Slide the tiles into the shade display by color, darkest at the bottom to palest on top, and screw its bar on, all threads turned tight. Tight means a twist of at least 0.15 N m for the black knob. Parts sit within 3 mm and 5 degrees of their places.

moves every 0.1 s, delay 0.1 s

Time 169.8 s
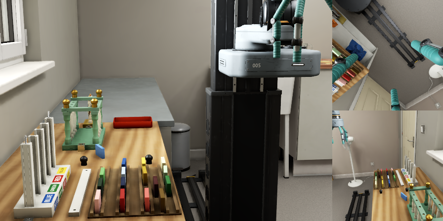C511 R573518494500600501600500508128e580430550

hold
B500500498
B501500493
B503500487
B505500480
B507500473
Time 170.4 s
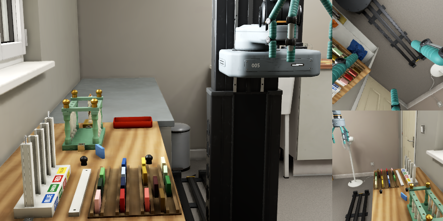C511 R570518493500600501600500506128e579430550

B508500467
B509501461
B511501455
B513501449
B515503444
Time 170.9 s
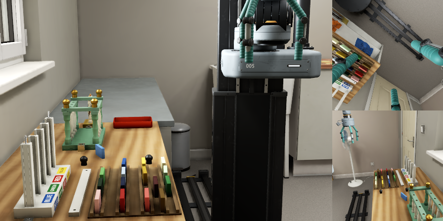C511 R549518490500600501600500491128e567430545

B516503439
B517504435
B518506431
B520507427
B521509424
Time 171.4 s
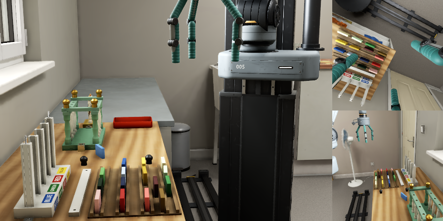C511 R516518491500600501594500467128e547430540

B522510422
B522512420
B521514418
B521515417
B520517417
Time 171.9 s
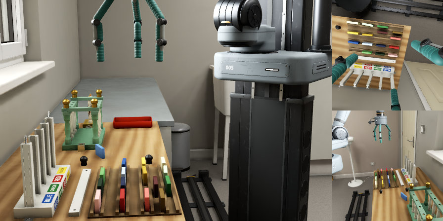C511 R479518501501600500580500440128e524430538

B518518417
B517519418
B516519419
B514519421
B512520423
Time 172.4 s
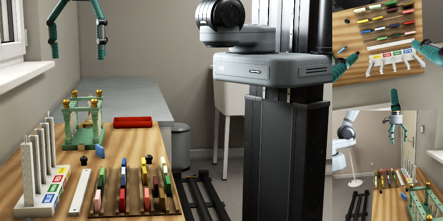C511 R452518522501600500557500418128e506430544

B510520426
B508519430
B507517433
B506516437
B504515442
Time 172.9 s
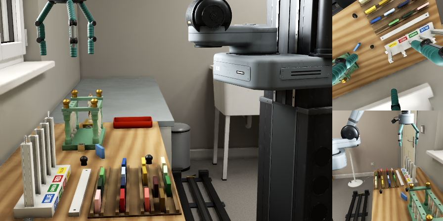C511 R438518547501600500532500405128e495430553

B503513447
B502511453
B501510458
B501509464
B501507470
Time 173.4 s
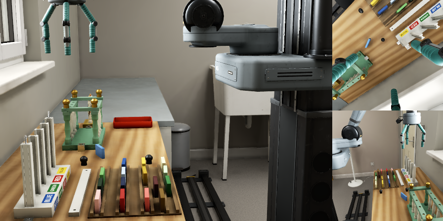C511 R434518567501600500514500401128e491430563

B500505477
B500504484
B500502490
hold
hold
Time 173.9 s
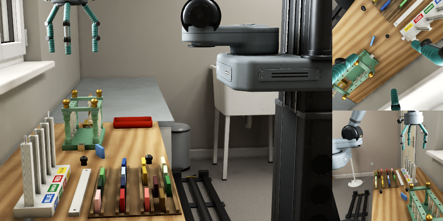C511 R434518575501600500507500400128e491430567

hold
hold
Re499502493
Re499504489
Re499505490
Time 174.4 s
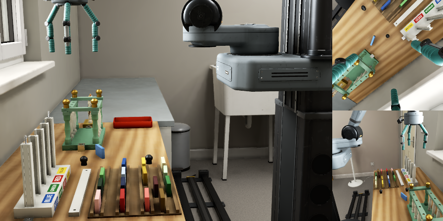C511 R434518575501600500507500400128e491430566

Re499506491
Re499506491
Re500506491
Re500507492
Re500508493
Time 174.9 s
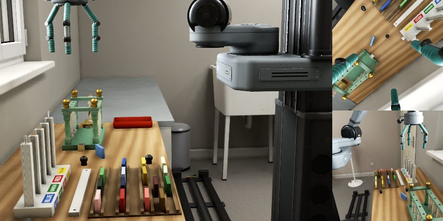C511 R434518575501600499507499400128e490433561

Re500509494
R504500498500499500500
R510501496500497500500
R520503492500495500500
R530505487500492500500
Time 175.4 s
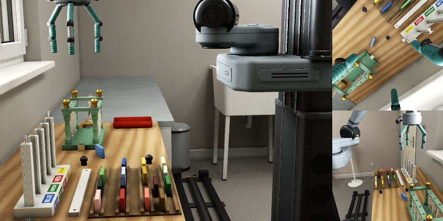C511 R437519574501600499511499401128e492435558

R539506482501490500500
R544507480501488500500
R546507480500488500500
R547507481500488499500
R547507480500488499500
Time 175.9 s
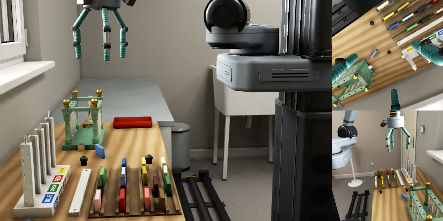C511 R460522564499600500531500405128e512427549

R547508480500487499500
R545507481500488499500
R541507482501489499500
R535506485501491499500
R528504488500493498500
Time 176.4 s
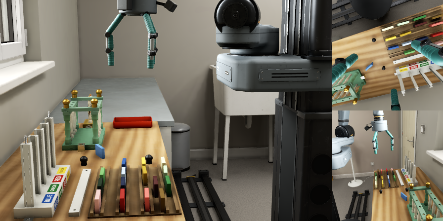C511 R484526553499600500552501414128e533422541

R519503492500495498500
R512502495500497499500
R506501497
hold
hold
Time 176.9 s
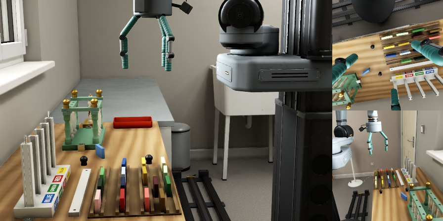C511 R492527550499600500557500418128e542421538

hold
hold
R500500500500499500500
B500505499
B500517499
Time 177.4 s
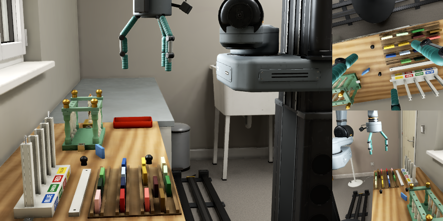C511 R492527550500600500558500418128e541421538

B500531500
B500544501
B499553501
B499557500
R500500500 B500557500
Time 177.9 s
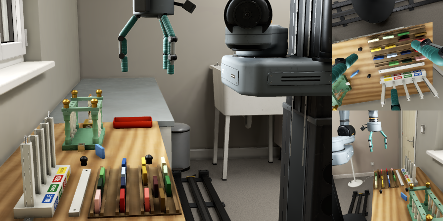C511 R494527529500600500558500418128e543421520

B500554500
B500547500
B499536500
B499522500
hold
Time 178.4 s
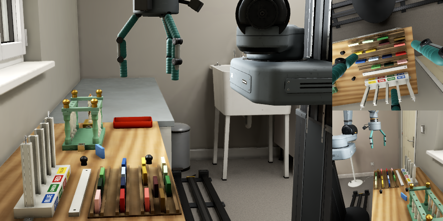C511 R496527503500600501558501418128e545421493

hold
hold
hold
hold
hold
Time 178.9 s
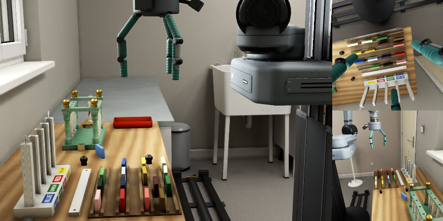C511 R496527503500600500558500418128e545421491

hold
R497506501500500500460
R494514501500500501460
R489525502500500502460
R484535503500500503460
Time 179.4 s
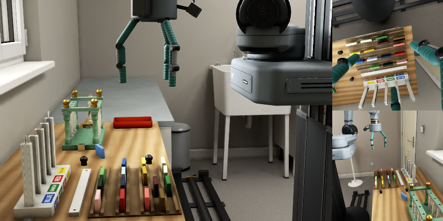C511 R494532503499600500558501418119e542422492

R480543504499500504460
R478547504499501504460
R477549505500501504460
R477548504500500505460
R478547504500500505460
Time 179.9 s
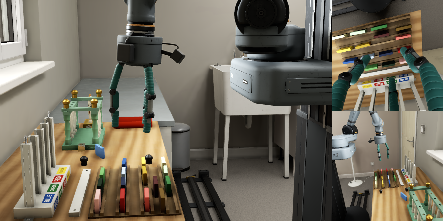C511 R483557505494600499557503418075e518429498

R479545505500500505461
R482538504500500504500
R486530503500500504500
R490520502
R494512501
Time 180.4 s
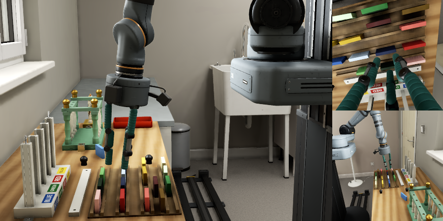C511 R474578507487599499557506418031e504448502

R496505501500500501500
hold
hold
hold
hold
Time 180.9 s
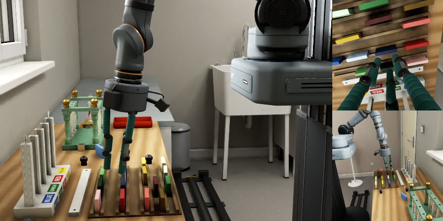C511 R473580507486599499557507418032e504452502

R505504500
R511508501
R512514501
R509518500
R504517500
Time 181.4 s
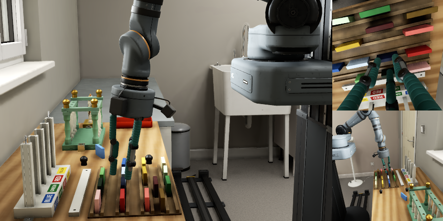C511 R477585508486599498557507418032e507455502

R501511500
R500505500
hold
hold
R500500500500500500468
hold
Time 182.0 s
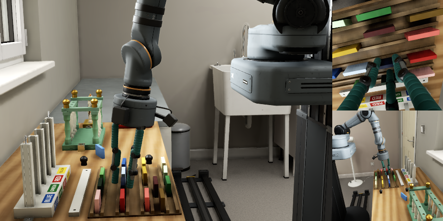C511 R477589508486599499557507418032e508460503

hold
hold
hold
hold
hold
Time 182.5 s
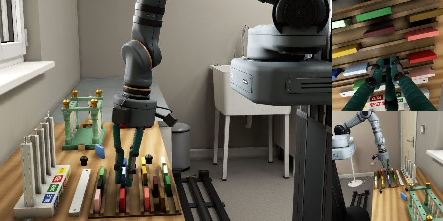C511 R477589508486599499557507418017e508460503

hold
hold
hold
hold
hold
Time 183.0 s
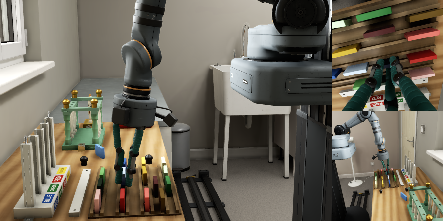C511 R477589508486599499557507418016e507460502

R500495500
R500487500
R499475500
R496467498
R487465494
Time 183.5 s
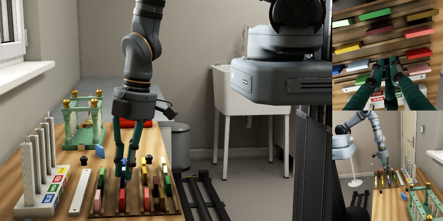C511 R477583508486599499557507418016e508454502

R477467489500500498500
R469468486e481476491
R465469486499500498500e495485490
R464467484499500498500
R464467483
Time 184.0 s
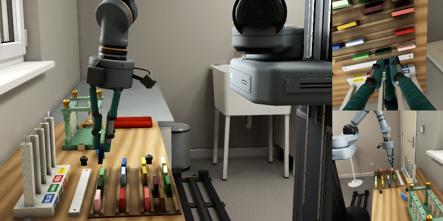C511 R464564502489599499557506418016e502439497

R462469484500500499500
R462471484500500498500
R460477484
R459485485
R462493488499500500500
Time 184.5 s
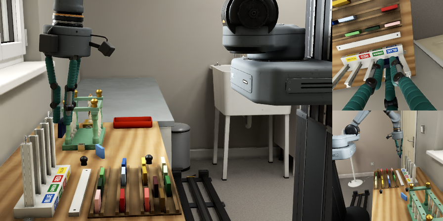C511 R443548493492600500557505418016e497439493

R469499492
R479501495
R487502497
R494501498
hold
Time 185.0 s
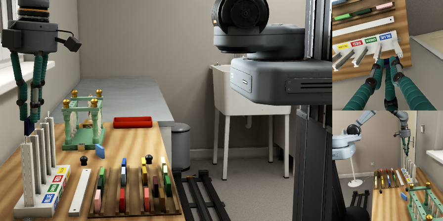C511 R429547489492600500557504418016e487445492

hold
hold
hold
hold
R500502501500500499500
R501504501500500497500
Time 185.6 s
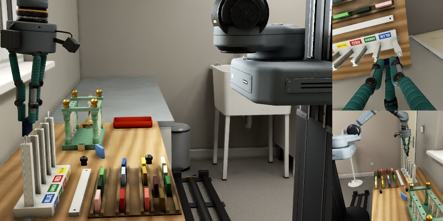C511 R428547489492600500557504418016e487445492

R501505501501500496500
R500505501501500496500
R500505500
R500505500
R500505500
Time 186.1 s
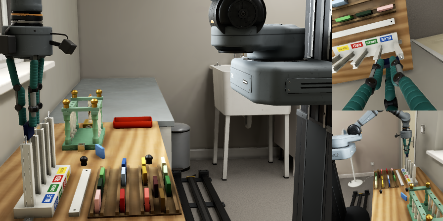C511 R429549489498600501557502418016e483448493

R500504500
R500503500
hold
hold
R500505500
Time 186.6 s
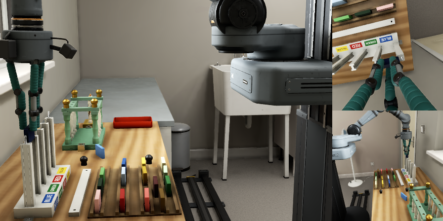C511 R429551489498600500557502418016e483449493

R500511500
R500522500
R500531500
R499537500
R499540500500500500500
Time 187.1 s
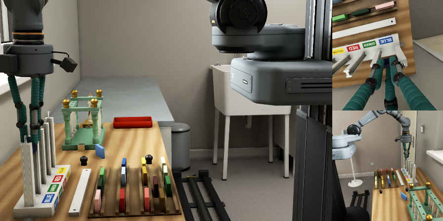C511 R429560489498600501557502418016e480453492

R500540500
R500537500
R500530500e494522498
R500522500
R500512500
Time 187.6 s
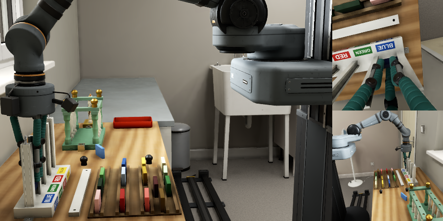C511 R429581489499600500557501418016e473466491

R500506500500500500510
R500502500500500500509
hold
hold
hold
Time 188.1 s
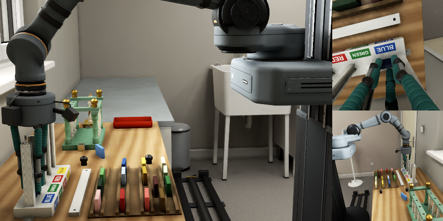C511 R429584489498600501557501418025e473469491

hold
R500494501
R501489501
R508488501
R518491501
R529493503
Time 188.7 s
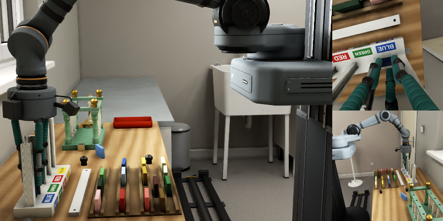C511 R430581490498600500557501418025e474466491

R539496506500501499507
R539498516
R534499526500501499500
R526500538500501499500
R520501546
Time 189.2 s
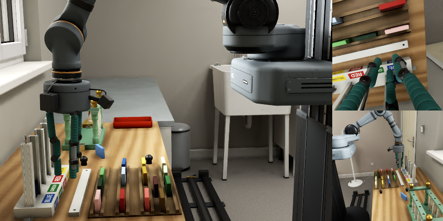C511 R448579496498600500556501417032e483455495

R518502549500501499500e504496534
R518502549e506498534
R519502548501501499500
R518502548
R517502547501501499500
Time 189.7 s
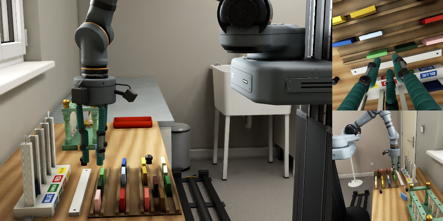C511 R459579522498600500555501416032e486453513

R516502545500502499500
R514501538
R511501529
R508500519501500499500
R505500512
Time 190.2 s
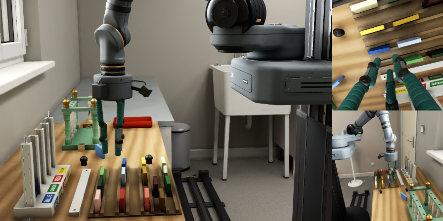C511 R467580544499600499553500415032e488452531

hold
hold
hold
R500500500
hold
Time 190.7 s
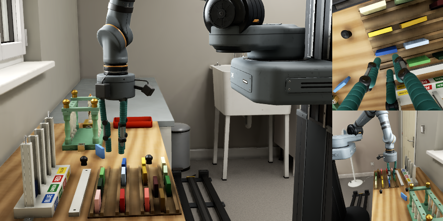C511 R468580547500600500553500415032e489452533

hold
hold
R504502500
R508505500
R511510500
R512515499
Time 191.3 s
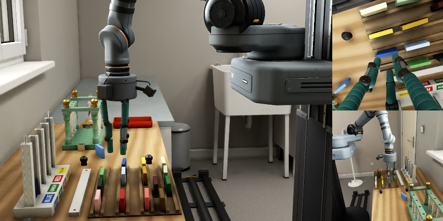C511 R470581548500600500553500415032e489453533

R508518500
R503519500
R501515500
R500510500500500500468
R500506500
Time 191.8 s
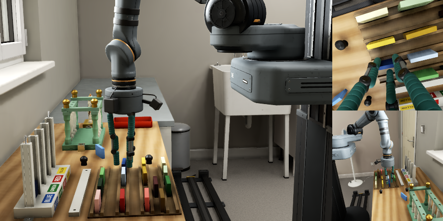C511 R474590547500600500553500415032e487459537

hold
R500501500
R500500500
hold
hold
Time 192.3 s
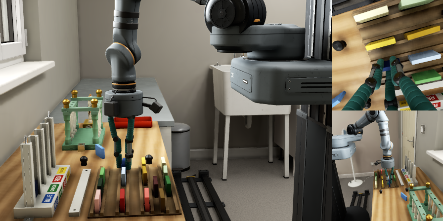C511 R474592547500600500553500415017e487461537

R500493500
R500485500
R499474498
R496465494
R489466482
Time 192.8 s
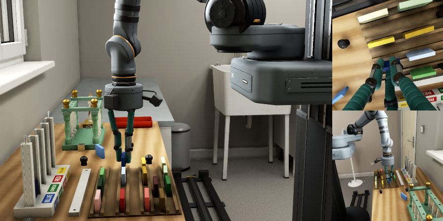C511 R473585547500600500553500415016e489455535

R482471470
R476474462500499500500
R474474459500498500500
R473474459
R473475459499499500500
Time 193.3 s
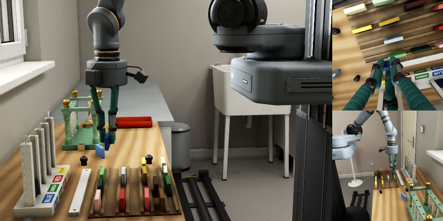C511 R463569531500600501554501416016e492444518

R474475459e504494471
R474475459499498501500e503497473
R473475459
R472477460499499500500
R469482462499499500500
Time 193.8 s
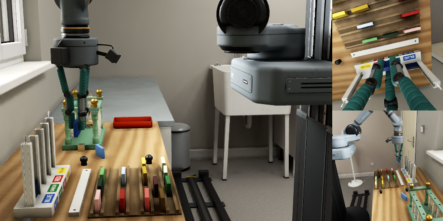C511 R449554509500600501556501417016e493441502

R466488465
R468495471
R472501479
R480502487
R488502493
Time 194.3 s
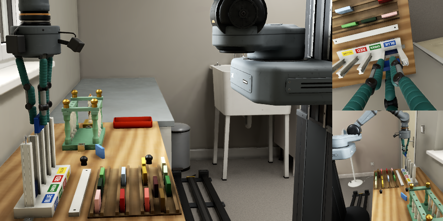C511 R432549491501600501557500418016e484447494

R495501497
hold
hold
hold
hold
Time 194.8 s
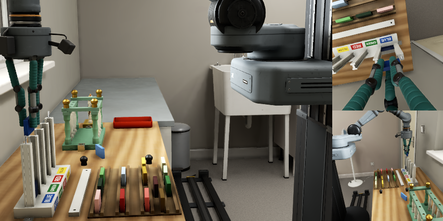C511 R429549489500600500557500418016e482449493

hold
hold
R500500501
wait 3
R500504500
R500509499
R499512499
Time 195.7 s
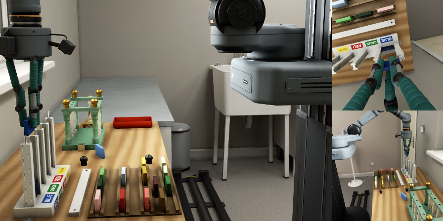C511 R429550490500600500557500418016e482449493

R500513500
R500520500
R500529500
R499538500
R499543500
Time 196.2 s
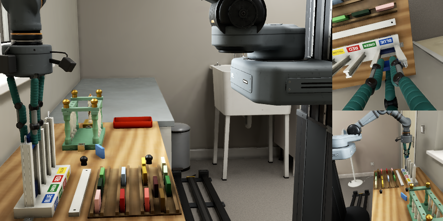C511 R429560489500600500557500418016e479454493

R499538500
R500528500
R500516500
R500508500500500500510
R500503500500500500509
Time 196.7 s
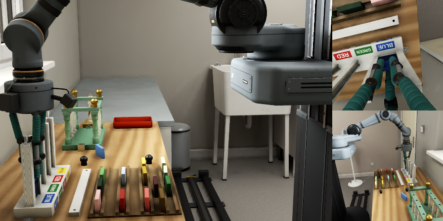C511 R429578489500600500557500418015e473465492

hold
hold
hold
hold
hold
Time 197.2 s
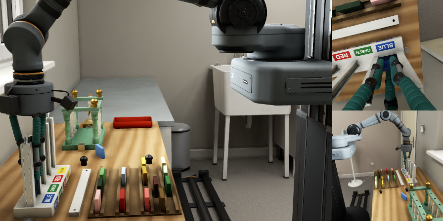C511 R429579489500600500557500418019e473465492

hold
hold
hold
R500493500
R500486500e507493499
R504483501500499500500
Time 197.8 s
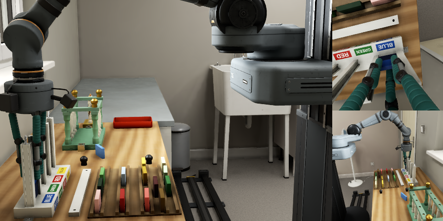C511 R429577489500600500557500418025e473464492

R510483500
R524488502501498500500
R536494504501496500507
R541498512500495500500
R538500523500495499500
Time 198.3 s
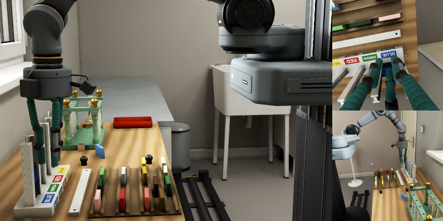C511 R441570491499600500561501421027e482455491

R529503537500495499500
R521505548500495499500
R514506554501495499500
R509507555501495499500
R503507555501494499500e495505537
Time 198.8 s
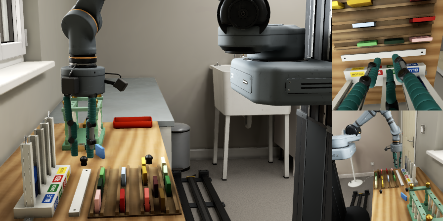C511 R453572514499600500568501427032e486449505

R499507556500494499500e495508539
R496506556500494499500
R493506556501494500500
R492507555501494500500
R492506555501494500500
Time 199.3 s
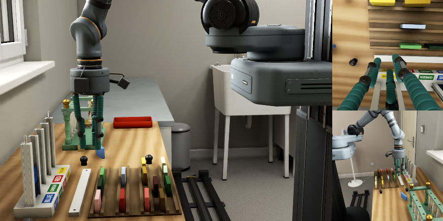C511 R452576545500600500577500436032e483453527

R492506555500495500500
R493507555500495500500
R493507554501495501500
R493506551501495501500
R494504544501495500500
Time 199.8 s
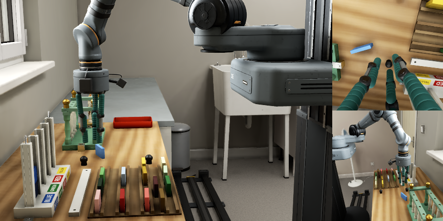C511 R448580575500600500583500444032e479460549

R495504536500496500500
R496503524500498501500
R498502514501499501500
R499500506
hold
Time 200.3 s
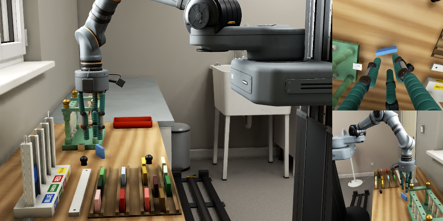C511 R446582590500600500586500448032e477466562

R500500500
hold
hold
hold
R504502501
R508505503
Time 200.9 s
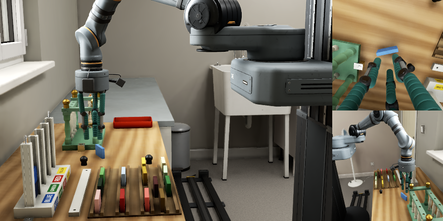C511 R446582590500600500586500448032e477466562

R511510504
R511514504
R507517504e501514504
R503519502
R500516500
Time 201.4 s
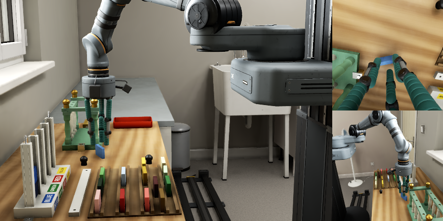C511 R450588592500600500586500448032e479469564

R500510500500500500468
R500505500
R500503500
hold
hold
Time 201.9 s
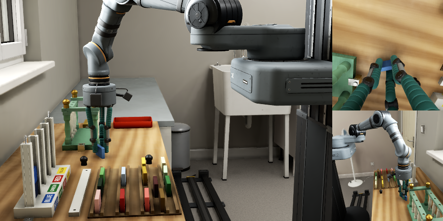C511 R451593592500600500586500448019e478474565

hold
R500494500
R500486499
R500475498
R500467494500501500500
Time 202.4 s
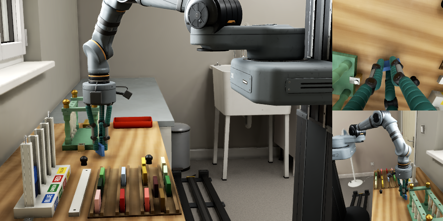C511 R450590592500600500586500448016e478471564

R498469482500503500500
R497476469500505499500
R495480458500506499500
R494481452499506500500
R494482450499506500500
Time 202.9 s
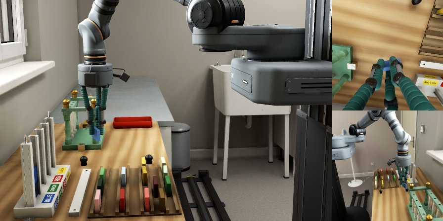C511 R449575579499600501582501443016e481458552

R495482450499506499500
R495482450499507499500
R494482450499507500500
R494482450499506500500
R495482450499506499500
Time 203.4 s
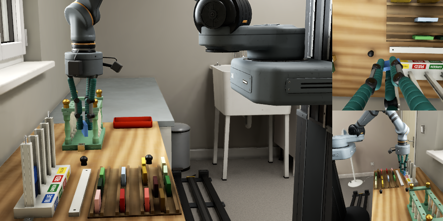C511 R446565552499600500574501433016e483448532

R494482451500507499500e508492463
R494482451500507500500
R495482450500506500500
R494482450499506500500
R492483451499507500500
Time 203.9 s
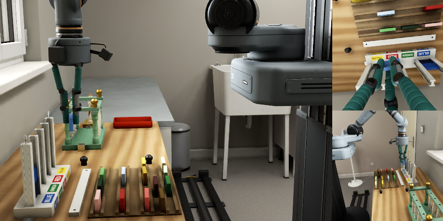C511 R443555524500600501565501424016e487443512

R490485451499508500500
R484490453
R479496457
R477501465499500500500
R479503474
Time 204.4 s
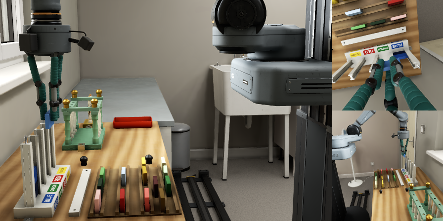C511 R436548498500600501558500418016e487444497

R485503484
R491502491
R496501496
hold
hold
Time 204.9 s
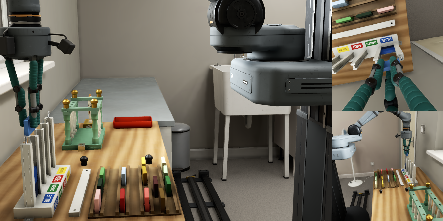C511 R429549489500600500557500418016e482449493

hold
hold
R500504500
R500509500501500500500
R500512500
R500514500
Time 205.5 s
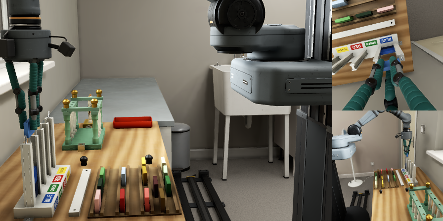C511 R429551489500600500557500418016e481450493

R500522500
R499531500
R499533500
R500529500
R500518500
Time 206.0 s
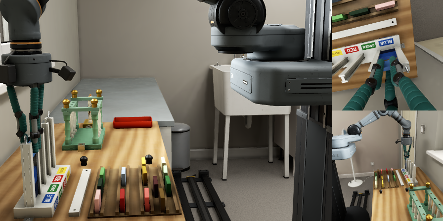C511 R429565489500600501557500418016e477457492

R500509500500500501510
R500503500500500500509
hold
hold
hold
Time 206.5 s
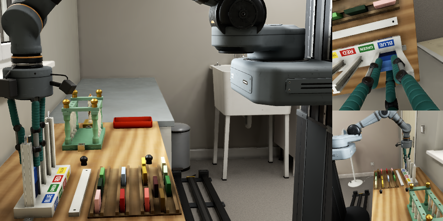C511 R429570489500600501557500418025e475460492

hold
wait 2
R500499500
R500494500
R501488500
R503483500e509492498
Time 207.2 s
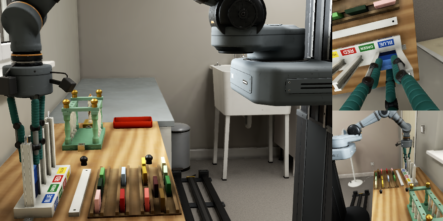C511 R428568489500600501557501418025e476459492

R508482501e512487499
R520488501e517484498
R532495504500500500507e522482498
R541500508e524480501
R544503515
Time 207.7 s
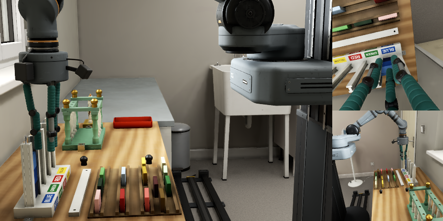C511 R439562491499600500557501418025e484451492

R538511527
R531517536
R527521541
R525521541
R525521540
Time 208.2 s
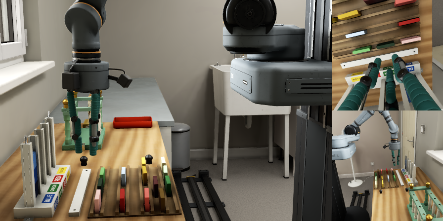C511 R458570508499600500557500418032e491446500

R524520538
R521516533
R516513526
R511509517e502505513
R507505510e504504506
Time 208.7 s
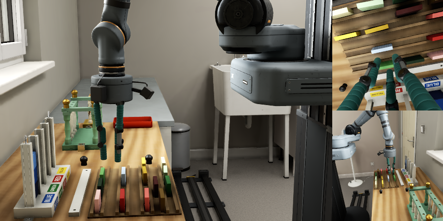C511 R469579526500600499557500418032e490450516

R503501505
hold
hold
R500500500500501500500
hold
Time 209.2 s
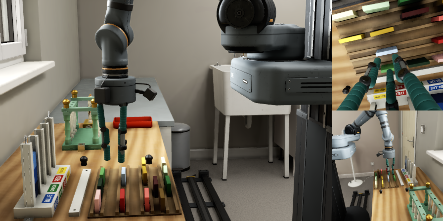C511 R470580528500600500557500418032e490451518

hold
hold
R504503500
R508506500
R511510500
R511514501
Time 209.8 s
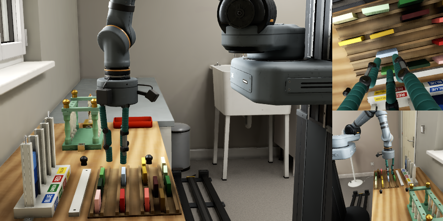C511 R472581528500600500557500418032e491451518

R507518501
R503519500
R500515500
R500510500500499500468
R500506500
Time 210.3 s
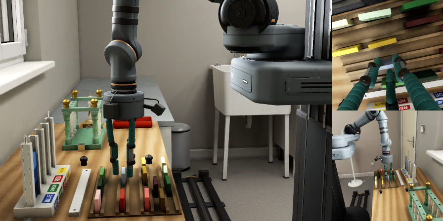C511 R475590528500600500557500418032e488458521

hold
hold
R500500500
hold
hold
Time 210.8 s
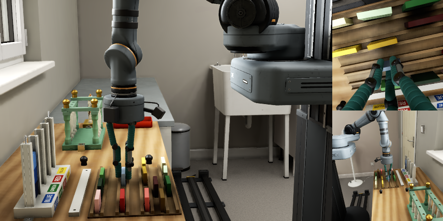C511 R475592528500600500557500418017e487460521

R500493500
R500485500
R499473498
R495464495
R486464486
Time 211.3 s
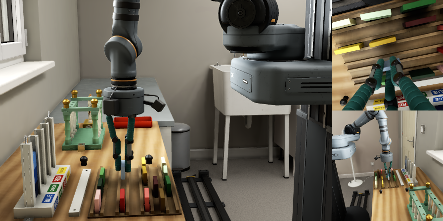C511 R475585527499600500557500418016e490454520

R476467477
R470469470
R467469468
R467470467
R467470468
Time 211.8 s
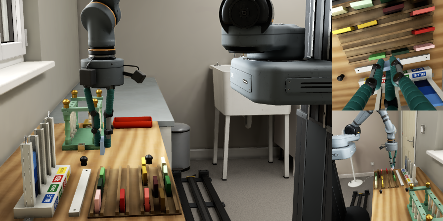C511 R462566515500600501557500418016e494443506

R467470468
R466471468
R463477469
R461484472
R463493478
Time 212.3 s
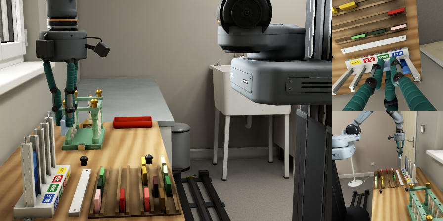C511 R444550498500600501557501418016e491441496

R468499484
R478502490
R487503494
R494502497
hold
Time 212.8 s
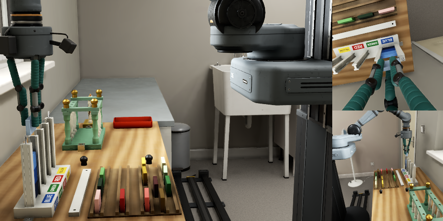C511 R429549490500600500557500418016e482449493

hold
hold
hold
R500504500
R500509500
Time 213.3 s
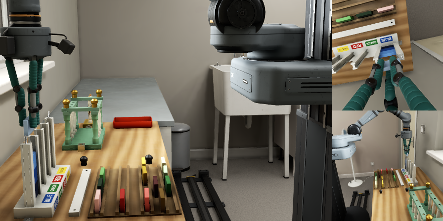C511 R429549489500600500557500418016e482449493

R500512500
R500514500
R500519500
R500522500
R500517500
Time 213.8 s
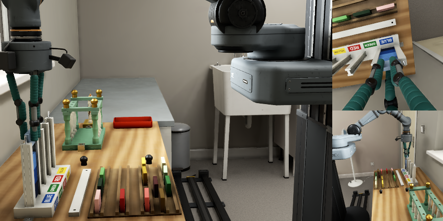C511 R429558489500600500557500418016e480452493

R500509500500500500510
R500503500500500500509
hold
hold
hold
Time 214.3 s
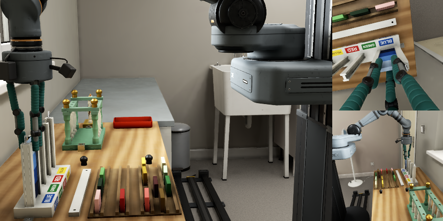C511 R429562489500600500557500418025e478455493

hold
R500494500
R500488500e506496499
R502483501
R507482501
R519488502
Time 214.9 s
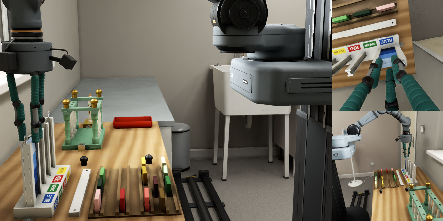C511 R429556490500600500557500418025e480453493

R531495503500500500507
R539501505
R540507508
R532521514
R524533519
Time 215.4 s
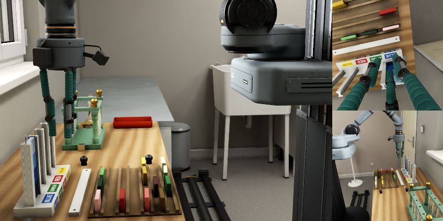C511 R447556493499600500557501418032e492443493

R519539522
R516539522
R514533518
R511526514e495515509
R507518510
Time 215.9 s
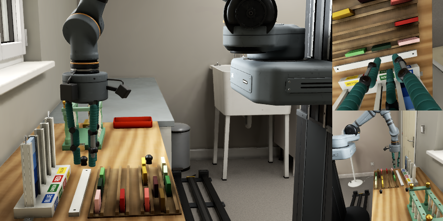C511 R457576504500600500557500418032e487450499

R505510506
R502504503
R501501501500501500500
R500500500
hold
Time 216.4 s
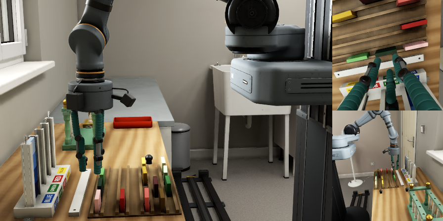C511 R459580506500600500557500418032e486454501

hold
R503502500
R508505501
R511510502
R511515502
R507519501
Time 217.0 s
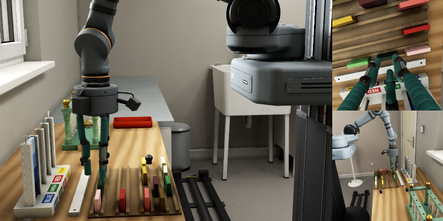C511 R462583507500600500557500418032e486455502

R503519500
R500515500
R500510500500500500468
R500505500
R500503500
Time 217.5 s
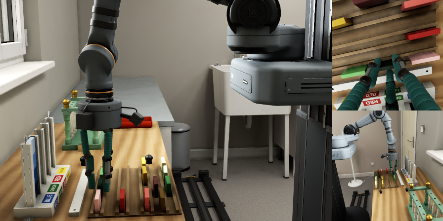C511 R463591507500600500557500418028e483461503

hold
hold
hold
R500495500
R500487500
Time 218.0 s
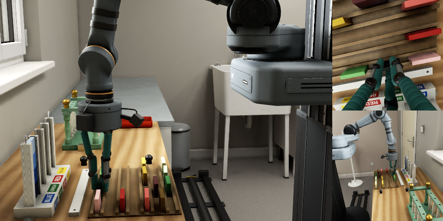C511 R463592507500600500557500418016e483462503

R500476500
R497466500
R489460500
R480458500
R474458501
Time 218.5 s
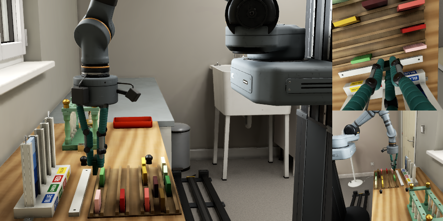C511 R460575507499600500557500418016e489450502

R471459500
R469460500
R468462500500499500500
R464470500
R461479499
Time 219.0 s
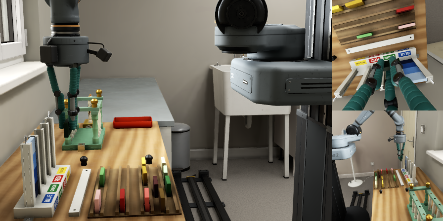C511 R444553507500600500557500418016e490442501

R464489498
R470497498
R479501499
R488502500
R495501500
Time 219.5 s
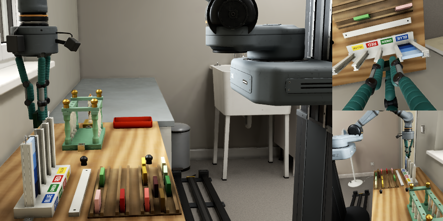C511 R428549506501600500557500418016e481447503

hold
hold
hold
hold
R500504499
R500509499
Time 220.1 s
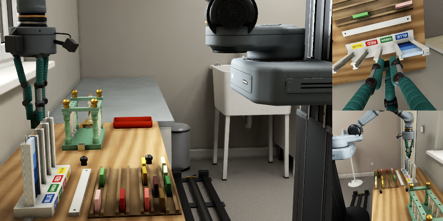C511 R427549506500600500557500418016e480448503

R500511499
R500512500
R500518500e495512498
R500527500
R499537500
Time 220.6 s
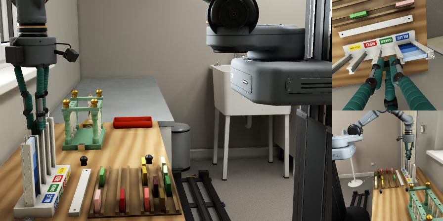C511 R427556506500600500557500418016e478452503

R499543500
R499545500
R499543500
R500535500
R500526500
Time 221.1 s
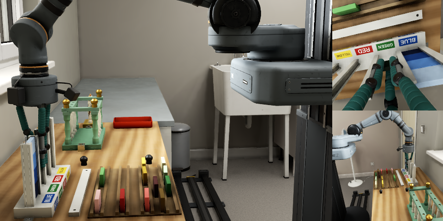C511 R427579506500600500557500418016e471465503

R499516500
R499508500500500500510
R499502500500500500509
hold
hold
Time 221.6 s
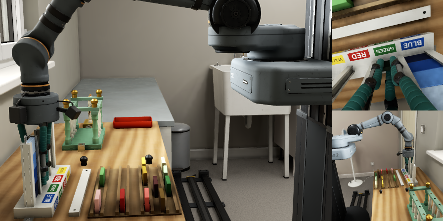C511 R427587506500600500557500418020e469471503

hold
hold
R501494500
R501488500
R503483500
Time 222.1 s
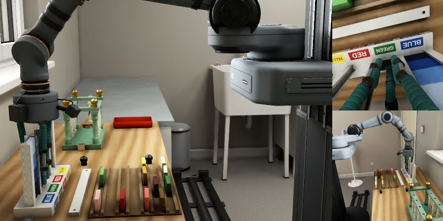C511 R427585506500600500557500418025e469470503

R508483501
R518488502
R531494503
R542497506e524483499
R548497509e525482502
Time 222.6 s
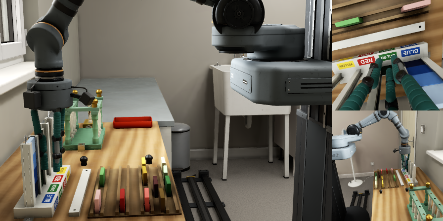C511 R437579507500600500557500418025e475461503

R549499515e523482508
R548501521
R548502521
R549502517
R550502508
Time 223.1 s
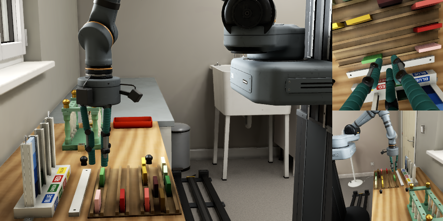C511 R464579516499600499557500418025e488452508

R551502499
R549502491
R546502485
R538502485
R530502488
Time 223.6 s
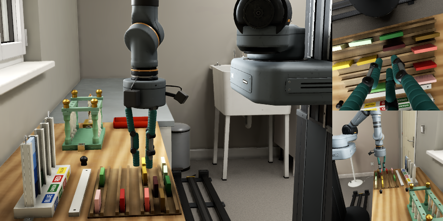C511 R491580513499600500557500418025e500447509

R521501492
R512501495
R505500498
Re518502492
Re518502493
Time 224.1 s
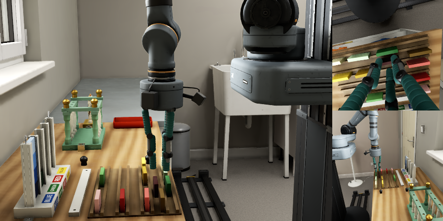C511 R499580510500600500557500418025e503447508

Re518503493
Re518503493
Re518503493
Re518503493
Re518503493
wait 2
R504502500
R509505500
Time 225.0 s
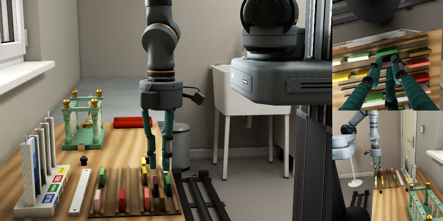C511 R499580510500600500558500418025e503447508

R512510499
R512515499
R508518500
R503518500
R500515500
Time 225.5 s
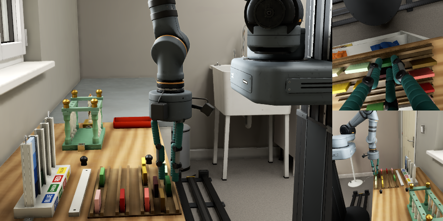C511 R504587510500600499557500418025e501453511

R500510500501501500475
R499506500
R498503500500500500500
hold
hold
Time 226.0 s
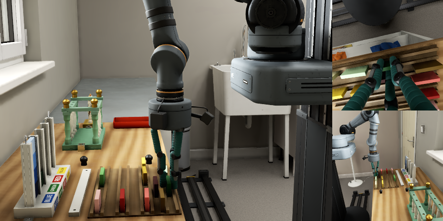C511 R504591510500600500557500418017e499458511

hold
R500494500e507493497
R500485499e516484493
R498473499e525473488
R493465499
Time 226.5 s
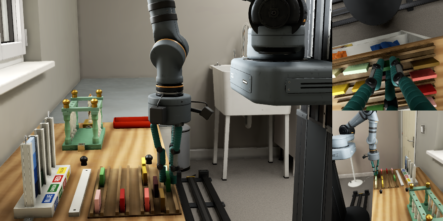C511 R504587509500600500557500418016e502455510

R479466499e516471485
R464471499e509480485
R454474498
R450475497
R449475497
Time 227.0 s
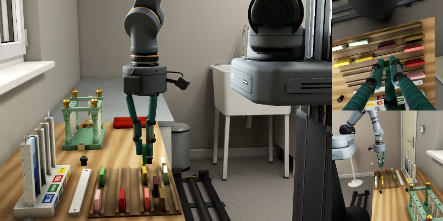C511 R487570509501600501557500418016e509442502

R449475498
R449475498
R449476498
R449476498
R449477498
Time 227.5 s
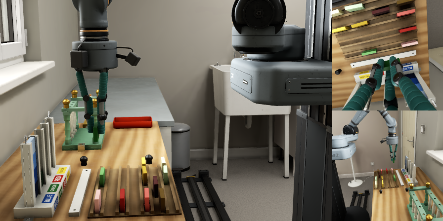C511 R459556507501600501557500418016e501440499

R449481497
R449487497
R455495498
R463500499
R475502499499500502500
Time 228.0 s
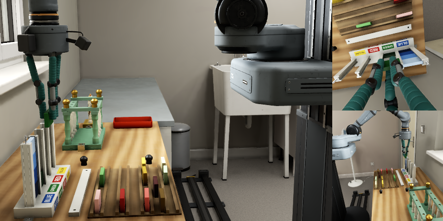C511 R433549506501600501557500418016e486446501

R486502499
R494501500
R498501500
hold
hold
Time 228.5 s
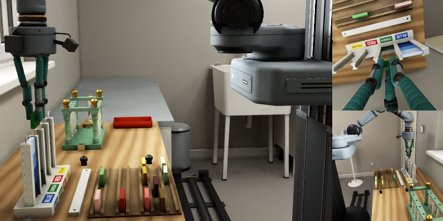C511 R427549506500600500557500418016e481450502

hold
R501504500
R500508500
R500511500
R500513500
R500521500e496513498
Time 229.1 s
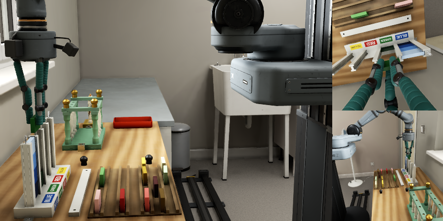C511 R427552506500600500557500418016e480451502

R500530500
R499539499
R499542500
R499537500
R500528500
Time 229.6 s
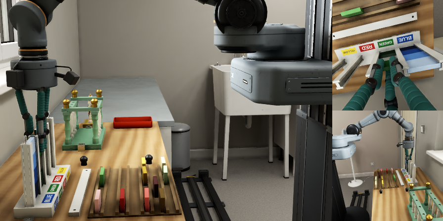C511 R427570506501600500557500418016e475462501

R500516500
R500508500500499500510
R499503500500499500509
hold
hold
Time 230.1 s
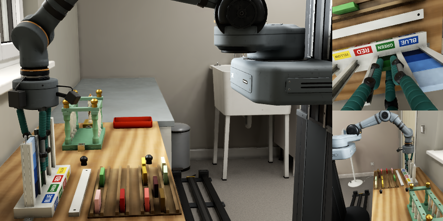C511 R427579506500600500558500418023e473467501

hold
hold
R501494500
R501487500
R503483500
R508482501
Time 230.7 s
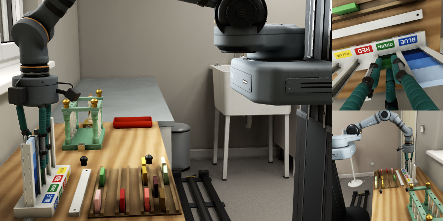C511 R427576506499600500558500418025e474465501

R520487502
R533495503500501500507
R541500508e524484501
R542504516501500499500e523488505
R535512526e513495514
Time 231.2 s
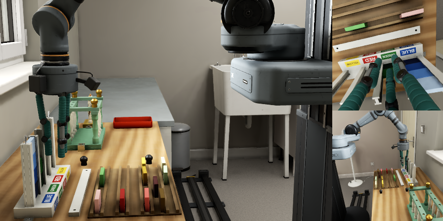C511 R441571508499600500557501418031e484455501

R527518534e504503522
R520518533e500507523
R515515526e499506519
R510510518e500504513
R506506511e500503508
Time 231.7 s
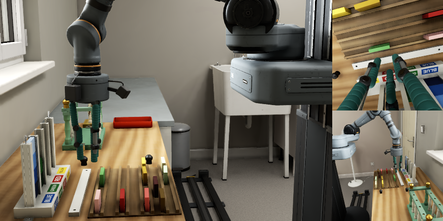C511 R455579523499600500557500418032e487456512

Re500502503
R501500501
hold
R500500500
hold
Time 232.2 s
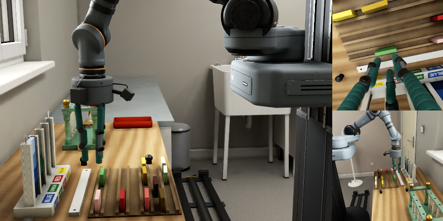C511 R457580526500600500557500418032e488457514

hold
hold
R504502501
R508505501
R512510501
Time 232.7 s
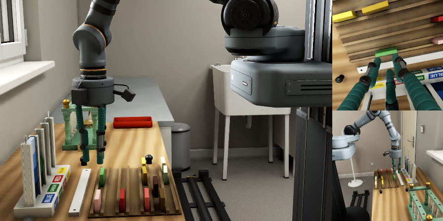C511 R458581526500600500557500418032e488457514

R512515502
R508518502
R503519500
R500516500
R500511500500500500468
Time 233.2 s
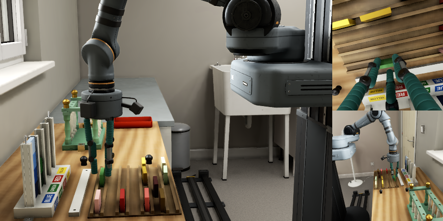C511 R462590527500600500557500418032e487462516

R500505500
R500502500
hold
hold
hold
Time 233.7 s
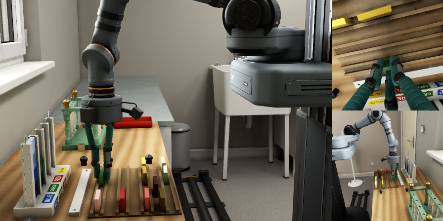C511 R462592527500600500557500418017e485464516

R500495500
R500487500
R499474499
R497463497
R489459490
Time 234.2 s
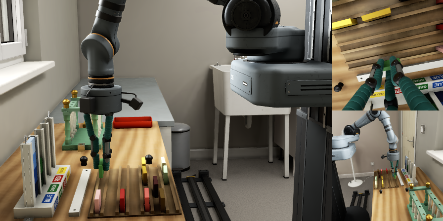C511 R461583526499600500557501418016e488459515

R481459484
R475460480
R473461479
R473461478499500500500
R472463478
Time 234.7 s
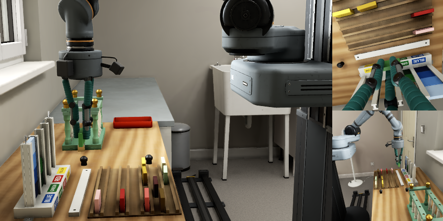C511 R450561517500600501557501418016e492447507

R467470479
R463478481
R464489485
R470497489
R479501494
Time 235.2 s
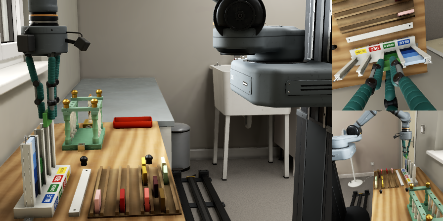C511 R432549507501600500557500418016e486447502

R487501496
R494501498
hold
hold
hold
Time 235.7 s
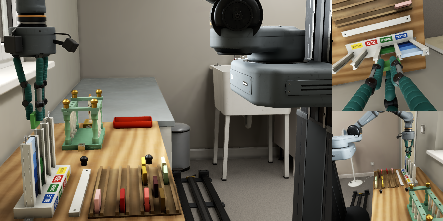C511 R427549506500600500557500418016e481450502

hold
R500504500
R500509501e499508498
R500512501501500500500e499509497
R500514500
R500523499
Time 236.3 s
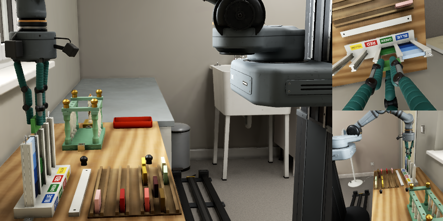C511 R427552506500600500557500418016e481453501

R499531500
R499533500
R500528500
R500518500
R500509500500500501510
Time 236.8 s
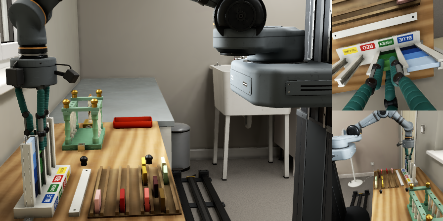C511 R427568506500600501557501418016e476461501

R500503500500500500509
hold
hold
hold
hold
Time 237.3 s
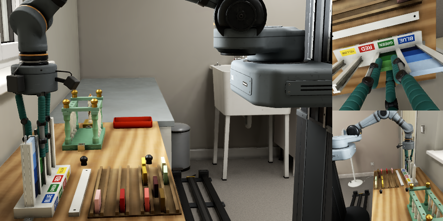C511 R427570506500600501557501418025e476462501

R500494500
R500487500
R503483500
R508482501
R520488502
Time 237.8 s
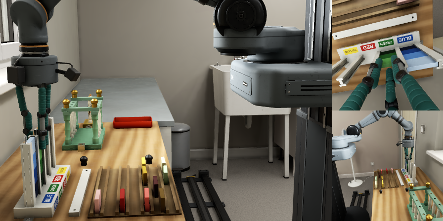C511 R428564506500600501557501418025e477459501

R533494503500501500507
R544499506
R549502509500501500500
R549508514500501499500e528487504
R548514518500501499500
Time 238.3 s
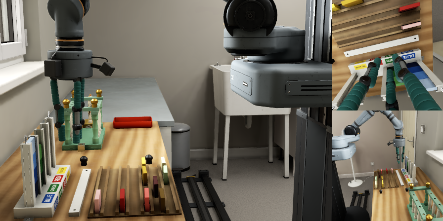C511 R449563509499600500556501417032e490448501

R547517520500502499500
R546518521
R546517521
R546517520500501499500
R545516519501502499500
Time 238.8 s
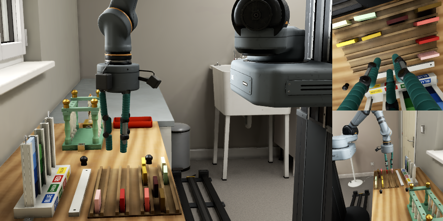C511 R475572521499600500554500416032e501445509

R543516519e514506519
R537513516500501499500
R530510513
R519507509
R511505505
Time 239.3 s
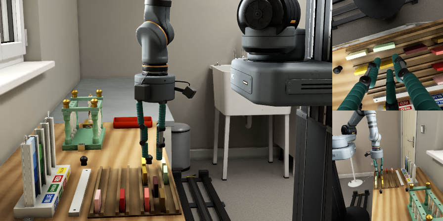C511 R495579529499600499552500415032e508448519

R506503502
hold
hold
hold
hold
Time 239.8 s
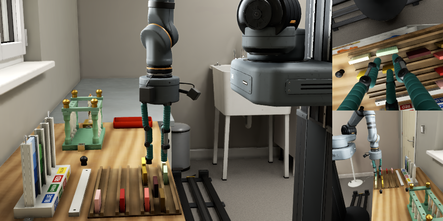C511 R497580530499600500552500415032e509448521

R504502500
R508504499
R511509499
R511515499
R507519499
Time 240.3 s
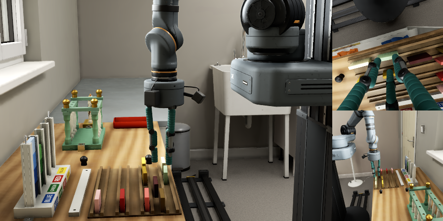C511 R501583530500600500552500415032e510450522

R503519500
R501515500
R500510500501500500468
R500505500
R500502500
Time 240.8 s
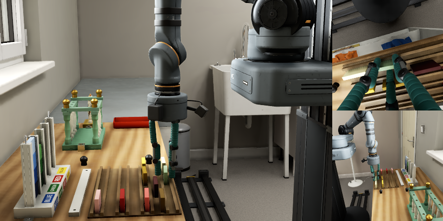C511 R502591530500600500552500415029e510458523

R500501500
hold
hold
R500494500
R500487500
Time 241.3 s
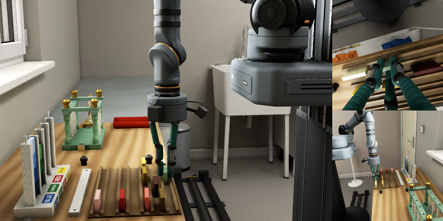C511 R502591530500600500552501415016e509459523

R499476500
R496468498e494468498
R488468494499500499500e485468496
R478473491
R473476489499499499500
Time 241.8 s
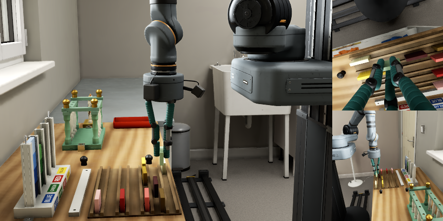C511 R498577528500600501552501415016e506445522

R471477488
R470479488500499501500
R466479486500499501500e488486487
R460478485499499500500e489488487
R455478486499498500500
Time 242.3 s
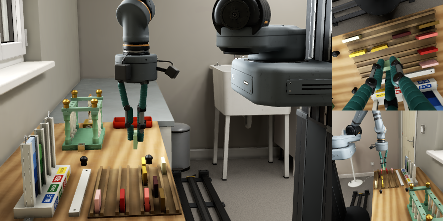C511 R482564521500600501554501416016e501436513

R456478485
R455480485499499501500
R453482487
R453483488499499501500
R454483488500498501500
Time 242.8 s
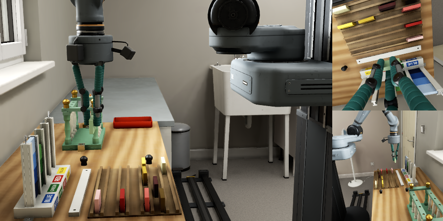C511 R456553514501600500556500417016e496435506

R455487487
R454493488
R459498490
R468501493
R478502495
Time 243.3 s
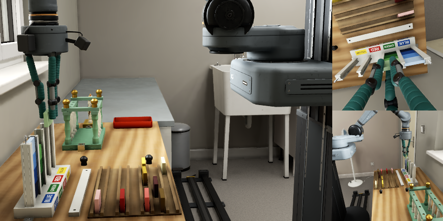C511 R433549507501600501557500418016e484443505

R486502497
R493501498
hold
hold
hold
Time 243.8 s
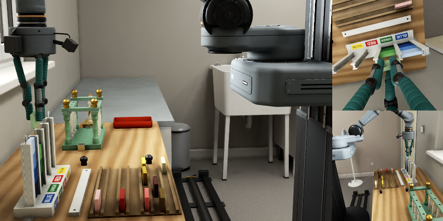C511 R427549506500600501557500418016e479447504

hold
R500505500
R500509500501499500500
R500512500
R500513500
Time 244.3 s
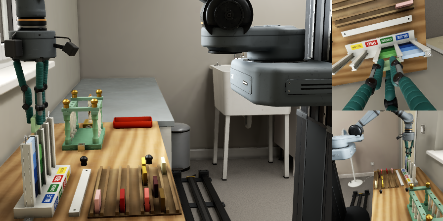C511 R427552506500600501558501418016e479448504

R500518500
R500522500
R500517500
R500509500500500500510
R500503500500500500509
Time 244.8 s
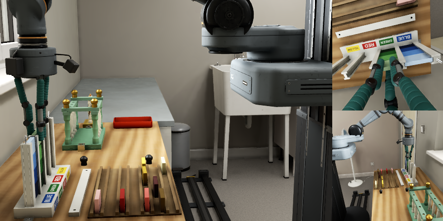C511 R427561506500600501558501418016e476452504

hold
hold
hold
hold
R500495500
R501489500
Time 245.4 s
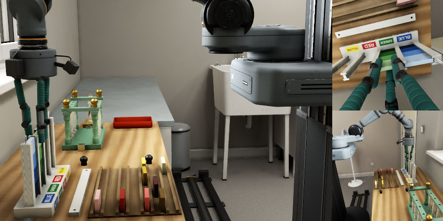C511 R427561506500600501558501418025e475452504

R503483501
R506482501
R516487501
R528494502
R539499503
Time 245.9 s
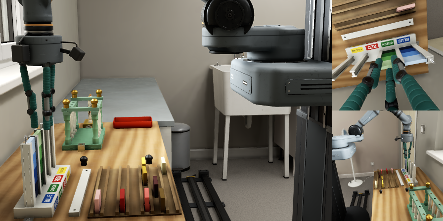C511 R432554506500600501558501418025e480446504

R546503503500501500507e527483496
R548511502e525488495
R546519501500500499500e517494497
R544524501e509499499
R543526501e505502500
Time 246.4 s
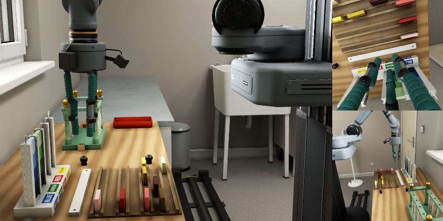C511 R457559508499600501557501418032e493438502

R543526501500500499500e504505501
R543526501
R541524501
R538523500
R532519500
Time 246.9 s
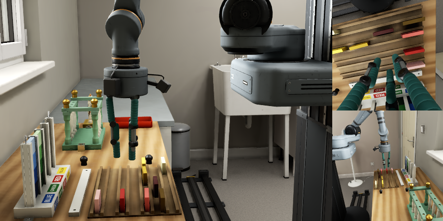C511 R480574508500600500557501418032e495441504

R525515500e512512501
R517510500500500500500e515509499
R510505501e511505498
R504502501e506502498
Re503500498
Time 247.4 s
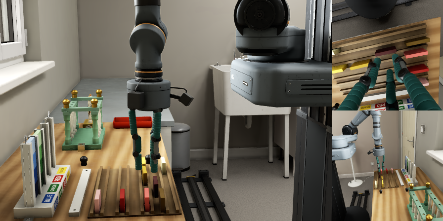C511 R491580508499600500557500418032e499447506

hold
hold
hold
R504502500
R508505501
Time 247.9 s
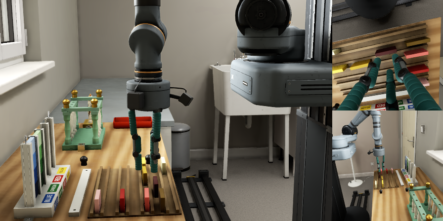C511 R491580508500600500557500418032e499447505

R511510501
R511514501
R508518501
R503519500
R500515500
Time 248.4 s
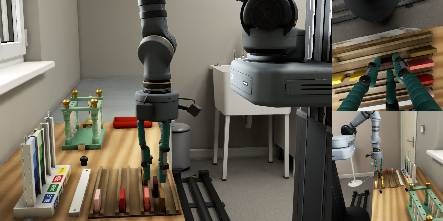C511 R496588509500600500557500418032e498453508

R500510500500499500468
R500505500
R500502500500500500500
Re535503488
Re535503488
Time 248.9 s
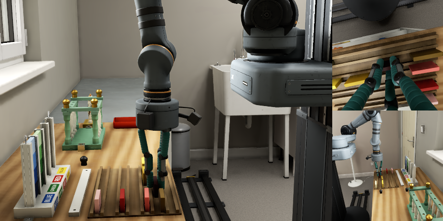C511 R496591509500600500558500418018e496458509

Re535503488
Re535503488
Re536503488
Re536503488
hold
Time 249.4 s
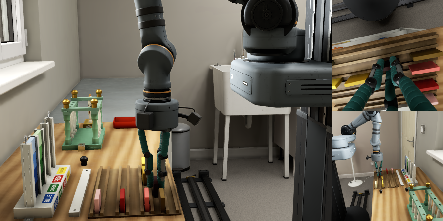C511 R496591509500600500558500418016e496458509

hold
R500494500
R500486500
R499474500
R495466502
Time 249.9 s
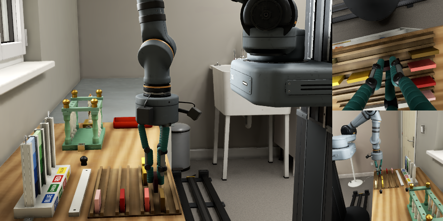C511 R496587509500600500558500418016e497455508

R481467504e515472493
R468471507e511481493
R459473508e501485497
R454474510e491489501
R452475511e489492503
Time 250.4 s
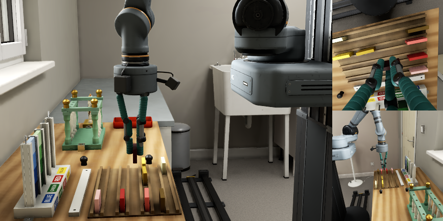C511 R481570512500600500557500418016e503442505

R453474510e490496503
R454475510
R453475510
R453475510
R453476510
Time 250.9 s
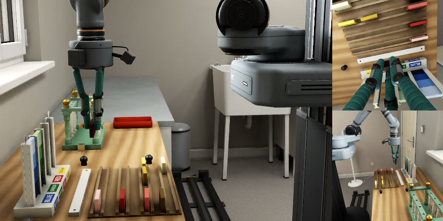C511 R456556518500600500558500418016e497439506

R452482509
R453489508
R458495507
R466500505
R477502503
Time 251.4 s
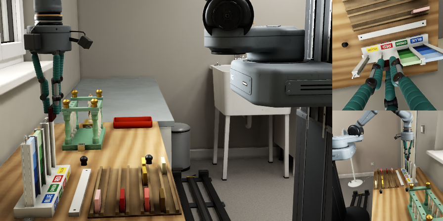C511 R431548522501600500557500418016e483445511

R486502501
R494501500
hold
hold
R500500500
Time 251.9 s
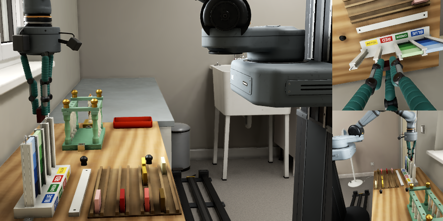C511 R426549522500600500558500418016e479449513

hold
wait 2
R500504500
R501508500
R501511499
R500512500
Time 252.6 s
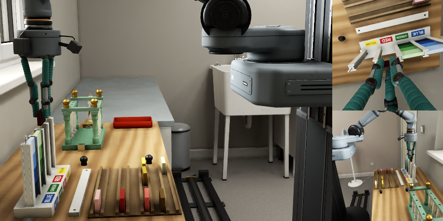C511 R426552522500600500557500418016e478450513

R500519500
R500528500
R499537500
R499543500
R499545499e489530499
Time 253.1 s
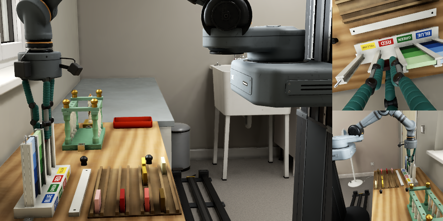C511 R426567522500600500558500418016e474456513

R500542500
R500534500
R499526500
R500516500
R500507500500500500510
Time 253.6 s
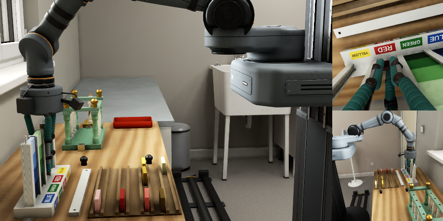C511 R426586522500600500558500418016e469470514

R500502500500500500509
hold
hold
hold
hold
R500494500
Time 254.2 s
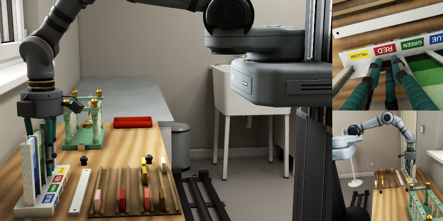C511 R426587522500600500557500418025e468472514

R500487500
R503483500
R508483500
R520487502
R532494502500500500507
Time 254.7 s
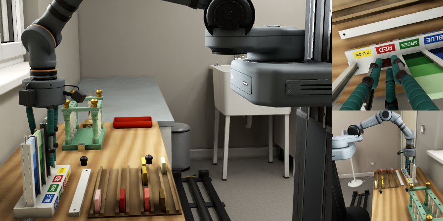C511 R428580522499600500558500418025e471466513

R541497497
R545498490
R542500477
R537501465
R534502458
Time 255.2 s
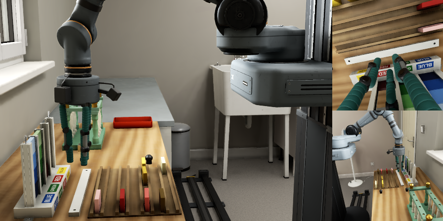C511 R451578516499600500557500418032e482455509

R532503457
R531503459e519497469
R530502461
R526502466
R520502474
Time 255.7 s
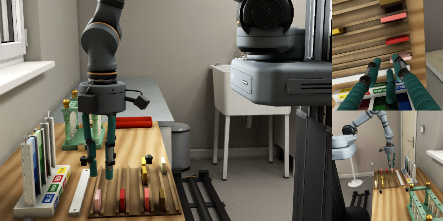C511 R468580493499600500557501418032e493452493

R513501483
R508500489
R504500495
hold
hold
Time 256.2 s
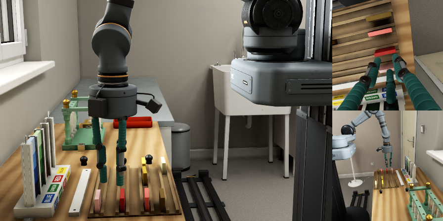C511 R474580486499600500558501418032e497451486

hold
hold
R504502501
R508505502
R511511503
R511515503
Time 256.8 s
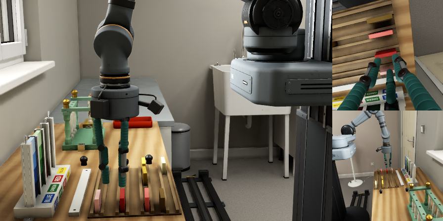C511 R475581487500600500558500418032e497451487

R507518502
R502519500
R500515500500501500500
R500510500500501500468
R500505500500500500500
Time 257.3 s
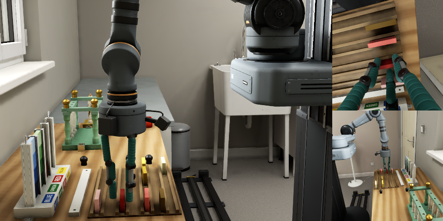C511 R478590488500600500557500418032e493458487

R500503500
hold
hold
hold
R500493500
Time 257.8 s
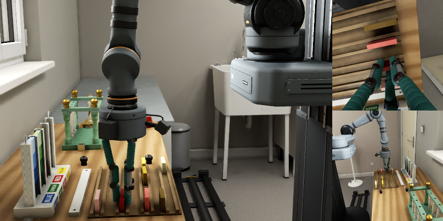C511 R478592488500600500557500418017e492460487

R500484500
R498472502
R494464505
R484463514
R473467522
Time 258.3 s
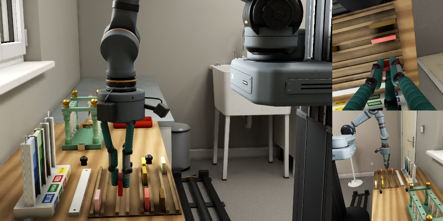C511 R477580489499600500557500418016e497450488

R466470527
R463470530
R463470531
R463470530
R462470530
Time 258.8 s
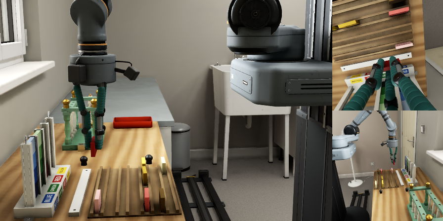C511 R459563503500600500557500418016e496442498

R462472530
R459477528e484507518
R457483525
R460492519
R466499514
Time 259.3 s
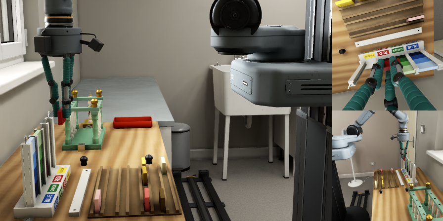C511 R438549518501600500557500418016e487444508

R476502508
R486502504
R494502501
R498501500
hold
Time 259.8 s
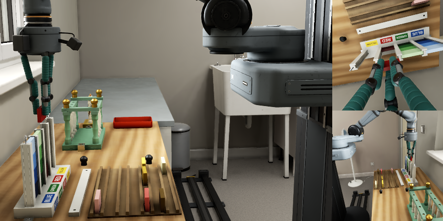C511 R426549522500600500557500418016e479450512

hold
hold
R500504500
R500508499
R500511499
R500513500
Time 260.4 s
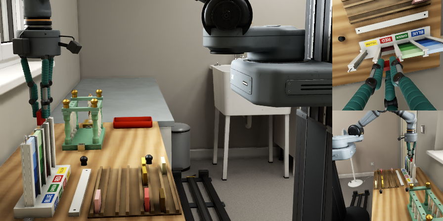C511 R426552522500600500557500418016e478450512

R500521500
R500530500
R499538500
R500542500
R500537500
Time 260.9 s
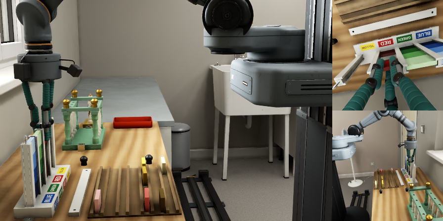C511 R426567522501600500557500418016e474458513

R500528500
R500517500
R500508500500500500510
R500502500500500500509
hold
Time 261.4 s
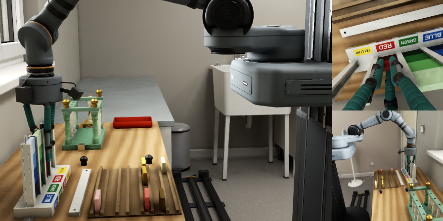C511 R426579522500600500557500418018e470466513

R500500500
hold
hold
R500494500
R500488500
R503483500
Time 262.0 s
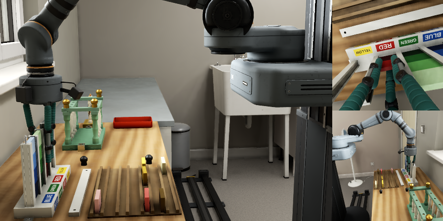C511 R426578522500600500557500418025e470465513

R507482500
R518487502
R530495502500500500507e519485497
R541498499e525485494
R547499494e527482492
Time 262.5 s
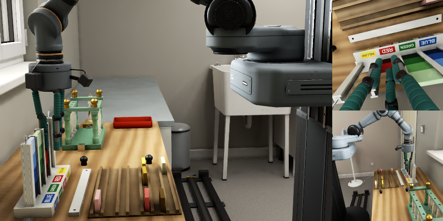C511 R434571523500600500557500418025e477457513

R546503484
R542507474
R540510468
R540510467
R539509467500501499500
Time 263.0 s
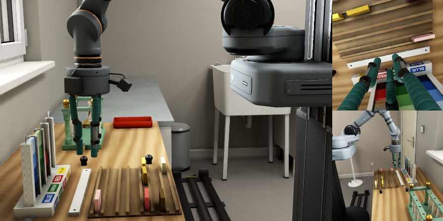C511 R458573512499600500557500418032e490449505

R538509467
R537510468
R535509470
R530507475
R524506480
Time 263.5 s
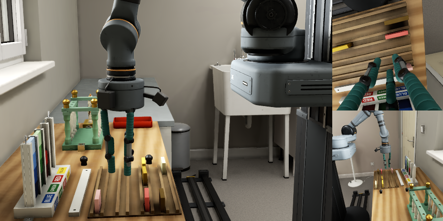C511 R479578495499600500556500417032e499448493

R516504486
R510502492
R504501496
hold
R500500500
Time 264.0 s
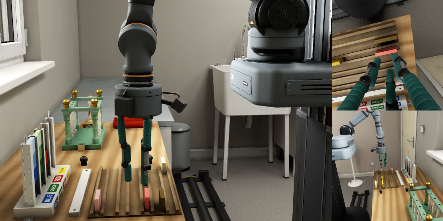C511 R487580488500600500556500417032e502449487

hold
hold
R504502500
R508505501
R511510501
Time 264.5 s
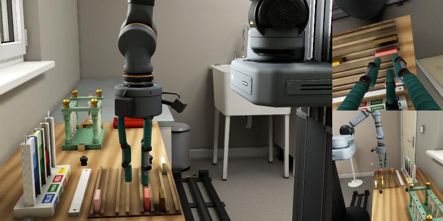C511 R487580488500600500556500417032e502449487

R512515501
R508518501
R503518501
R500515500
R499510499500500500468
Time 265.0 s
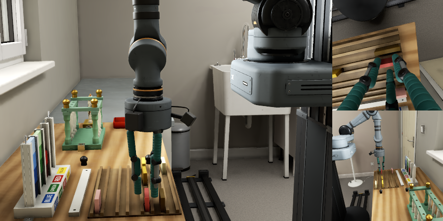C511 R492588489500600500556500417032e499455488

R499505500
R500503500
hold
hold
hold
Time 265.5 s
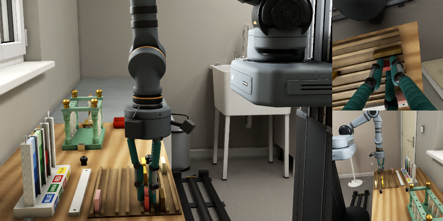C511 R492592489500600500556500417017e497458488

R500493500
R500485500
R499474502
R494466504e520470503
R483466510
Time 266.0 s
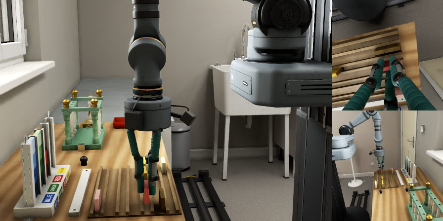C511 R491585489500600500556500417016e501452488

R471470517
R462474522
R457475525
R457475525
R458475524
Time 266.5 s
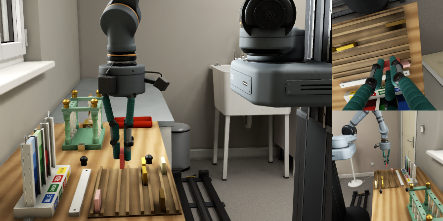C511 R475568498500600500556500417016e503442494

R457475524
R457474525500499501500
R458475525
R458477524
R456482522
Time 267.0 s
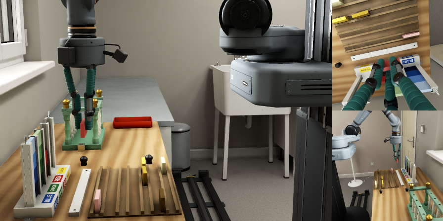C511 R452554511500600500557500418016e495440503

R454488520
R459495516
R467500512
R478502507
R487502503
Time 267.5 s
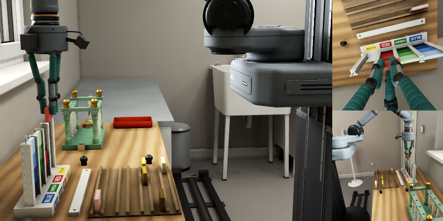C511 R430549521501600500557500418016e481447512

R494501501
hold
hold
hold
hold
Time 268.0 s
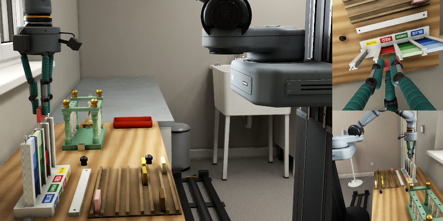C511 R426549522500600500557500418016e479449513

R500505500
R500509500
R500512500
R500514500
R500523500
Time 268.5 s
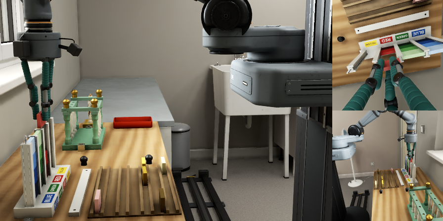C511 R426553522500600500557500418016e478451513

R499531500
R500533500
R500529500
R500518499
R500509500500500500510
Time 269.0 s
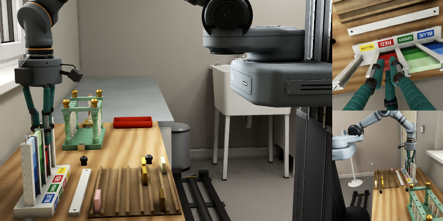C511 R426569522500600500557500418016e473459513

R500503500500500500509
hold
hold
hold
hold
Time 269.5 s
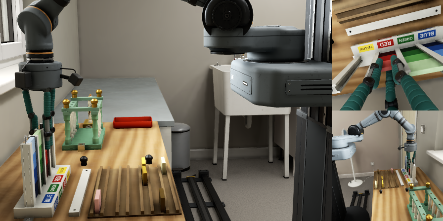C511 R426570522500600500557500418025e473460513

hold
hold
R500494500
R501487500
R503483501
R508483501
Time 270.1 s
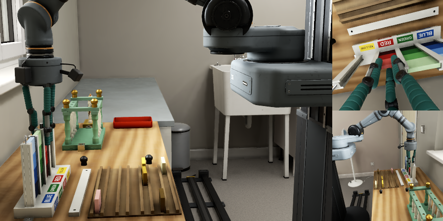C511 R426566522500600500557500418025e473458513

R519488502
R531494501500500500507e520485496
R538499498e524485493
R539502491e521487491
R532510479500500499500e515494485
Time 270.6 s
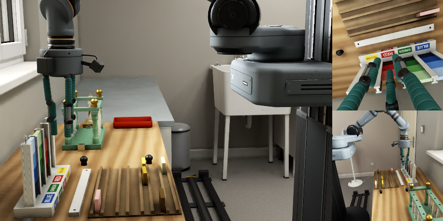C511 R441562522499600500557500418032e483449512

R524517467
R519520458
R518521455
R517522456
R516520459
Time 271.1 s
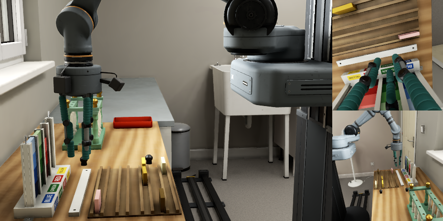C511 R453572502500600500557500418032e489450499

R514517465
R511513472
R507509482
R504505490
R502502495
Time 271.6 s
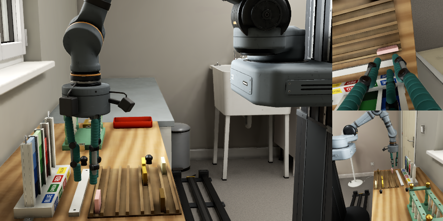C511 R459580487500600500557500418032e490454488

hold
R500500500
hold
hold
R504502501
R508505501
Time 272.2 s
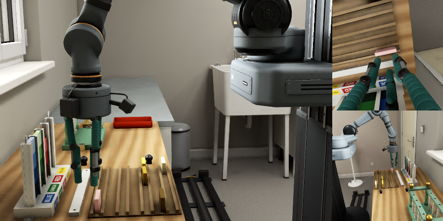C511 R460580486500600500557500418032e490454487

R511510501
R512515501
R508519501
R503519501
R500515500
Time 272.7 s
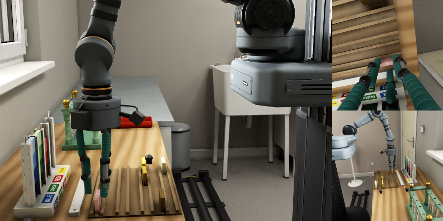C511 R465588487500600500557500418032e489458487

R499510500500500500468
R500506500
hold
R500501500
hold
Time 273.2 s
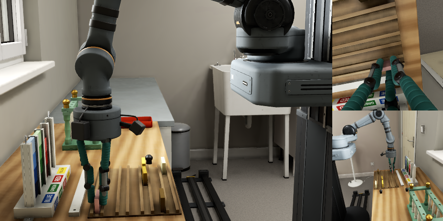C511 R465592487500600500557500418018e487462487

hold
R500494500
R500486500
R500475501
R497466504e516476503
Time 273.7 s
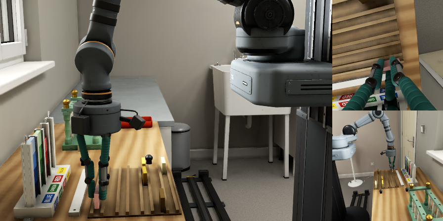C511 R465587487500600500557500418016e488460487

R490464513
R483465522
R477467529
R475468532
R475469533
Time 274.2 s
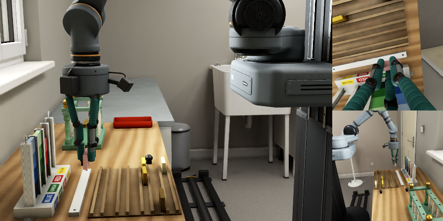C511 R457568497500600500557500418016e493448493

R474469532
R473469532
R472471532
R469477529
R465485525
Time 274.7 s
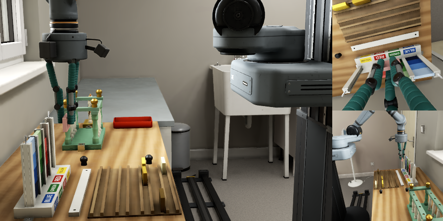C511 R442551514500600500557500418016e490443505

R466494519
R471500513
R479502506
R488501503
R495501501
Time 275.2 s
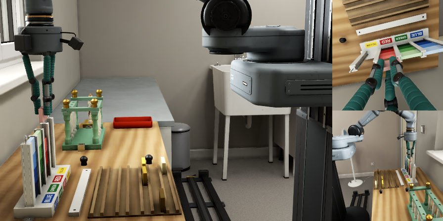C511 R427549522501600500557499418016e479449512

hold
hold
hold
hold
R500504500
R500509500
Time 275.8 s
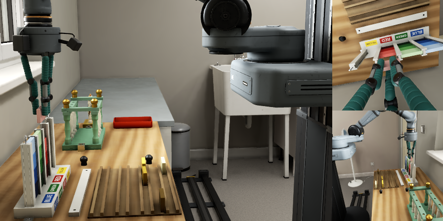C511 R426549522500600500557500418016e479449513

R500512500
R500514500
R500519500
R499522500
R499517500
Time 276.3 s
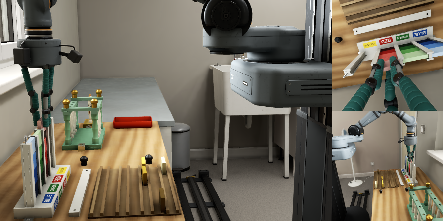C511 R426558522500600500557500418016e477453513

R500509500500500500510
R500503500500500500509
hold
hold
hold
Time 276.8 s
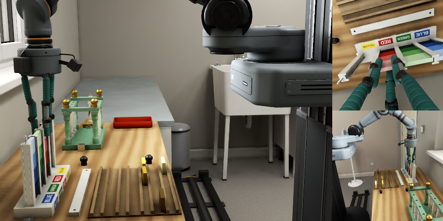C511 R426562522500600500557500418025e475455513

hold
R500494500
R501488500
R503483500
R507482501
R518487502e517487496
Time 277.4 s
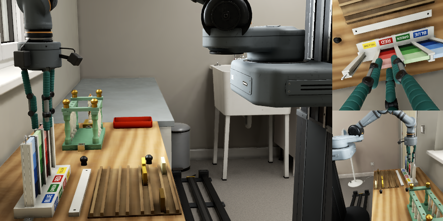C511 R426557522500600500557500418025e477453513

R531494502
R542499499
R547503495500500500507
R546510487
R542517478
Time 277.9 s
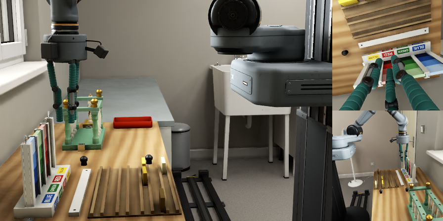C511 R444554522499600499557500418026e490443510

R539520473
R538521472
R539521472
R539520472
R538520472
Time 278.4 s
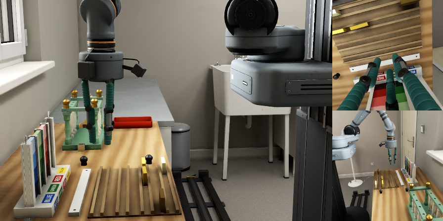C511 R467565508499600499557500418032e499441501

R538521472
R538520473e509509482
R535518475e510511482
R530516478e509509483
R524513483
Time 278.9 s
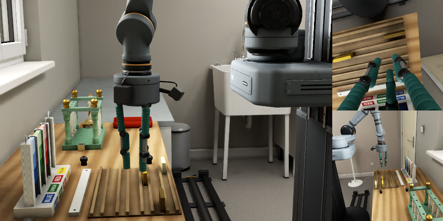C511 R487576493499600500557500418032e504445492

R516508489
R510504493
R504502497e508503496
Re505501499
hold
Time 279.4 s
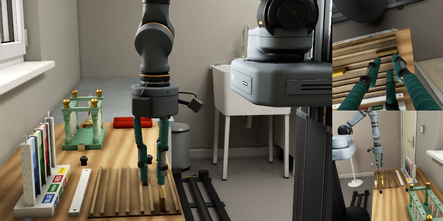C511 R495580488500600500557500418032e508448487

hold
hold
hold
R504502500
R508505500
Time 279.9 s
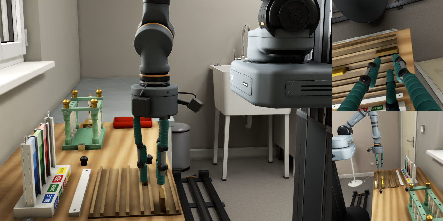C511 R495580488500600500557500418032e508448487

R511510500
R511515501
R507518501
R503518500
R501515500501501500500
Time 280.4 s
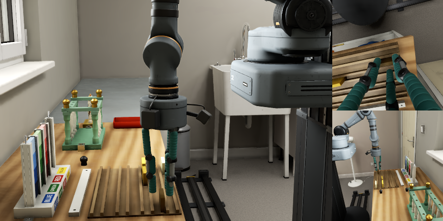C511 R500587488500600499557499418032e512454488

R500511500501501500468
R499506500500500500500
R500502500
hold
hold
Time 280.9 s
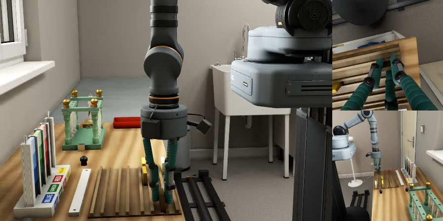C511 R500591488500600500557500418018e510459487

hold
hold
R500493500
R500485500
R499475502
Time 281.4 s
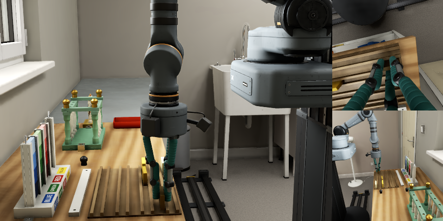C511 R500589488500600500557500418016e510458487

R497469506
R489472517
R480479528
R474483537
R471485543
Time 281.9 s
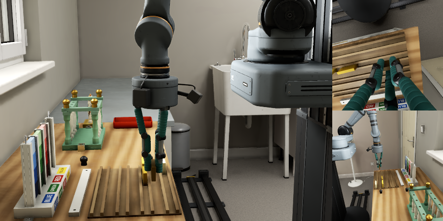C511 R494576497500600500557500418016e510445493

R470486545
R470486544
R470486544
R469486543e482495528
R466484539
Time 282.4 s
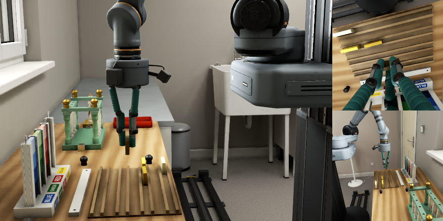C511 R477567521500600499557499418016e504442508

R462481534
R459478523
R455476513
R452476505
R451476500
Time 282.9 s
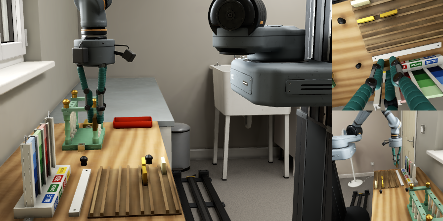C511 R455556534501600500557500418016e495441517

R451481501500499501500
R452488505
R458496508
R466501509
R478502508
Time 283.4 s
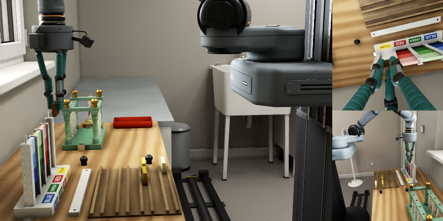C511 R430549537501600500557499418016e481447520

R487502505
R494501502
hold
hold
hold
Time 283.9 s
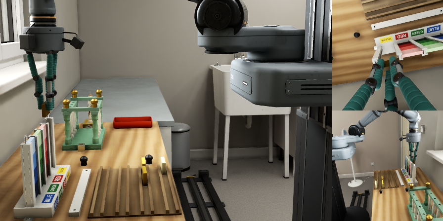C511 R425549539500600500557500418016e477451523

hold
R500505500
R501509499
R501510499499500500500
R500512500
R499520501
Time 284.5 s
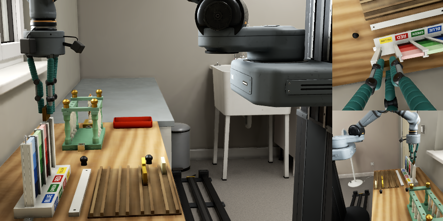C511 R425552538500600499557500418016e476452523

R500529500
R500537499
R499542500
R499544500e490529501
R499543500
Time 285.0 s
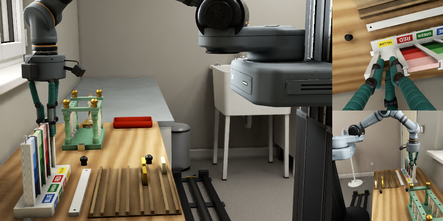C511 R425569539500600499557499418016e471461524

R500535500
R500526500
R500515500
R500507500500500500510
R499502500500500500509
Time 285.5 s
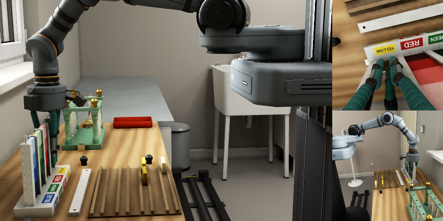C511 R425586539500600499557499418016e467473525

hold
R500500500
hold
hold
R500494500
R501488500
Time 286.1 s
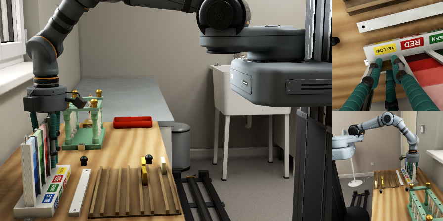C511 R425587539500600499557499418025e467474525

R503484500
R506483500
R516487501
R528493502
R539497502501499500500
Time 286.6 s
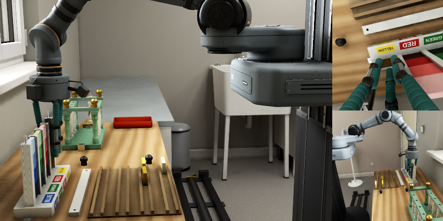C511 R428579539500600499557499418025e471466525

R547498500501499500507
R550499495500499499500e526483495
R549500491
R549502487500499499500
R548503486501499499500
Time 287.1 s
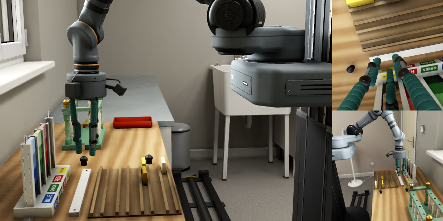C511 R453578537499600499559500419032e484456523

R547503486
R544502486500499499500
R537502489
R528502492
R519501494
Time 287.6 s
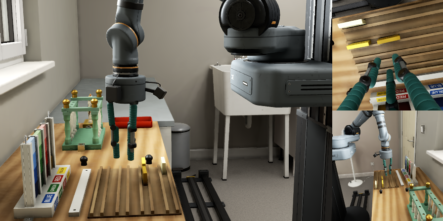C511 R477580530499600500560501420032e496450520

R512501496
hold
R501500500500500499500
R500500500
hold
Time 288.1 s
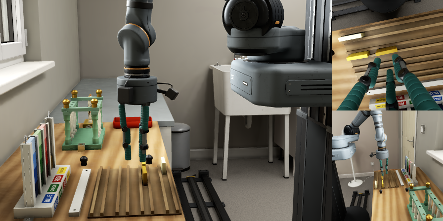C511 R483580528500600500560500420032e498449520

hold
hold
R504502500
R508505501
R512510501
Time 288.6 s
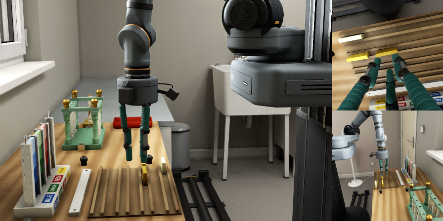C511 R484581528500600500560500420032e498449520

R512514501
R508518500
R503519500
R500515500
R500510500500500500468
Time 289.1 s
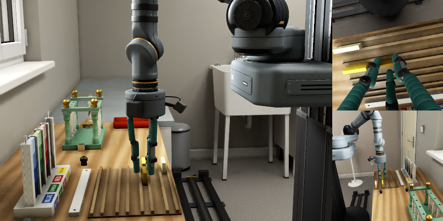C511 R489589528500600500560500420032e497456523

R500506500
R500503500
hold
hold
R500500500
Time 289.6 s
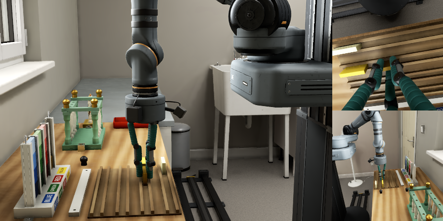C511 R489592528500600500560500420017e496459523

hold
hold
R500494500
R500487500e519491490
R499476500
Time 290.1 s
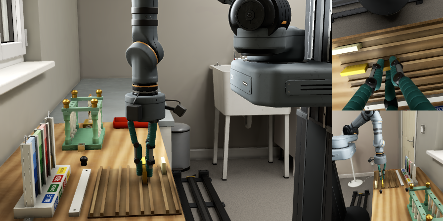C511 R488590529500600500560500420016e497458523

R497467501
R485467503
R473470505
R464472506500501500500
R459473507
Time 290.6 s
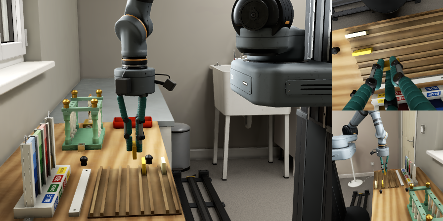C511 R480573530500600500560500420016e504447517

R457474508499501500500
R456474508
R456474508
R457474508500501501500
R457475508
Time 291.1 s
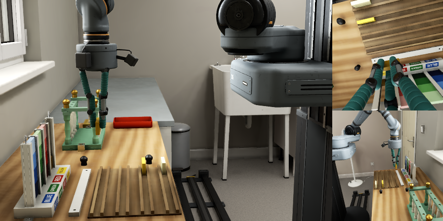C511 R457558534501600500558499419016e496444516

R457476508500501501500
R456482507
R456489506
R461496504
R470501503
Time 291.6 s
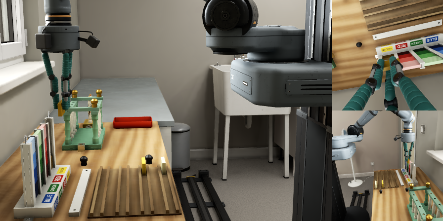C511 R433548538501600500557500418016e484448519

R480502502
R488502501
R495501500
hold
R500500500
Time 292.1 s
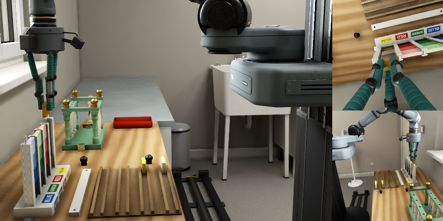C511 R425549539500600500557500418016e477453522

hold
hold
R500504500e500506498
R500508499
R500511499
R500513500
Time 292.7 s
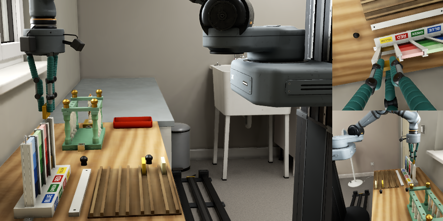C511 R425551539500600500557500418016e477455521

R500521500
R500530500
R499538500
R499542500
R500537500
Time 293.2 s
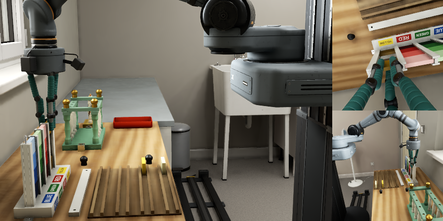C511 R425565538500600500557500418016e474462522

R500528500
R500517500
R500509500500500500510
R500503500500500500509
hold
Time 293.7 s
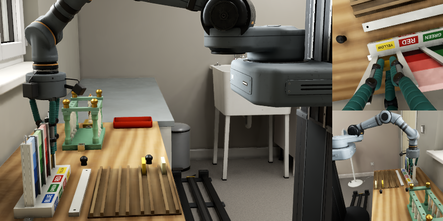C511 R425579538500600500557500418018e471470523

hold
hold
hold
R500494500
R500488500
R502484501
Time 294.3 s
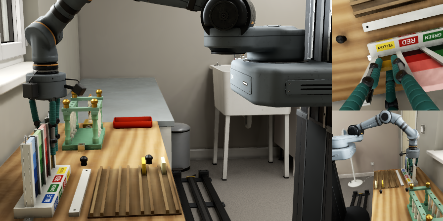C511 R425578538500600500557500418025e471470523

R506482501
R516487501
R527494502
R538498504e525484497
R546499506500500499507
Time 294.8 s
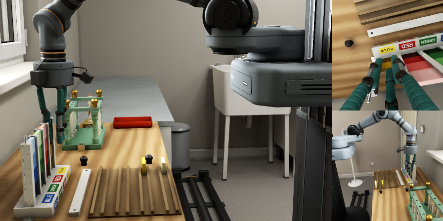C511 R432571539500600500557500418025e477461522

R549503507
R548508509
R548512510
R547512510
R546512510
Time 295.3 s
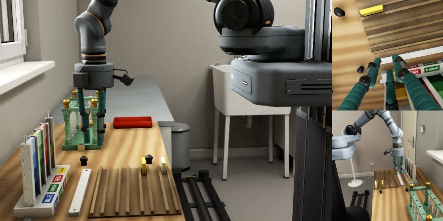C511 R458574543500600500557500418032e491454524

R543512509
R536510508
R528507506e515501506
R518504504e510500503
R511503502
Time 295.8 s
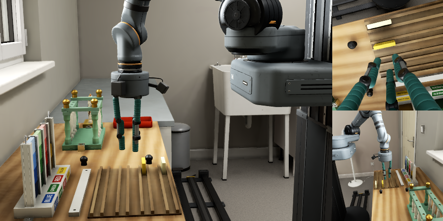C511 R479579548500600499557500418032e501453530

R505502502
hold
hold
hold
hold
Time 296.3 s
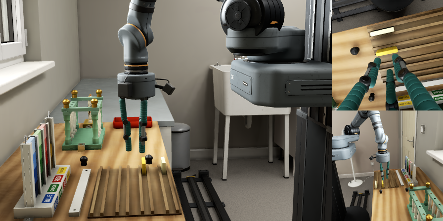C511 R482580549500600500557500418032e502453531

R504502500500501500500
R508505500
R511510500
R512515500
R508518500
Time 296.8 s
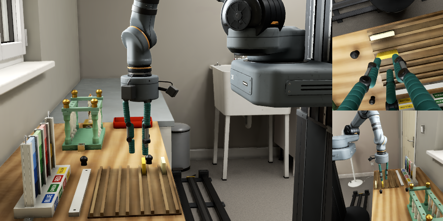C511 R485582549500600499557499418032e502454532

R503519500
R500515500
R500510500501500500468
R500506500
hold
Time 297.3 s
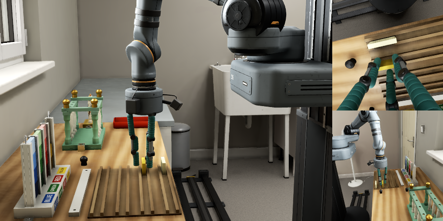C511 R487591549500600500557500418032e500461535

hold
hold
R500500500
hold
hold
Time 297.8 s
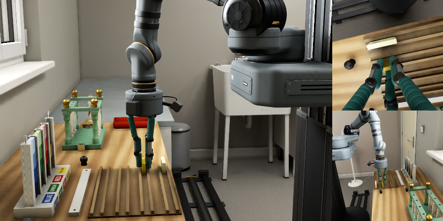C511 R487592549500600500557500418017e500461535

R500493500
R500485500
R498473500
R493464498
R479463496
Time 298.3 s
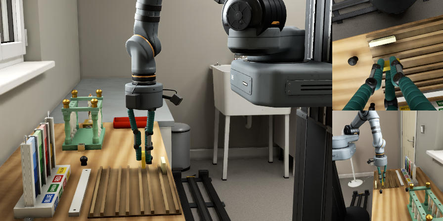C511 R487585549500600501557501418016e502456533

R465467494
R457470493499500500500
R454471493
R453470492
R453471492
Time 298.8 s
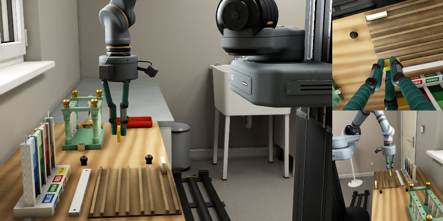C511 R468566546501600500557500418016e499446524

R453471492e484502492
R453472492
R451477492
R450483493
R456492494
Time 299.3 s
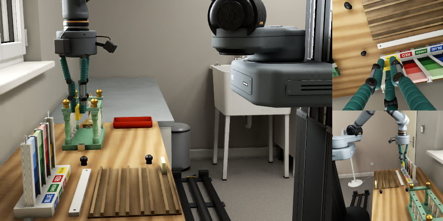C511 R442551541501600500557500418016e489447520

R464499495
R475502497
R485502499
R493501500
hold
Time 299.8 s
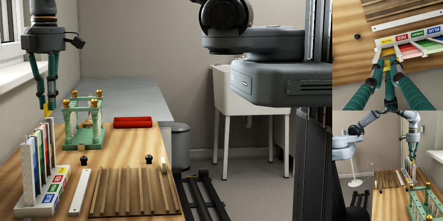C511 R425549539501600500557500418016e478454521

hold
hold
hold
R500505500500499500500
R500509500
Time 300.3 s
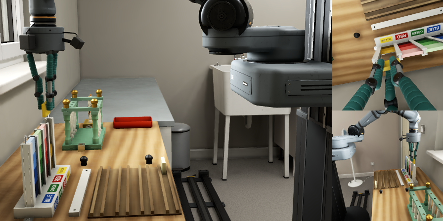C511 R425549539500600500557500418016e477454521

R500512500
R501514500
R500523500
R500531499
R499533500
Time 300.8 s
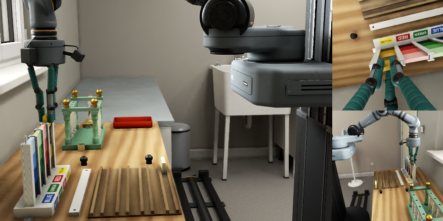C511 R425559539500600500557500418016e476458522

R499528500e496519499
R500518500
R500509500500500500510
R500503500500500500509
hold
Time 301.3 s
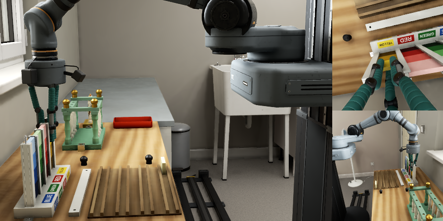C511 R425570539500600500557500418019e473466522

hold
hold
hold
R500494500
R501488500
R503483500
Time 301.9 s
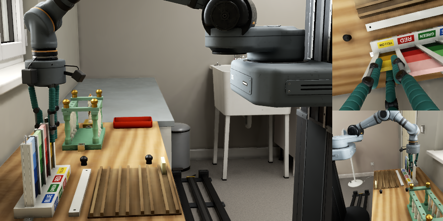C511 R425569538500600500557500418025e473465522

R507482501
R518487502
R530494503
R542499503
R549502505500500500507
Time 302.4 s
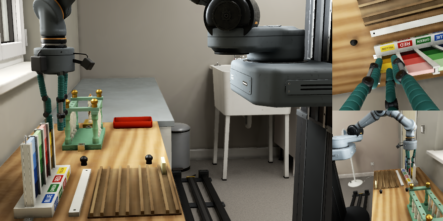C511 R433562539500600500557500418025e480457521

R550507507
R549513509
R548516509
R548517509e521500506
R548517509
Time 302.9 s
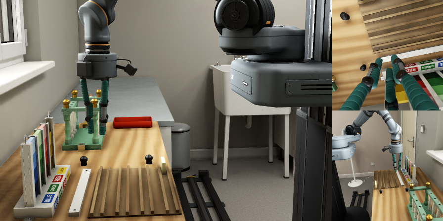C511 R460567543499600500558500418028e495449523

R548517509
R546517510
R544516509501501498500
R538513507
R529510505500500499500
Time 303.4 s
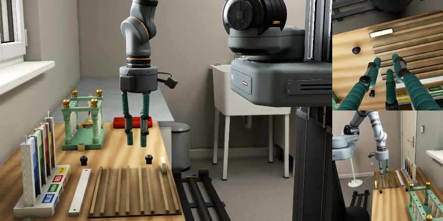C511 R485576548499600500557500418032e506450530

R520508503
R512505502
R505502501
hold
hold
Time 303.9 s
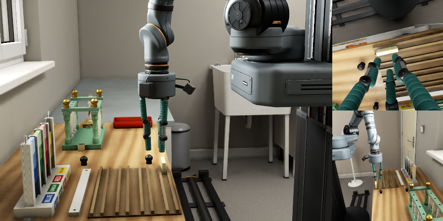C511 R495580550500600500557500418032e510451534

hold
hold
R504502500
R508505500
R512510499
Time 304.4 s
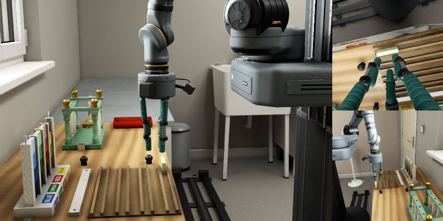C511 R496580550500600500557500418032e510451534

R512514499
R508518499
R502519500
R500515501
R500510500501500500468
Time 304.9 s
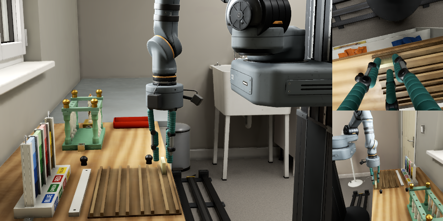C511 R500589550500600500557500418032e509457538

R500506500
R500502500500500500500
hold
R500500500
hold
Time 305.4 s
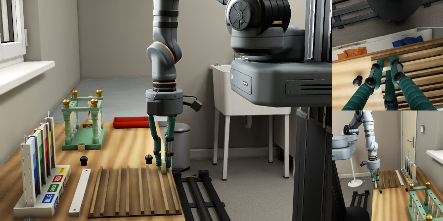C511 R500591550500600500557500418017e508459539

hold
hold
R500493500
R500485500
R497473500
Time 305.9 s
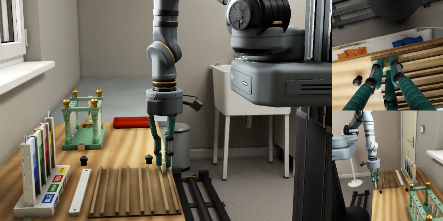C511 R500590550500600500557500418016e509458539

R493465498e511473480
R479466496e501477478
R465471495e491484479
R454475494
R450476492
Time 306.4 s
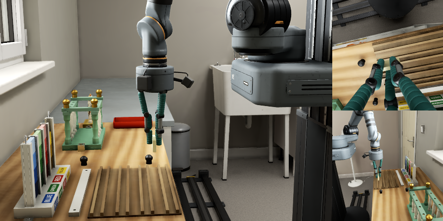C511 R492574548500600500557500418016e510447529

R450476492
R450475493
R451475493
R451476493
R450476493
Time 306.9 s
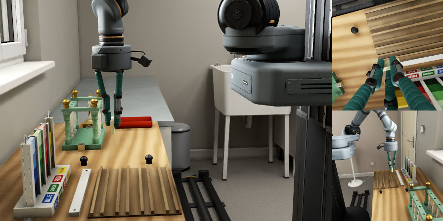C511 R464560544501600501557500418016e499444521

R450477492499500501500
R450482492
R451487494
R456494495
R464500495
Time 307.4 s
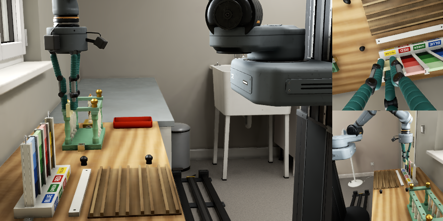C511 R437549540501600500557499418016e485448520

R476502497
R486502498
R494501499
hold
R500500500
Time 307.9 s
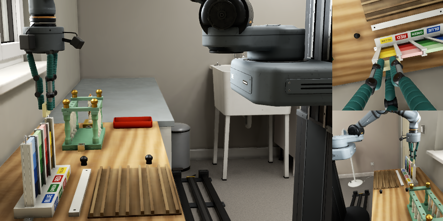C511 R425549539501600500557500418016e477454521

hold
hold
R500505501
R500509500501500500500e498508498
R500512500
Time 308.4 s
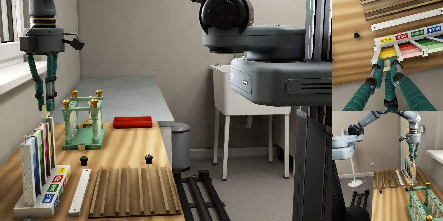C511 R425551539500600500557500418016e477454521

R500513499
R500519500
R500522500
R500517500
R500509500500500500510
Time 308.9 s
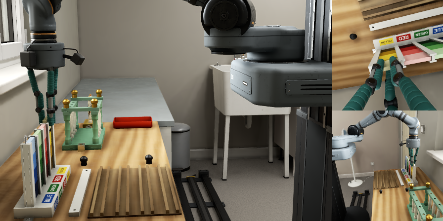C511 R425560539500600501557500418016e475459521

R500503500500500500509
hold
hold
R500500500
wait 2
R500494500
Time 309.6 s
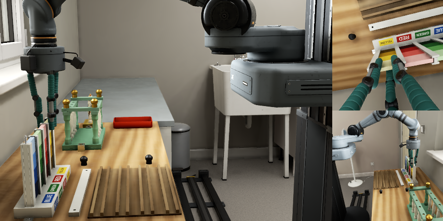C511 R425562539500600501557500418025e475461521

R500488500
R502483500
R507483501
R517487501
R528494502
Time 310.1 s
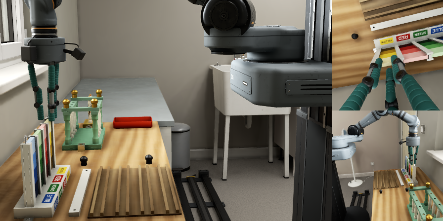C511 R426555539500600501557501418025e477456521

R534499500
R533504497500500500515
R524515489
R515526480e503508488
R509534473e497517485
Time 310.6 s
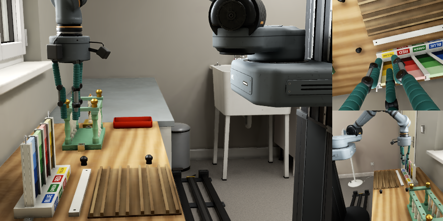C511 R442556537499600501557501418029e488449518

R506537469e495519483
R505537469e493521483
R505536471499500500500
R504530476
R503523482
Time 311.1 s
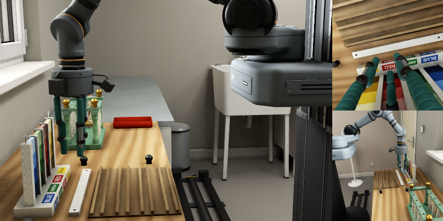C511 R446576521500600500557500418040e485459509

R502515487
R501509492
R500504497
hold
R500500500
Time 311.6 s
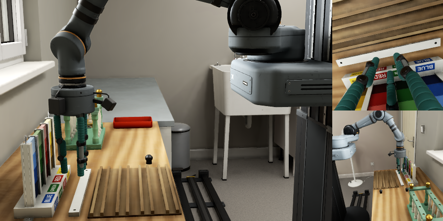C511 R447584515500600500557500418040e483464506

hold
hold
R503504501
R507508501
R509513502
R509517502
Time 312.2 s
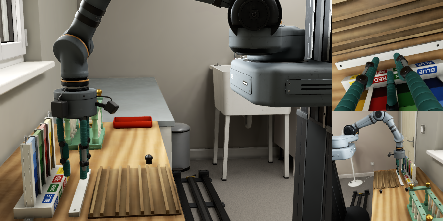C511 R448587515500600500557500418040e484465506

R507519501
R503517500
R501513500
R499509500500500500460
R499505500
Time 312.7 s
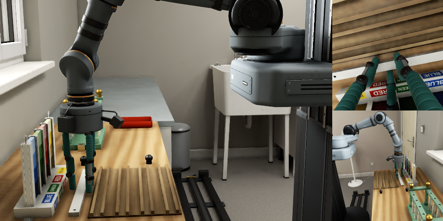C511 R451595516500600500557500418040e482471507

R500502500
hold
hold
hold
R501496500
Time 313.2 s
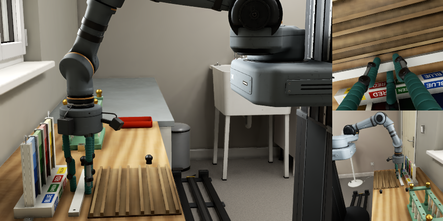C511 R451596516500600500557500418034e481472507

R500488500
R499475500
R498464500
R496457500e515473495
R493453499e513472495
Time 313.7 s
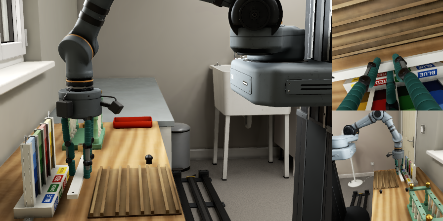C511 R450584516500600500557500418033e485464507

R491451499e510471496
R489451500e509474497
R487452500e509479497
R485454499e505482498
R477463498
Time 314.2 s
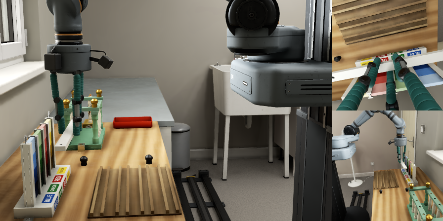C511 R444557515500600500557500418033e491449504

R469475498
R468489498
R471498498
R479501498
R487501499
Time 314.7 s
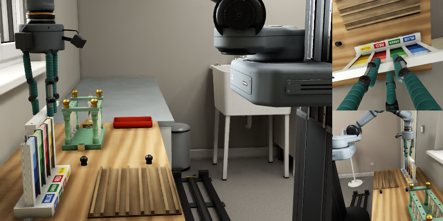C511 R430548514501600500557500418033e484450505

R495501500
hold
hold
hold
hold
R499504500
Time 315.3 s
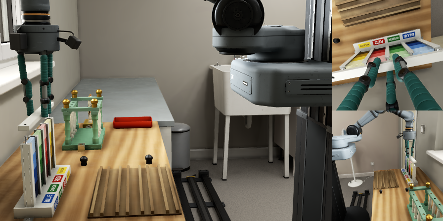C511 R427548514500600500557500418033e482452505

R499507500
R499508500
R500507500
R500509500
R500510500
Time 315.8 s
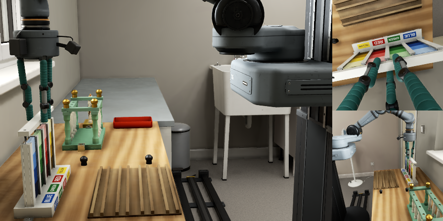C511 R427551514500600500557500418033e481453506

R500510500
R500507500
R500503500
hold
hold
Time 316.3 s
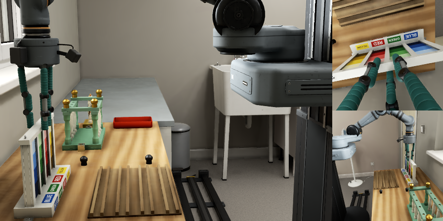C511 R427556514500600500557500418033e480455506

R500500500500500500512
hold
hold
hold
hold
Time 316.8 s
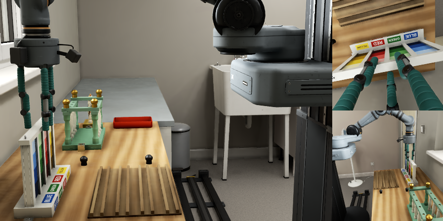C511 R427556514500600500557500418045e480455506

hold
R500497500
R500491500
R503487505500498500490
R507487512500494500500
R513492522500488500500
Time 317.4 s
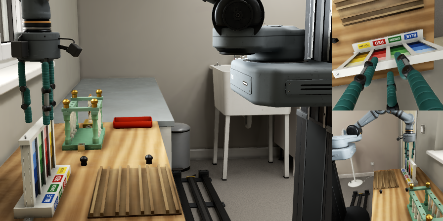C511 R428552515500600500559500419043e481453506

R518496533500481500500
R522500542500476500500
R523504547501474499500e510494524
R520512547501472499500e505500526
R514522544500470499500e498507529
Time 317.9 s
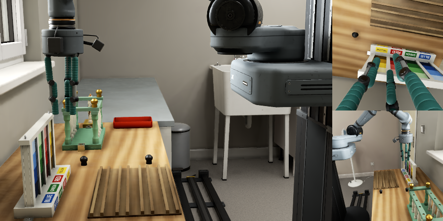C511 R439551536500600500586500450035e486447516

R507531542500470500500
R502538538501471500500
R498540533501473500500
R497540531501474500500
R497536528501477500500
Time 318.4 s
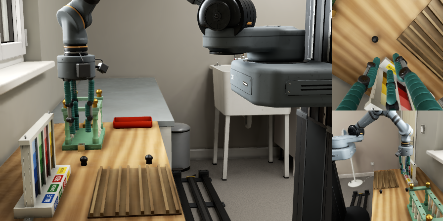C511 R441570557501600499600499502035e481456533

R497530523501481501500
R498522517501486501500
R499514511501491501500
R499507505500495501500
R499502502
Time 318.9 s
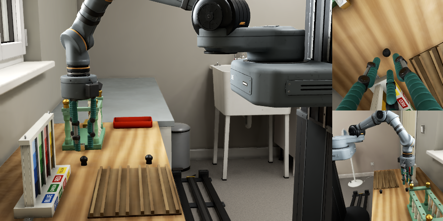C511 R440583567500600500595500530035e475467543

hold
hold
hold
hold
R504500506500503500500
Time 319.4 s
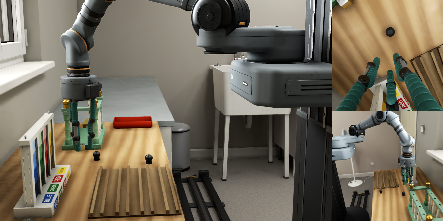C511 R440584567500600500595500531035e475468544

R508500513500508500500
R512499522500512500500
R514498526500515500500
R512498522500512500500e508501513
R507499514500508500500e506502507
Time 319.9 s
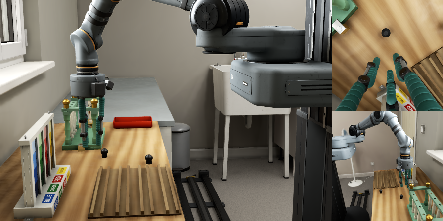C511 R446583577500600500599500512035e478467550

R503500505
hold
hold
R500500500
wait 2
R503502504
R506504510
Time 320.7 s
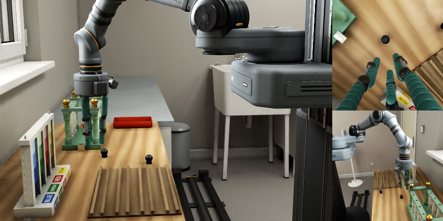C511 R447583579500600500600500507035e479468552

R511508517
R514511522
R513513520
R508513513
R504515506
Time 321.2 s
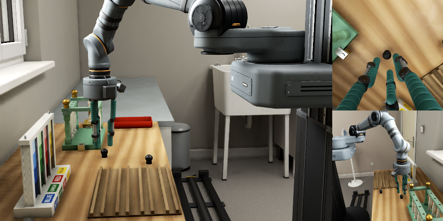C511 R452588588500600500600500507035e481471559

R501517502
R500514500
R500510500501500500465
R500506500
hold
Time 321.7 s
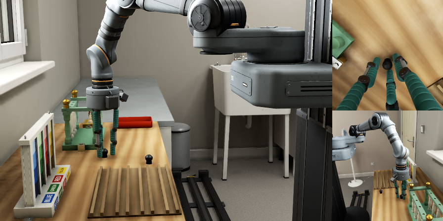C511 R453595590500600500600500507035e480476561

hold
hold
hold
R500494500
R499487500
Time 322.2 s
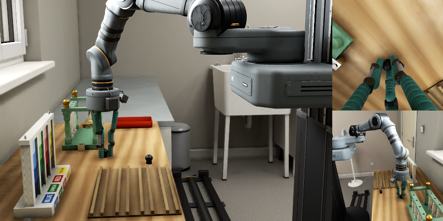C511 R453596589500600500600500507021e480477561

R497477495500499500500
R493470489499496500500
R486466480500493499500
R482465473500490499500
R479465470500489499500
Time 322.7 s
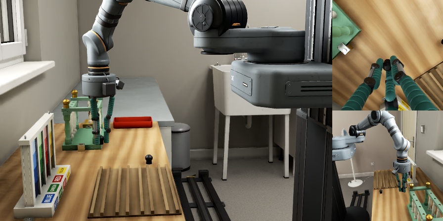C511 R450583585500600500599500513020e481467556

R479465469499489500500e498483473
R479465470499489500500e499483474
R480464470500489500500
R479465469500487500500
R478467468499486500500
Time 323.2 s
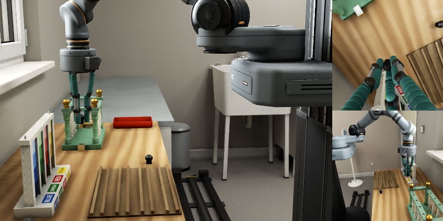C511 R439563568500600501594500534020e480455541

R477471467499488499500
R477476468500491500500
R480483472500493500500
R483488476499494500500
R488494484499496500500
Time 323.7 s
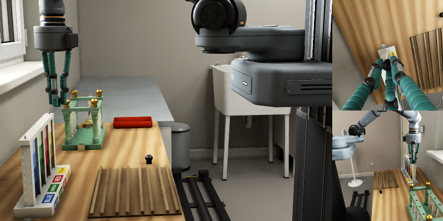C511 R427548551500600501585499552020e477451530

R493497491
R497499496500499501500
hold
hold
R500500500
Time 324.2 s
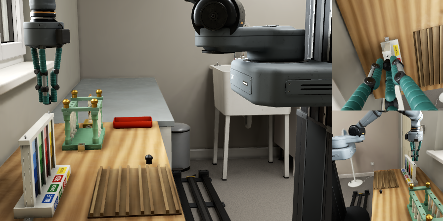C511 R423546546500600500583500556020e476451528

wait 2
R500501500
R500502501
R500504502
R500504503
R500504503
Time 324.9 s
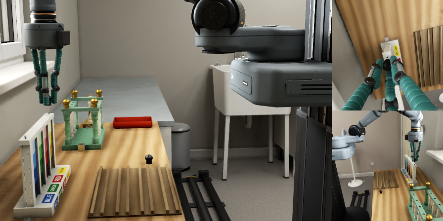C511 R423547546500600500583500556020e476451528

R501504502
R501504502
R500504502
R500504502
R500504501
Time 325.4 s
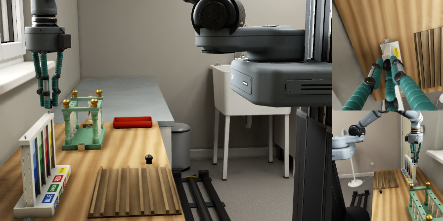C511 R423549548500600500583500556020e475452529

R500505500
R500505500
R500505500
R500504500
R500504500
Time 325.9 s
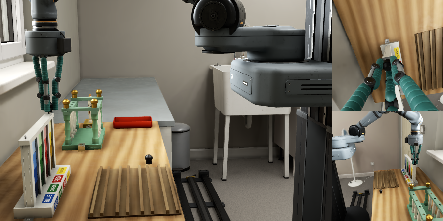C511 R423552548499600500583500556020e474453529

hold
hold
R500502500500525500505
R500502500499549500500e501509496
R500502500499557501500
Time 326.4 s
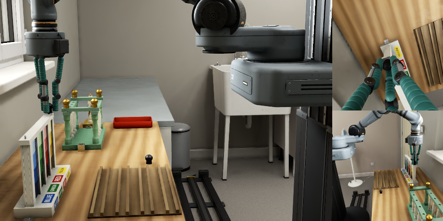C511 R423552548500600500594500533020e474454529

R499501500499558501500
R499501500499559500500
R498501500499559500500
R498501500499559501500
R498501500499558501500e500509498
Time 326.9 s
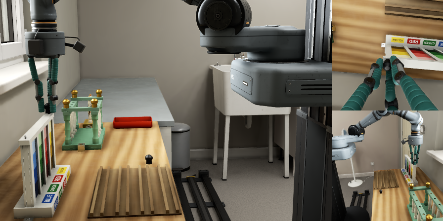C511 R423552548500600501572501431020e475458527

R498501500499558501500
R498501500499559502500
R499501500499559502500
R499501500499558501500e501510498
R499501500499558501500
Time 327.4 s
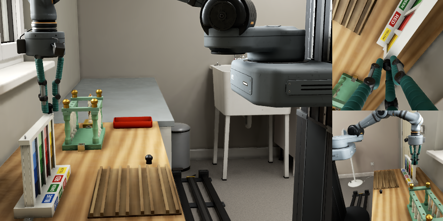C511 R423552548500600501471501404020e475461526

R499501500499558501500
R499501500499558501500
R499501500499558501500
R499501500499558501500e503510498
R499501500499558501500
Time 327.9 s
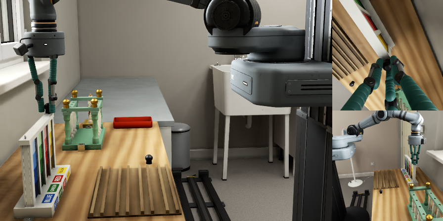C511 R423553548500600500401500483020e476466525

R499501500500558501500
R499501500500558501500
R499500500499558501500
R499500500500558501500e501510498
R499500500500558501500
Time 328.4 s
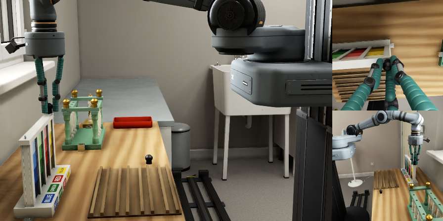C511 R423553548500600500441500581020e476470524

R499500500499558501500
R499500500499558501500
R500500500500549501510e501512498
R499500500500508501500
R499500500500465500500
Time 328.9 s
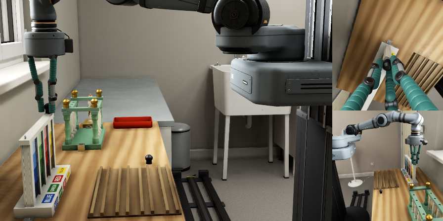C511 R423552548500600501531499595024e477476523

R500501500500445500500
R500500500501441500500
R500499500501442500500
R500499499501442500500
R500500500501441499500e499492501
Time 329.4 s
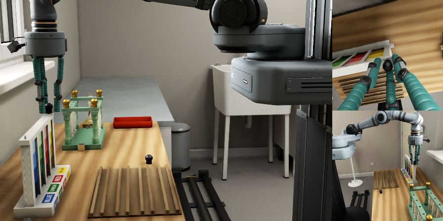C511 R423552548499600501435499576031e477471524

R500500500501441499500
R500500500500442500500
R500499500500442500500
R500500501501442499500e499495501
R499501500501441499500
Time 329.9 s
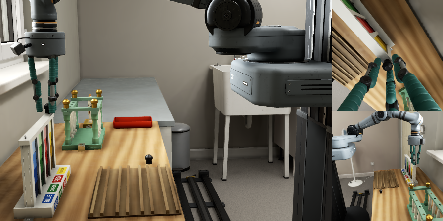C511 R423552548499600501403500475031e476466524

R500501499500441500500
R500500500500442500500
R500499501501442499500
R499500500501442499500e498494502
R499500499500442500500
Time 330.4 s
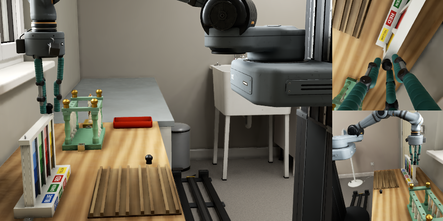C511 R423552548500600501480501402031e475462526

R500500499500441500500
R501499500501441500500e499494502
R501500500501442499500
R500500500501442499500
R500500501501442500500
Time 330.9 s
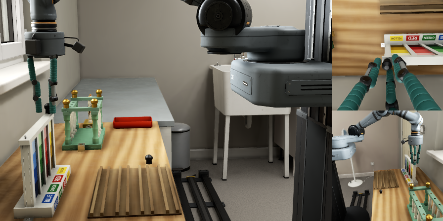C511 R423552547499600501580501439031e475458527

R501500501500442500500
R501500500501441499500e499496502
R501500500501441499500
R501500499501450500486
R500500501500491500500
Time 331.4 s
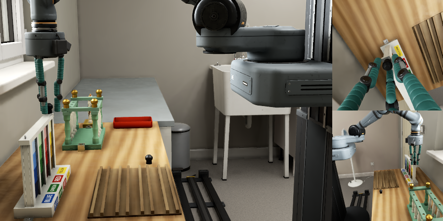C511 R423553548500600501590500544031e474455529

R500500500499535500500
R499500499499556500500e501508496
R499500499499559500500
R499500499499558501500
R498500499499559501494
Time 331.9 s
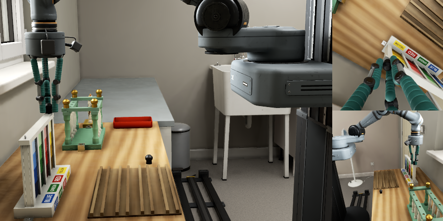C511 R423553548500600500596500473021e475457528

R498500499499559500500
R498500499499558501500e502508496
R498500500499558501500
R498500500499559501500
R498500500499559501500
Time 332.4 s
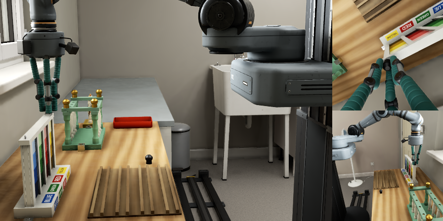C511 R423553548500600501519501402020e475460526

R499500500499558502500e503510497
R499500500499558502500
R499500500499559501500
R499500500499559501500
R499499500499558501500
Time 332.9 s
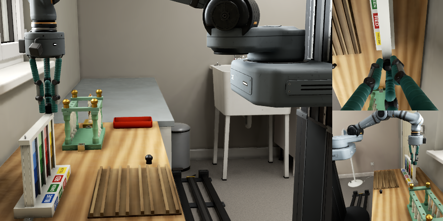C511 R423553548500600500420500441020e476464525

R499499499499558501500
R499499499500559501500e502511496
R499499500499559501500
R499499500499558501500
R499499500500558501500
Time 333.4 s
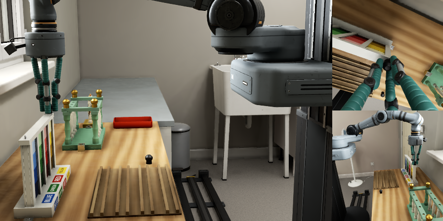C511 R423553548500600500411500546020e476469524

R499499499500559501500
R499499499499559501500
R499499500499558501500
R499499500499558501500e503512499
R500499500500555501500
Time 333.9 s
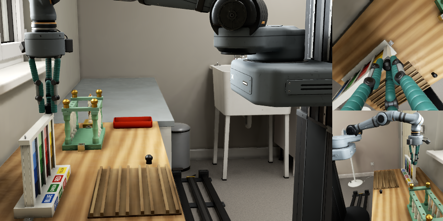C511 R423553548500600500502500600020e477473524

R500499500500534501500
R500499500500512501500
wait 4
R500498499
hold
hold
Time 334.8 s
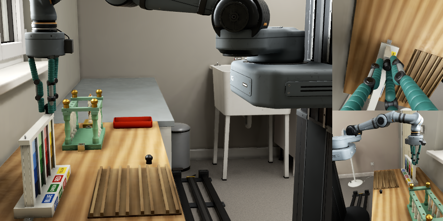C511 R423553548500600501543500590020e477476523

R500498499500476500510
R499498499500452500500
R499499500501444500500
R500501501501444500500
R500500500500443500500
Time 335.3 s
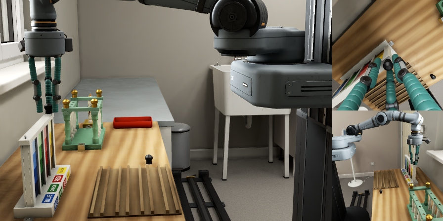C511 R423552548500600501476499597031e477473523

R501500501501444500500e500493501
R501500500501444500500
R500500499501443500500
R500500500501443499500
R500500501501444499500
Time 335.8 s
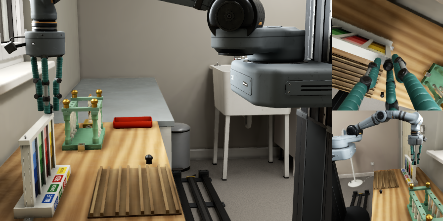C511 R423552547499600501403499525031e477468524

R499500501500444500500e499494503
R500500500500444500500
R500500500501444499500
R500500500501444499500
R500500500500444499500e499496502
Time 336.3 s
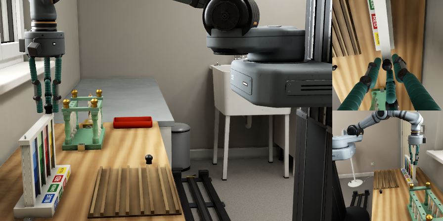C511 R423552548500600501432500427031e476464525

R499500500500444500500
R500500500501443500500
R500500500501444500500
R500500499500444499500
R500500500501444499500
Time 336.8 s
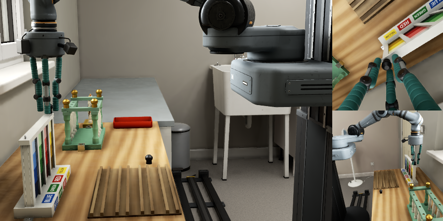C511 R423552548499600501532501405031e475460526

R500500500501444500500e500496501
R500499500500444500500
R502500500500443499500
R501500501501443499500
R500500501501444500500
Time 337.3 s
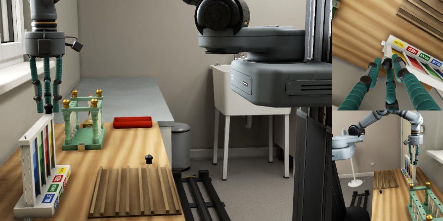C511 R423552548500600500599500484031e475457528

R501500500501452500486
R501500500500492500500
R500500500499536500500e501507497
R499500499499555500500
R499500499499559500500
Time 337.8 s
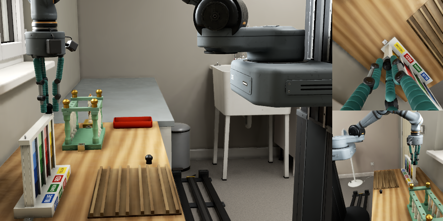C511 R423552548500600500600500497021e475456528

R499500499499559501500
R498500499499559501494
R498500499499559500500
R498500499499558501500e502509496
R498500499499558501500
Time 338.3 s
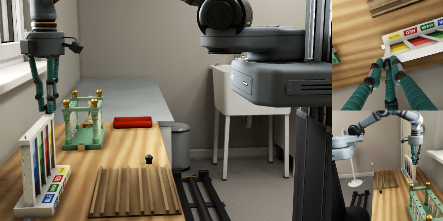C511 R423552548500600501541501409020e475459527

R499500499499559501500
R499500499499558501500
R499500499499558501500
R499500499499559502500e503509497
R499500499499559502500
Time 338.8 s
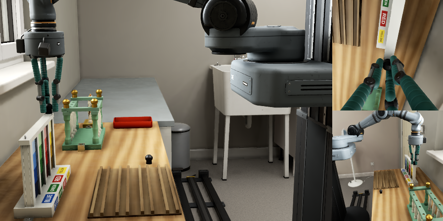C511 R423552548501600501436501423020e475463525

R499500499499558501500
R499499499499559501500
R499499499499559501500e504510497
R499499499499558501500
R499499499499558501500
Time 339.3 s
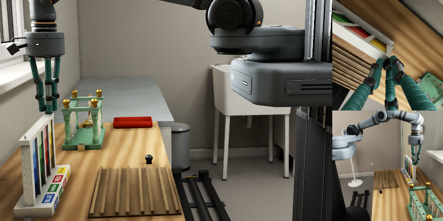C511 R423552548500600501403500524020e476468524

R499499499499559501500
R499499499500559501500
R499499499500558501500
R499499499499558502500e504510498
R500499499499559502500
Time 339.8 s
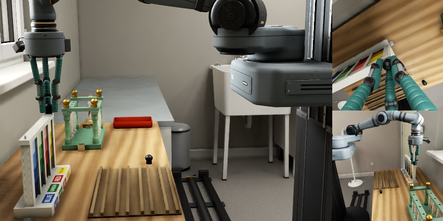C511 R423553548500600501479500598020e477472524

R500499499499559501500
R500499499499554500500
R500499499499533500500
R500499499499512500500
hold
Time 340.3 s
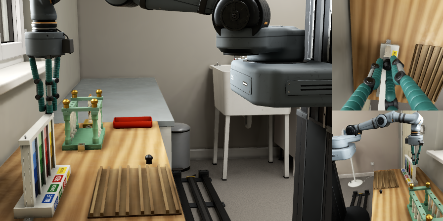C511 R423553548500600501560500580020e477476523

hold
R500499499500475500510e500499500
R500499499500450500500
R500499499500441500500
R499500501501441500500
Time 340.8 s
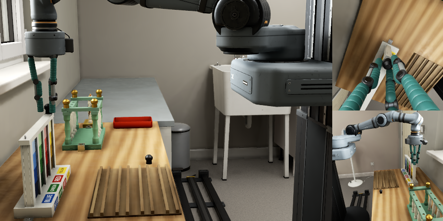C511 R423552547499600500517500599029e477475523

R499500501501442500500
R500500501501442499500
R501500500501441499500e498494501
R500500501501441500500
R500500500500442500500
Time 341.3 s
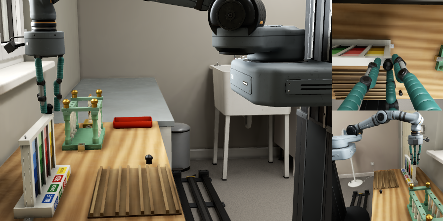C511 R423552548500600501419499558031e477470524

R500500500500442500500
R500500501501441500500
R500500500501441500500
R500500500501442499500e499495501
R500500500501442499500
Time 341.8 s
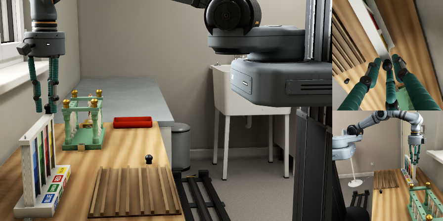C511 R423552547499600501412500452031e476465524

R499500500500442499500
R499500500500442499500
R500500501501441500500
R500500500501442500500
R500499499500442500500e500496502
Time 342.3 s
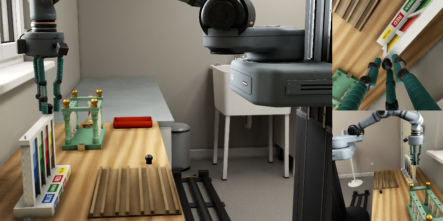C511 R423552548499600501504501400031e475461526

R500500500500441499500
R501500500501442499500
R500500500501442500500
R500500500501442500500
R501500500501441499500
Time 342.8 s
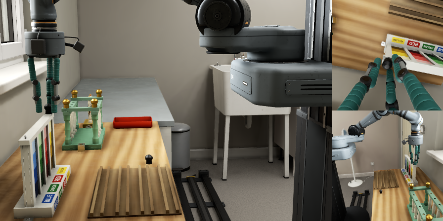C511 R423552547499600501591501459031e475457527

R501500501501441499500e500496502
R501500501500450500486
R501500500500492500500
R500500500500535500500
R499500499499555500500
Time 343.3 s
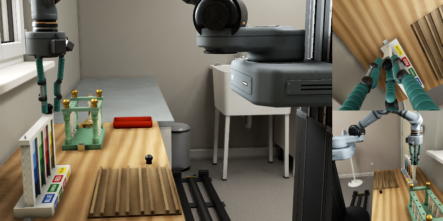C511 R423552548499600501598501518023e475455528

R499500499499559500500
R499499499499559501500e502509495
R499499499499559501494
R498499499499558501500
R498500499499558501500
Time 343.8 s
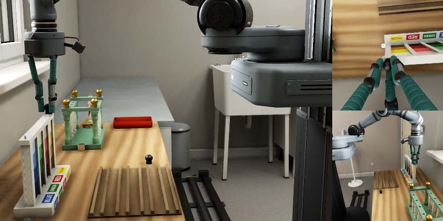C511 R423552548500600501560501420021e475459526

R498500499499559501500
R499499499499559501500
R499499499499558502500e503508497
R499499499499558502500
R499499499499558502500
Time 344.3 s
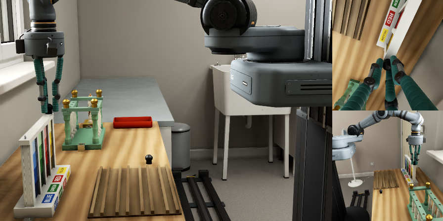C511 R423553548501600501455501411020e475462525

R499499499499559502500
R499499499499559502500
R499499499499558501500e502509498
R499499499499558501500
R499499499499559501500
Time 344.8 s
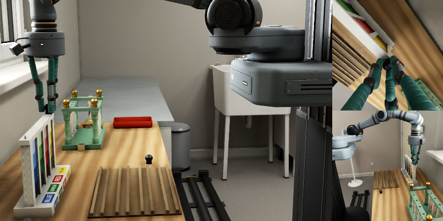C511 R423553548500600501400500502020e476467524

R499499499499559501500
R499499499499558501500e503509498
R499499499499558501500
R499499499499558501500
R499498499499558501500
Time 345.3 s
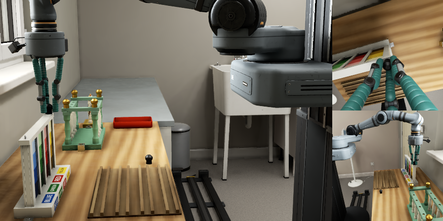C511 R423553548500600501458500591020e477471524

R500498499499559501500e501512499
R500498499499559501500
R500498499499554501500
R500498499500534501500
hold
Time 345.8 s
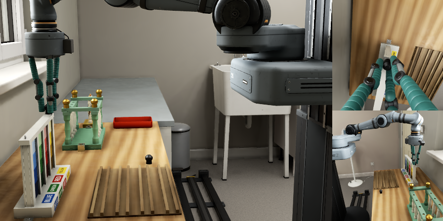C511 R423553548500600501557500582020e477477523

hold
hold
R500498499500475500510
R500498499500450500500
R499498499500441500500
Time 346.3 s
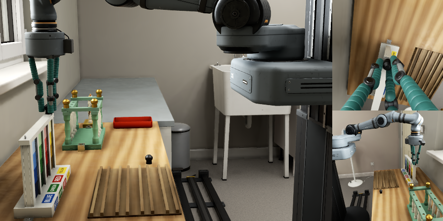C511 R423552548500600500539500592023e477476523

R500500501501441500500
R500501501501442500500e500492501
R500500501501442500500
R500500500501442500500
R500500501501442500500
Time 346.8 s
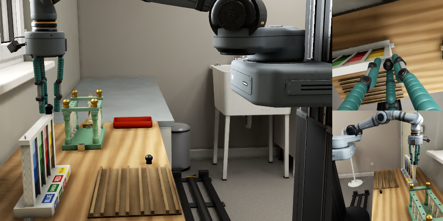C511 R423552548499600500434499575031e477471524

R500501500501442499500e500494500
R500500500501442499500
R500500500500441499500
R500500500500441500500
R500500500500442500500
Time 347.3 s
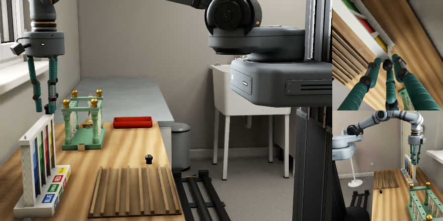C511 R423552548500600500404500474031e476466524

R500500500501442500500e499496501
R499500501501442500500
R500500500501442499500
R500500500501442499500
R500500499500441500500
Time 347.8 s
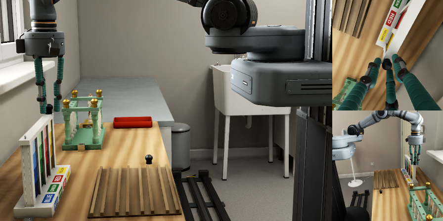C511 R423552548500600501481501402031e476462525

R500500499500441500500
R500499500501442500500
R500500500501442499500e499498501
R500500500501442499500
R501500500501442499500
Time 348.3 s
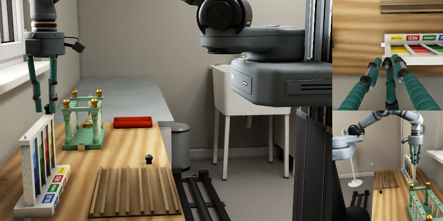C511 R423552547500600500580501440031e475458527

R501500501501442500500
R501500501500442500500
R501500500500449499486
R500500500500491500500
R499500500500535500500
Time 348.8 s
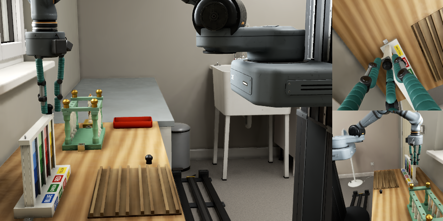C511 R423552548500600500595500531028e474455529

R500499499499555500500e501508496
R499499499499559501500
R499499499500559501500
R498499499499559500494
R498499499499559501500
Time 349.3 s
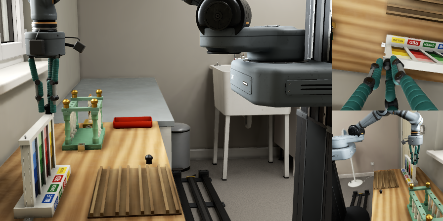C511 R423553548500600501576501434021e475458527

R498499499499558501500e501509497
R498499499499558501500
R499499499499559502500
R499499499499559502500
R499499499499558501500
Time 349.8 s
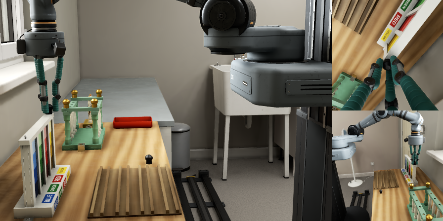C511 R423553548500600500474500403020e475462526

R499499499499558501500e503508497
R499499499499559501500
R499499499499559501500
R499499499500559501500
R499499499500560501500e502510496
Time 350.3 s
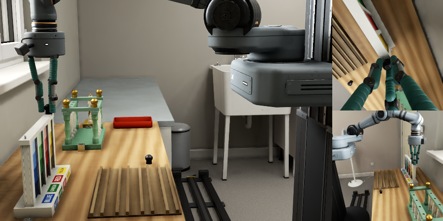C511 R423553548500600500402500480021e476465525

R499499499499560501500
R499499499499560501500
R499499499499560500500
R499499499499559500500
R499499499499559501500e502513498
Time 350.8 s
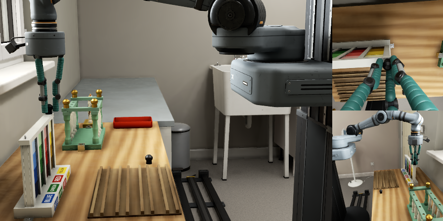C511 R423552548500600500439500579021e477470524

R500499499500560501500
R500499499500560500500
R500499499499560500500
R500499499499556501500
R500499499499535501500
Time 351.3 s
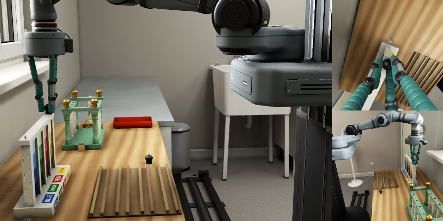C511 R423552548500600500544500590021e477476523

hold
hold
R500499499500501499500
hold
hold
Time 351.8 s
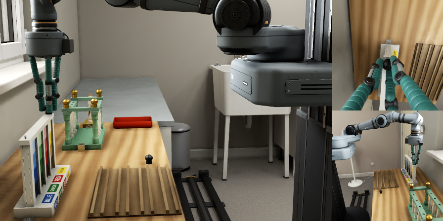C511 R423552548500600500561500579021e477477523

R500499499500500500510
hold
hold
hold
R500501502500497500500
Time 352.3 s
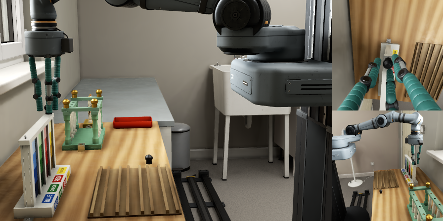C511 R423552547500600500561500579031e477477523

R500501501500477500500
R500500500500460500469
R500500500500470500500
R500500500501489500500
hold
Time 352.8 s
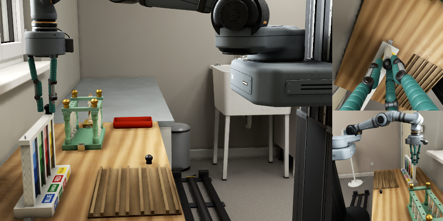C511 R423552548499600500524500597022e477475523

hold
hold
hold
hold
R500500500500501500500
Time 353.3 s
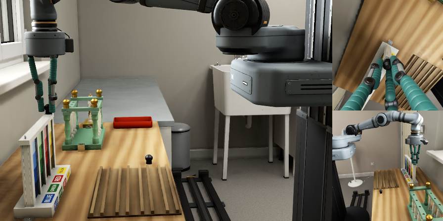C511 R423552548499600501524499597020e477474523

R500500500500507500500
R500499500499514500500
R500499499499511500500
R500499499500505500500
hold
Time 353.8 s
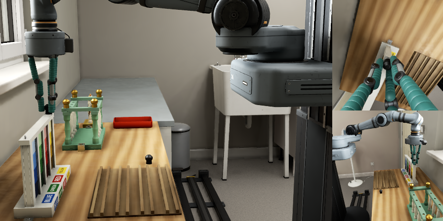C511 R423552548500600500536500593020e477475523

hold
R500499500500501500512
hold
R500500500
hold
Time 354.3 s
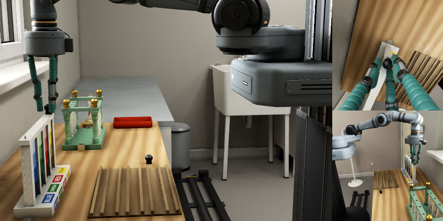C511 R423552548500600500536500593032e477475523

R500499500
R500493500
R501487500500500500503
R503478502500498500500
R506470503500493500500e505484501
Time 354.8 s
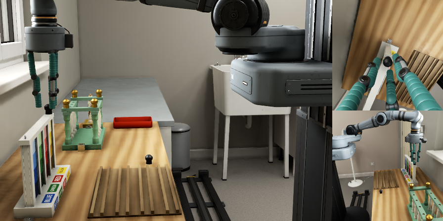C511 R423548548500600501536500593035e477473523

R514466506500477500500
R522466510500462499500
R528467512500455499500
R530472513501454499500
R529484512501458499500
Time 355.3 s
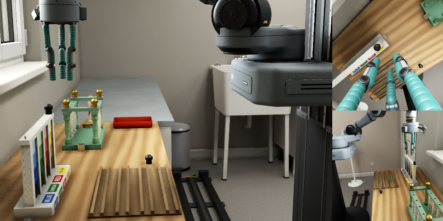C511 R434530553499600500478499598035e485459524

R526497511500462499500
R523510510500459499500
R523519510501454499500
R526528511501452499500
R529535513501451499500e516506505
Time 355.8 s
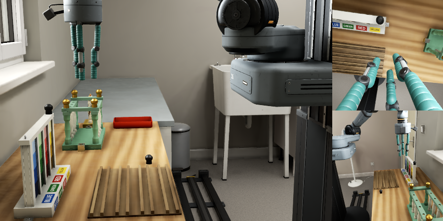C511 R448533558499600500414499550035e496450525

R530539514501451499500e516510506
R530540513501451499500e515510507
R530540513501450499500
R531540514500450499500
R531540514500451499500
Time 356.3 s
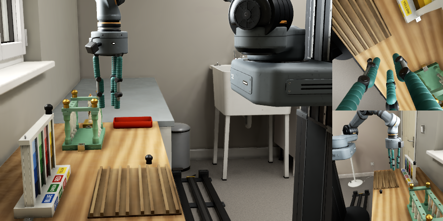C511 R464555566500600500409500459035e504455529

R530540513501450500500
R529539513501451500500e511517514
R529537512501453499500e510520514
R525532511501460499500
R520525509500468500500
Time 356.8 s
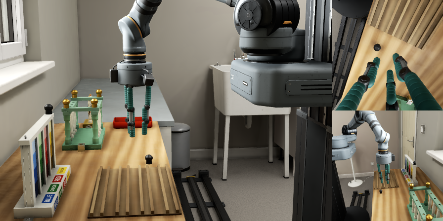C511 R481577573500600500476500403035e509463537

R513517506500478500500
R508510503500487500500e498500508
R503505501501494499500
R501501501501498499500
hold
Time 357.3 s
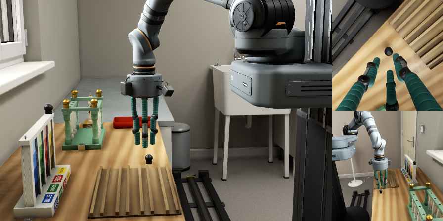C511 R486584575500600500506500400035e510466542

hold
hold
hold
hold
hold
R500501500
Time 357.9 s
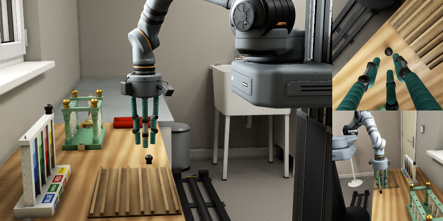C511 R486583575500600500506500400035e510466542

hold
hold
hold
R502504497
R505509494
R506514493
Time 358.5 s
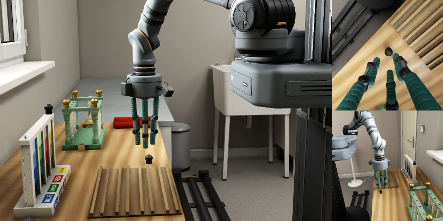C511 R486584575500600500506500400035e510467542

R505516494
R503518496e495508505
R502518499
R500514501
R500509500500500500465
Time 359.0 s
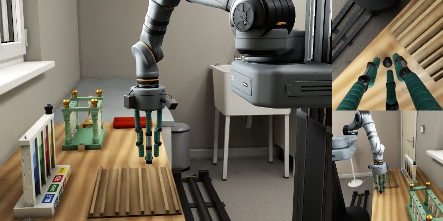C511 R489593572500600500506500400035e509471544

R500505500
hold
R500501500
hold
hold
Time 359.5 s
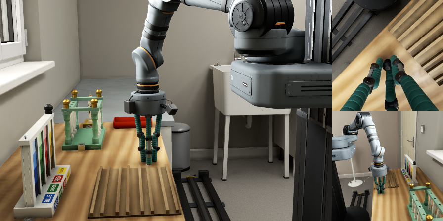C511 R489596572500600500506500400021e508473545

R500493500
R499486499
R497481495500497500500
R493479489500493500500
R487480479500486500500
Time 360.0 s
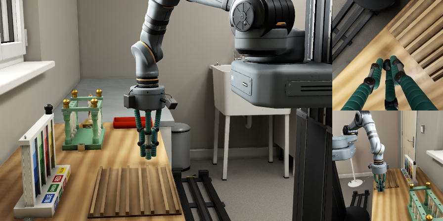C511 R488591571500600500508500400020e509469543

R482483470499478500500
R476483462500473500500
R474482457500470500500
R473481456500469499500
R472481456499469499500
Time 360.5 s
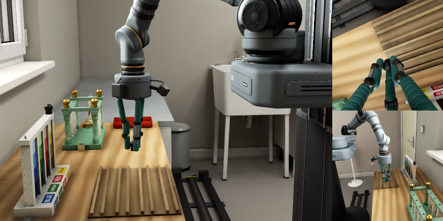C511 R477580554500600501548501413020e506460529

R472480456499469500500
R473480456499469500500e497492469
R473480456500469500500
R473481456500469501500
R472482457500469501500
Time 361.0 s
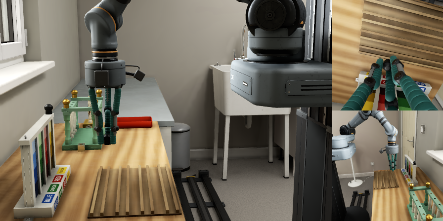C511 R462569530500600501590500455020e502455511

R472481458499469500500
R473480457499469500500
R473480457500469500500
R473480457500469500500
R472481457499469500500
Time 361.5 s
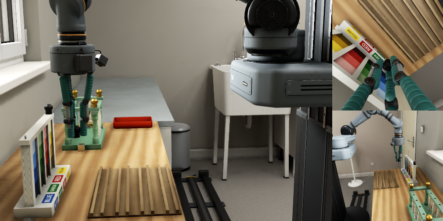C511 R447558506500600501599500514020e497452497

R473481458499470500500
R474482460499471501500
R478484465499475501500
R482487472500480501500
R487491481500486501500
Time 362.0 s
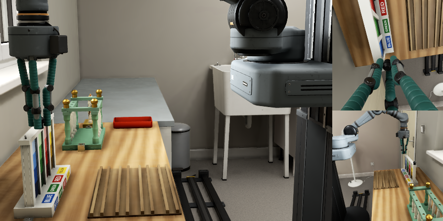C511 R433548484500600500577499564020e489453487

R492495488499491500500
hold
R499500499
hold
hold
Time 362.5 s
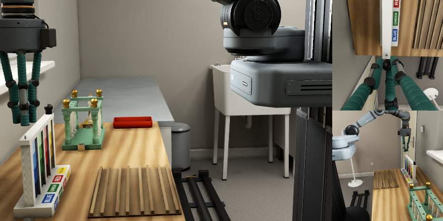C511 R429545478500600500566500575020e486454485

hold
hold
R500501501
R499502501e501505499
R499503502
R499504502
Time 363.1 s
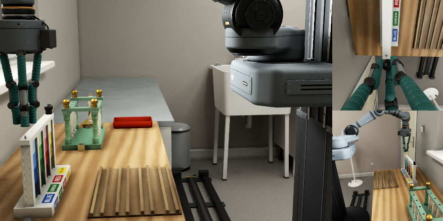C511 R429546478500600500566500575020e486455484

R499504502
R499504503
R499504503
R499504502
R499504502
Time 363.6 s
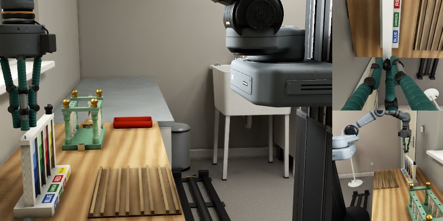C511 R429548479500600500566500575020e485457485

R499504502
R499504502
R500504501
R500504500
R500505499
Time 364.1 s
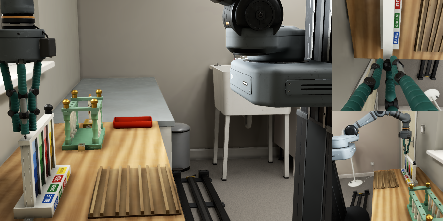C511 R428551480500600500566500575020e484458485

R500505500
R500504500
R500503500
hold
hold
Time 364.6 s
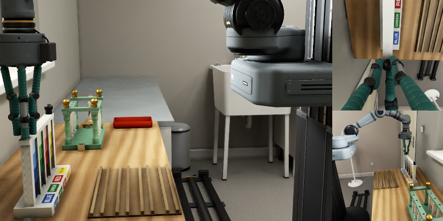C511 R428552480500600500566500575020e484459485

R500500500
hold
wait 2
R500501500500524500505
R500501500500548500500
R500501500500556500500
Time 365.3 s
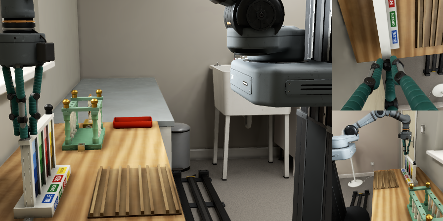C511 R428552480500600500583500556020e484459485

R500501499499556500500e503509498
R499501499499556500500
R499501499499557500500
R499501499499557500500
R498501499499556500500e502509499
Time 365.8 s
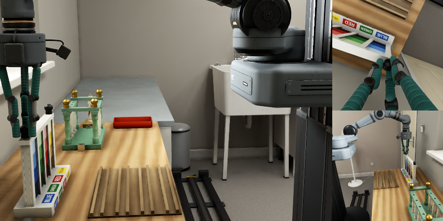C511 R428552480500600500589500454020e485463484

R498501499499556500500
R498501499499556501500
R498501500499556501500e502510499
R497501500498557501500
R498501500499557501500
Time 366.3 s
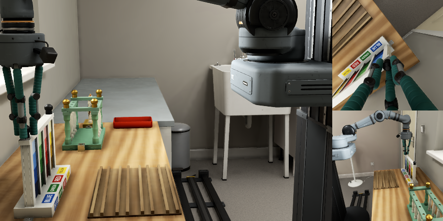C511 R428553480500600501502501400020e486467483

R498501500499556500500
R498501500499556500500
R498501500499556501500e502511500
R498501500499556501500
R499501500499557501500
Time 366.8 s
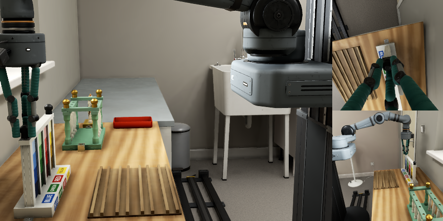C511 R428553480500600500413500451020e486471483

R499501500499557501500e502512499
R499501500499556500500
R499501500500556500500
R499501500500557500500
R499501500499557500500
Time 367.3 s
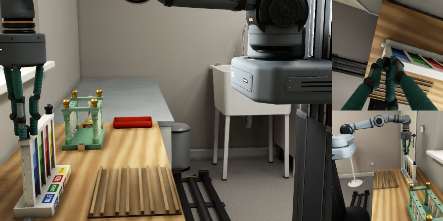C511 R428553480500600500416500554020e487477483

R499501500499556500500e499513501
R499501500499556500500
R499501500499549500510
R499501500499508500500
R499501500500464500500
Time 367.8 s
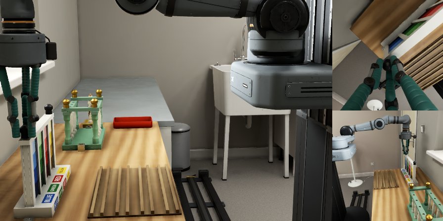C511 R428553480500600500493500600023e487482483

R499500500500445500500
R500498499500442501500e501492500
R500499500500441501500
R500500500501441501500
R500500500501442500500
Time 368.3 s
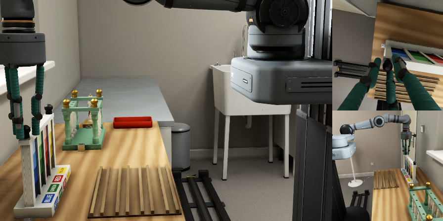C511 R428553480500600500410500544031e487478483

R500499499501442500500
R500499501500442500500
R500499500500441500500e499494501
R499500500500441500500
R499501500501442500500
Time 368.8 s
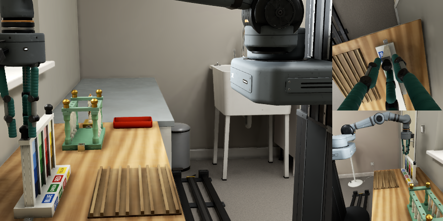C511 R428552480500600500421500439031e487472483

R499500500501442501500
R500499500500442500500
R501499499500441500500e498494501
R500500500500441500500
R501500499501442500500
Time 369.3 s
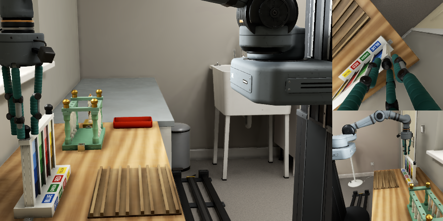C511 R428552480500600500520500402031e486467484

R501500500501442500500
R501500500500442500500
R500500500500442500500e498495502
R501500500501441500500
R501500501501441500500
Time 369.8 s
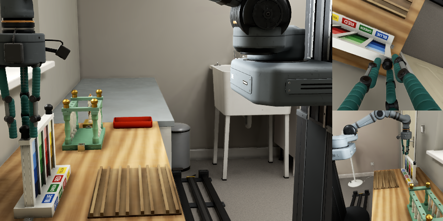C511 R428553480500600500597500474031e485462484

R501499501500442500500
R500500501500442500500e499495502
R500501501500441500500
R500501500501450501486
R500500500500491500500
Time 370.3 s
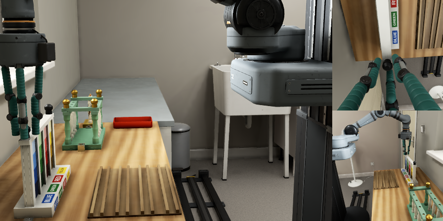C511 R428553480500600500566500575031e484459485

R500499499499535500500
R500500500500556500500e504508497
R500500499500559500500
R500500499499558500500
R499499499499559500494
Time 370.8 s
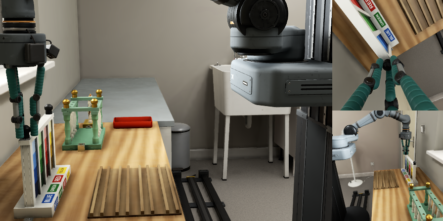C511 R428553480500600500599500513021e485460485

R499499499499559499500e501509499
R499499499499558500500
R498499499499558500500
R498499499499559500500e501510499
R498500499499559501500
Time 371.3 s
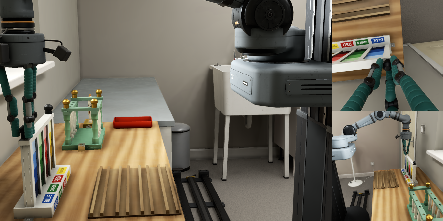C511 R428553480501600500555500416020e485464484

R497500500499559501500
R497500500499558501500
R498500500499558501500e503509500
R498499500499559501500
R498499500499559501500
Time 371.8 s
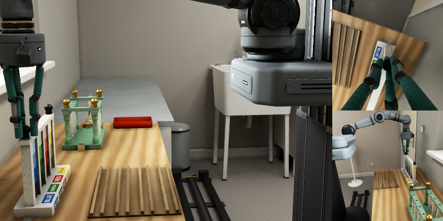C511 R428553480501600500449501414020e486469483

R498499500499558501500e503510500
R498499500499558501500
R499499500499559501500
R499499500499559501500
R499499500499558501500e501511500
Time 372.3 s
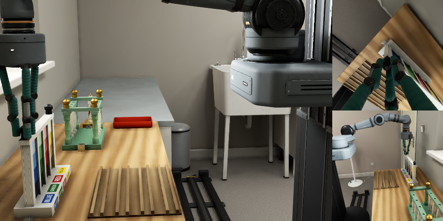C511 R428553480500600500400500508020e487474483

R499499500499558500500
R499499500499559500500
R499499500499559500500
R499499500499558500500e499514500
R499499501499554500500
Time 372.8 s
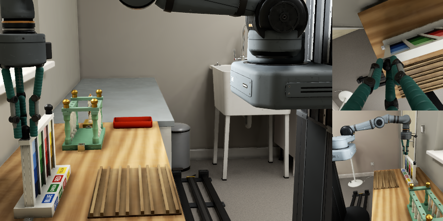C511 R428553480500600500464500593020e487479483

R499499501500534500500
R499499501500512500500
hold
hold
R499499500500476500510
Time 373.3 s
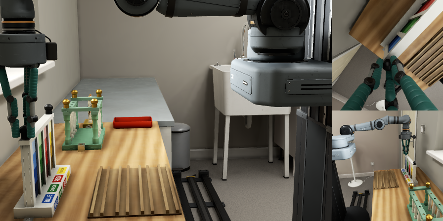C511 R428553480500600500505500600020e487483483

R499499500500452500500
R499499500500443501500
R500500500501443501500
R500500500501443500500
R500500500501443500500e499494500
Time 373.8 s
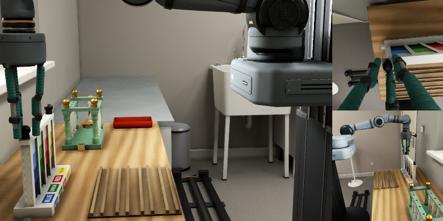C511 R428552480500600500425500566031e487478483

R499500500500444500500
R501500500500444500500
R500500500500444500500
R500500499500444500500
R499500500500444501500
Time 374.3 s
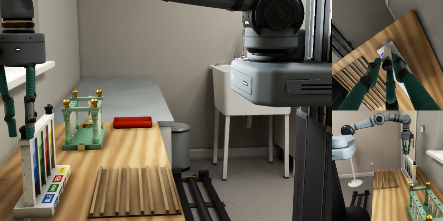C511 R428553480500600500406500465031e487473483

R500500500501444501500e501493500
R500499500501444500500
R499500500501443500500
R499500500500444500500
R500500500500444500500e500495501
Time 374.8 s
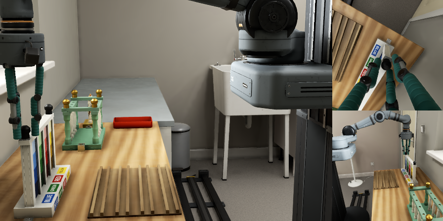C511 R428553480500600500486500401031e486468484

R501499500500444500500
R501500499501444500500
R501501500501444500500
R501500500500443500500
R501499500500443500500e500493502
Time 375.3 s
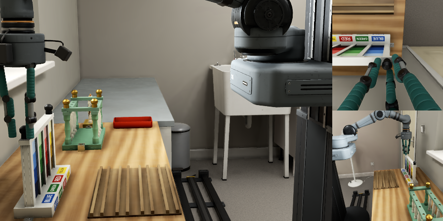C511 R428553480500600500580500440031e485464484

R500499500501444501500
R501500500501444500500
R500500501501444500500e498496501
R500501502500444500500
R501501501500452500486
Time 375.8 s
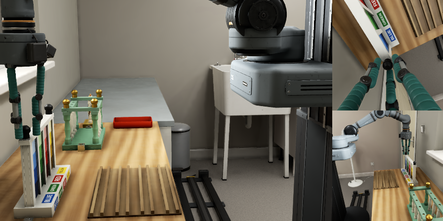C511 R428552480500600500591500542031e485460485

R500500500500492500500
R500499499500536500500
R500499499500555500500
R500499499499559500500e503508498
R499499499499559500500
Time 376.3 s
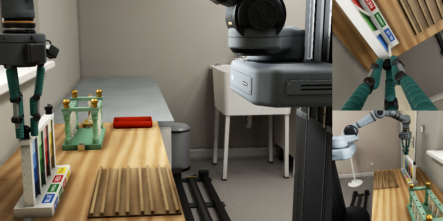C511 R428553480500600500599500514021e485460485

R499499499499558500494
R498499499499558500500e502510498
R498499499499559500500
R498499499499559500500
R498499500499559500500
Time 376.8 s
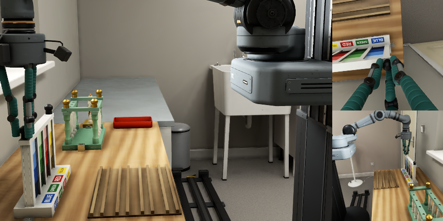C511 R428553480500600500555500417020e486465484

R497499500499558500500
R498499500499558501500e502510500
R498499500499558501500
R498499500499559501500
R498499500499559501500e502510499
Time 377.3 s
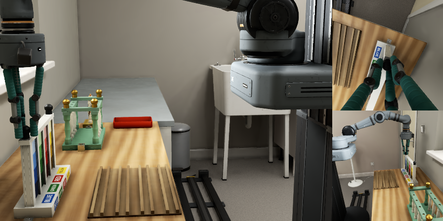C511 R428553480501600500450501414020e486469483

R498499500499558501500
R499499500499558501500
R499499500499559501500
R499499500499559501500e502511500
R499499500499558500500
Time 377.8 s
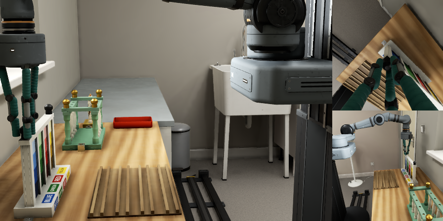C511 R428553480500600500400500508020e487474483

R499499500499558500500
R499499500499559500500
R499499500499559500500e500513500
R499499500499558500500
R499499500499558500500
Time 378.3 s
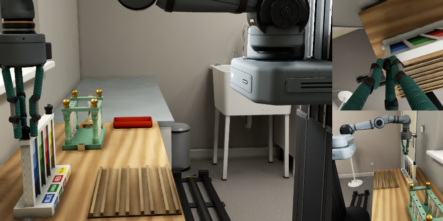C511 R428553480500600500463500593020e487480483

R499499501499555500500
R499499501500534500500
R499499501500511500500
hold
R499499501500500500500
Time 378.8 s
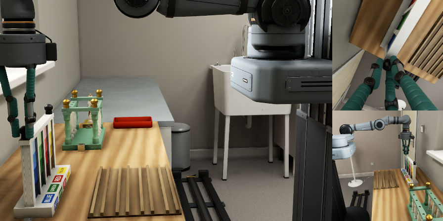C511 R428553480500600500525500597020e487484483

hold
R499499501500495500510
R499499501500475500500
R499499500500453500500
R500500499500443500500
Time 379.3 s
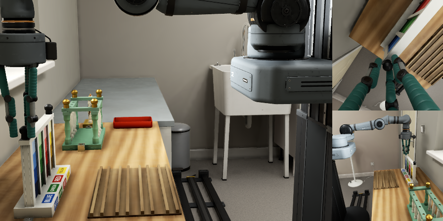C511 R428552480500600500500500600031e487483483

R500500499501441500500
R500500500501441501500e501491500
R500500500500442500500
R501500500500442500500
R500499500500442501500
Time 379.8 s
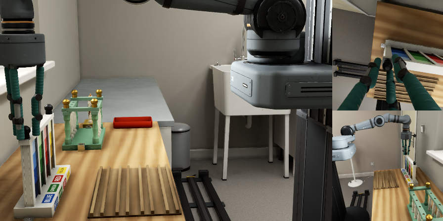C511 R428552480500600500410500544031e487477483

R500500500501442500500
R499499500501442500500e498493499
R499501500500441500500
R500501500500441500500
R500501500500442500500
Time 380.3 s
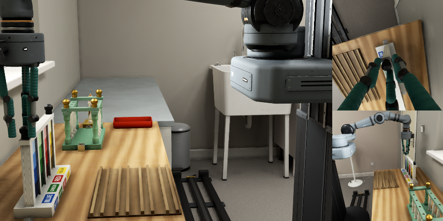C511 R428553480500600500421500438031e486471483

R499499499500442501500e500492501
R500499500500442501500
R501499500501442500500
R500500500501442500500
R500501499501442500500e498493500
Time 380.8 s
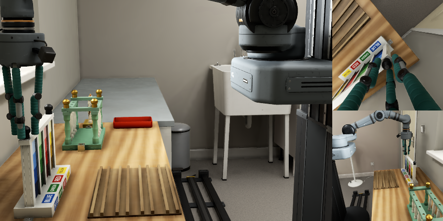C511 R428552480500600500520500402031e486466484

R501499500500442500500
R501499500500441500500e499493502
R501500501501441500500
R501501500501442500500
R501500500500442500500e499493502
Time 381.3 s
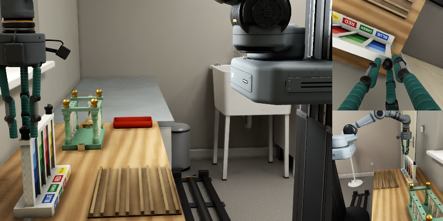C511 R428553480500600500597500475031e485462484

R501500501500442500500
R500500501501442500500
R499500500501450501486e500496500
R500500500500491500500
R501499500499535500500
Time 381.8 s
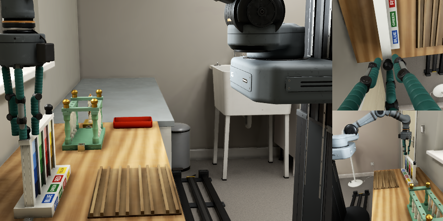C511 R428553480500600500576500565028e484458485

R500500499499555500500
R500500499500559499500e502510497
R499500499500558499500
R499500499499558500494
R499499499499559500500
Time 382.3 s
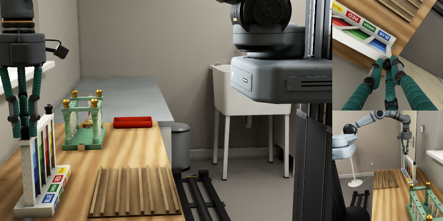C511 R428553480500600500595500469021e485462484

R498500499499559500500
R498500499499558500500e503511499
R498500499499558501500
R498500500499559501500
R497500500499559501500
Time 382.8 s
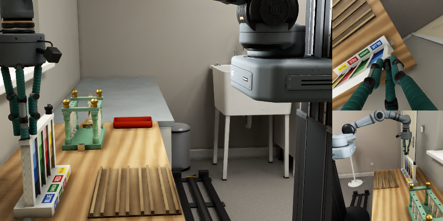C511 R428553480500600501513500401020e486466483

R498500500499558501500e502509500
R498500500499558501500
R498499500499559501500
R498499500499559501500e503509500
R498499500499558501500
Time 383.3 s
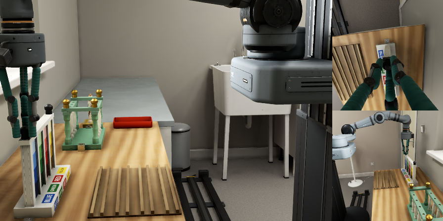C511 R428553480501600500417501445020e486470483

R499499500499558501500
R499499500499559501500e503511500
R499499500499559501500
R499499500499558501500
R499499500499558500500
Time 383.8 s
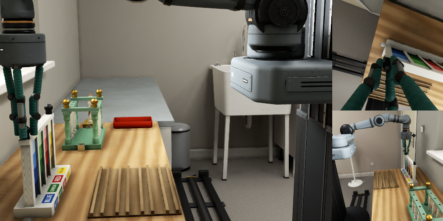C511 R428553480500600500414500551020e487476483

R499499500499558500500e498513500
R499499501499559500500
R499499501499559500500
R499499501499554500500
R499499501500534500500
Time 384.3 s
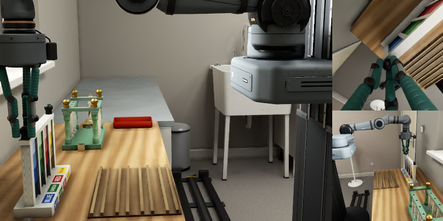C511 R428553480500600500506500600020e487482483

R499499501500512500500
hold
hold
R499499501500475500510
R499499501500450500500
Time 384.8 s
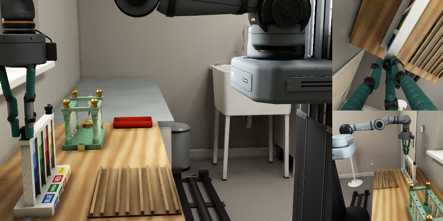C511 R428553480500600500522500598020e487483483

R499499500500441500500
R500500500501441500500e500492500
R500500499501441501500
R501500499500441500500
R500499500500442500500
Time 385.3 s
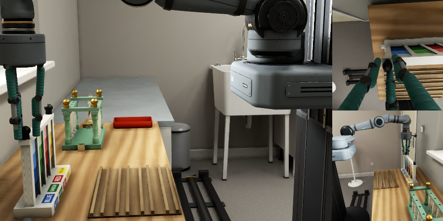C511 R428552480500600500422500563031e487478483

R499501501501442500500
R500500500501441501500
R500499499500442501500e500493500
R500500500500442500500
R499501501501441500500
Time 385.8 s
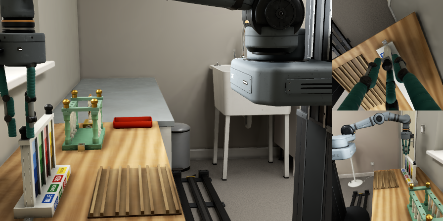C511 R428552480500600500409499458031e487472483

R499501501501441500500
R500499499500442500500e500493501
R500499500500442500500
R500500499500442500500
R500500499501442500500
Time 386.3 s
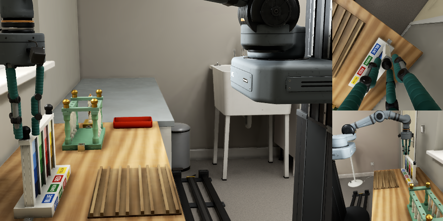C511 R428552480500600500498500400031e486468484

R501500499501441500500
R501499500500441500500e499495501
R501500500500442500500
R501500500500442500500
R501500501501442500500
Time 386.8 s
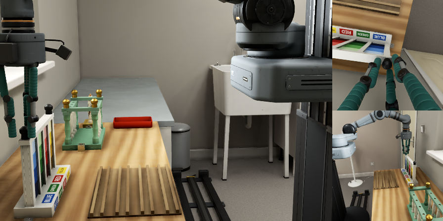C511 R428552480500600500589500454031e485463484

R500500501501442501500
R501500500500441501500e499494502
R500500501500441500500
R500500501501450500486
R499500500500491500500
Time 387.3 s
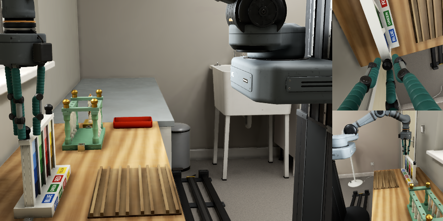C511 R428552480500600500581500558031e484459485

R501500499500535500500e502507497
R500500499500556500500
R500500499499559500500
R499499499499559500500
R499499499499559500494e502510498
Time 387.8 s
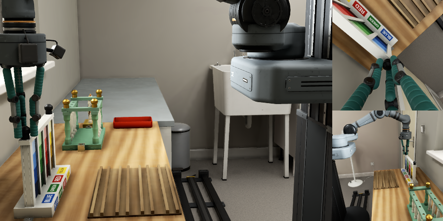C511 R428553480500600500600500490021e485460484

R499499499499558500500
R498499499499558500500
R498499499499559500500
R497499499499559500500
R497499500499558501500e501509500
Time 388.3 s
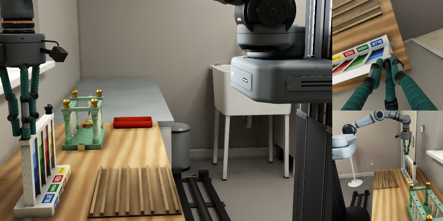C511 R428553480500600501535500406020e485465484

R497499500499558501500
R498499500499559501500
R498499500499558501500e502509500
R498499500499558501500
R498499500499559501500
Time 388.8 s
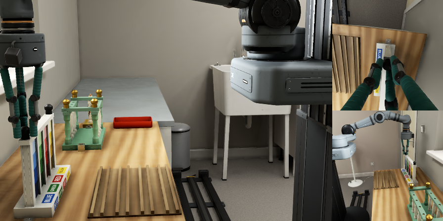C511 R428553480501600500432500427021e486469483

R499499500500560501500e502512498
R499499500500560500500
R499500500500560500500
R499500500499560501500
R499500500499560501500
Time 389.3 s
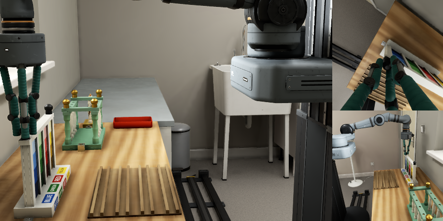C511 R428553480500600500404500529021e487475483

R499500500500559500500e499513499
R499500500500559499500
R499500500499560500500
R499500501499560500500
R499500501500556500500
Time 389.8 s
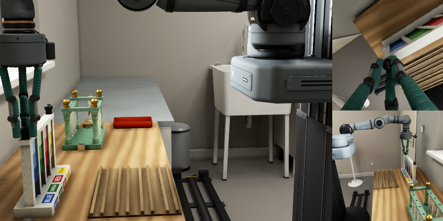C511 R428553480500600500484500599021e487481483

R499500501500535500500
hold
R499499501500503500500
hold
hold
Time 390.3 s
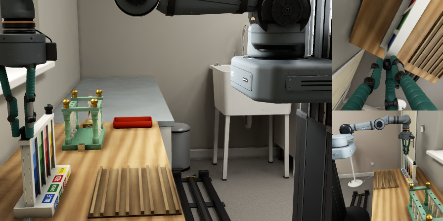C511 R428553480500600500526500597020e487483483

R499499501500500500512
hold
hold
hold
hold
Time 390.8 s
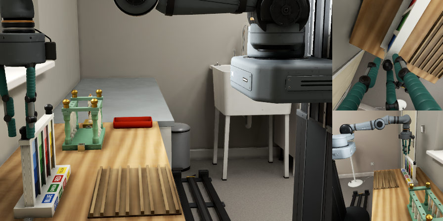C511 R428552481500600500526500597033e487483483

R500496499
R501489500
R502480500
R506475501500500500527
R516477502
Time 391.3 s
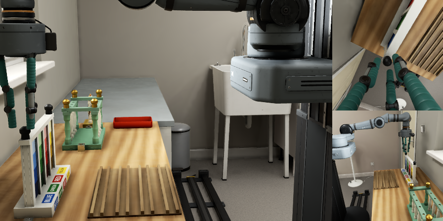C511 R429546480500600500526500597033e487479483

R527482502
R535485502e533491499
R538488503e535493502
R533490503
R527492502
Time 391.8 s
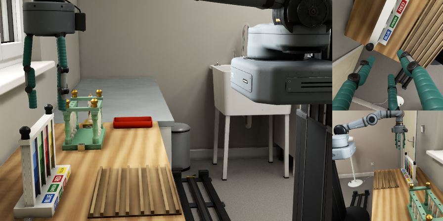C511 R445537482499600499526501597060e502473484

R518496501
R511498501
hold
R502500500
hold
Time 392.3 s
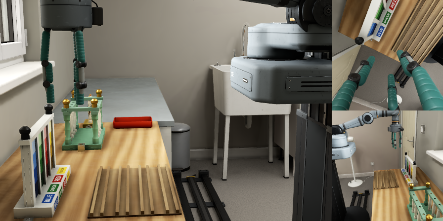C511 R452535483500600500526501597060e510470485

hold
hold
hold
hold
hold
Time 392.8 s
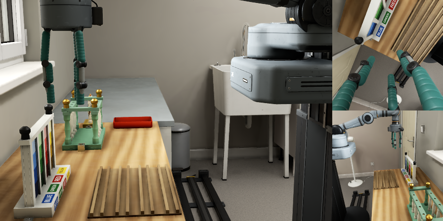C511 R452535482500600500526500597060e510470485

hold
hold
hold
hold
hold
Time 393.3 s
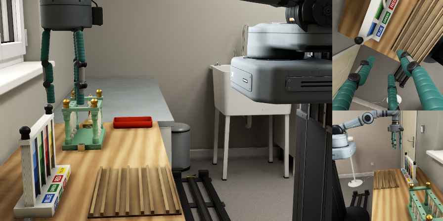C511 R452535482500600500526500597060e510470485

done
